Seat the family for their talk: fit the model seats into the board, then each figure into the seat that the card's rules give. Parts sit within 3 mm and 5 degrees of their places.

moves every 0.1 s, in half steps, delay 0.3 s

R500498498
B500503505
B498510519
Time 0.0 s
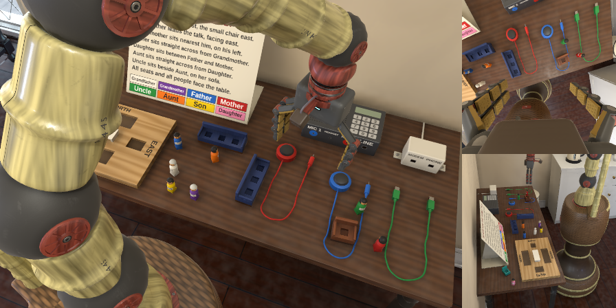C553 R538668376499600499580500440132e472541319

B496519537
B495527552
R490494502 B494532561
B493534564
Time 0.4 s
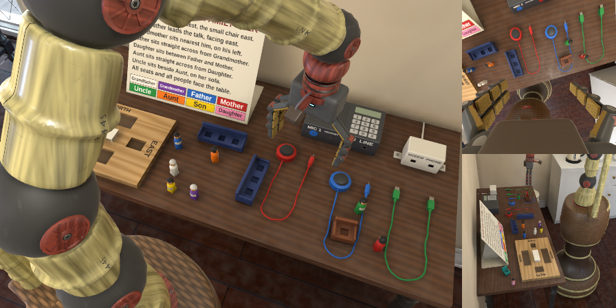C553 R533669380499600500582501443132e470541320

B494531559
B495525548
B497517532
B499508514
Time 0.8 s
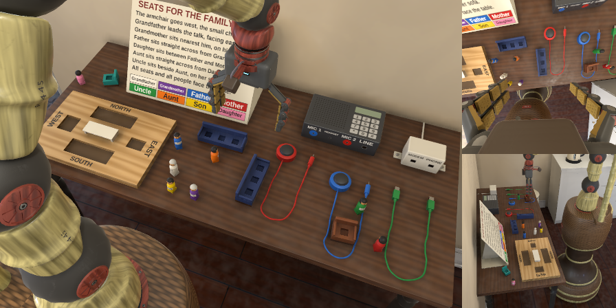C553 R502668400500600499591500459132e453541329

hold
hold
hold
hold
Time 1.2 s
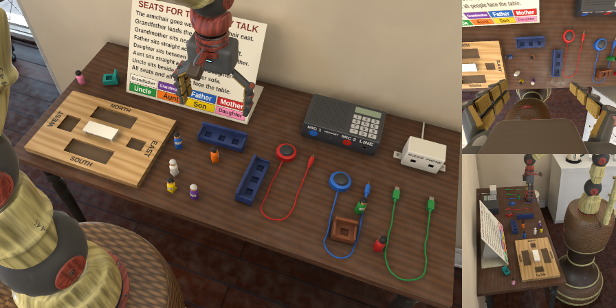C553 R488668407500600499594500466132e443541333

R505514495500500500460
R519534493500502500460
R535562488500502500460
R544582487502502500500
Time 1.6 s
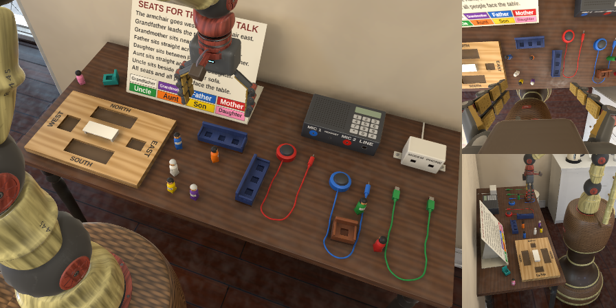C553 R489668407500600499594500466132e443541333

R552600481502504498500
R554608481502504498460
R554612481502502498460
R554610481502504498460
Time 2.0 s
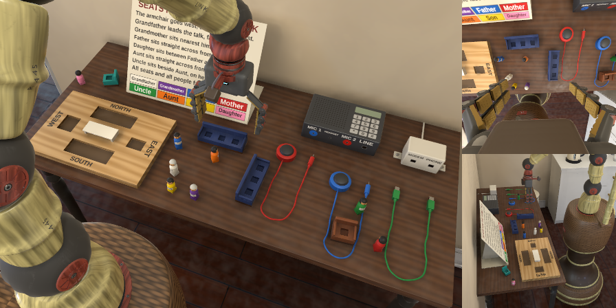C553 R497683405499600499593501464128e450545340

R546602482502504498460
R536588486502502498466
R523562490
R511538494
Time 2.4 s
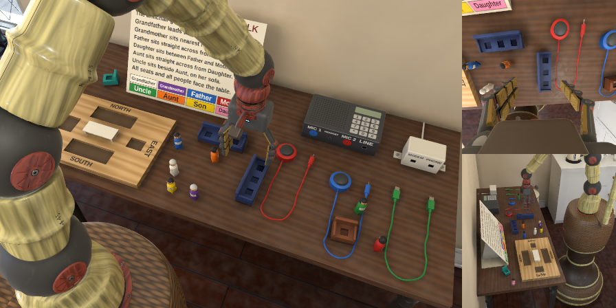C553 R509708401499600500592501461094e464555351

R504516497
R498504498
R498498498
hold
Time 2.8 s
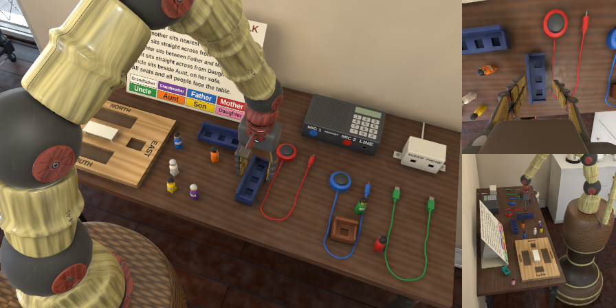C553 R513720400499600500592501461064e473564357

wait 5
R496494499
hold
hold
hold
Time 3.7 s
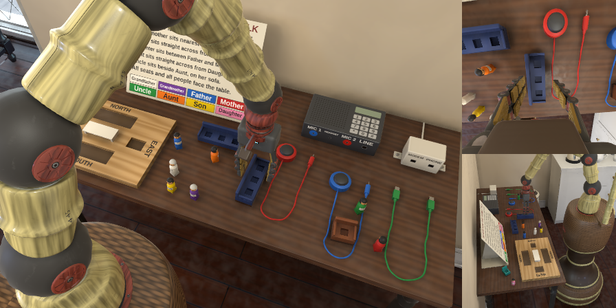C553 R513721400500600500592500461064e473564357

R492516501
R488534504
R490542502
R496536501500500498477
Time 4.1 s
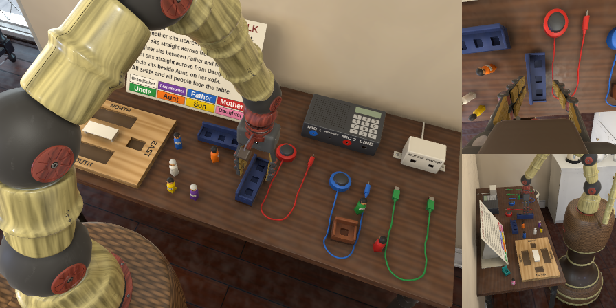C553 R513721400500600500592500461064e473564357

R498522498
R498508498
hold
R498498498
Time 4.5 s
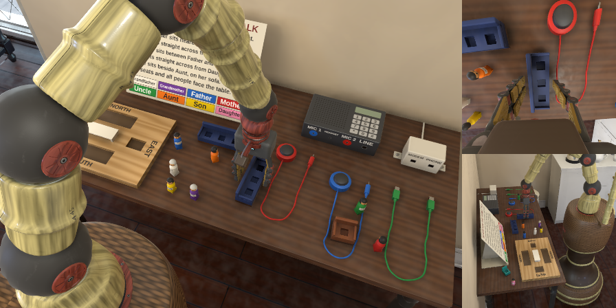C553 R511729401500600500592500461064e476569361

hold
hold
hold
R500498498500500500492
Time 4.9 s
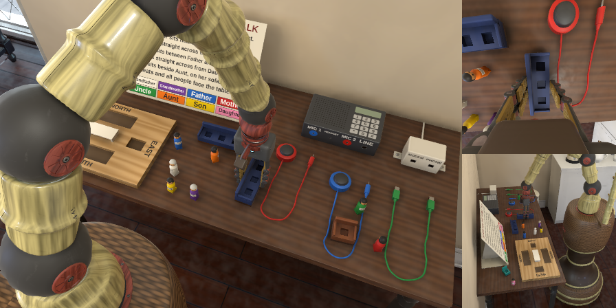C553 R511730400501600500592499461047e476570362

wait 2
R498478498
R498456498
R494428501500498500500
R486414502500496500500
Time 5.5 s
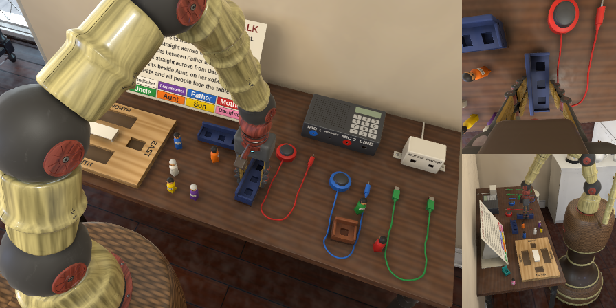C553 R511730400501600500592499461047e476570362

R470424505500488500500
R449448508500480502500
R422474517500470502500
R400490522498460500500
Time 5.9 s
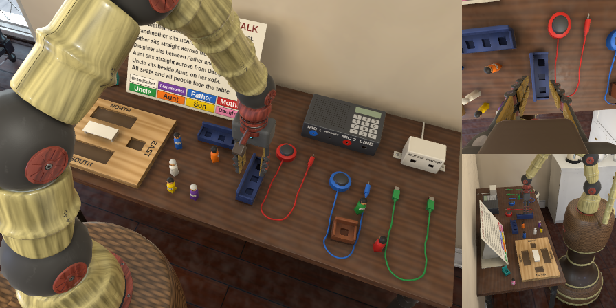C553 R510715401501600500593499463048e470561356

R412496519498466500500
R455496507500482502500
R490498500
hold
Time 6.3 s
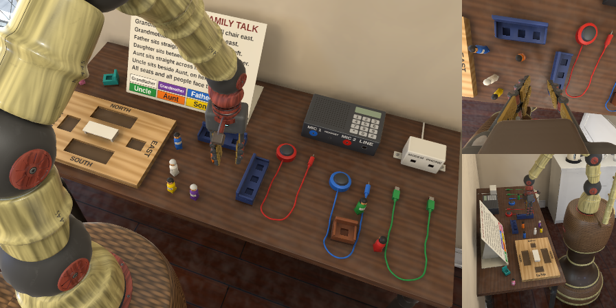C553 R492711404501600499599499487040e459556354

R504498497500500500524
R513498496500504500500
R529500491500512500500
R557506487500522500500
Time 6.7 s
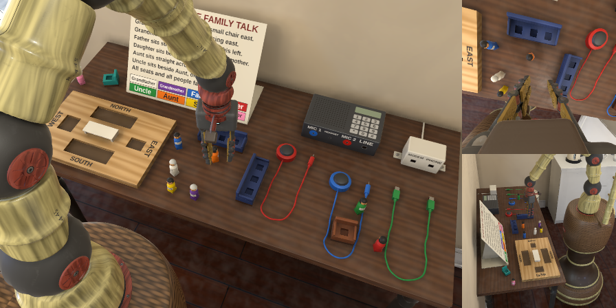C553 R489711405500600500600500491039e457555354

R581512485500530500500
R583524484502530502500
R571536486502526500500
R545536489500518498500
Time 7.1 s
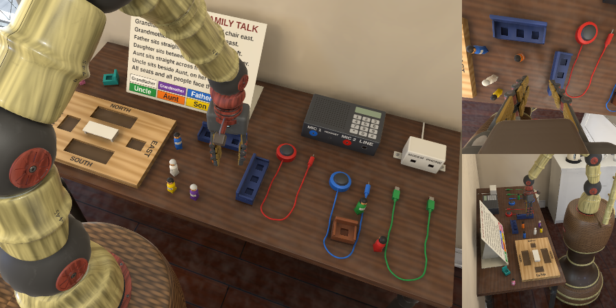C553 R498712404500600500598500480052e461557354

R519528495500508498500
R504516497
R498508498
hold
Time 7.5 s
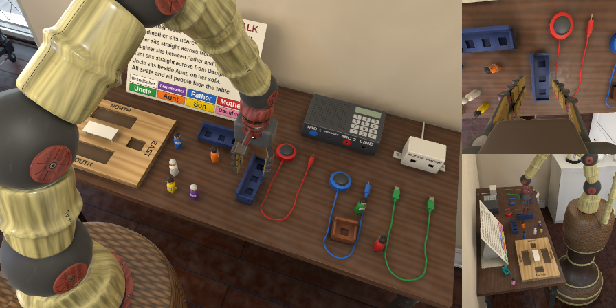C553 R511719401499600500593501464063e471563357

hold
R500498498
hold
hold
R498496498
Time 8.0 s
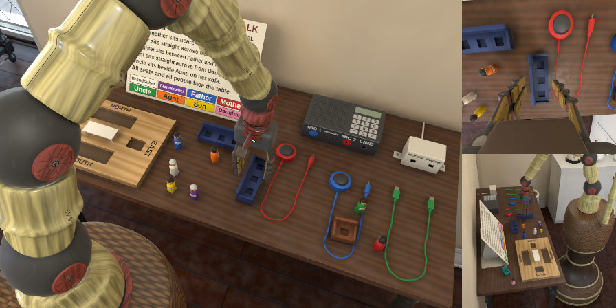C553 R511721401500600500593500464064e473565358

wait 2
R498516498
R497532496
R497540496
R500532500500500500477
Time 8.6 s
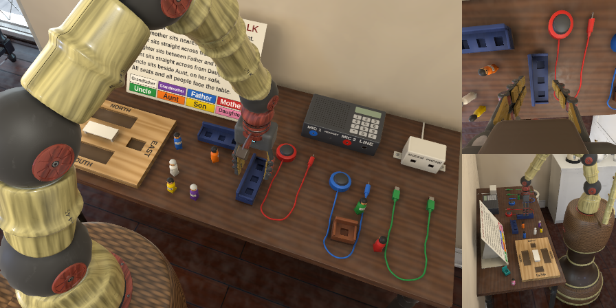C553 R512722401500600500593500464063e473565358

R500518498
R498506498
R498500498
R498498498
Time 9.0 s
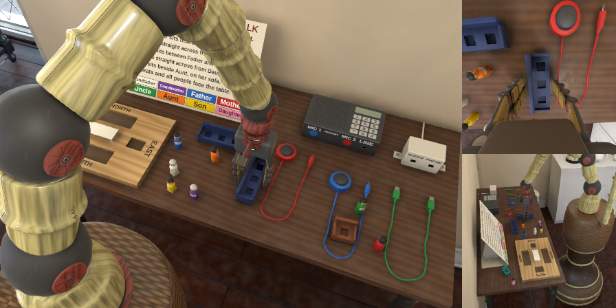C553 R511730401500600500593500464063e476569362

hold
hold
hold
R500496498500500500492
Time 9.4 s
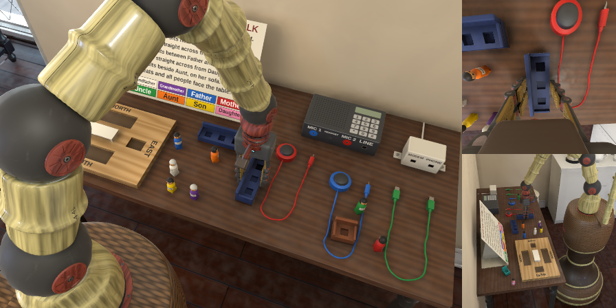C553 R511731401500600500593500464047e476570362

hold
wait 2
R498476498
R496452499
R494426501
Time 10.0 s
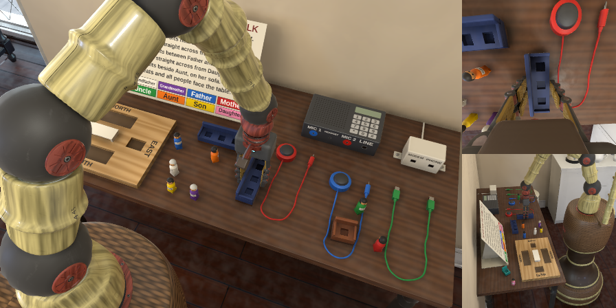C553 R512731401500600500593500464047e477570362

R486414502500496500500
R468424505500488500500
R447448511500480500500
R420474517500470500500
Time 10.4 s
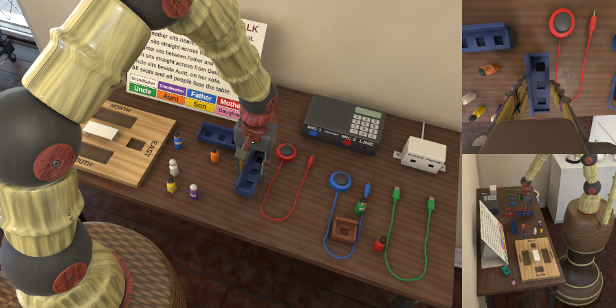C553 R511720401500600500593500464047e473565358

R396488523500460500500
R379496526500454500500
R371498527500450502500
R366500526500450502500
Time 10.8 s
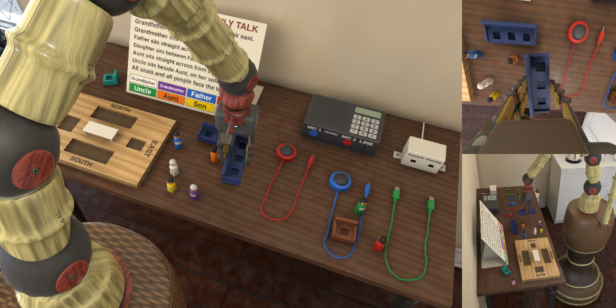C553 R498711404501600500598499481047e462557354

R366498526500450502500
R366498526501448504500
R367498528501448504500
R369498528501448504500
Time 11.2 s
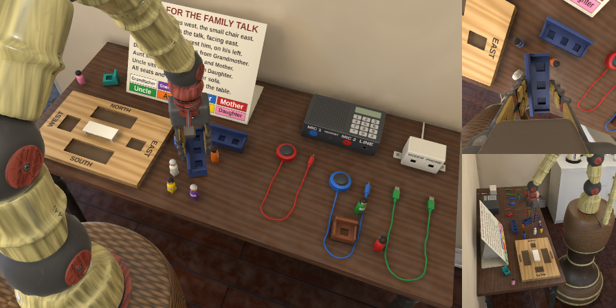C553 R470711410502600500598498517047e449554356

R368498526500448502500
R368498526500450502500
R366498526501450504500
R369498528501448504500
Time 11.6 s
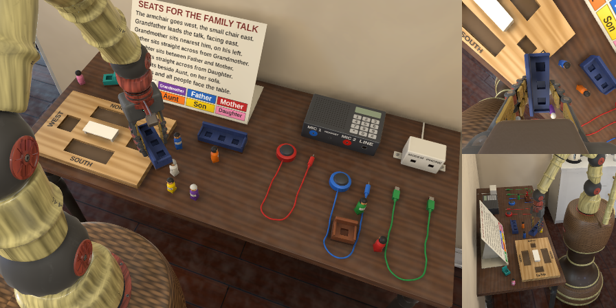C553 R442711416501600500585499553047e436554358

R373500527501450504500
R386504525501456504500
R406512518500464502500
R435532513500474502500
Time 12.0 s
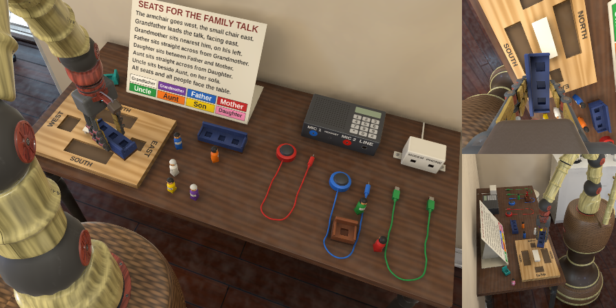C553 R414711421502600500559499581047e423555361

R459548509501482504500
R480548503
R494534501
R500518498
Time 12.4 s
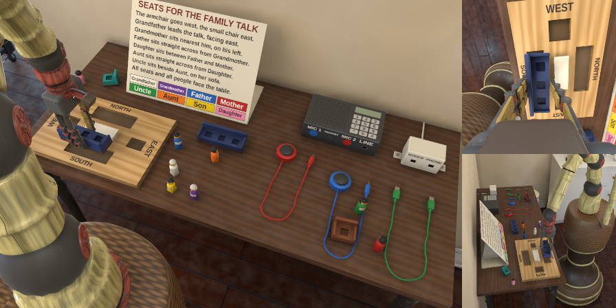C553 R396717425501600500538500593047e412560367

R500506498500500500500
R500500498
hold
hold
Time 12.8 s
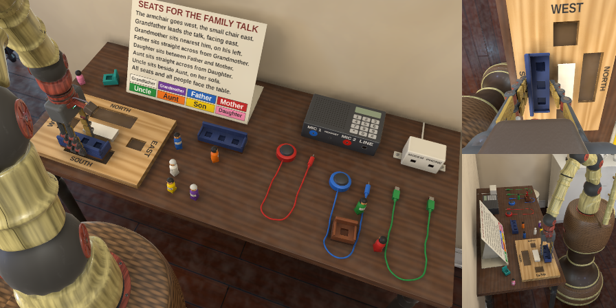C553 R394724426500600500536500593047e410565372

hold
hold
R504496497
R506496497
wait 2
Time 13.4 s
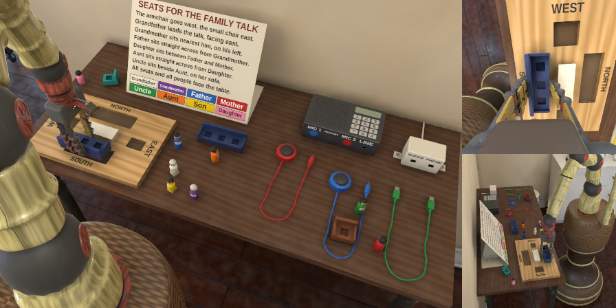C553 R394724426500600500536500593047e410565373

hold
hold
R502496498
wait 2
R503496495
R505498493502498500500
R507500491
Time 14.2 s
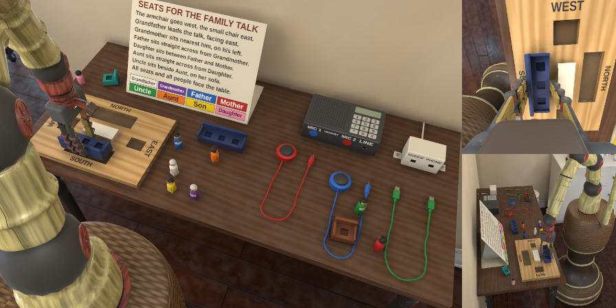C553 R394724426500600500536500593047e410565373

R505502491500498500500
R503504495
R502508498
R502510498
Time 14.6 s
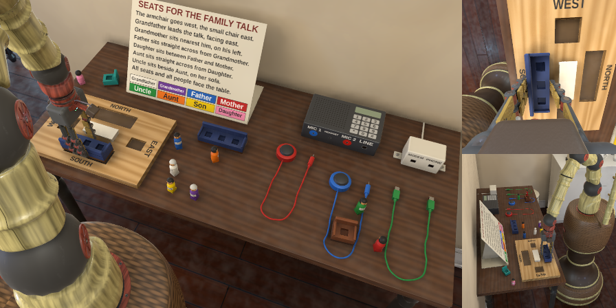C553 R395725425500600500535499594047e410565372

R500510498
R500504498
hold
hold
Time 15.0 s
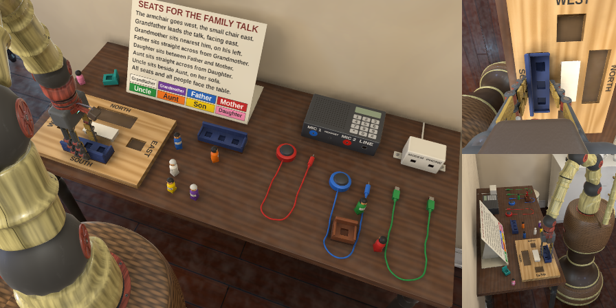C553 R395728424500600500534500594047e410567374

R502500498500500500511
hold
hold
hold
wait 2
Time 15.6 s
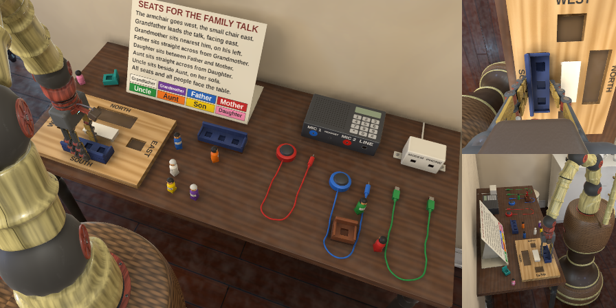C553 R395728424500600500534500594047e410567374

hold
hold
R502484498
R504464497
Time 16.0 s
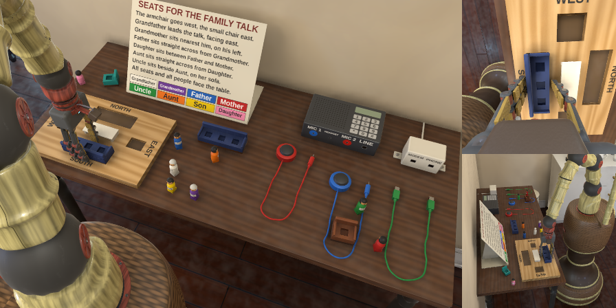C553 R395728425500600500534500594058e410568374

R513446494502504500500
R530438487500508500500
R555450477500514500513
R580470471500520500500
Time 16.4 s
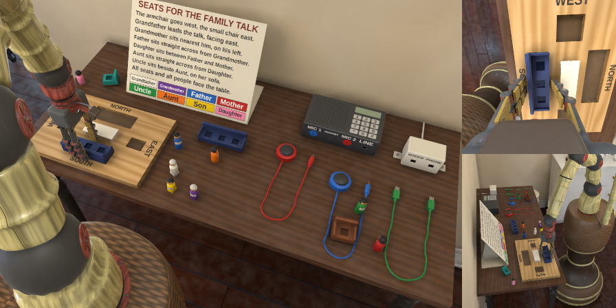C553 R396725424500600500534500594058e410565372

R603486461498524500500
R618492454498528500500
R628496451500532498500
R630496450500532498500
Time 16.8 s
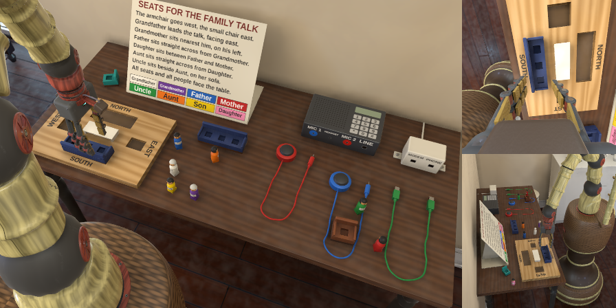C553 R406715420500600501543499590059e418558364

R630496450500532498500
R632496450500532498500
R632496450499532496500
R630496450499532496500
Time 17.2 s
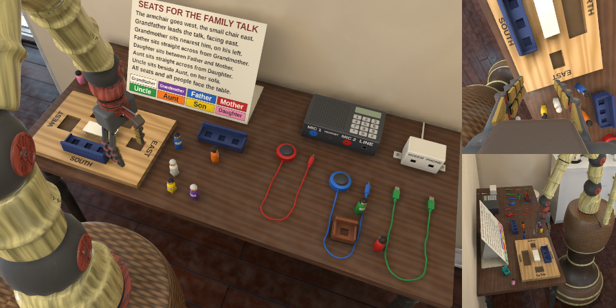C553 R432714411499600500562500578071e431555358

R630496450499532496500
R632496450497532496500
R632496450497532496500
R632496450500532498500
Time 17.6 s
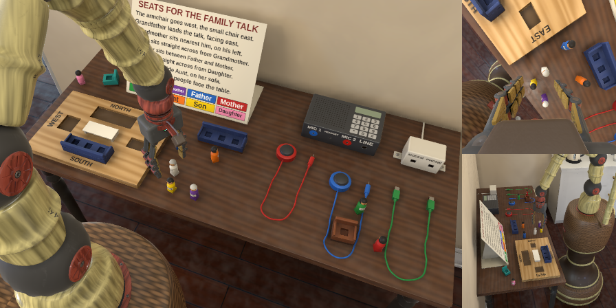C553 R460714401499600501579500562071e444553352

R630496450500532498500
R630496450497532496500
R630496450497532496500
R630496450497532496500
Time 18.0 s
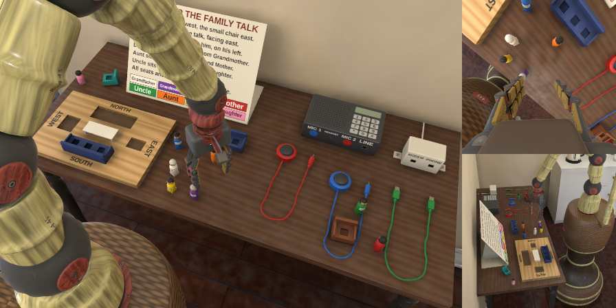C553 R487713391499600501591501542071e457554348

R630496450497532496500
R630496450499532496500
R630496452499532496500
R628496451498532498500
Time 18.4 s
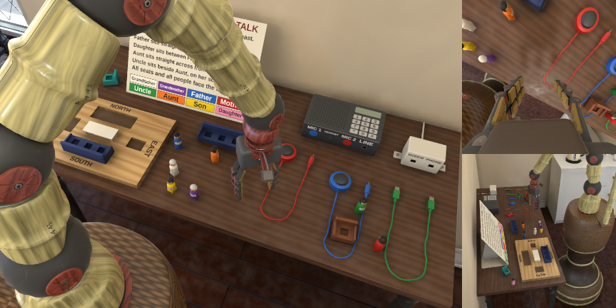C553 R515713381499600501598501519071e470557344

R626496453498532498500
R622498456499530496500
R603506461499526496500
R576522469500520498500
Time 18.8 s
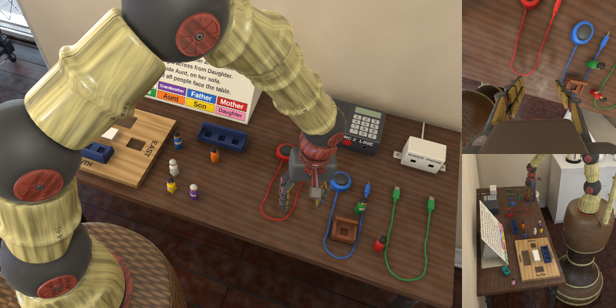C553 R543713371499600500600501496071e485562339

R545532480500512498500
R523534492499506496500
R506524499
R500512498
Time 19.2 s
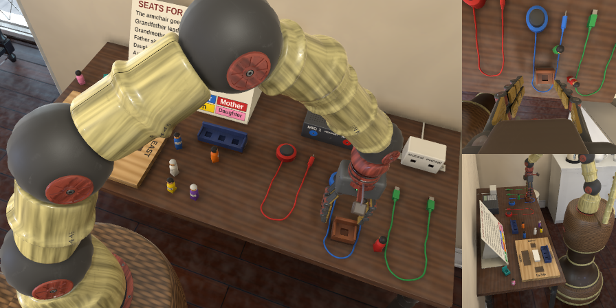C553 R565715364499600501597501477071e498570336

R500502498
hold
hold
hold
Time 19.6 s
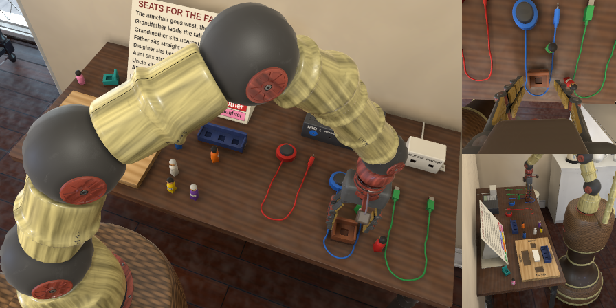C553 R568721363500600500597500474071e501574337

hold
hold
R494496501
hold
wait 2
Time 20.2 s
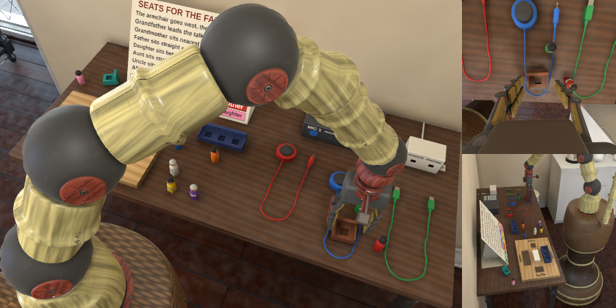C553 R568721363500600500597500474071e501574337

R496516501
R494536503
R494544503
R498536502500500500477
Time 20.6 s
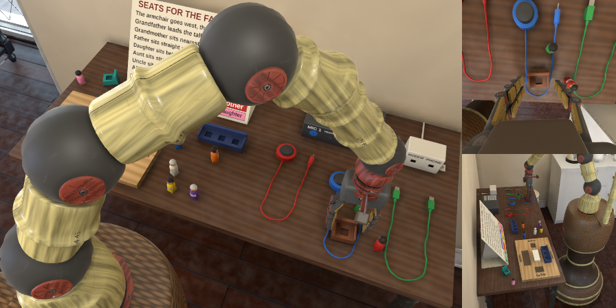C553 R568721363500600500597500474071e501574337

R498520498
R498506498
R498498498
hold
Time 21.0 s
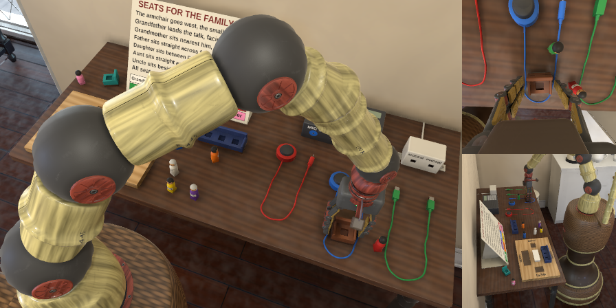C553 R567730363500600500597500474071e505579339

hold
hold
hold
hold
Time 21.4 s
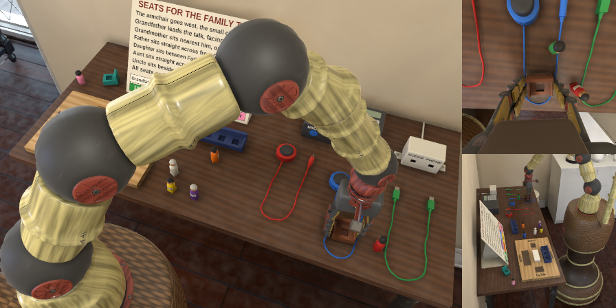C553 R567731363500600500597500474057e505580339

R498476500500500500492
R498452500
R494426501
R482414503500498500500
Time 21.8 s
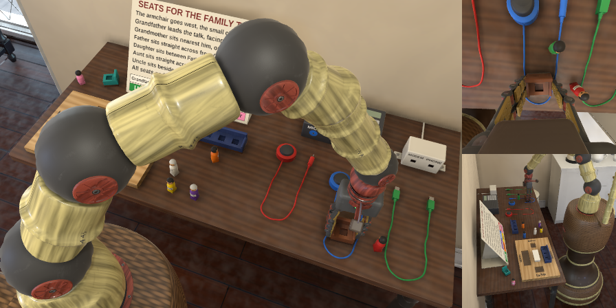C553 R567731363500600500597500474055e505580339

R465424512500492500500
R445448523498488502500
R421474537498484502500
R398490547500478500500
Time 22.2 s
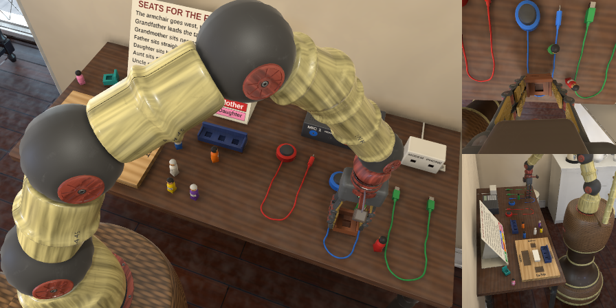C553 R566718364501600500597499475055e499572337

R381496552500474500500
R375496555500474502500
R375496555500472502500
R377498555502472502500
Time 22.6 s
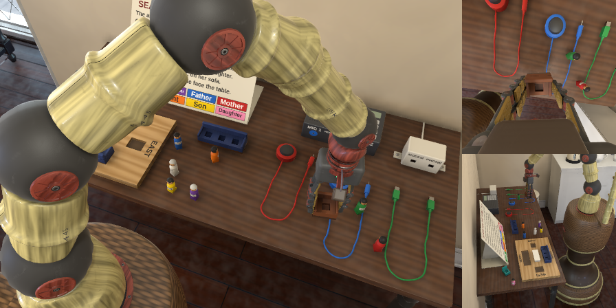C553 R550711371501600500599499487055e487564339

R375498555502472502500
R374498557502474502500
R374496557501474504500
R374498557501472504500
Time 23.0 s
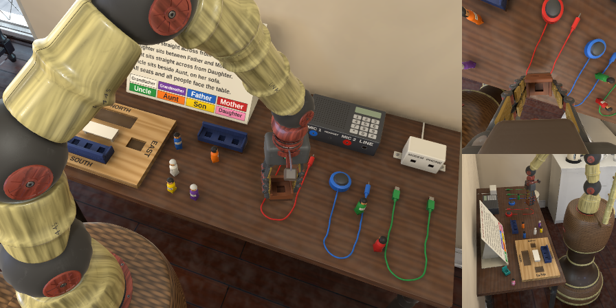C553 R524711383501600499600499507055e473558344

R376498557502472502500
R375498555502472502500
R374496557501472504500e451496534
R374498557501474504500e451500536
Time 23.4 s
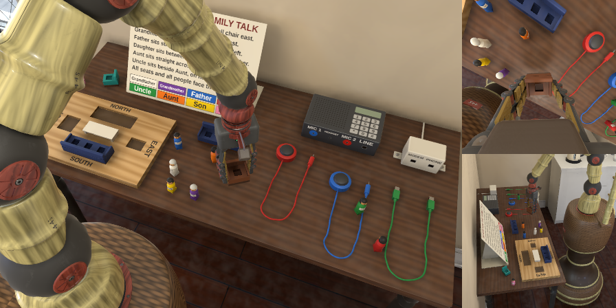C553 R497711395501600499596499527055e460555349

R376498559503474504500
R375500555503472504500
R375496555501472504500
R375496555501472504500
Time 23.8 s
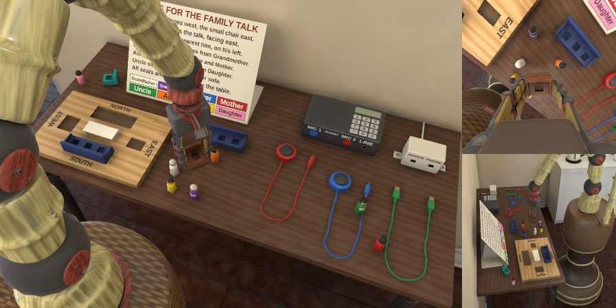C553 R470711407502600499589499546055e447554355

R376498559501472504500
R378498559503474504500
R378496557502474502500
R376496557500472502500
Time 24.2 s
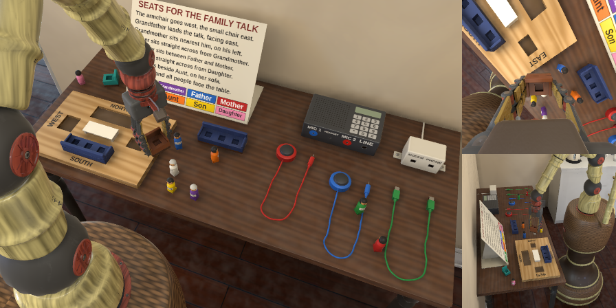C553 R444711419501600499578499563055e435555361

R376496557501472504500
R376498557501472504500
R378496557503474504500
R380498556502474502500
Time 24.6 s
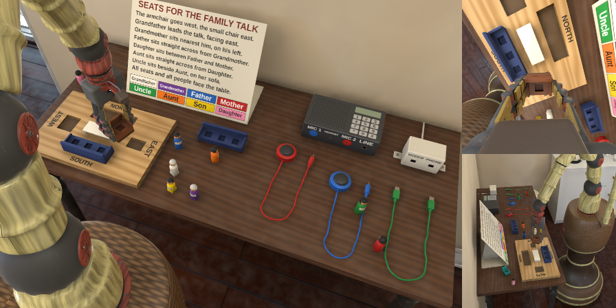C553 R417712431502600499563499577055e422559368

R391502550500476502500
R406512542500478502500
R432530531503484504500
R457546521503490504500
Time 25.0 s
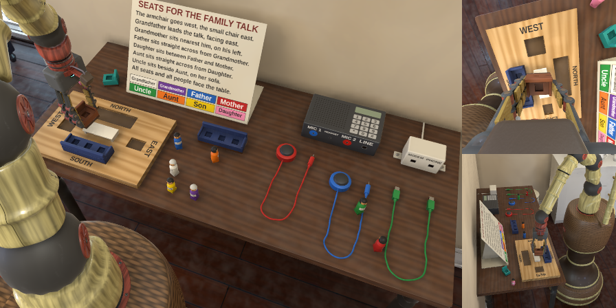C553 R391712443501600500547499588055e409564375

R482546511
R494536503
R500520500
R502508498
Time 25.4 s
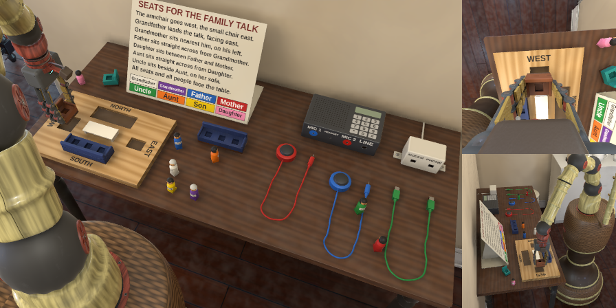C553 R375718450501600500536500593055e401573382

hold
hold
hold
hold
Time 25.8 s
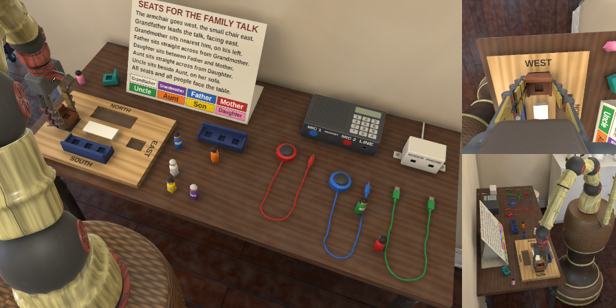C553 R374724451500600500535500594055e399576384

hold
R504496497
hold
R504494497
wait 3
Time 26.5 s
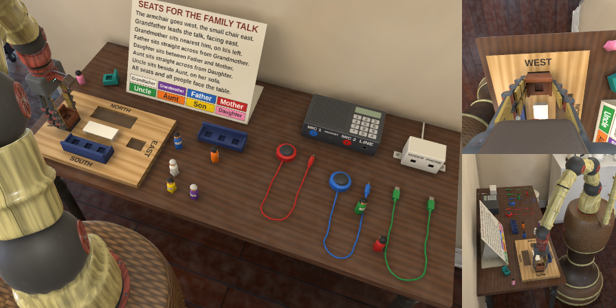C553 R374724451500600500535500594055e400576384

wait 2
R500500498500498500500
R500504498
R500508498
R502510498
R502510498
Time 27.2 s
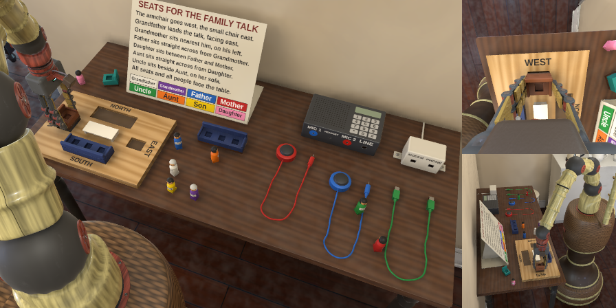C553 R374724451500600500535500594055e400577384

R502508498
R502504498
hold
hold
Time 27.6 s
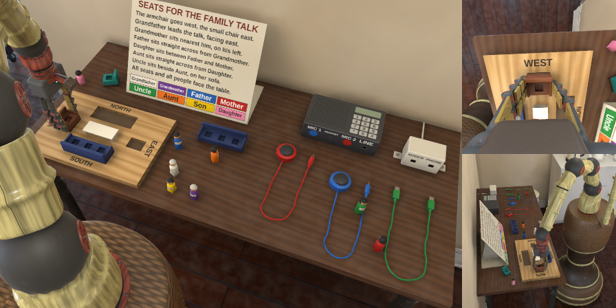C553 R374727451500600500535500594055e399578386

R500498498500500500512
hold
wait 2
R502498498
hold
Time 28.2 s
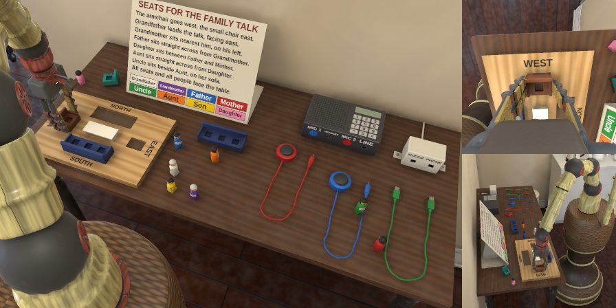C553 R374728451500600500535500594055e399579386

R502484498
R504466497
R512450496
R527442493
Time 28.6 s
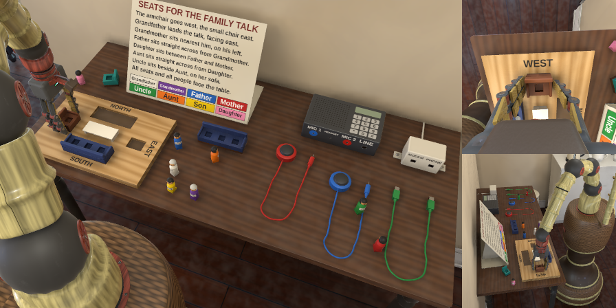C553 R374729451500600500535500594067e399579386

R551446492500500500497
R576464492
R597482488
R615490487
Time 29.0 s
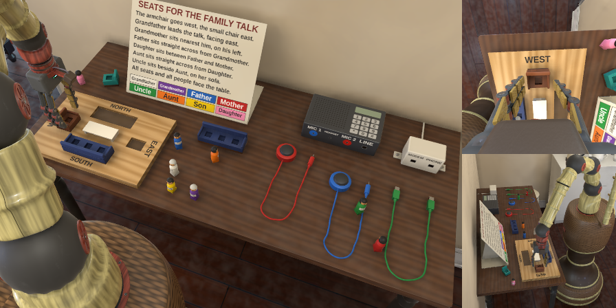C553 R377720450500600500534500594067e402573382

R625490486
R629492483500498498500
R629494483
R627494485
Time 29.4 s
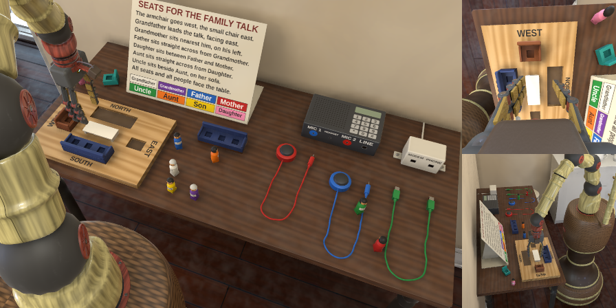C553 R397715449499600500534500594064e413568379

R627494485
R627492485
R629492485
R629494485
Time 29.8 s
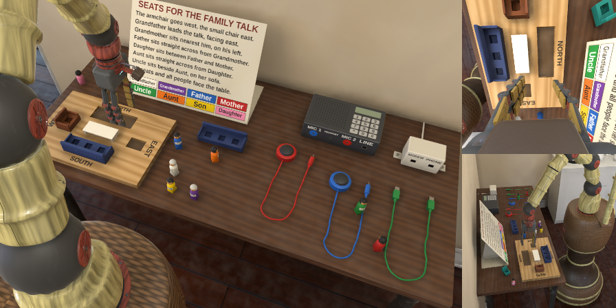C553 R424714446499600500534500594064e427565377

R629494485
R629494485
R625494486
R619496487
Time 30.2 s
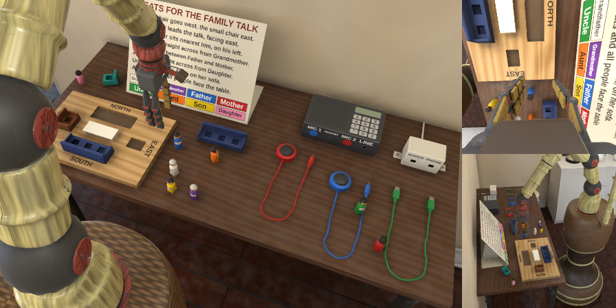C553 R451713443499600500534500594064e440564375

R599506488499498496500
R573522490
R544532495
R520532497
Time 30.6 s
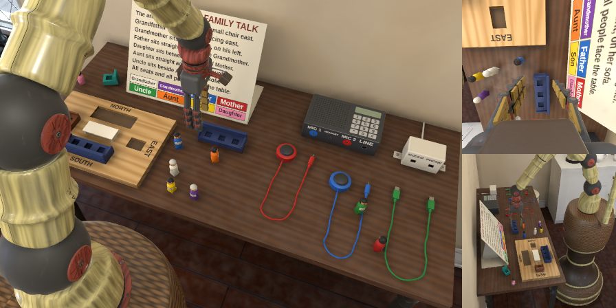C553 R478713441499600500534500594064e453566374

R506522497
R502512498
R500502500
hold
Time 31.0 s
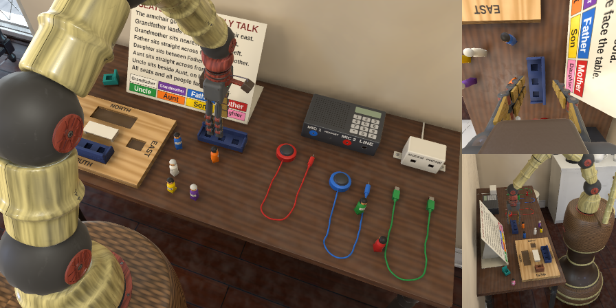C553 R489719440500600500533500594064e460570376

hold
hold
R505504491
R508514485
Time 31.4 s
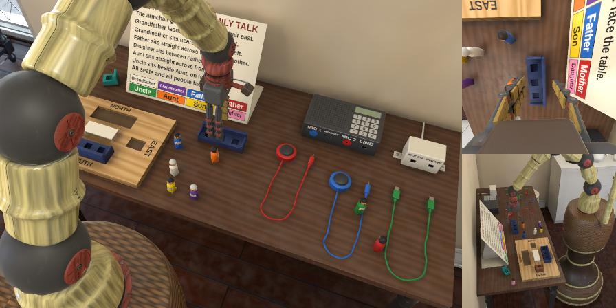C553 R489721440500600500533500594064e460571377

R508530485
R505538493
R501534496
R500524498500500500477
R500512498
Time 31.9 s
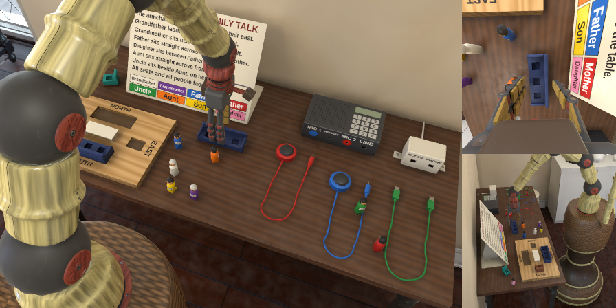C553 R490724438500600500533500594064e461573378

R500504498
R500498498
R500498498
hold
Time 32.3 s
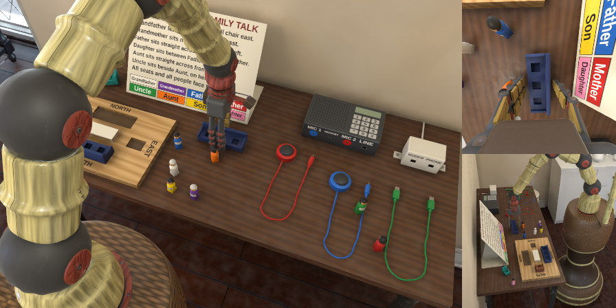C553 R490731438500600500533500594064e463577381

hold
hold
R500498498500500500492
hold
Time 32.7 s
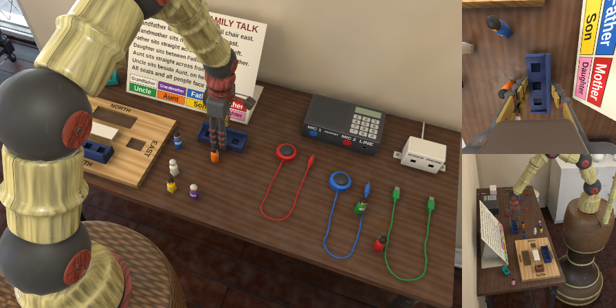C553 R490731438500600500533500594047e463577381

hold
R500480498
R500458498
R498430500
R490416500
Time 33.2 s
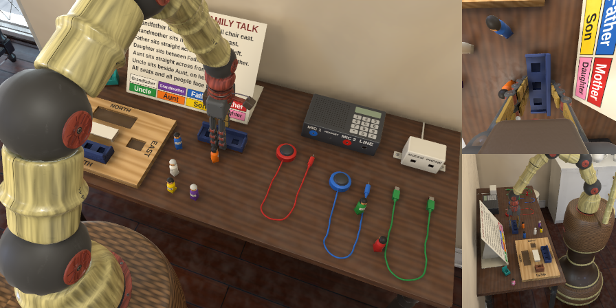C553 R490731437500600500533500594047e463577381

R474424502
R455444509
R428468518
R405484524
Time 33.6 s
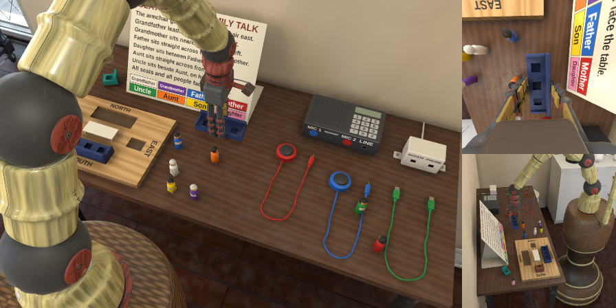C553 R489717438500600500533500594047e460569375

R388494524
R381496526502502502500
R377498528
R377496528
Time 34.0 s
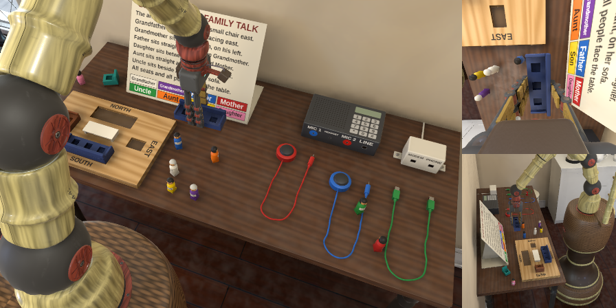C553 R472711442501600499533500594047e451565374

R377496528
R377496528
R379498528
R381500528501502504500
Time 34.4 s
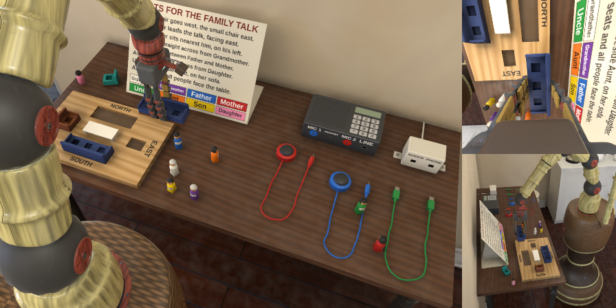C553 R445711448501600500534500594047e438564376

R394504523
R414514520
R441532514
R463548508
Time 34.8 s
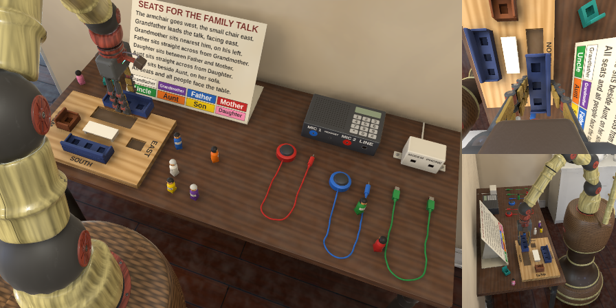C553 R419712454501600500535500594047e425567380

R483544505
R496532501
R502514498
R501506496
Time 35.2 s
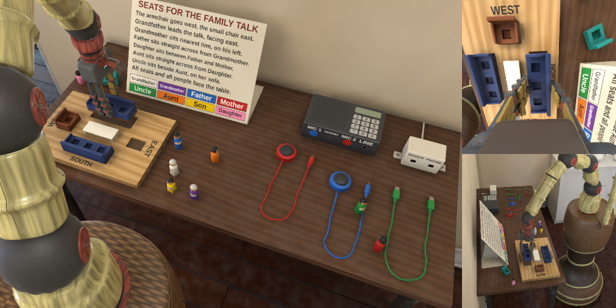C553 R407720457500600500535500594047e418572385

hold
hold
hold
hold
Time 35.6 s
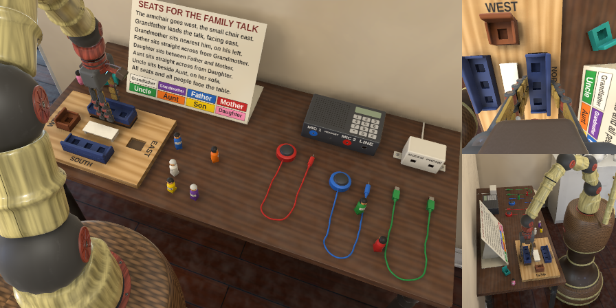C553 R407724457500600500535500594047e417575387

hold
R502500498
R500504500
R500508500
R500508498
R501510496
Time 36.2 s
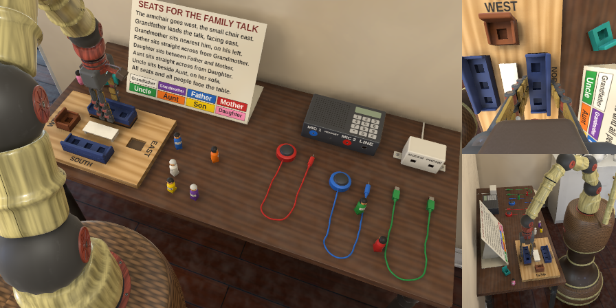C553 R407725457500600500535500594047e417576388

R502510498
R502504498
hold
hold
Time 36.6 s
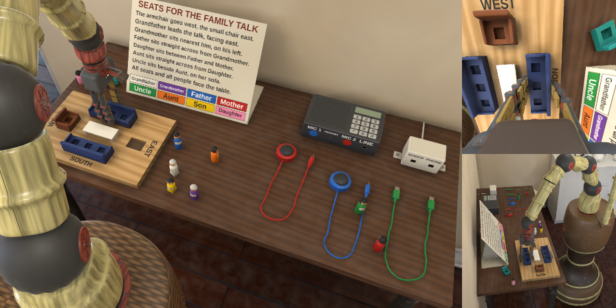C553 R407727457500600500535500594047e417578389

R502498498500500500511
hold
hold
hold
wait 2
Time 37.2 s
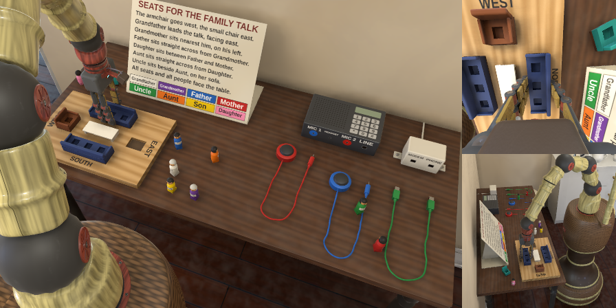C553 R407728458500600500535500594048e417578390

R500484498500502500500
R500466500
R498448514500512500500
R493438532500526500500
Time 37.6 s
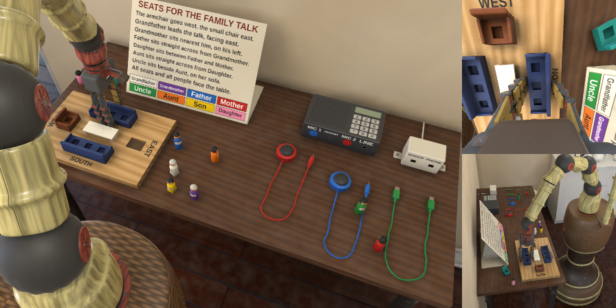C553 R407728458500600500535500594058e417578390

R487438559500546500505
R481444584500566500500
R476456601500580500500
R473466610500586502500
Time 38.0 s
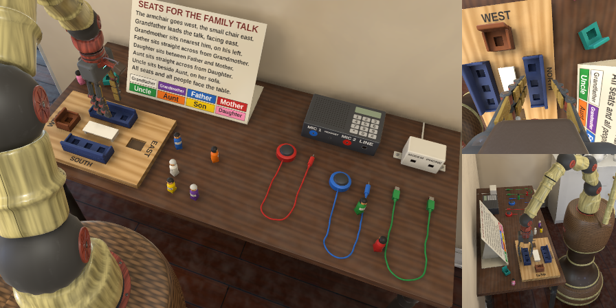C553 R406719461500600500544500590058e417575388

R476482603500582502500
R482498586502570500500
R486520563502552500500
R491540542502536502500
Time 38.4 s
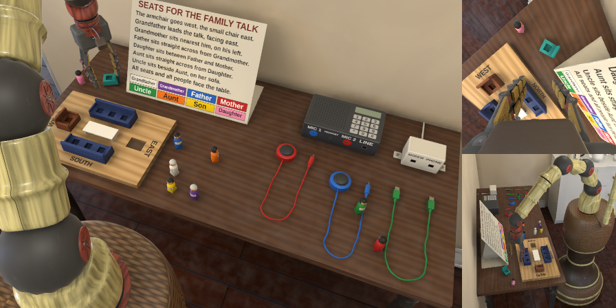C553 R401710482500600499585500553064e415581396

R496546525504522501500
R499538508
R500524498502502500500
R501512496
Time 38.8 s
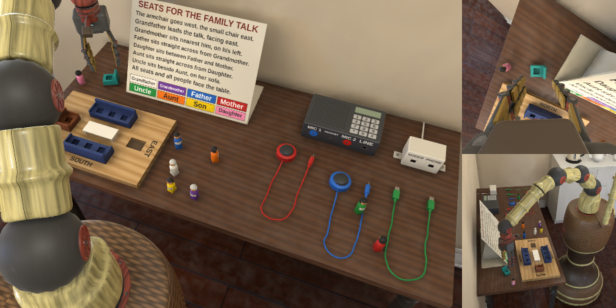C553 R397714498500600499599500514063e413595406

hold
hold
hold
R501498496
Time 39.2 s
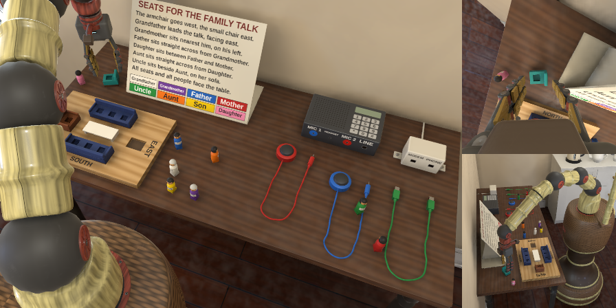C553 R397721499500600500600500510063e412600408

hold
R502496498
hold
hold
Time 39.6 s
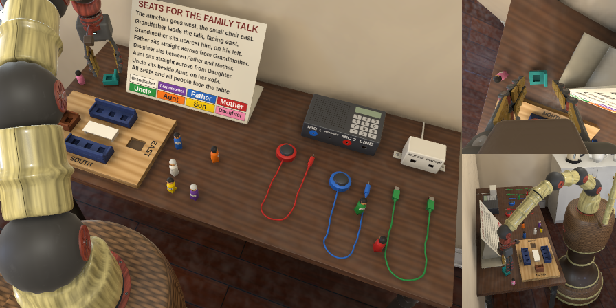C553 R397721499500600500600500510063e412600408

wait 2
R498516500
R496534503
R498542500500502500500
R500532500502502502478
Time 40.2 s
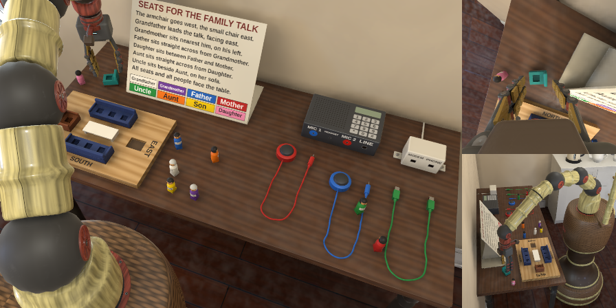C553 R397721499500600500600500510063e412600408

R501520496
R501506496
hold
hold
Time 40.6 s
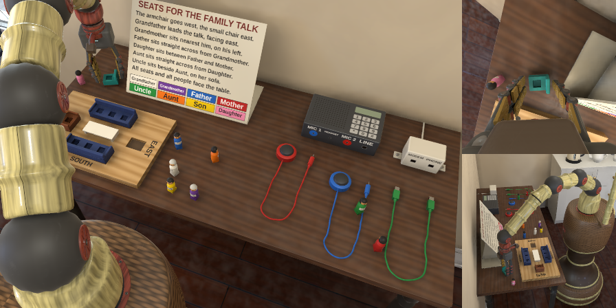C553 R396729500500600500600500509063e412606410

hold
hold
R502496498
R502496498500500500492
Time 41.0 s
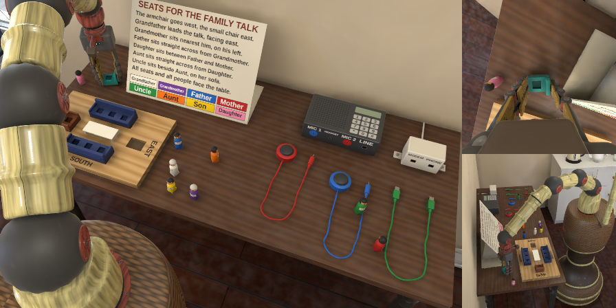C553 R397731500500600500600500509047e412606410

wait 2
R502478498
R501454496
R503426493
R506414485500502500500
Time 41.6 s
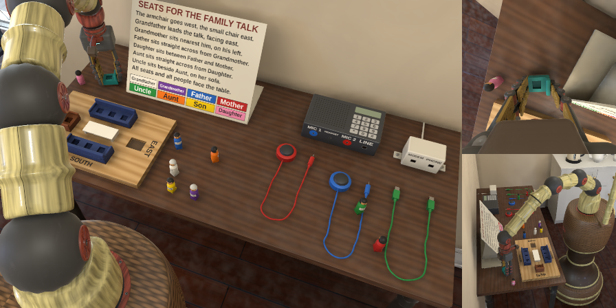C553 R397731500500600500600500509047e412606410

R513424469500504500500
R522446452498508500500
R534470425498514500500
R543486404498518500500
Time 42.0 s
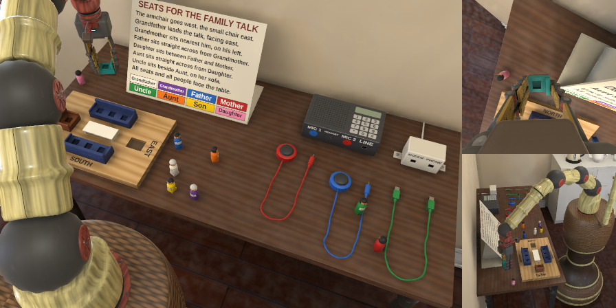C553 R397716498500600501600500508047e412597406

R548496387500520500500
R551496380498522498500
R555496378498522498500
R553498380498522500500
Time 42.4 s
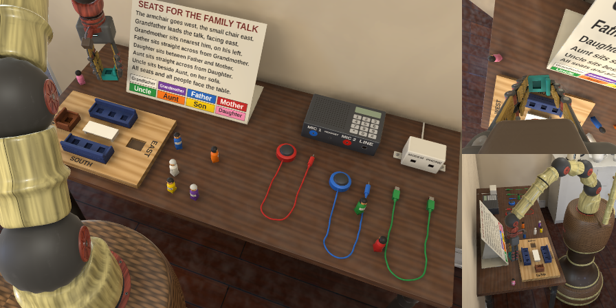C553 R405711481499600501600501497047e416582396

R555500379498522500500
R553500380498522500500
R547504393498520498500
R538512413498516498500
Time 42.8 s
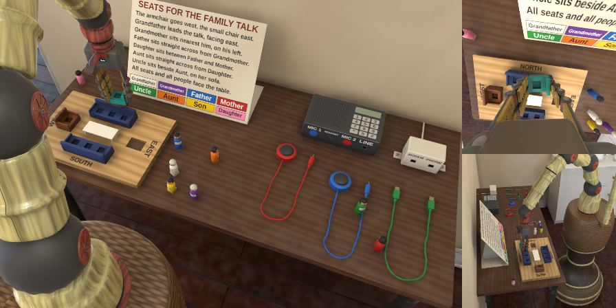C553 R417711456499600501598501481047e422568382

R528532439498510498500
R518550459498506500500
R509548478498504500500
R505534491
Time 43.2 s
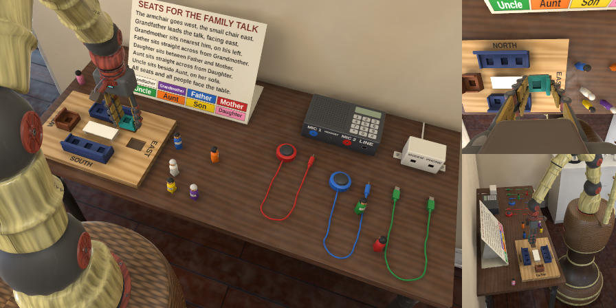C553 R426714434500600501595500467047e427561370

R502514498
R501506494
hold
hold
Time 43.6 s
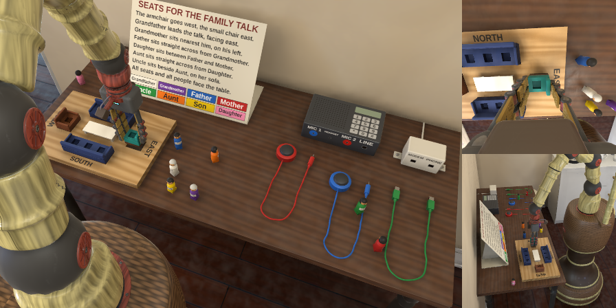C553 R428723431500600500594500465047e428565374

hold
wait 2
R500500500
R500504500500498500500
R500508498
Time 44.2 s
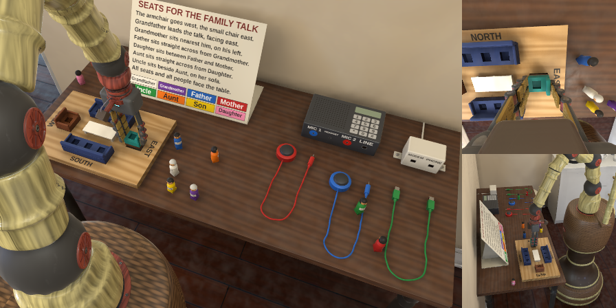C553 R428724431500600500594500465047e428566374

R500510498
R502510498
R502510498
hold
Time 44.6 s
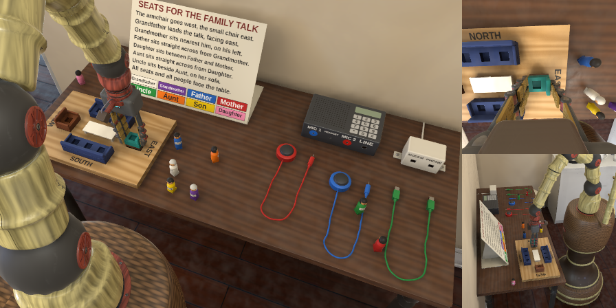C553 R428726431500600500594500466047e428567375

hold
R502500498500500500512
hold
hold
hold
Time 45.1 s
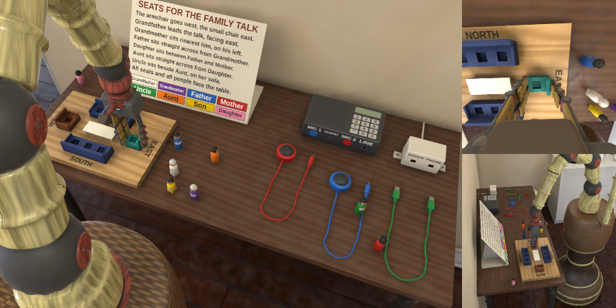C553 R428728431500600500594500466047e428568377

hold
R500494498
R500492498
R502474498
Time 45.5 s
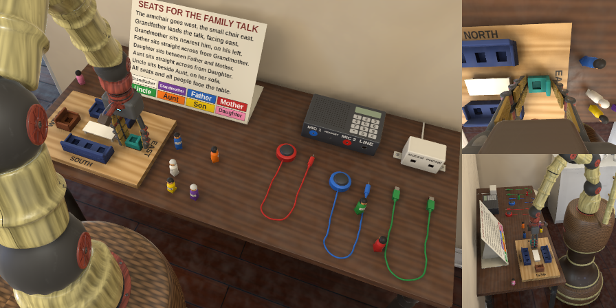C553 R428728431500600499594500466059e428569377

R507454493
R519440481502502500500
R537440464500504500474
R560448444500506500500
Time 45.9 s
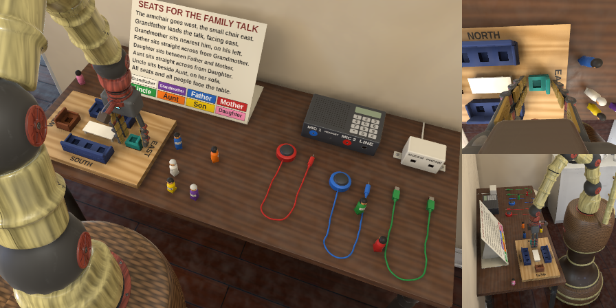C553 R428725431500600500594500466059e428567376

R579462428500508500500
R591478414498510500500
R596490407498510498500
R598500405498510498500
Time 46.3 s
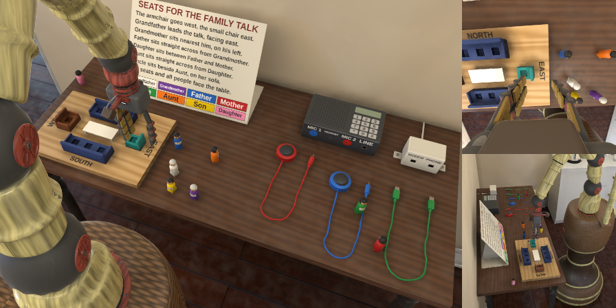C553 R437714422500600501593501463059e432558364

R598504407498510498500
R589510414498510498500
R574516429499508496500
R547520452
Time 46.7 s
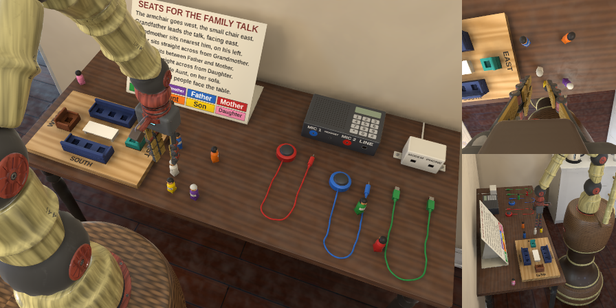C553 R458712403499600501590501456033e441553352

R524518476498502498500
R509512490
R504504497
R502500498
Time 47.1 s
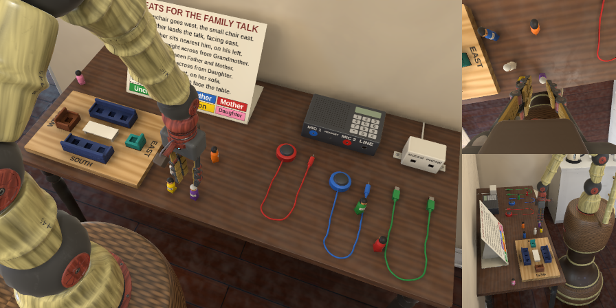C553 R471716390499600501588501452033e448553347

hold
hold
hold
hold
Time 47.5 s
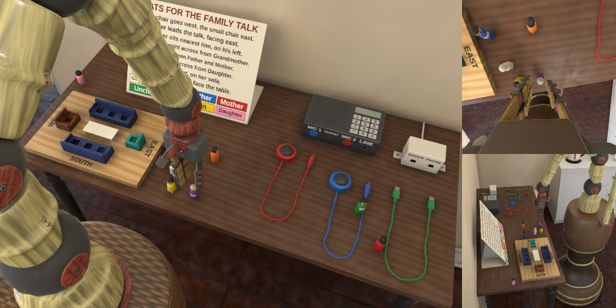C553 R472717390499600500588500452033e450554348

hold
hold
R499498496
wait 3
R502510498
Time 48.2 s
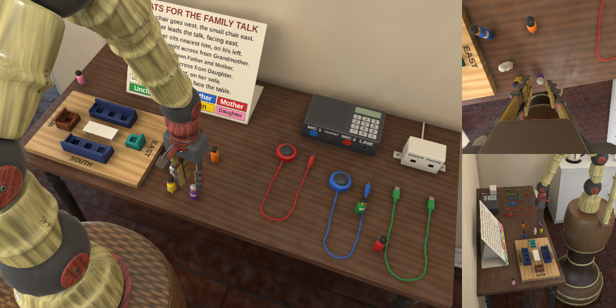C553 R472717390500600500588500452033e450554349

R503524495
R505528495
R504522497502500500479
R500512498
R499506496
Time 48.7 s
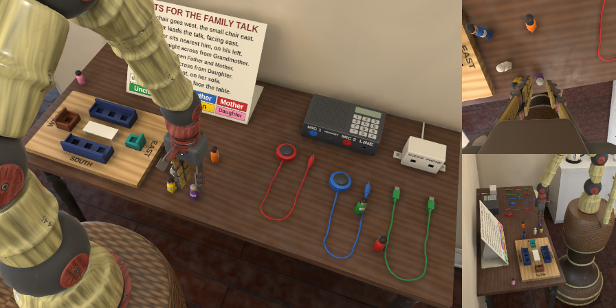C553 R472720389500600500588500452033e451556351

R500500498
hold
hold
hold
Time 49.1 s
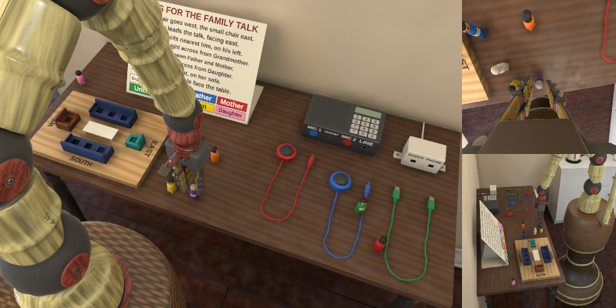C553 R472724389500600500588500452028e453558353

hold
R500498498500500500494
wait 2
R502496498
R502494498
R500478498
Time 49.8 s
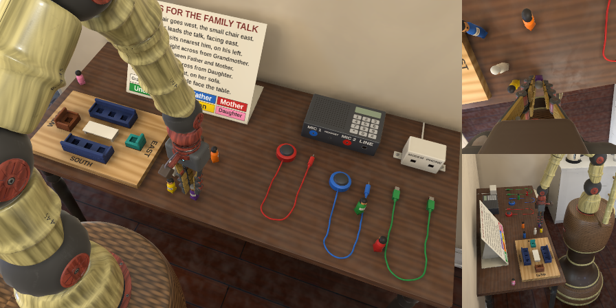C553 R472724389500600500588500452017e453559353

R500458498
R496434501
R493420505
R480428515498498500500
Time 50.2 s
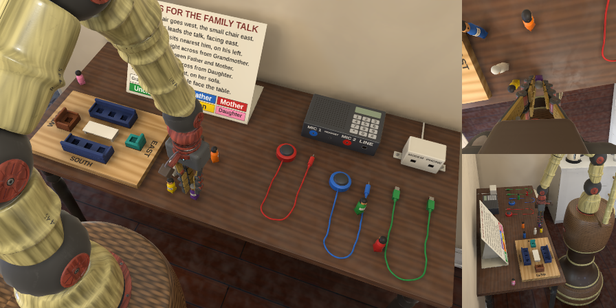C553 R472723389500600500588500452017e452557352

R466446530
R448468551500498500500
R432484566500496502500
R417494576500494502500
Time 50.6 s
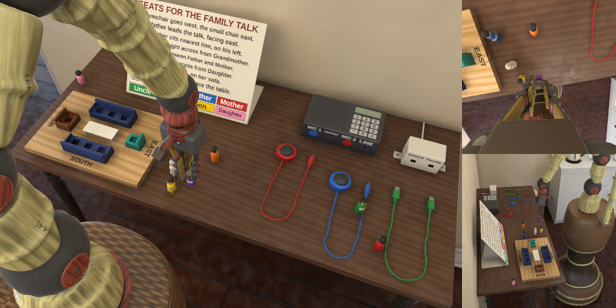C553 R470708391500600500588500452017e445550342

R408498584500494502500
R404498585502494502500
R406498584503494504500
R406498584503496504500
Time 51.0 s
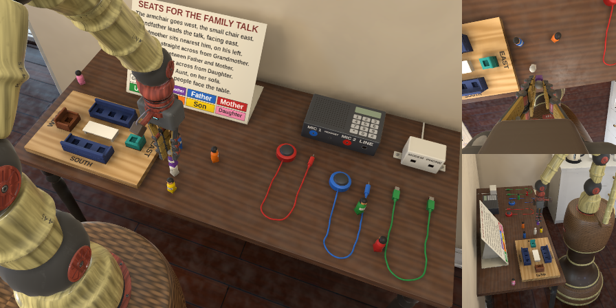C553 R457704404501600499589499455017e439549346

R409498586503496504500
R409498586503494504500
R406498584501494504500
R407498586502494502500
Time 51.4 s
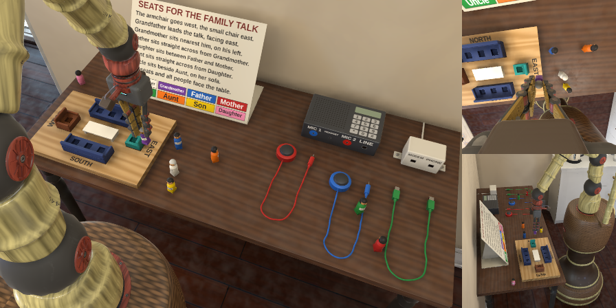C553 R436704423501600499591499458017e431553357

R408498584502494502500
R412500581502494502500
R421504574
R438518557502496502500
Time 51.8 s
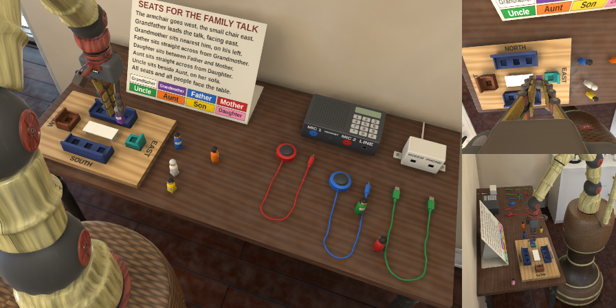C553 R416704441501600499593499462017e423559369

R457530537
R479534520
R493528507
R500516498
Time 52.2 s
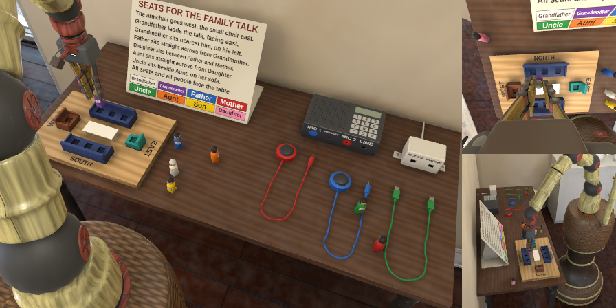C553 R399706457501600499594499466017e414567380

R502504498
hold
hold
hold
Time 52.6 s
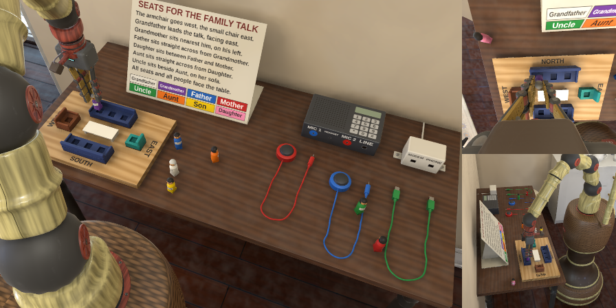C553 R396713460500600500594500466017e412571384

R502498498
hold
hold
hold
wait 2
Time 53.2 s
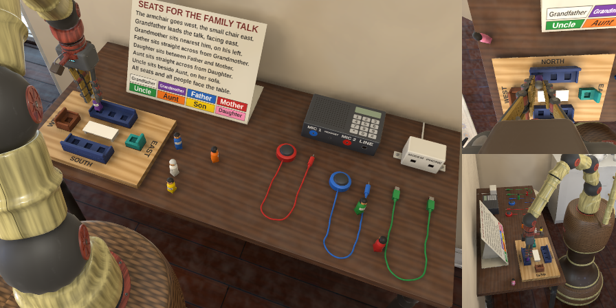C553 R396713460500600500594500466017e412572384

hold
R502494498
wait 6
R501502496
R501506494500498500500
R501508494
R501510496
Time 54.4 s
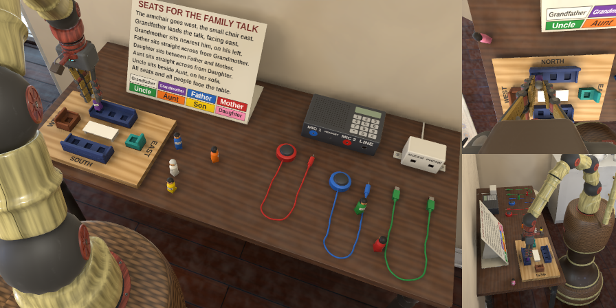C553 R396713460500600500594500466017e412572384

R501512496
R502510498
R502504498
hold
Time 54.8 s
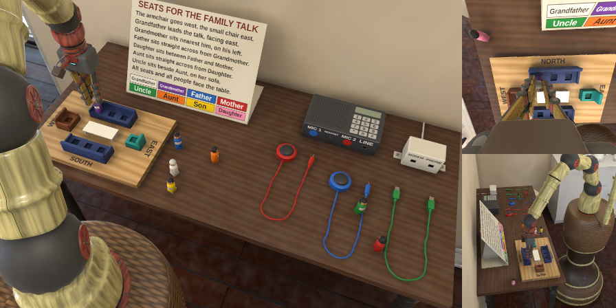C553 R396716459500600500594500467017e412573385

hold
R501498496500500500511
hold
hold
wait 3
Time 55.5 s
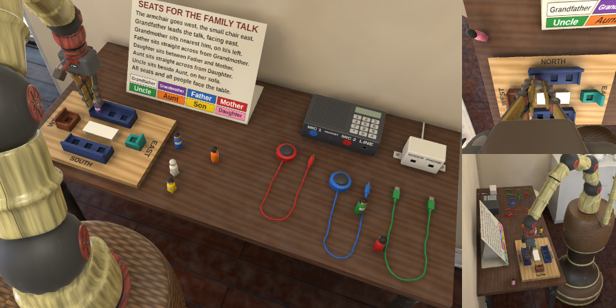C553 R396717459500600500594500467017e412574386

hold
hold
R502484498
R503466495
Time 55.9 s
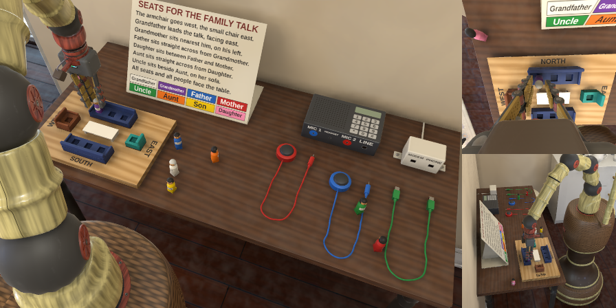C553 R397717459500600500594500467028e412574386

R512452486
R527450469500498500500
R546460448500496500505
R567476428
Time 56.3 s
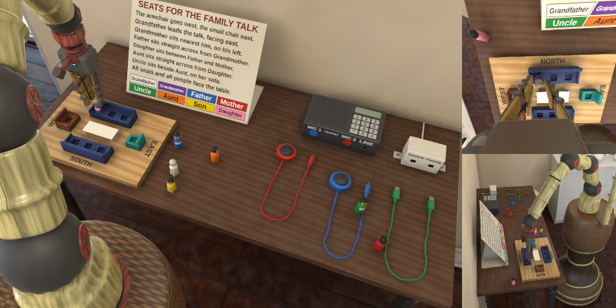C553 R397715459500600500594500467028e412572384

R581492412498496500500
R588502405498494500500
R589508402
R589510402500496498500
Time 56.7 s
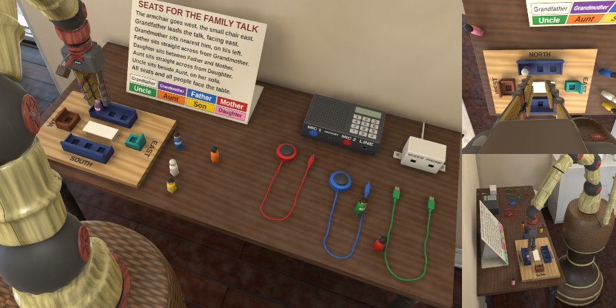C553 R406707449500600501595500469028e418563375

R589510402500494498500
R589512402498494498500
R589512402498494498500
R591512402
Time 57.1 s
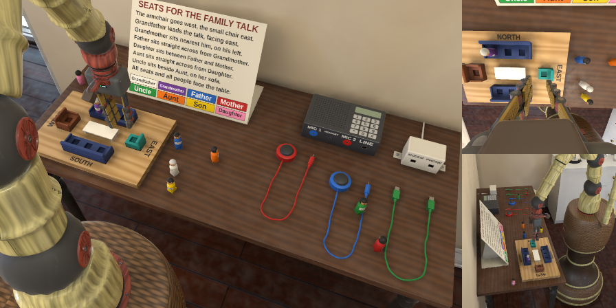C553 R425709429499600501596501472033e427557363

R584514409500496498500
R574520421500496498500
R555524440498496498500
R531524467
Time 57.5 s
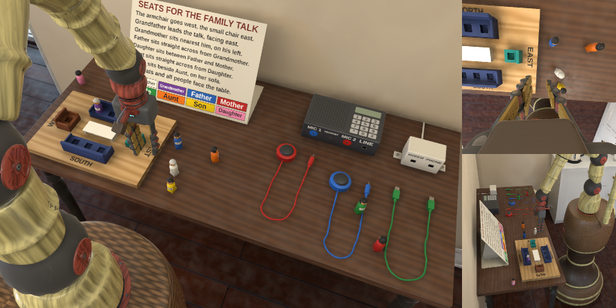C553 R444711408499600501597501476033e436553353

R514518488
R505510495
hold
hold
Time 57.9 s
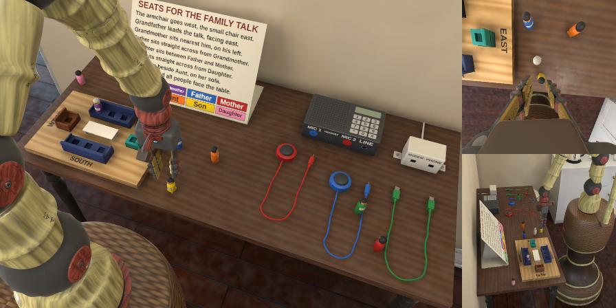C553 R456717396499600500598501478033e442554351

hold
hold
hold
hold
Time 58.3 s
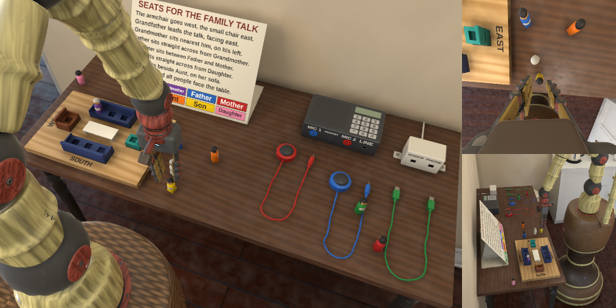C553 R456718395499600500598500478033e442555352

R502510498
R504524497
R504528497
R502522500502500500479
R501514496
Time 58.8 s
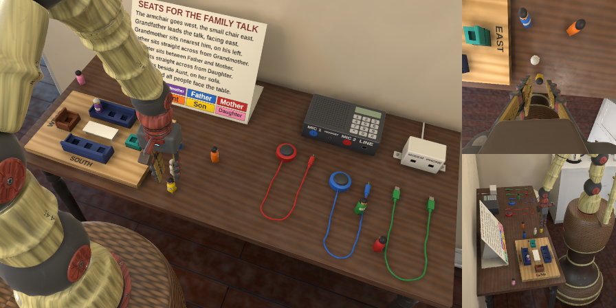C553 R456719395500600500598500478033e443555353

R501506496
hold
hold
hold
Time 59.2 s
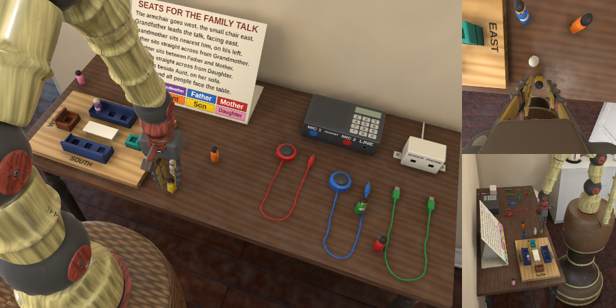C553 R457725395500600500598500478033e444559357

hold
hold
R500498498500500500494
hold
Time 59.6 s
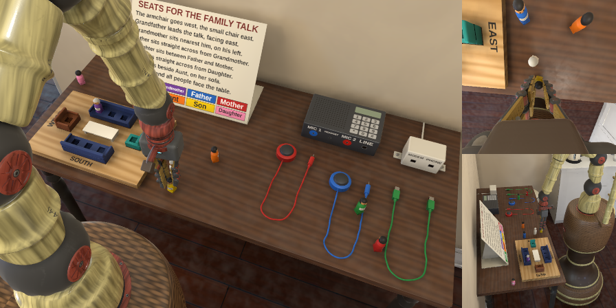C553 R457725395500600500598500478017e444559357

hold
hold
hold
R502480498
R500460500500502500500
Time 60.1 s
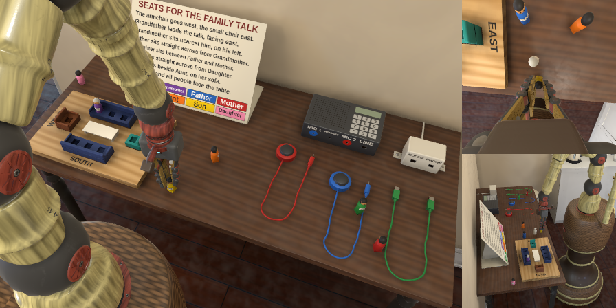C553 R457725395500600500598500478016e444559357

R493438507500510500500
R484428515500520500500
R473430533500536500500
R461440547498552502500
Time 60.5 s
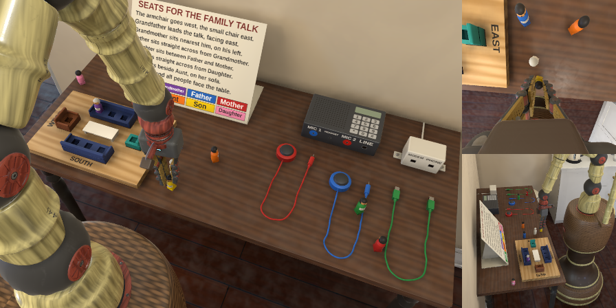C553 R457721396500600500597500478016e443556354

R448456563498570502500
R438468577500584502500
R432482582502590502500
R432492582503590504500
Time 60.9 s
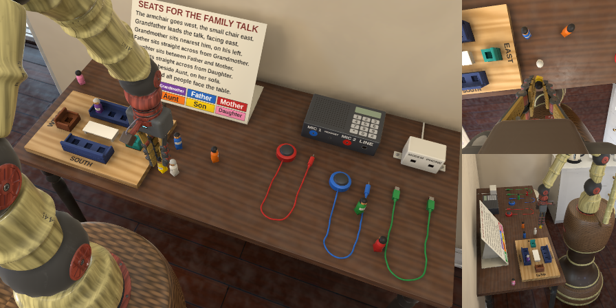C553 R451707402501600500589499454016e437550347

R437506573503582504500
R446516564502572502500
R459530547502556502500
R473538533502538502500
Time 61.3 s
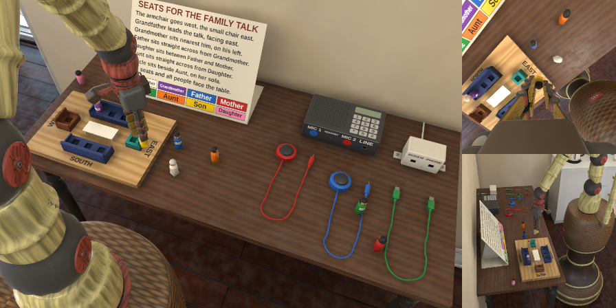C553 R437703419501600499543499410016e432552355

R488538514502520502500
R497530505502508502500
R502516498
R502506498
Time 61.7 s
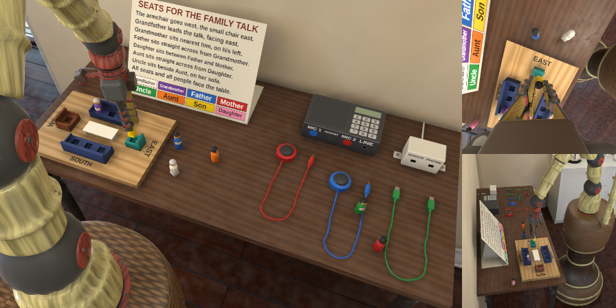C553 R427709431501600499502499400016e428558365

hold
hold
hold
hold
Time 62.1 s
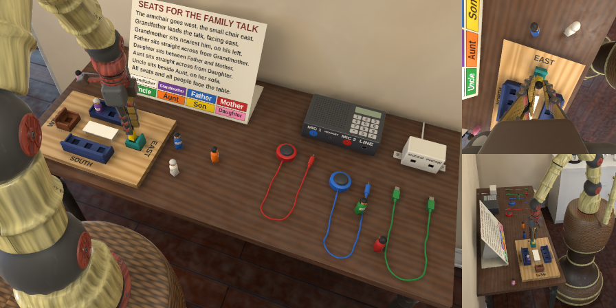C553 R427714431500600500499500400016e428560369

hold
R500498498
R498502498
R500508498
R502510498
R502510498
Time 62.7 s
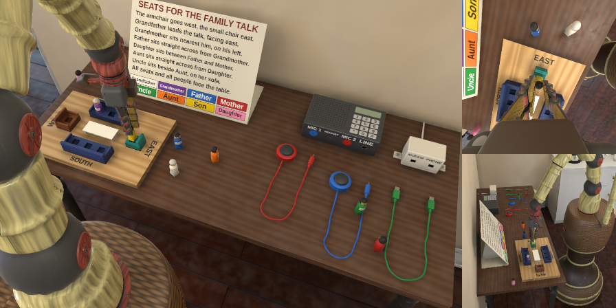C553 R427714431500600500499500400016e428560369

R499510496
R500506498
R502500498
hold
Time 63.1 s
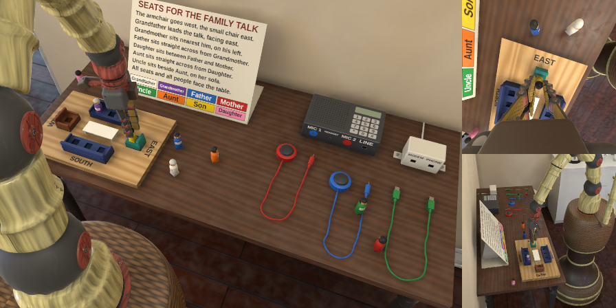C553 R426717431500600500499500400016e428562370

hold
R502498498500500500511
hold
hold
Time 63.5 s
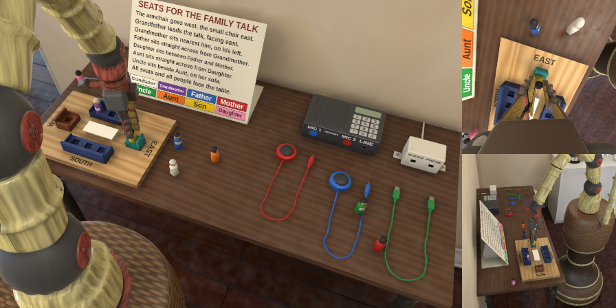C553 R426718431500600500499500400016e428562371

hold
hold
hold
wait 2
R501486496
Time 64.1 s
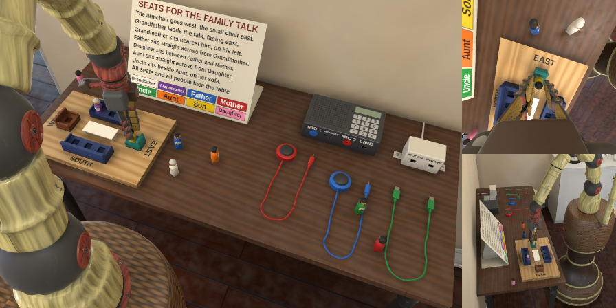C553 R426718431500600500499500400027e428563371

R503468495500498500500
R513456490500492500500
R527454479500482500500
R545462464500468500505
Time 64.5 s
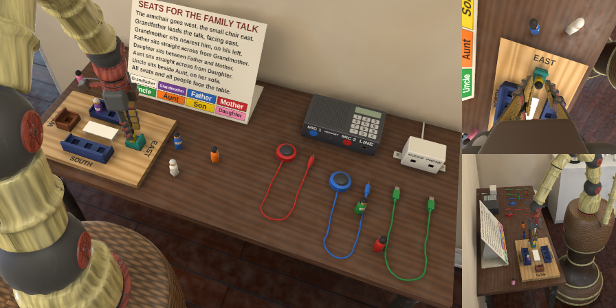C553 R426717431500600500499500400027e428562371

R565476453500454500500
R581496440500444500500
R590510433500436498500
R585520435500438498500
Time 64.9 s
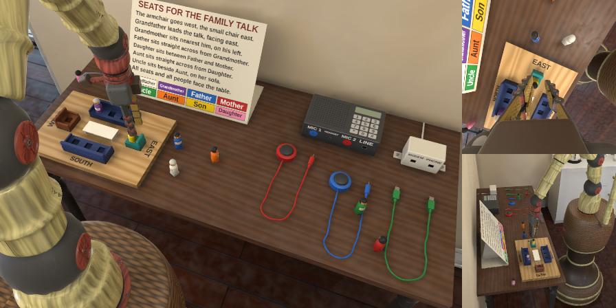C553 R432709427500600500513500401027e430556363

R572524446500448498500
R550526461500464498500
R527524477497480496500
R513518490
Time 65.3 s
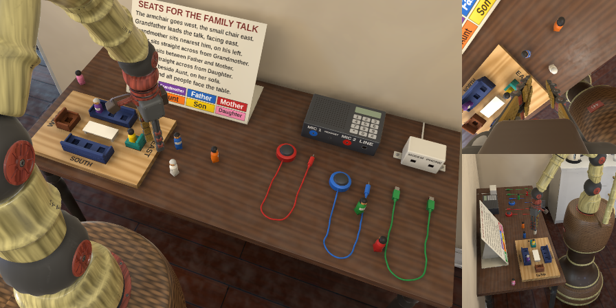C553 R450711415499600501554501416032e438554357

R505508495500496498500
hold
R501498496
hold
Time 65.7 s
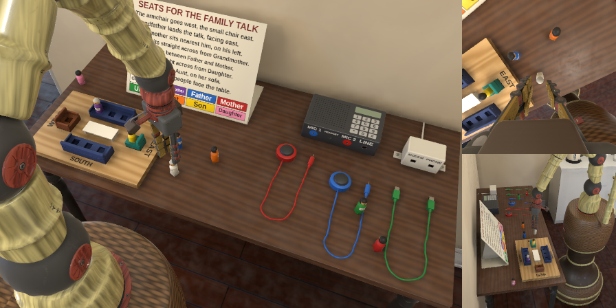C553 R457716409500600500568500426032e442556358

hold
hold
hold
R500510498
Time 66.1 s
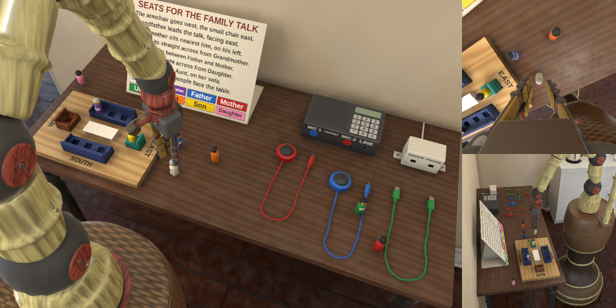C553 R457716409500600500568500427032e443557358

R502522498
R502526498
R502520498500500500479
R502512498
R502506498
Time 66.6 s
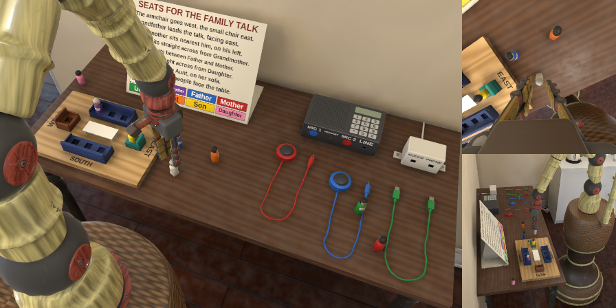C553 R457719409500600500568500427032e443558360

hold
hold
R500496498
hold
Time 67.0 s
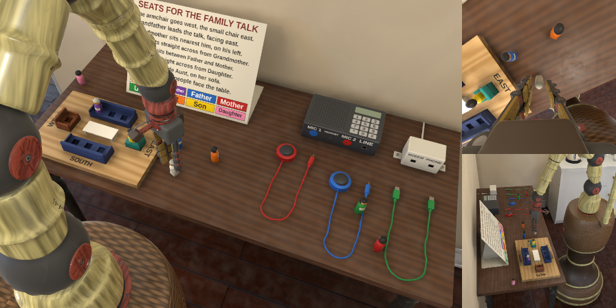C553 R457723409500600500568500427030e444560363

hold
R502498498500500500494
hold
hold
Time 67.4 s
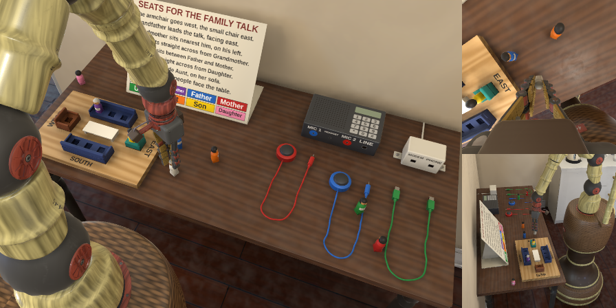C553 R457723409500600500568500427017e444560363

hold
R499478496
R498456498
R492432503500494500500
R481418507500486500500
R464420516500474502500
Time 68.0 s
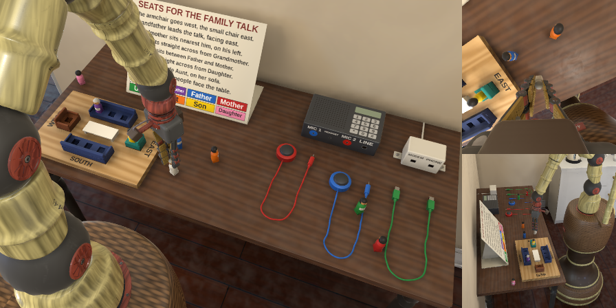C553 R457720409500600500568500427016e443560362

R446430527500464502500
R425448539498450500500
R406464548498436500500
R395482554500428502500
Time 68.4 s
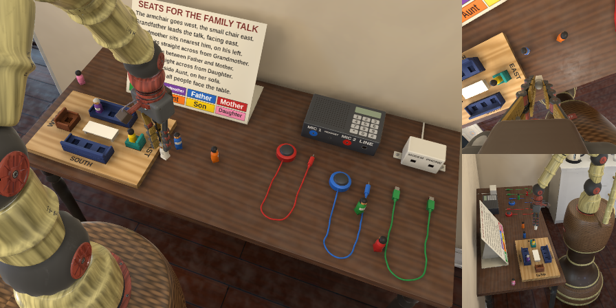C553 R451705412500600500578500437016e438552352

R389494555500426502500
R387500555500424502500
R385500555500422502500
R387500555500422502500
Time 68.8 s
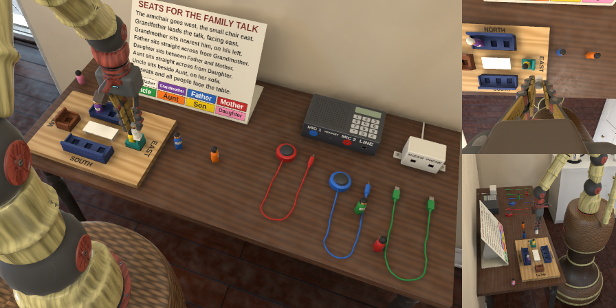C553 R431698422501600500598499480016e430550352

R387502555500424502500
R387504555501424504500
R387506555501424504500
R397514551502428502500
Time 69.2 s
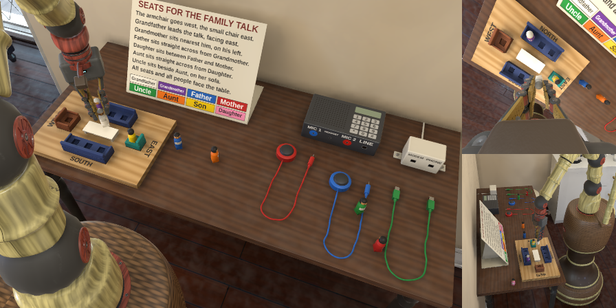C553 R407699434502600499593499536016e420554361

R408524545502438502500
R431538534502452502500
R453544522502466502500
R475540510500480502500
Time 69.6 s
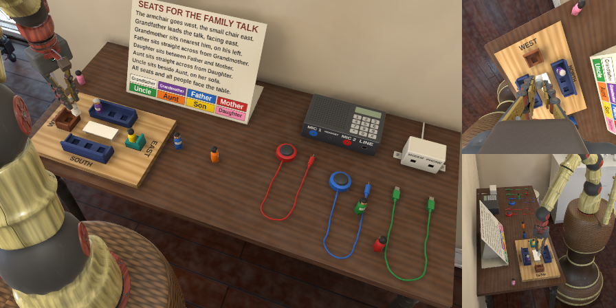C553 R384702446501600499562500578016e409561370

R490530504
R500518498
R502506498502500502500
hold
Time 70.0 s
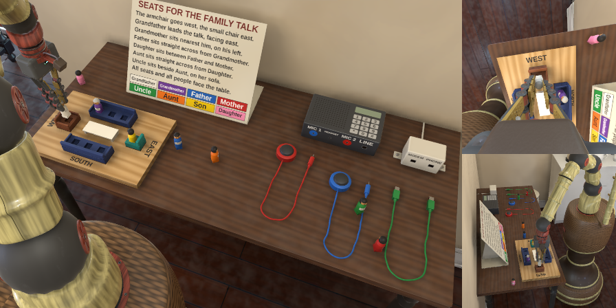C553 R375710451501600499544500590016e402569378

hold
hold
hold
hold
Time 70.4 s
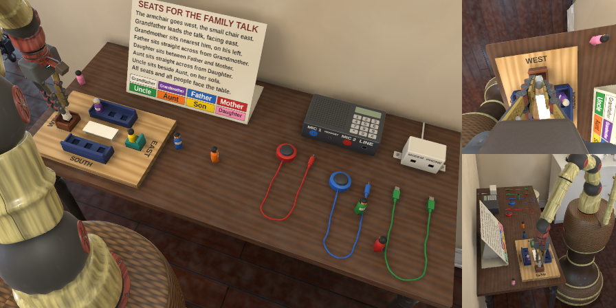C553 R375712451500600500544500590016e402570379

R501500496
R501504494500498500500
R501508494
R502508498
R502510498
R502510498
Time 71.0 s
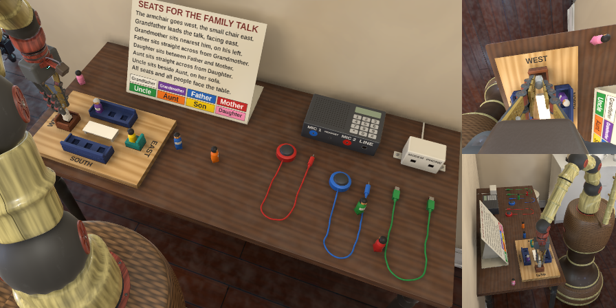C553 R375713450500600500543500590016e402570379

hold
R502500498
hold
hold
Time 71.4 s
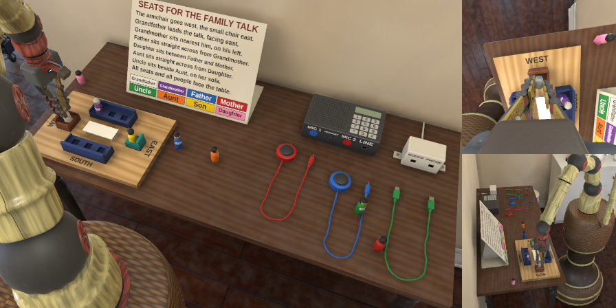C553 R375716450500600500543500590017e401572380

R502500498500500500511
hold
hold
hold
hold
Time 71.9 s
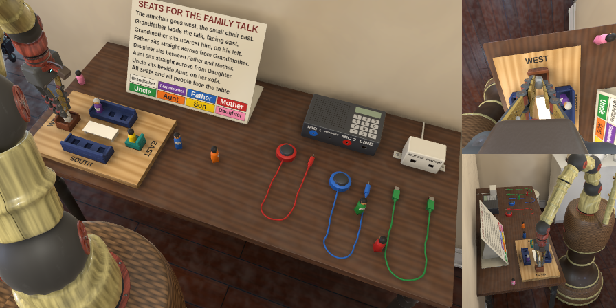C553 R375716450500600500543500590016e401572381

hold
R500484498
R500468500500498500500
R500456512500488500500
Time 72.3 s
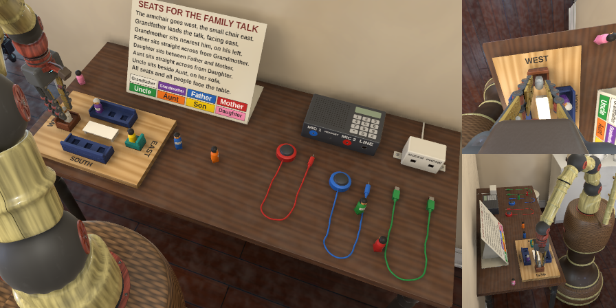C553 R375717450500600500543500590028e401572381

R499456529500476500500
R499466553500460500505
R496482576500442500500
R495496596502428500500
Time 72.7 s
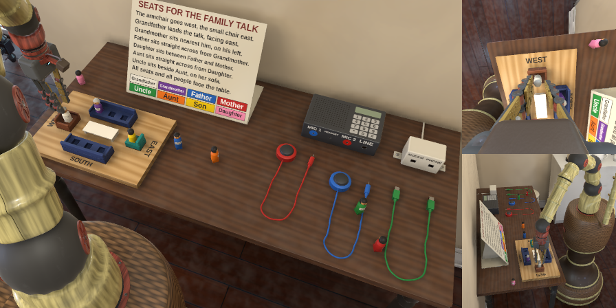C553 R375710452500600500537500593028e402570379

R494508610502418500500
R494516614502412500500
R494522610502414500500
R495524596502426500500
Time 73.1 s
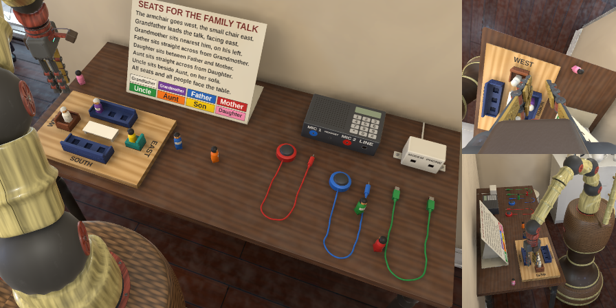C553 R373708471500600500492500600033e402576387

R497524578504440499500
R498524551504458501500
R498520527504476501500
R500514510502490500500
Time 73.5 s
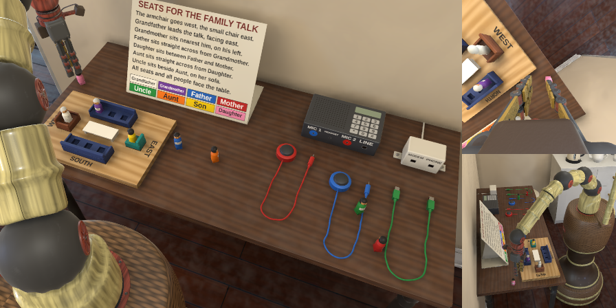C553 R372713494500600498438501579033e400594402

R500504502502496500500
R502500500
hold
R502496498
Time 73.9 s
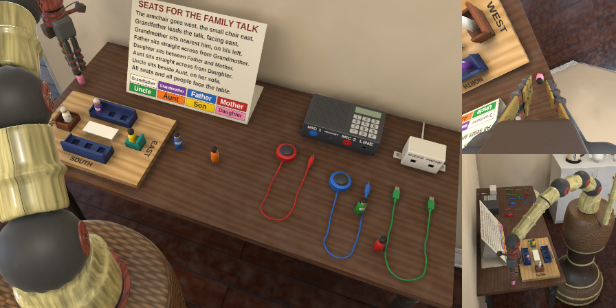C553 R371718500500600499426501567033e399604407

hold
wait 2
R500508498
R500522498
R500526498
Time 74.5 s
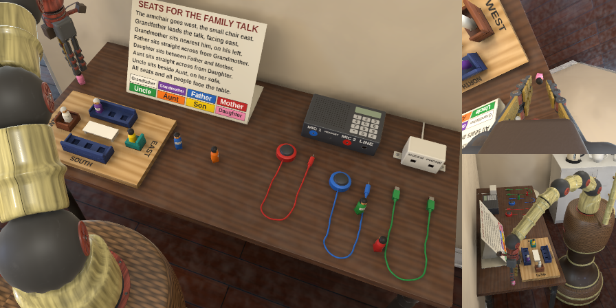C553 R371718500500600500426500567033e399604407

R500520498500500500479
R502512498
R501504496
hold
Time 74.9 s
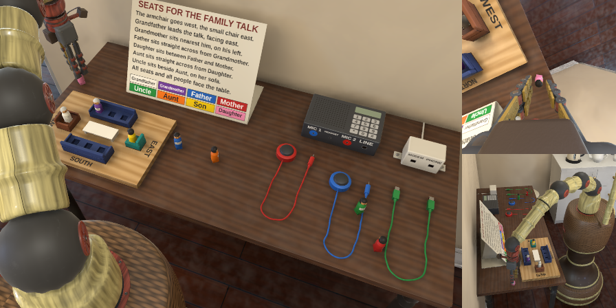C553 R371723500500600500426500567033e399607408

R501496496
hold
hold
hold
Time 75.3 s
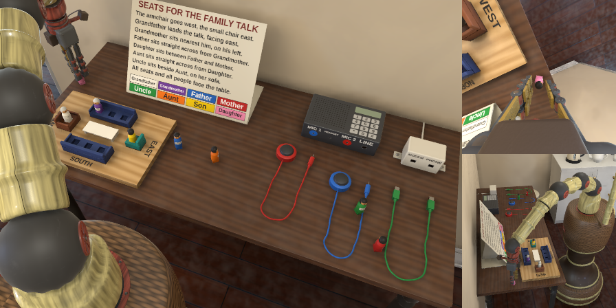C553 R371725500500600500426500567028e399609409

hold
R501474496502500500494
R503452493
R505426483500506502500
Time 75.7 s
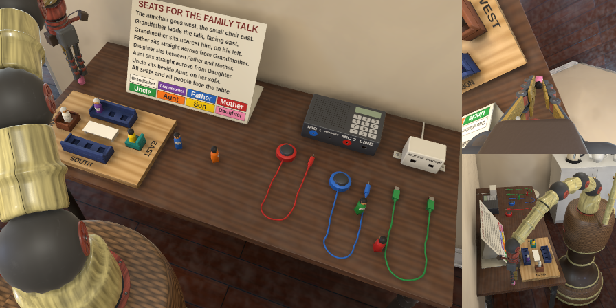C553 R371725500500600500426500567017e399609409

R511420468498512500500
R518426448500518500500
R523446427498526500500
R531468402498534500500
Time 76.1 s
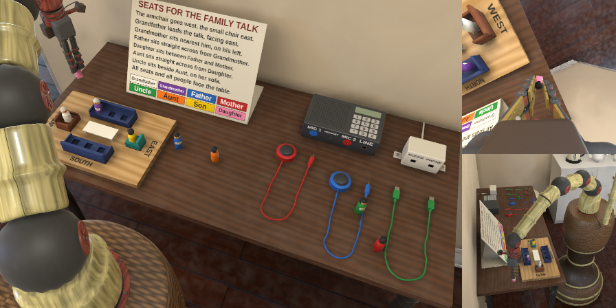C553 R372715498500600501428499569017e399602406

R536484385498542500500
R540494374498548500500
R541496370498550500500
R541498368498548500500
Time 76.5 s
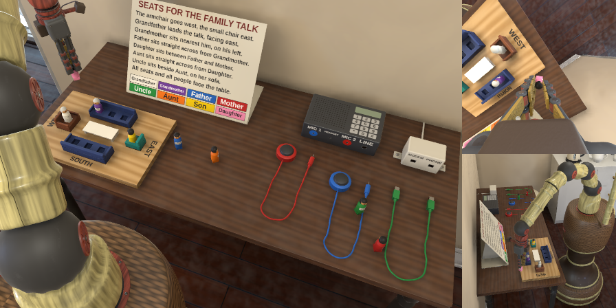C553 R377705481500600501444499583017e403583395

R541498368498548498500
R541502370496548499500
R538506376496546501500
R532518397498540500500
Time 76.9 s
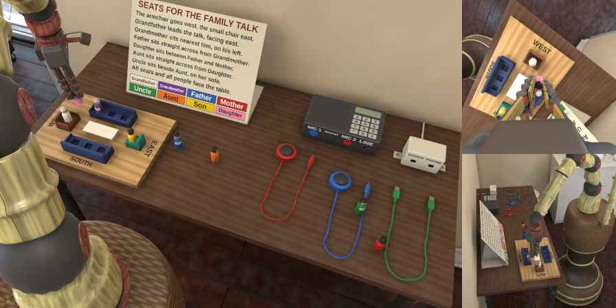C553 R386705453499600502478498597017e408567378

R524528423498530500500
R515532455498516500500
R507528481498506500500
R501518494
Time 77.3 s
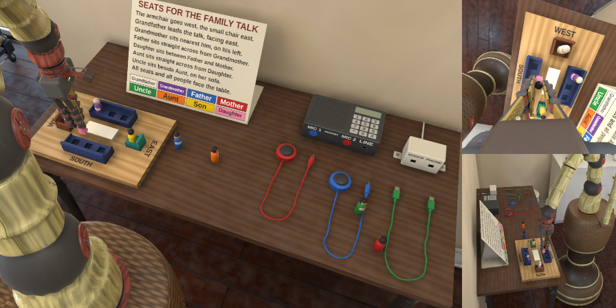C553 R394708429500600501509499600017e413558364

R501508496
hold
hold
hold
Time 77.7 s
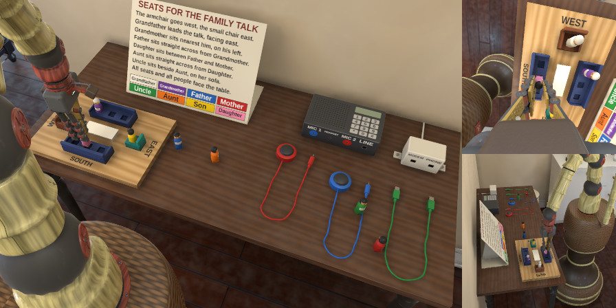C553 R395714426500600500514500599017e413560365

hold
hold
R502500498
R502504498
R502508498
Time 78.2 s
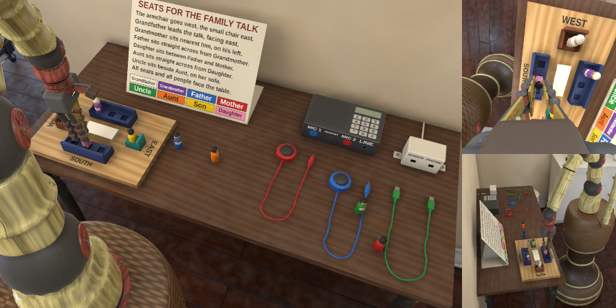C553 R395714426500600500514500599017e413560365

R502510498
R502510498
R502510498
hold
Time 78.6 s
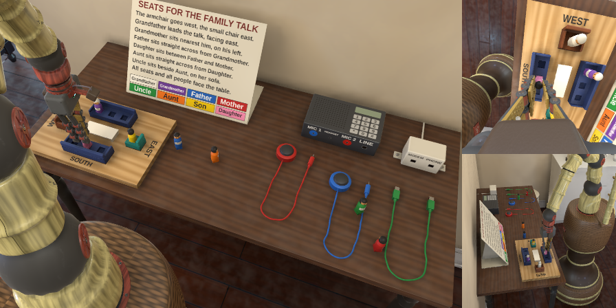C553 R395716425500600500514500599017e412561366

R502500498
hold
hold
R502500498500500500511
hold
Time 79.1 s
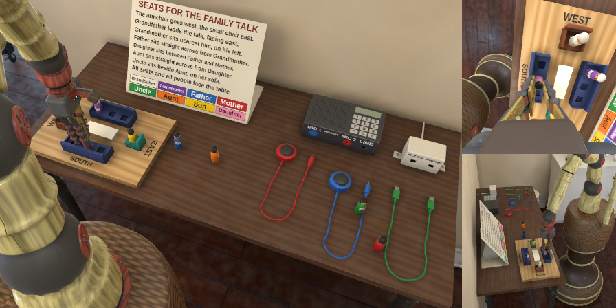C553 R395718426500600500514500599016e412562368

hold
hold
hold
hold
R503486495
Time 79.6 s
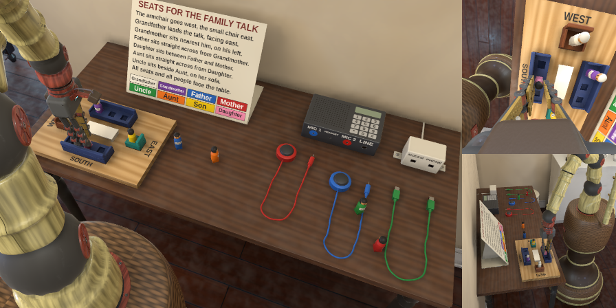C553 R395718426500600500514500599025e412562368

R510472496502502500500
R529462493502506500505
R558462484500510500500
R589470475500516500500
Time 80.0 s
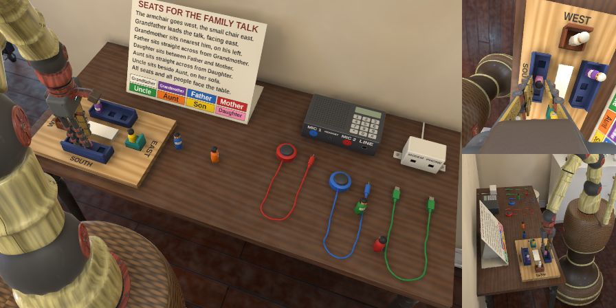C553 R396717425500600500514500599028e412562367

R613480469500520500500
R624488467500522498500
R628494467500524498500
R628498465498524498500
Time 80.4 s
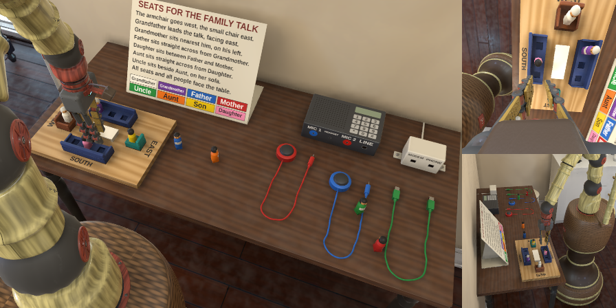C553 R410710422499600501523499597028e419556361

R628500465498524498500
R630498466500522498500
R630498465499522496500
R630500463499524496500
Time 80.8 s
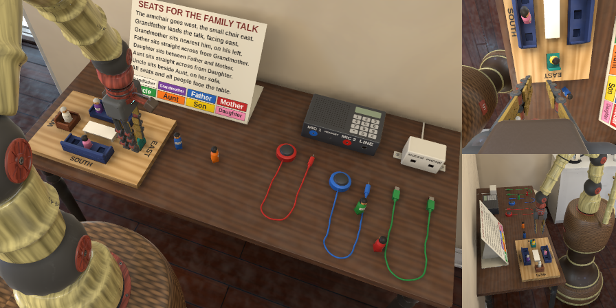C553 R437709415499600500540500592033e431554356

R628500465499524496500
R628500465500524498500
R630500465500524498500
R630500465499524496500
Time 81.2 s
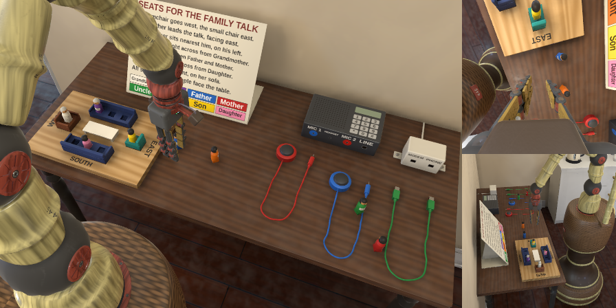C553 R464710409499600501555500584033e443553353

R630500465497522496500
R628498467497522496500
R628500467500524498500
R628500467500524498500
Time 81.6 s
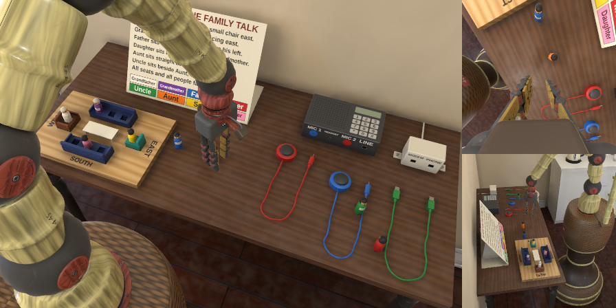C553 R492710402499600501569500573033e456555351

R628500467499524496500
R628498467499524496500
R628498465498524498500
R628500467498524498500
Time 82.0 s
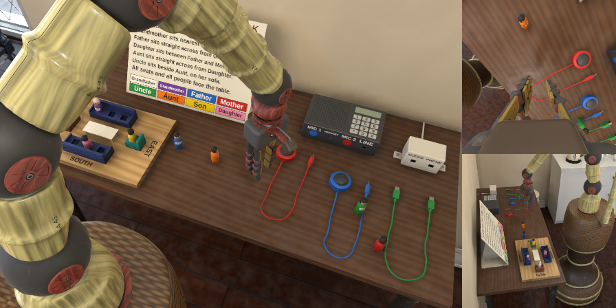C553 R519710395498600501580501560033e470559350

R626500467499524496500
R624502467499522496500
R626502467500522498500
R616508469500522498500
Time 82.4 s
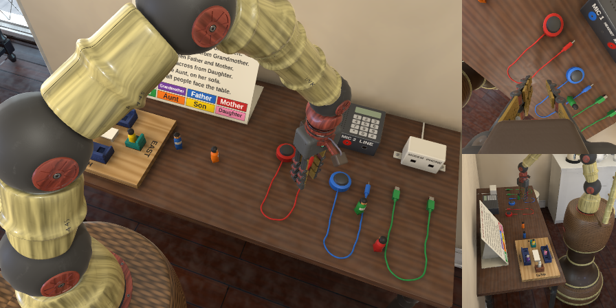C553 R547711389498600500589501545033e485565348

R601512473499520496500
R572514480499514496500
R539516490
R515512495500502498500
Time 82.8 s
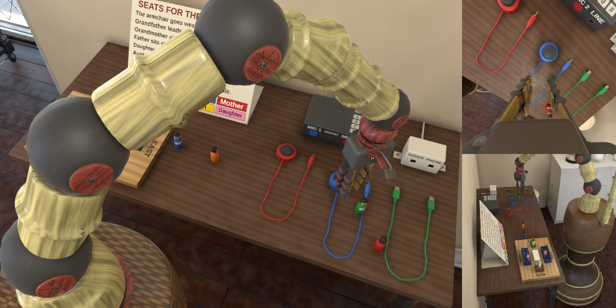C553 R573712382499600501595501530033e499575346

R504506499500502498500
hold
R500498500
hold
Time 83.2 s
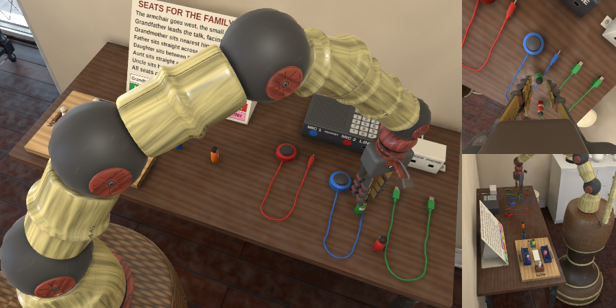C553 R581716380499600500597501525033e506581345

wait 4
R496496499
R494496499
hold
hold
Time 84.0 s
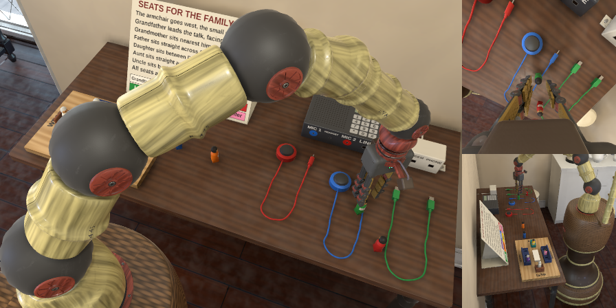C553 R581716380500600500597500525033e506581345

hold
R496508499
R496520499
R498526498
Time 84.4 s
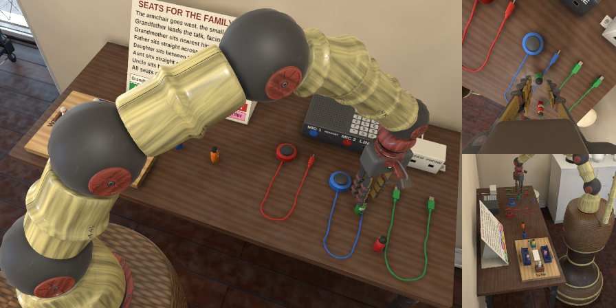C553 R581716380500600500597500525033e506581345

R498520500500500500479
R498512498
R498504498
hold
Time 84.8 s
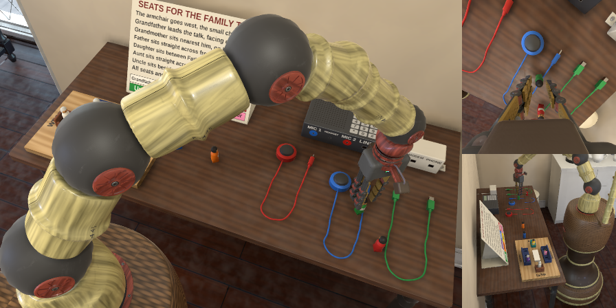C553 R581721380500600500597500525033e507583346

hold
hold
hold
hold
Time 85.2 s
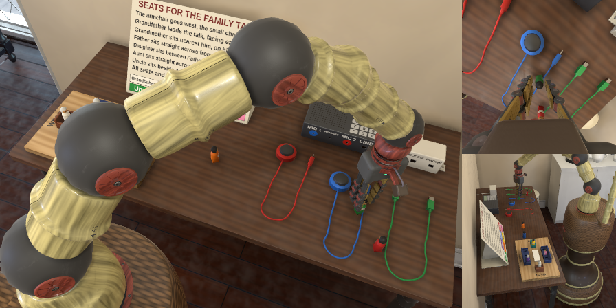C553 R581723380500600500597500525026e508585346

hold
R498478498500500500494
R496454499
R494428501
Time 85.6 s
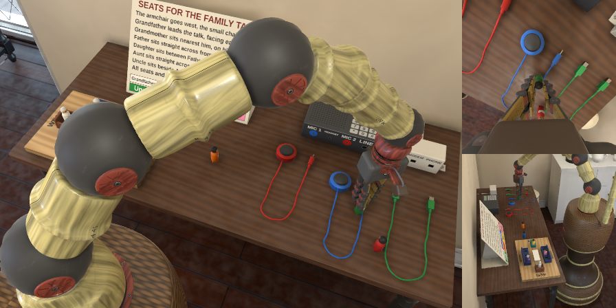C553 R581723380500600500597500525017e508585346

R487416504500502500500
R471424511500504500500
R450446518500506500500
R424472531500508500500
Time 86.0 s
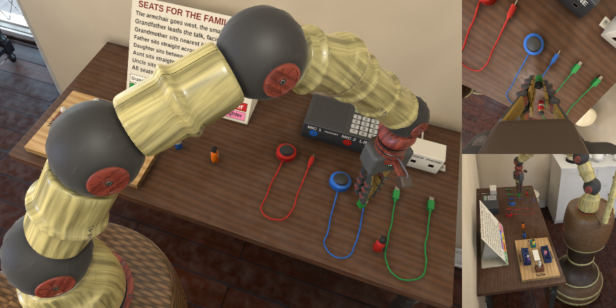C553 R580712380500600500597500524017e505580345

R404486542500510502500
R388494549500514502500
R383496552500514502500
R379496552500514502500
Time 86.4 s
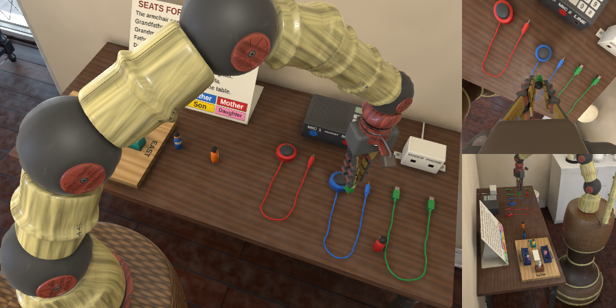C553 R568703386501600500598499519017e496570345

R379496552500516502500
R379498552500516502500
R379498552500514502500
R379498552502514502500
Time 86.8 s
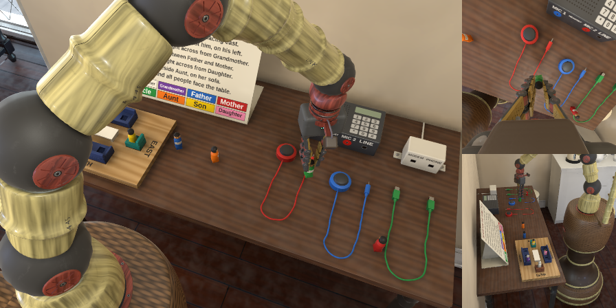C553 R543703397501600500600499509017e482563349

R379496552502514502500
R379496552502514502500
R377496553500514502500
R377498555501516504500
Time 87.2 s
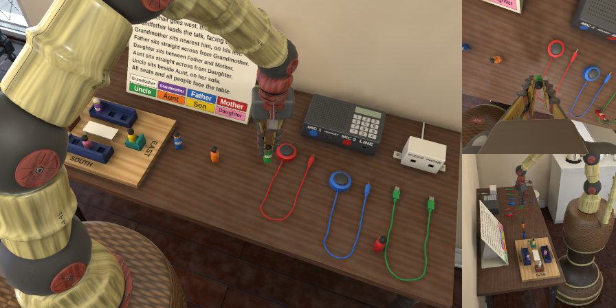C553 R517703408501600500600499497017e469559353

R379498554503516504500
R381496554502514502500
R381496552502514502500
R379498552501514504500
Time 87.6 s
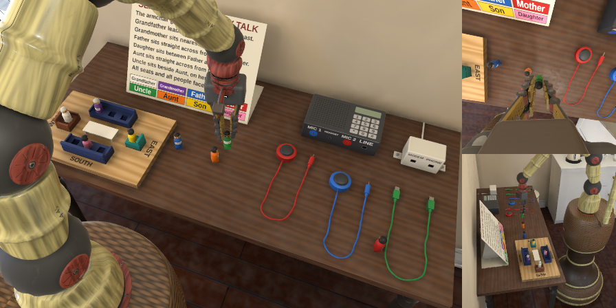C553 R491703419501600499599499486017e457556357

R379498554501514504500
R381496554503514504500
R381496554502516502500
R381496552500516502500
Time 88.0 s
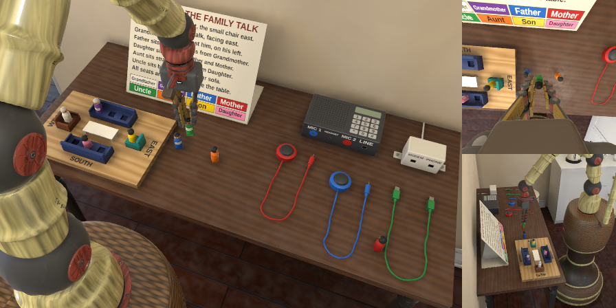C553 R465703430501600499597499476017e445556361

R381498554501514504500
R387500551503514504500
R394504546503514504500
R417514538502510502500
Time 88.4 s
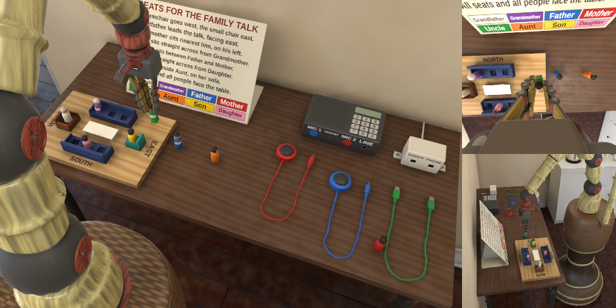C553 R439703442501600499594498465017e434558367

R444528527500506502500
R472534513
R491528506502502502500
R500516500
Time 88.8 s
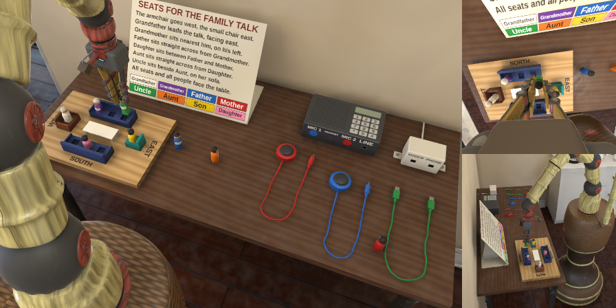C553 R419705451501600500590499457017e424562374

R500506498
hold
hold
hold
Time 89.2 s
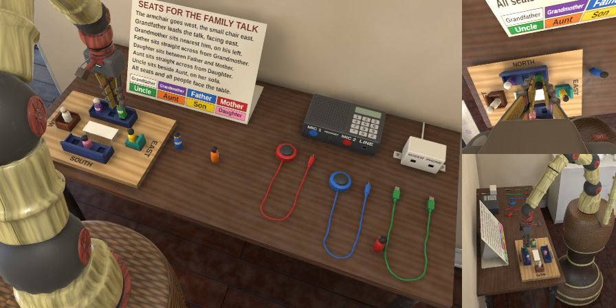C553 R416711452500600500590500456017e422566378

hold
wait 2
R506496497
hold
hold
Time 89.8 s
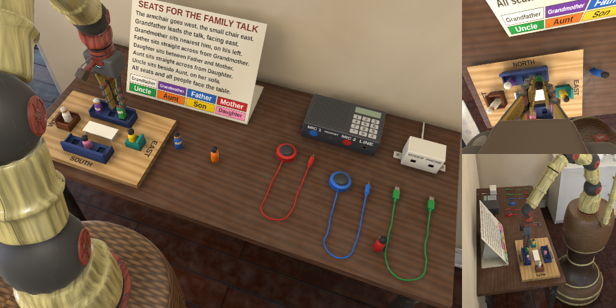C553 R416711452500600500590500456017e422567379

hold
hold
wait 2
R502498498
R500500500
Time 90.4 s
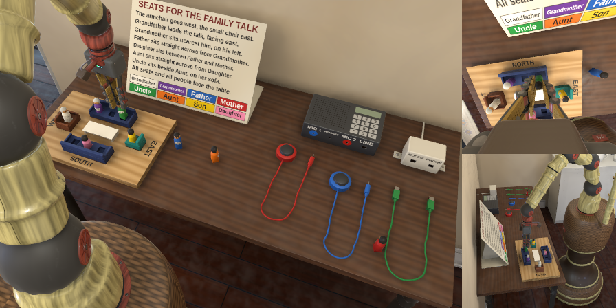C553 R417711452500600500590500456017e423567379

R498502500500502500500
R498502500
R500506500
R502508498
R502510498
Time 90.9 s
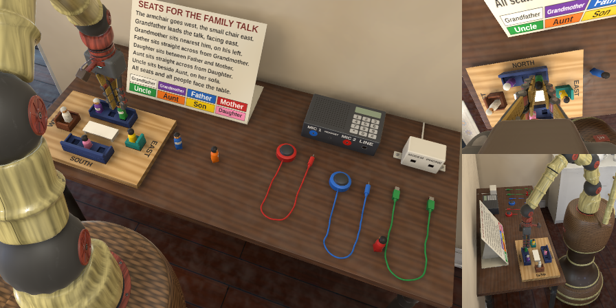C553 R416712453500600500589500455017e422567379

R502510498
R501506496
hold
hold
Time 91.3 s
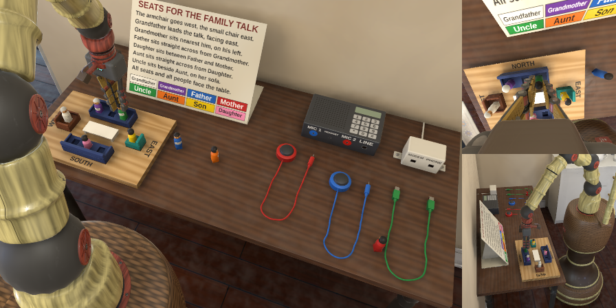C553 R416715453500600500589500455017e422568380

hold
R502500498500500500511
hold
hold
R499500496
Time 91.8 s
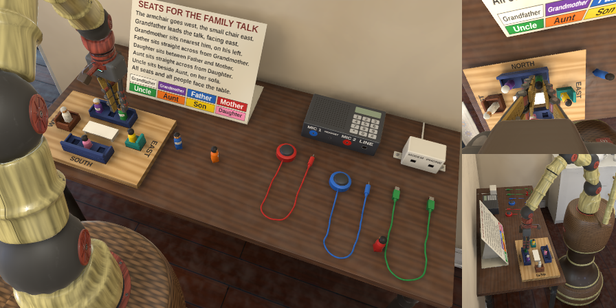C553 R416715453500600500589500455016e422569381

hold
hold
R502492498
R505476495
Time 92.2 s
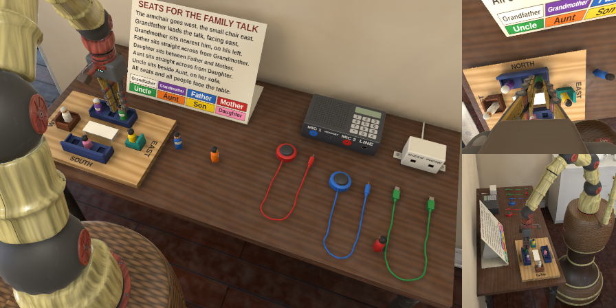C553 R416716453500600500589500455021e422569381

R511458492500504500500
R528450485500512502500
R549456476500518502505
R579476461500528500500
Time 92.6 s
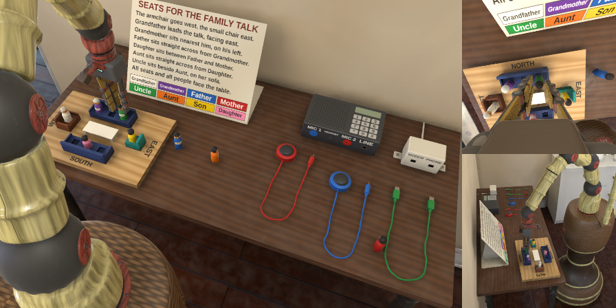C553 R416714453500600500589500455028e422568380

R599494451498538500500
R613510445498544500500
R614520443500546498500
R601526447500540498500
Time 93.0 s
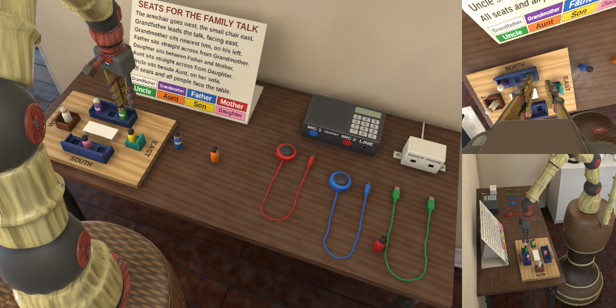C553 R427706448500600501582501443028e428562373

R582528458500532498500
R552528473500522498500
R526522486500510498500
R509512494500504498500
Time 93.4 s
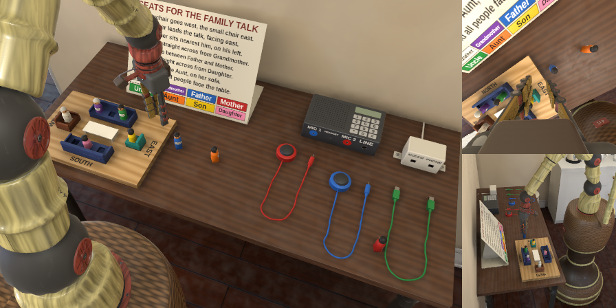C553 R450710437499600500560501420033e439561369

R504506497
hold
hold
R502496498
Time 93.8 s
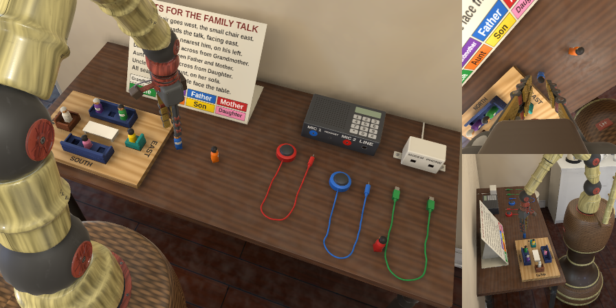C553 R457716433500600500551500414033e443563370

hold
hold
R505510493
R509522490
R507526493
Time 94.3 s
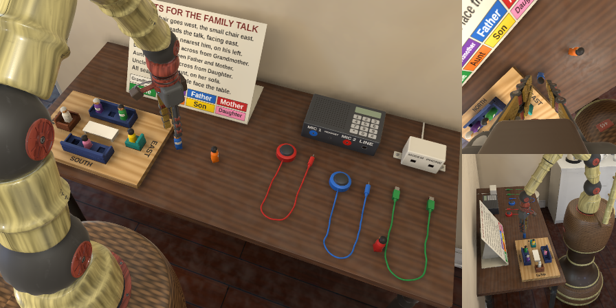C553 R457716433500600500551500414033e443563371

R504522497500500500479
R502514498
R501506496
hold
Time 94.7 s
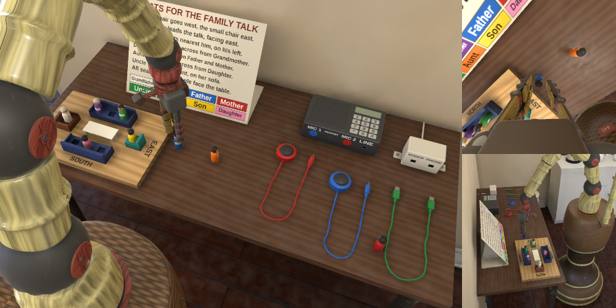C553 R458721432500600500551500414033e444566373

hold
hold
hold
hold
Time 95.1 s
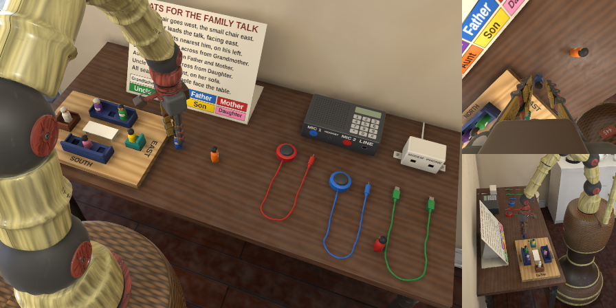C553 R458723432500600500551500414029e444567374

hold
R500478498500500500494
R498456498500496500500
R488432498500486500500
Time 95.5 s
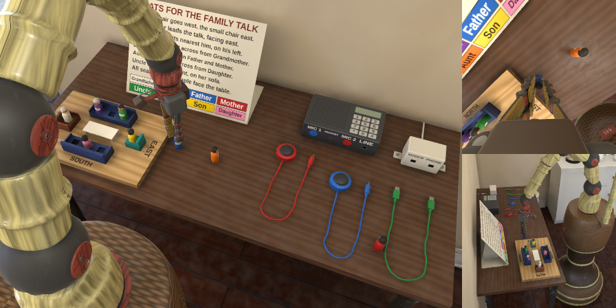C553 R458723432500600500551500414017e444567374

R473420496500474500500
R453424496500454500500
R435436497500434500500
R416452497498418500500
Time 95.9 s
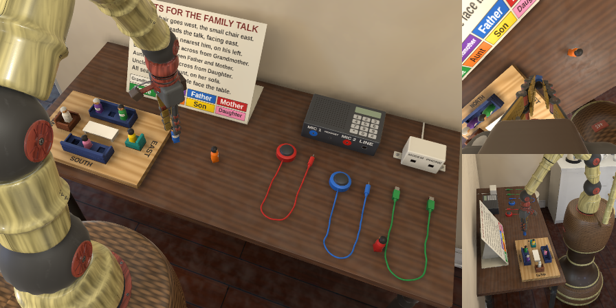C553 R457713432500600500557500418016e442562369

R406466495498408500500
R402476494498402500500
R402480494498402502500
R402482494498402502500
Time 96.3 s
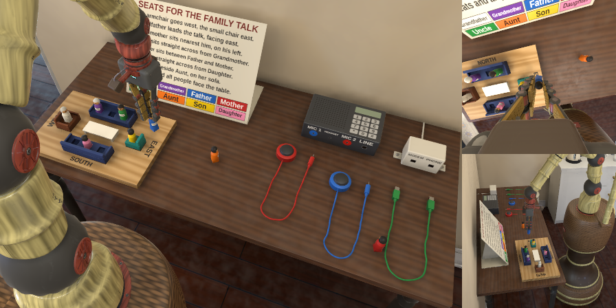C553 R441701432501600500590499457016e435555361

R402484494500402502500
R402484496500402502500
R402484496500402502500
R402490496500402502500
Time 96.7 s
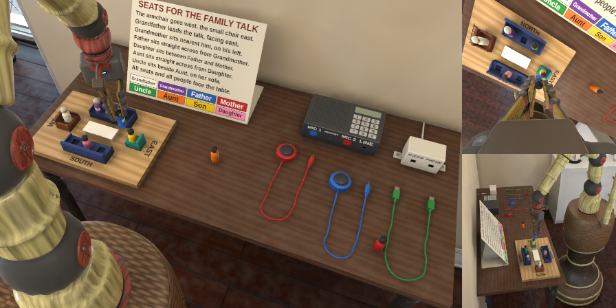C553 R420697431501600500596499528016e426552358

R406502493500404500500
R418518493500418500500
R435534497498434502500
R455554497498454502500
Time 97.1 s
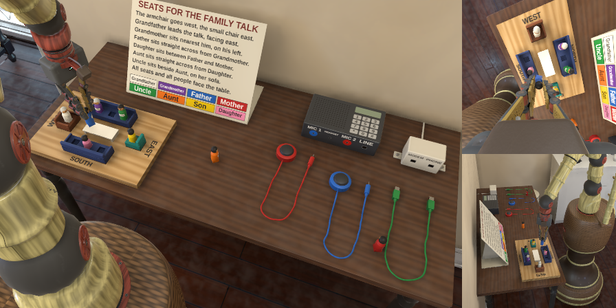C553 R399695430501600500553499585016e418552356

R473566496500470502500
R487556496502484502500
R495536497
R502518498
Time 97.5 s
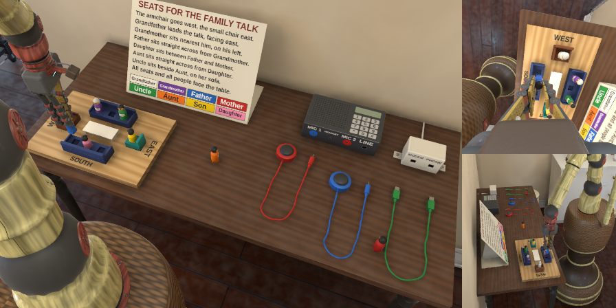C553 R386704429501600499512501599016e410556361

R502506498
hold
hold
R502498498
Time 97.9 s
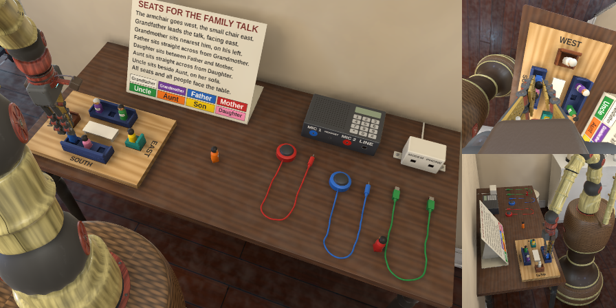C553 R385712429500600500508500600016e408561366

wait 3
R504500497
R504504499
R504508499
R502510498
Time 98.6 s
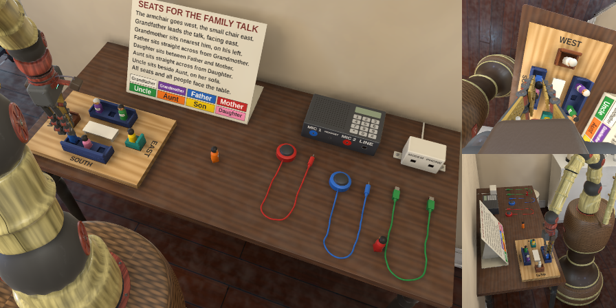C553 R385712429500600500508500600016e408561366

R502512498
R502510498
R502504498
hold
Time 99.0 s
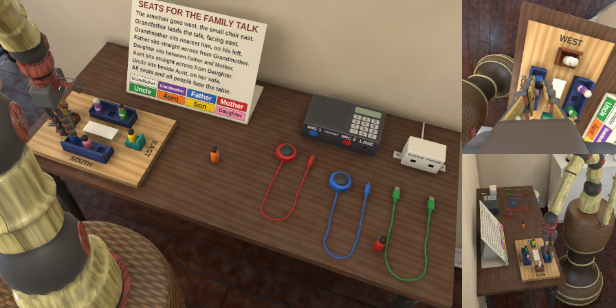C553 R386714429500600500508500600016e408562368

hold
R502500498500502500511
hold
R501500496500500500500
hold
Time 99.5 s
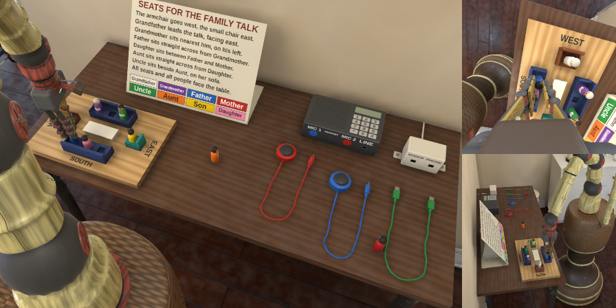C553 R386716430500600500508500600016e407563368

hold
R500496498
R502486498
R508470499500502500500
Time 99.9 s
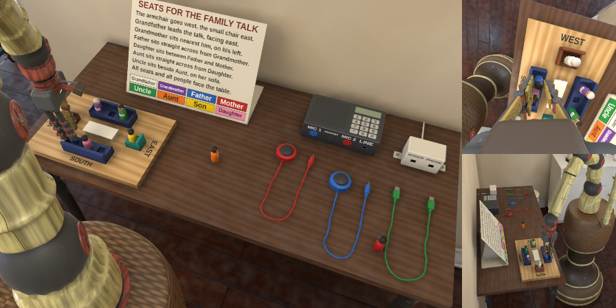C553 R386716429500600500508500600027e407563369

R524460498500506500505
R548460494500510500500
R577470489500518500500
R604482489500524500500
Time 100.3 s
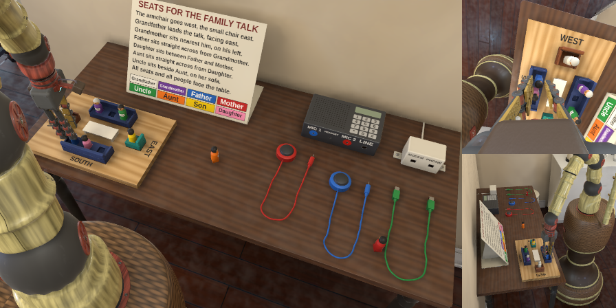C553 R386714430500600500509500600028e408562367

R619496487500528500500
R626502488500530500500
R628504487500530498500
R627504485500530498500
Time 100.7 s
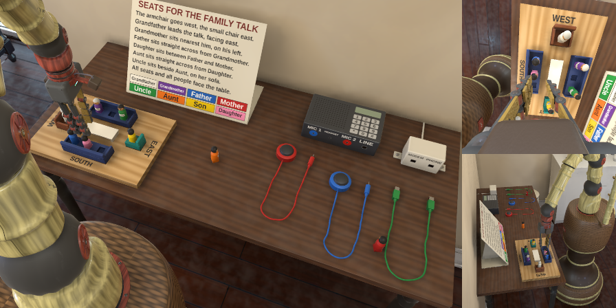C553 R401708428500600500521500598033e416557363

R627504485500530498500
R627504485500530498500
R628504487499530496500
R628504487499532496500
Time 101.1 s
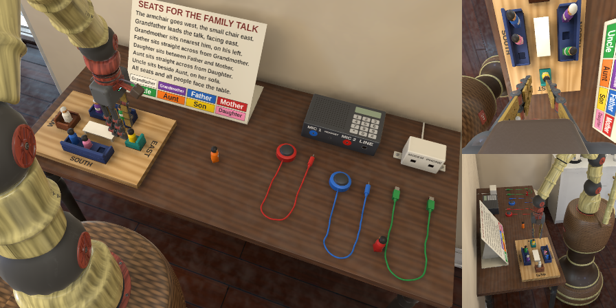C553 R428709426499600500542500591033e429556362

R626504488500530498500
R625506486500530498500
R617510487499528496500
R599516488499524496500
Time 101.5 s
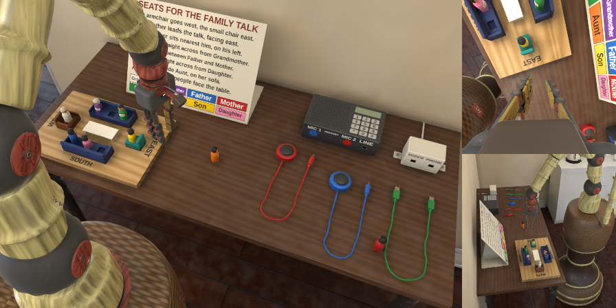C553 R455710424499600500562501579033e441557362

R570518493500516498500
R537520494500508498500
R514516498
R504508497502502498500
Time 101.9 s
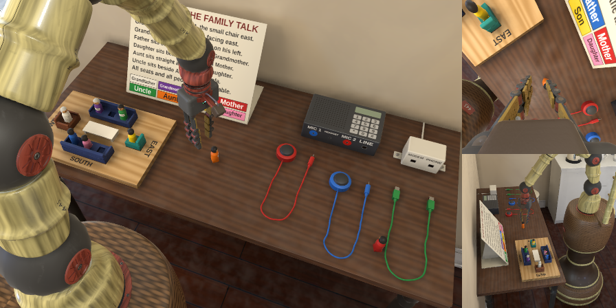C553 R479713422499600500576501565033e453560363

R502500500
R500498498
R500498498
hold
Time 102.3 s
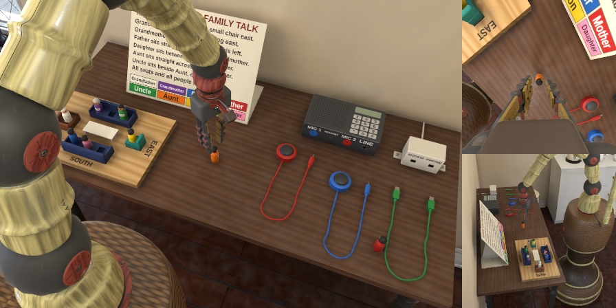C553 R485716421500600500579500561033e456563365

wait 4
R498498498
hold
hold
hold
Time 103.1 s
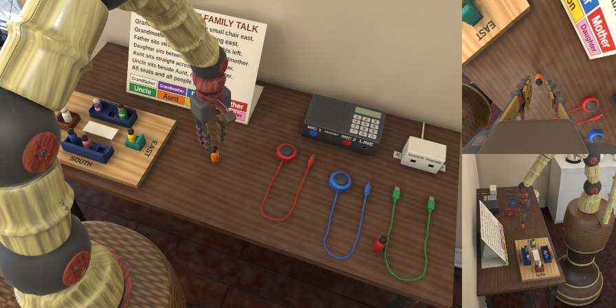C553 R485717421500600500579500561033e456563365

R503510495
R503522495
R503528495
R502522498500500500479
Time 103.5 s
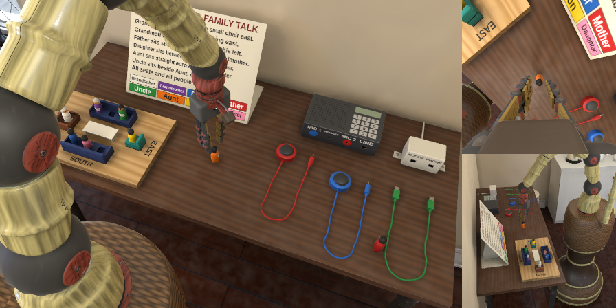C553 R484717421500600500579500561033e456563365

R499514496
R500504498
R500500498
hold
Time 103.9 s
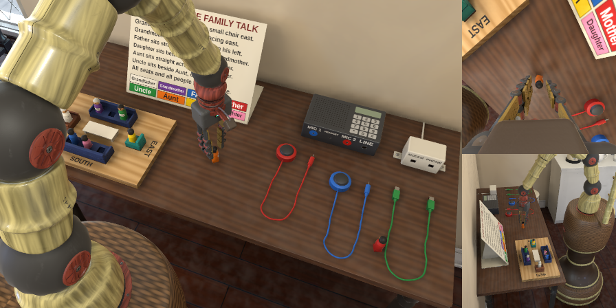C553 R485723421500600500579500561033e458566368

hold
hold
hold
R500496498500500500494
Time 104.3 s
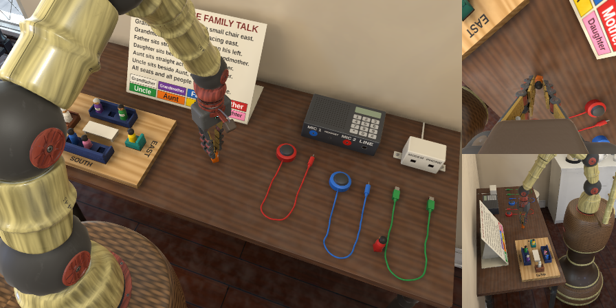C553 R485723421500600500579500561017e458567368

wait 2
R500478498
R500456498
R494432501500506500500
R482424503500514500500
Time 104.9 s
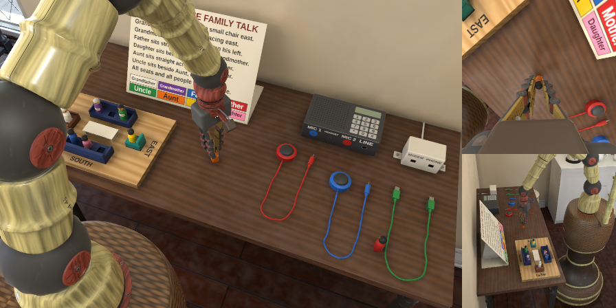C553 R485723421500600500579500561016e458567368

R468434513500528500500
R451456520498542500500
R428472532498558502500
R411476541500574502500
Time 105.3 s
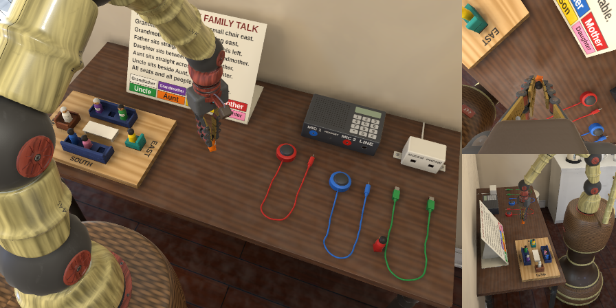C553 R482709422501600501583499555016e454560362

R398478545502588502500
R388476549502594502500
R384476549503596504500
R387476551501598504500
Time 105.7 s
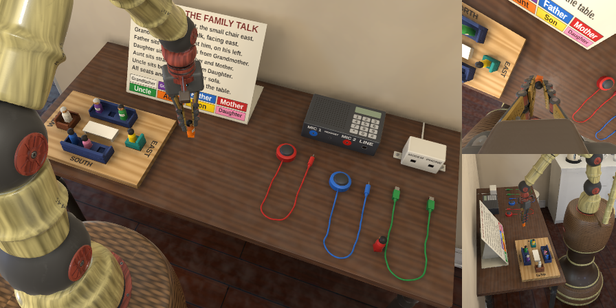C553 R466704429501600500599499511016e446557361

R386476549501598504500
R387476551503598504500
R390478548503596504500
R396478545503590504500
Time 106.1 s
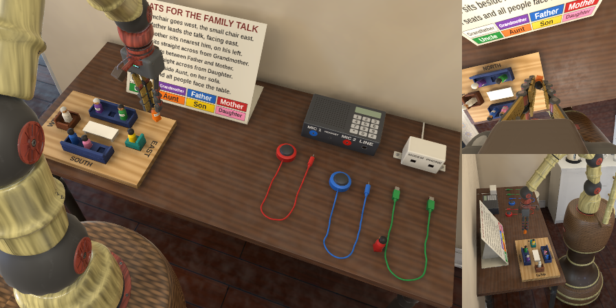C553 R442699440501600499582499442016e435556365

R409482539501578504500
R426490532503564504500
R447512523502548502500
R464534516500534502500
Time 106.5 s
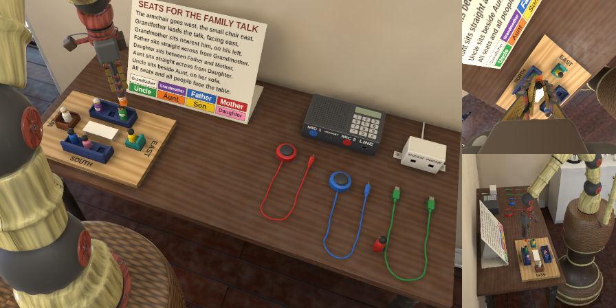C553 R418695451501600500527500404016e425558369

R479560509500520502500
R492576501500510502500
R498564498
R500538498
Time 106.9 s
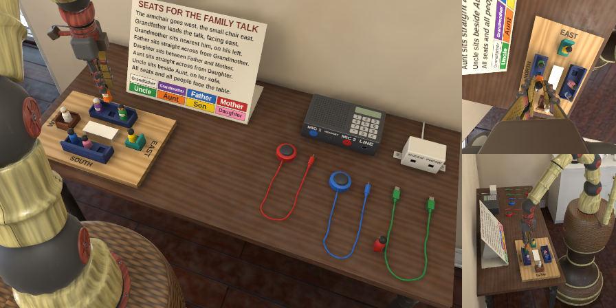C553 R408700456500600499495499400016e419562375

R501516496
R501506496
hold
hold
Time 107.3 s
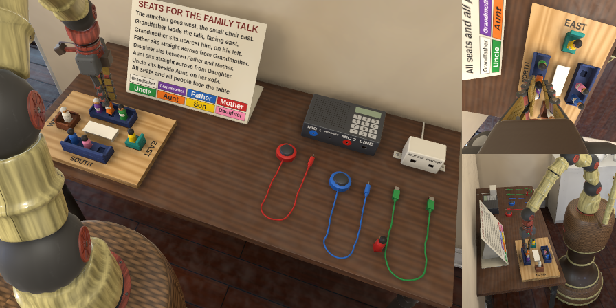C553 R407712456500600499492499400016e418569381

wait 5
R504496497
hold
hold
hold
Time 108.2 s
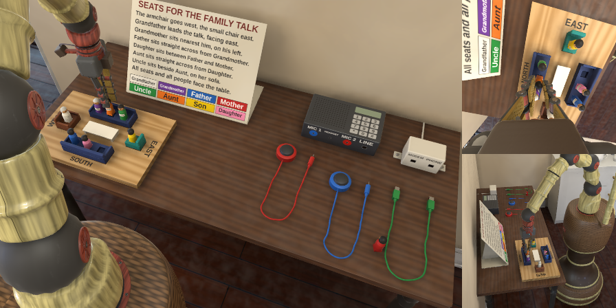C553 R407713456500600500492500400016e418569382

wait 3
R500498498
R498500498502498500500
R498506498
R500510498
R502510500
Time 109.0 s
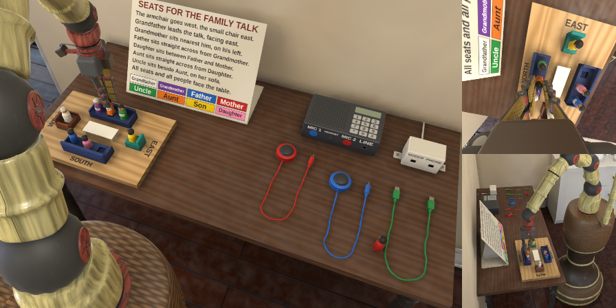C553 R407713456500600500492500400016e418569382

R502512498
R501512496
hold
hold
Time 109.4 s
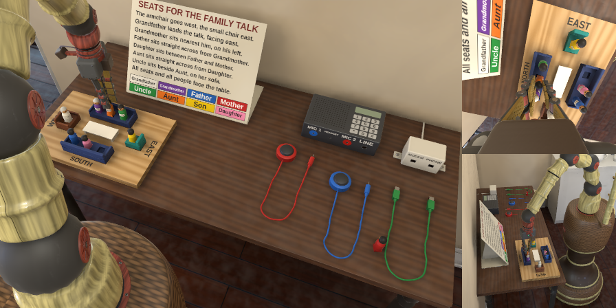C553 R407714456500600500493500400016e418570382

R501500492
R501490492
R501484494
R502482498
hold
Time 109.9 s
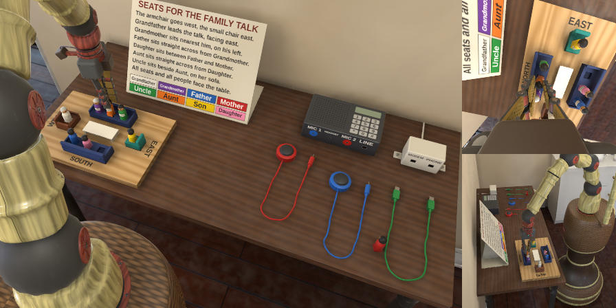C553 R407715457500600501493501400016e418570382

hold
R500496498
hold
hold
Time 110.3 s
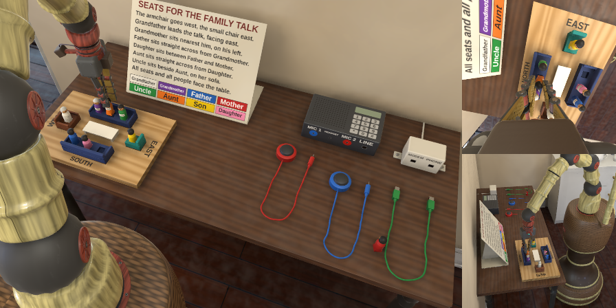C553 R407713456500600500493500400016e418569381

hold
hold
R501496496504500497500
R499498496508500497500
R497500496512500496500
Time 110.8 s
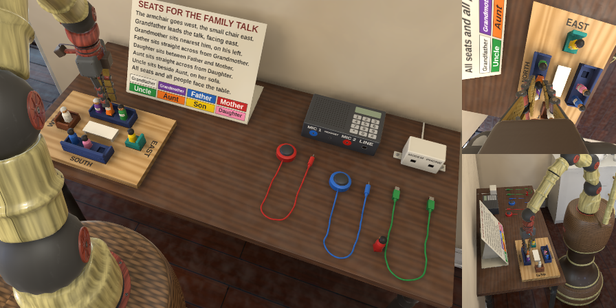C553 R407713456500600500493500400016e418569381

R497500496512500496500
R499506496
R502510498502500498500
R502512500
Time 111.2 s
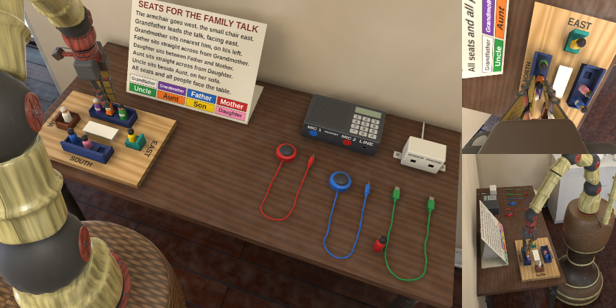C553 R406713456502600506493506400016e417568380

R502510498
R501510494
hold
hold
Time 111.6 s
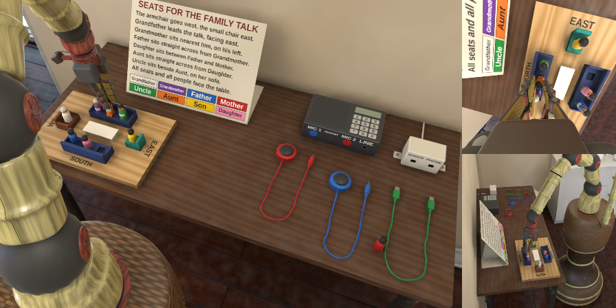C553 R406715456504600508493508401016e416569380

R499500494
R499490494
R501486494
R501484496
R502488498
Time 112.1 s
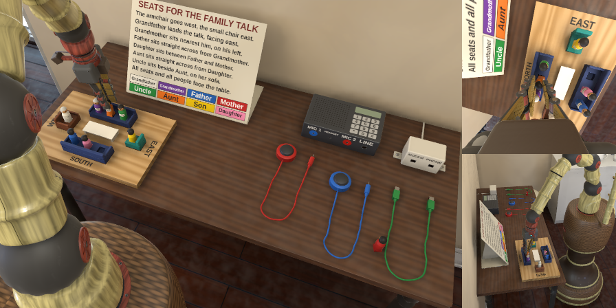C553 R406715456504600508493509401016e416569380

R502492498
hold
hold
hold
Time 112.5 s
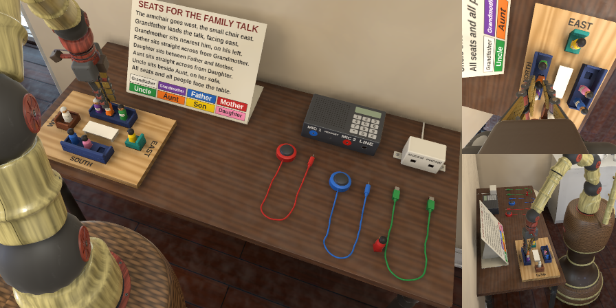C553 R406713456504600508493508401016e416568378

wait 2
R502498502
R503500506
R503502504
R502500500
R502498498
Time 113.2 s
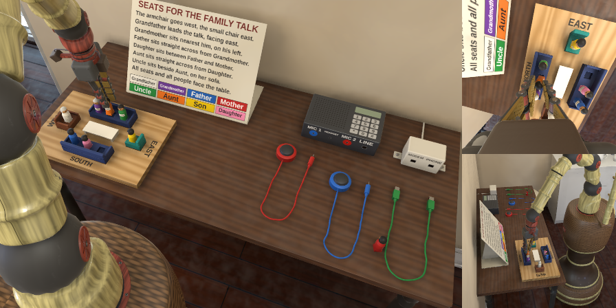C553 R406713456504600508493508401016e416568379

hold
hold
R502500498
R502504498
R502506498
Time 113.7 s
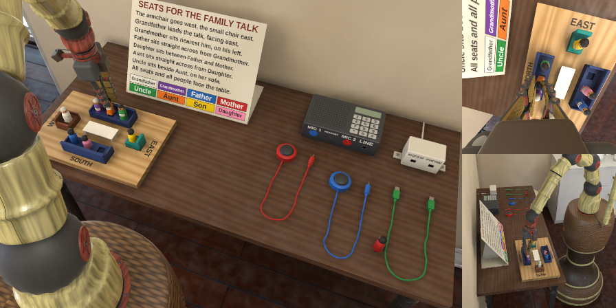C553 R406714457504600508493508401016e416568379

R502506498
R501508496
R502508498
R502504498
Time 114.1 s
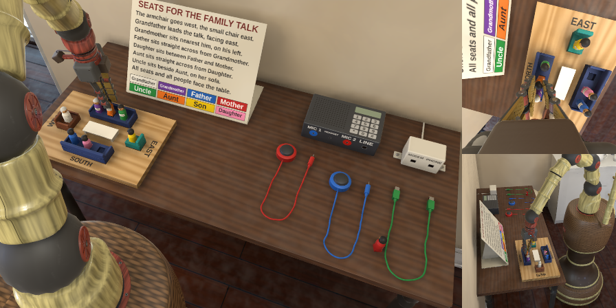C553 R407715457504600508493508401016e416569380

hold
hold
R500500498500500500512
hold
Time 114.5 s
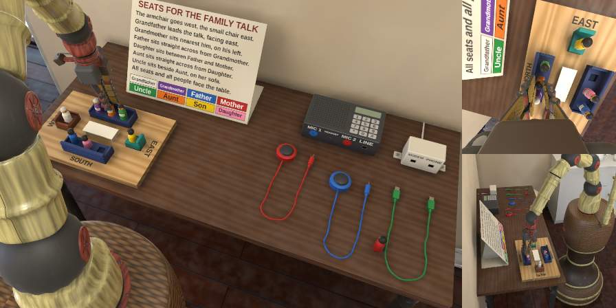C553 R407717457504600508493508401016e416570381

hold
hold
hold
hold
R505484495
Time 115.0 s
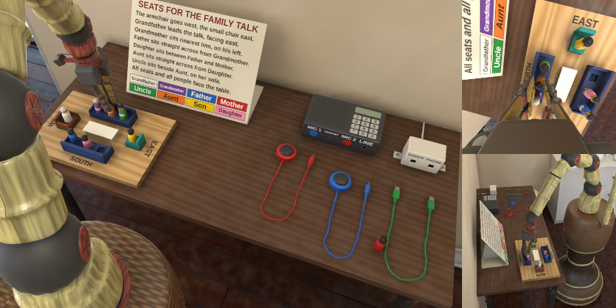C553 R406718457504600508493508401024e416571381

R507466493
R521452482500502502505
R543450467
R569456448500504500500
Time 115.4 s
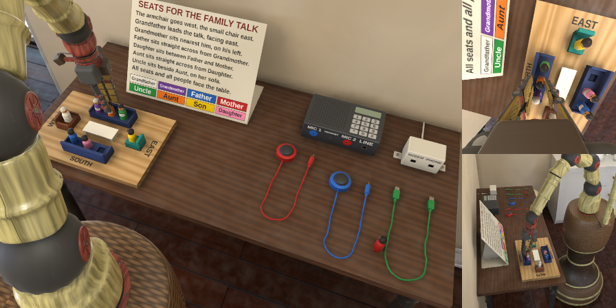C553 R407716457504600508493508401028e416570381

R590468433498504500500
R603480422498504500500
R608490417498506500500
R610498415496506499500
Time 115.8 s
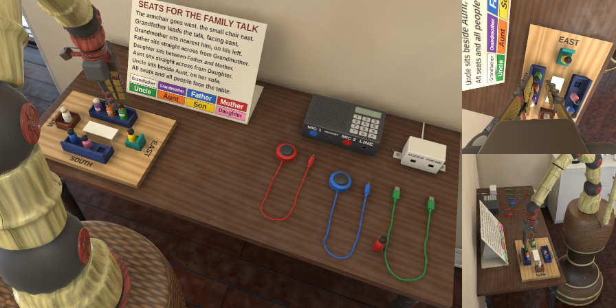C553 R418707449503600508491508401029e421562372

R610500417496506499500
R610500417
R612500417498506498500
R612500417498506498500
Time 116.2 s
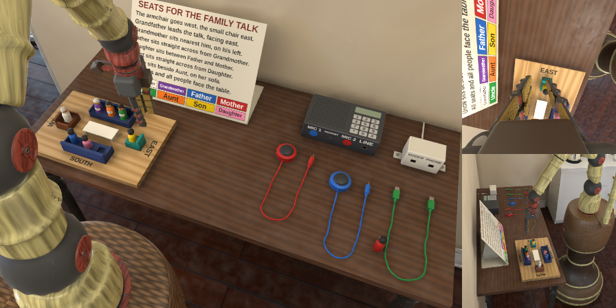C553 R441705432502600507487507401033e432556361

R615502420498506498500
R615502422496506499500
R617500424496506499500
R618500426
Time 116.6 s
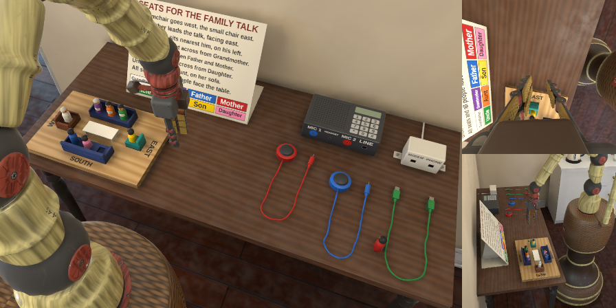C553 R464705415502600506483506402033e442552352

R618502428498504498500
R620502430496506499500
R622500431496506499500
R623500433496506499500
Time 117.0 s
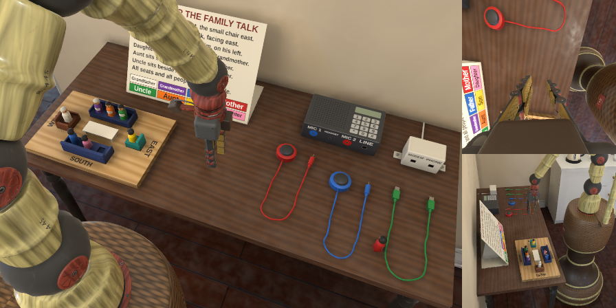C553 R489706399501600505480505402033e452552346

R621500436497506496500
R624500439497506496500
R624500441496504499500
R624500443496504499500
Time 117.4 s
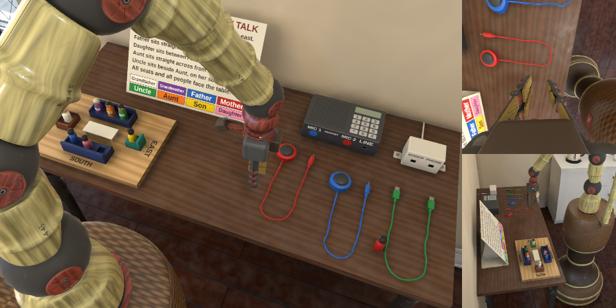C553 R515707385500600504475504403033e464554342

R626500443498506498500
R625500445498506498500
R625502445498506498500
R625504445496506499500
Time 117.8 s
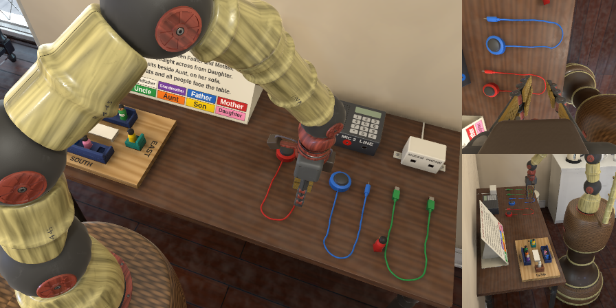C553 R542707373500600503472502404033e479559338

R625508445
R614516451498504498500
R596526458
R566530471497504496500
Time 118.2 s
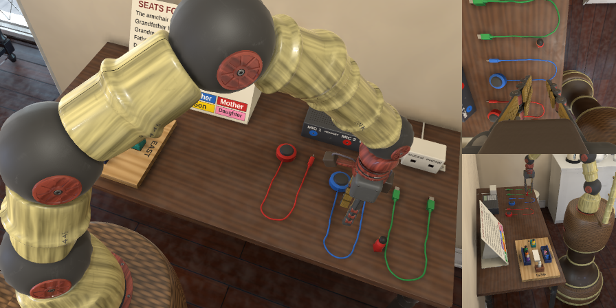C553 R569708362499600501468501405033e494567334

R534528484
R512520496
R502510500
R500502500
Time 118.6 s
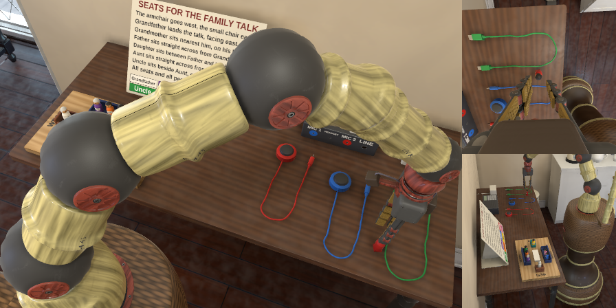C553 R587714354499600500465500406033e508578332

hold
hold
hold
hold
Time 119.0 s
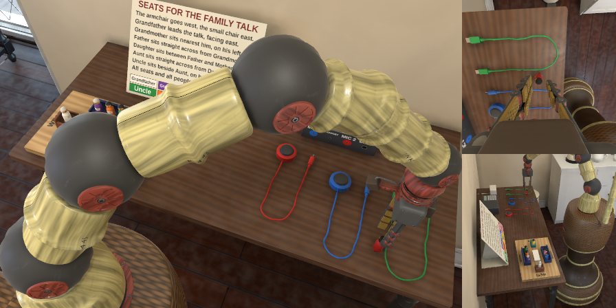C553 R588717354500600500465500406033e510580332

hold
hold
R494496501
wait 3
R500508498
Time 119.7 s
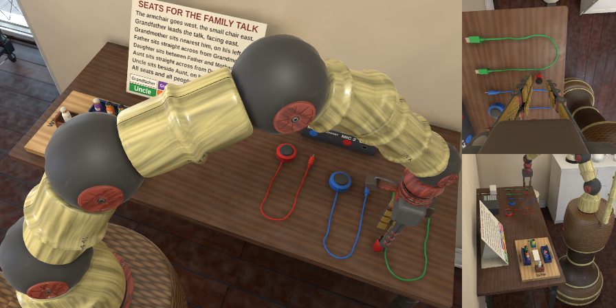C553 R588717354500600500465500406033e510580332

R500522498
R498526498
R498520500502500500479
R498512500
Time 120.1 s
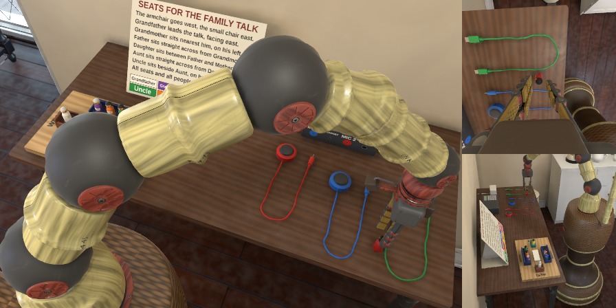C553 R588718354500600500465500406033e510581332

R498504498500500500500
hold
hold
hold
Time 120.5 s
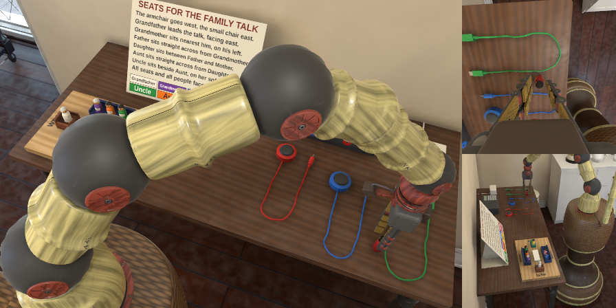C553 R588723354500600501465500406032e512584333

hold
hold
R496498499500500500494
hold
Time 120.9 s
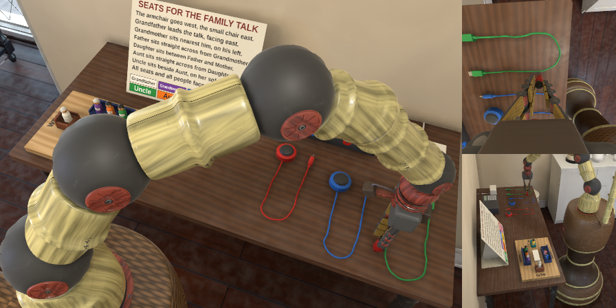C553 R588723354500600500465500406017e512584333

hold
R498478498
R498454498
R494426501
R486416502
R469426509500502500500
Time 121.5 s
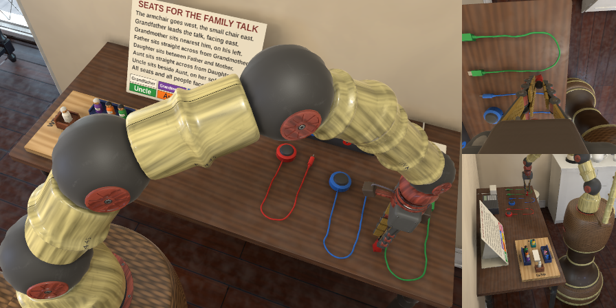C553 R588722354499600500465500406016e512583333

R450446518
R424470529500504500500
R401486537500506502500
R383496541500506502500
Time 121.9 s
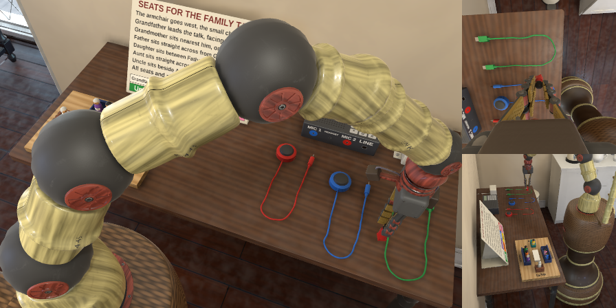C553 R585707355500600500465500407016e504573331

R380496544500506502500
R376496547500506502500
R376496547500506502500
R376496547502506502500
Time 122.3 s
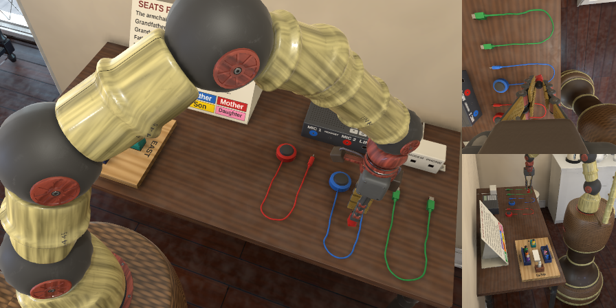C553 R565704363500600500461500408016e491564334

R376498545502506502500
R376498545502506502500
R374498547500506502500
R376498547500506502500
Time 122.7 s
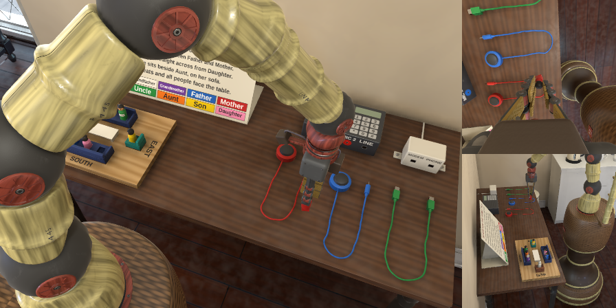C553 R539703372501600500457500410016e476557337

R376498547503506504500
R374498547503506504500
R374496547502506502500
R376498547500506502500
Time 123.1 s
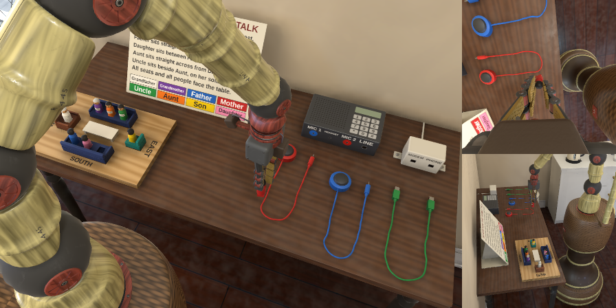C553 R512704382501600499453500412016e462552339

R376498547501508504500
R376498549503508504500
R376498547503506504500
R376498547503506504500
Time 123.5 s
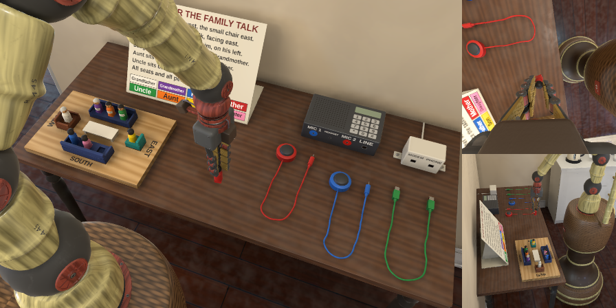C553 R485704392502600499449500414016e450550341

R376496547501506504500
R376496549501506504500
R376498549503506504500
R376498547503506504500
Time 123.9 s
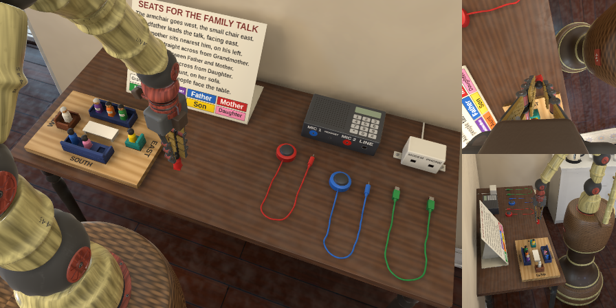C553 R459704402502600500445501417016e439549344

R376498547501506504500
R380498544501506506500
R389502542501506506500
R412516535501506504500
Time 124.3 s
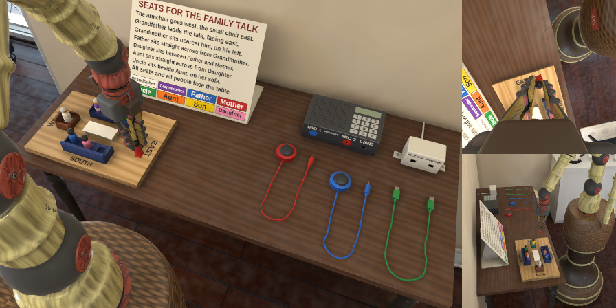C553 R432704412502600500441501419016e429550349

R439530524
R469534511
R488528504
R498516502
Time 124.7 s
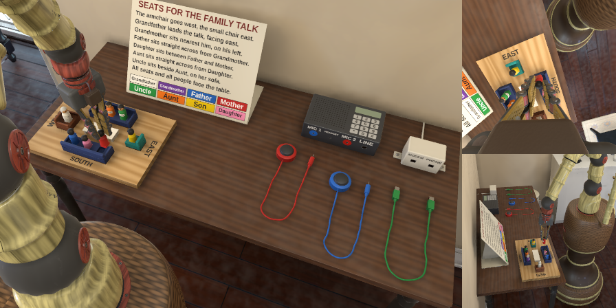C553 R409706420501600499437500422016e420554357

R500506500
hold
hold
hold
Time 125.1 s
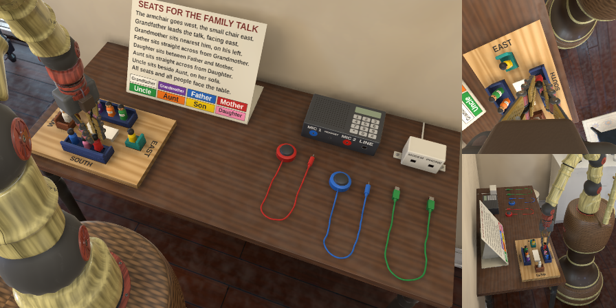C553 R405712422500600500437500422016e418558362

hold
hold
R506498497
hold
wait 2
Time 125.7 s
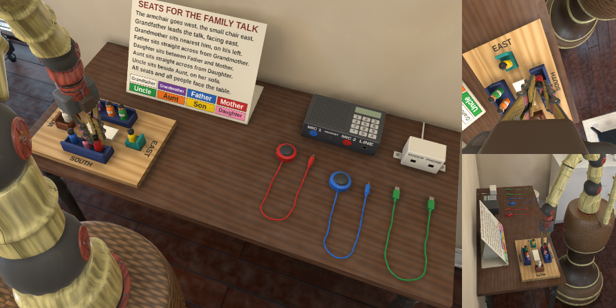C553 R405713422500600500437500422016e417558362

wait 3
R502498500
R502500500
R502506498
R502510498
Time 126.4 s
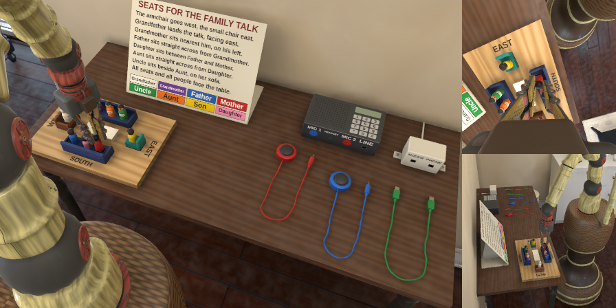C553 R405713422500600500437500422016e418558362

R502510498502500500500
R502508498
R501504496
R502500498
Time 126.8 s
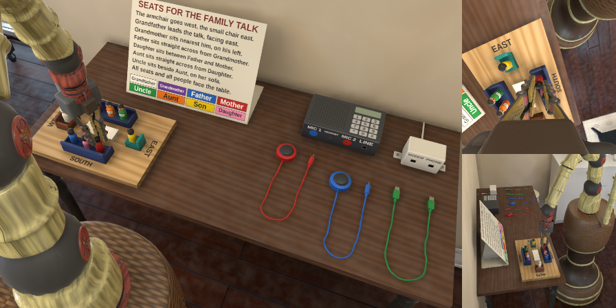C553 R405715422500600500437500422016e417559364

hold
hold
R502500498500500500511
hold
hold
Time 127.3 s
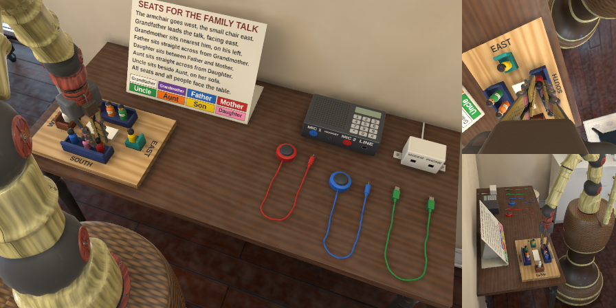C553 R405716422500600500437500422016e417560364

hold
hold
hold
R500484498
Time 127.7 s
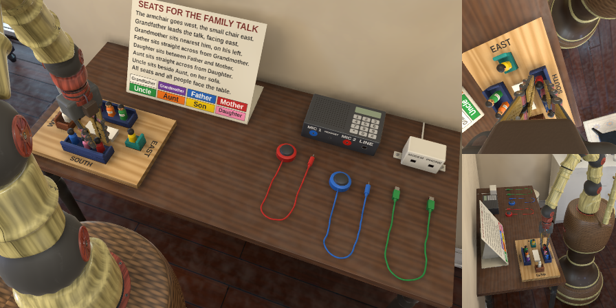C553 R405717422500600500437500422026e417560364

R500462498
R500432498500500500540
R499404496500500500540
R490384500500500500540
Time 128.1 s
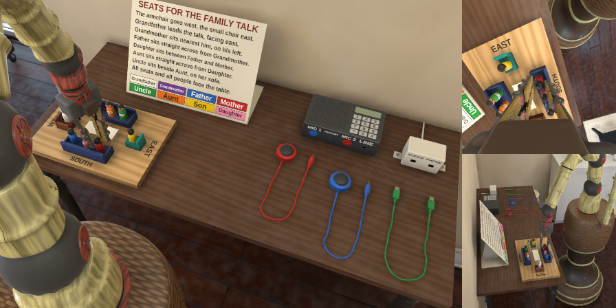C553 R405715422500600500437500422028e417559364

R472376505498500500540
R451384512498500500540
R436402519498500500540
R440426516498500500540
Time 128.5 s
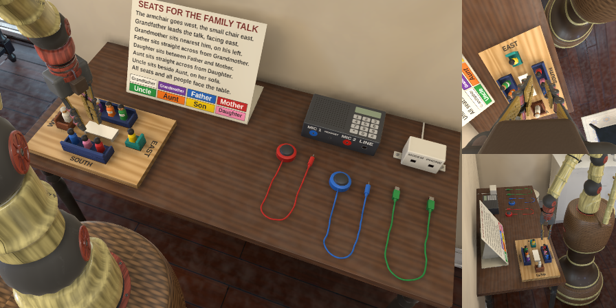C553 R404694422500600501437501422030e419550352

R455452511498500500540
R476474504500500500540
R492486499500500502540
R500494498500500502540
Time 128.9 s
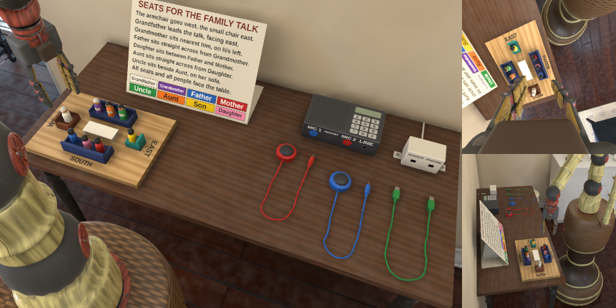C553 R391675426500600500437500422062e418545344

R502496498500500500540
R500498498500500500539
hold
hold
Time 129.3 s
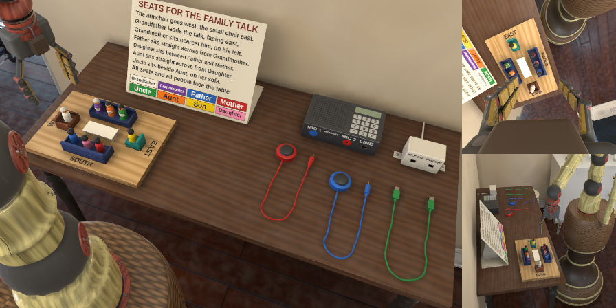C553 R390673427500600500437500422097e417545344

hold
hold
hold
hold
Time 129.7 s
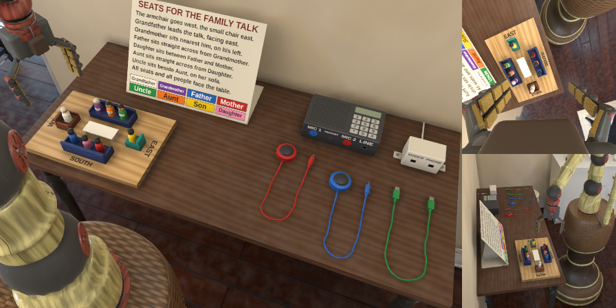C553 R389673427500600500437500422131e417545344

hold
hold
hold
hold
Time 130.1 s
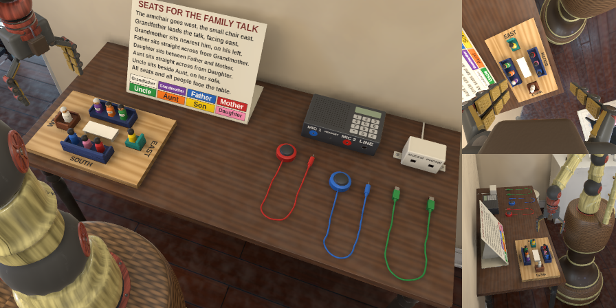C553 R389673427500600500437500422132e417545344

hold
hold
hold
hold
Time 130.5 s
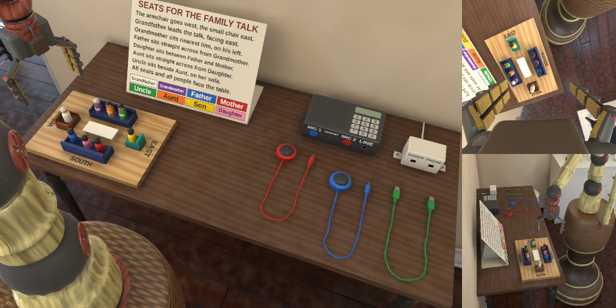C553 R389673427500600500437500422132e417545344

done
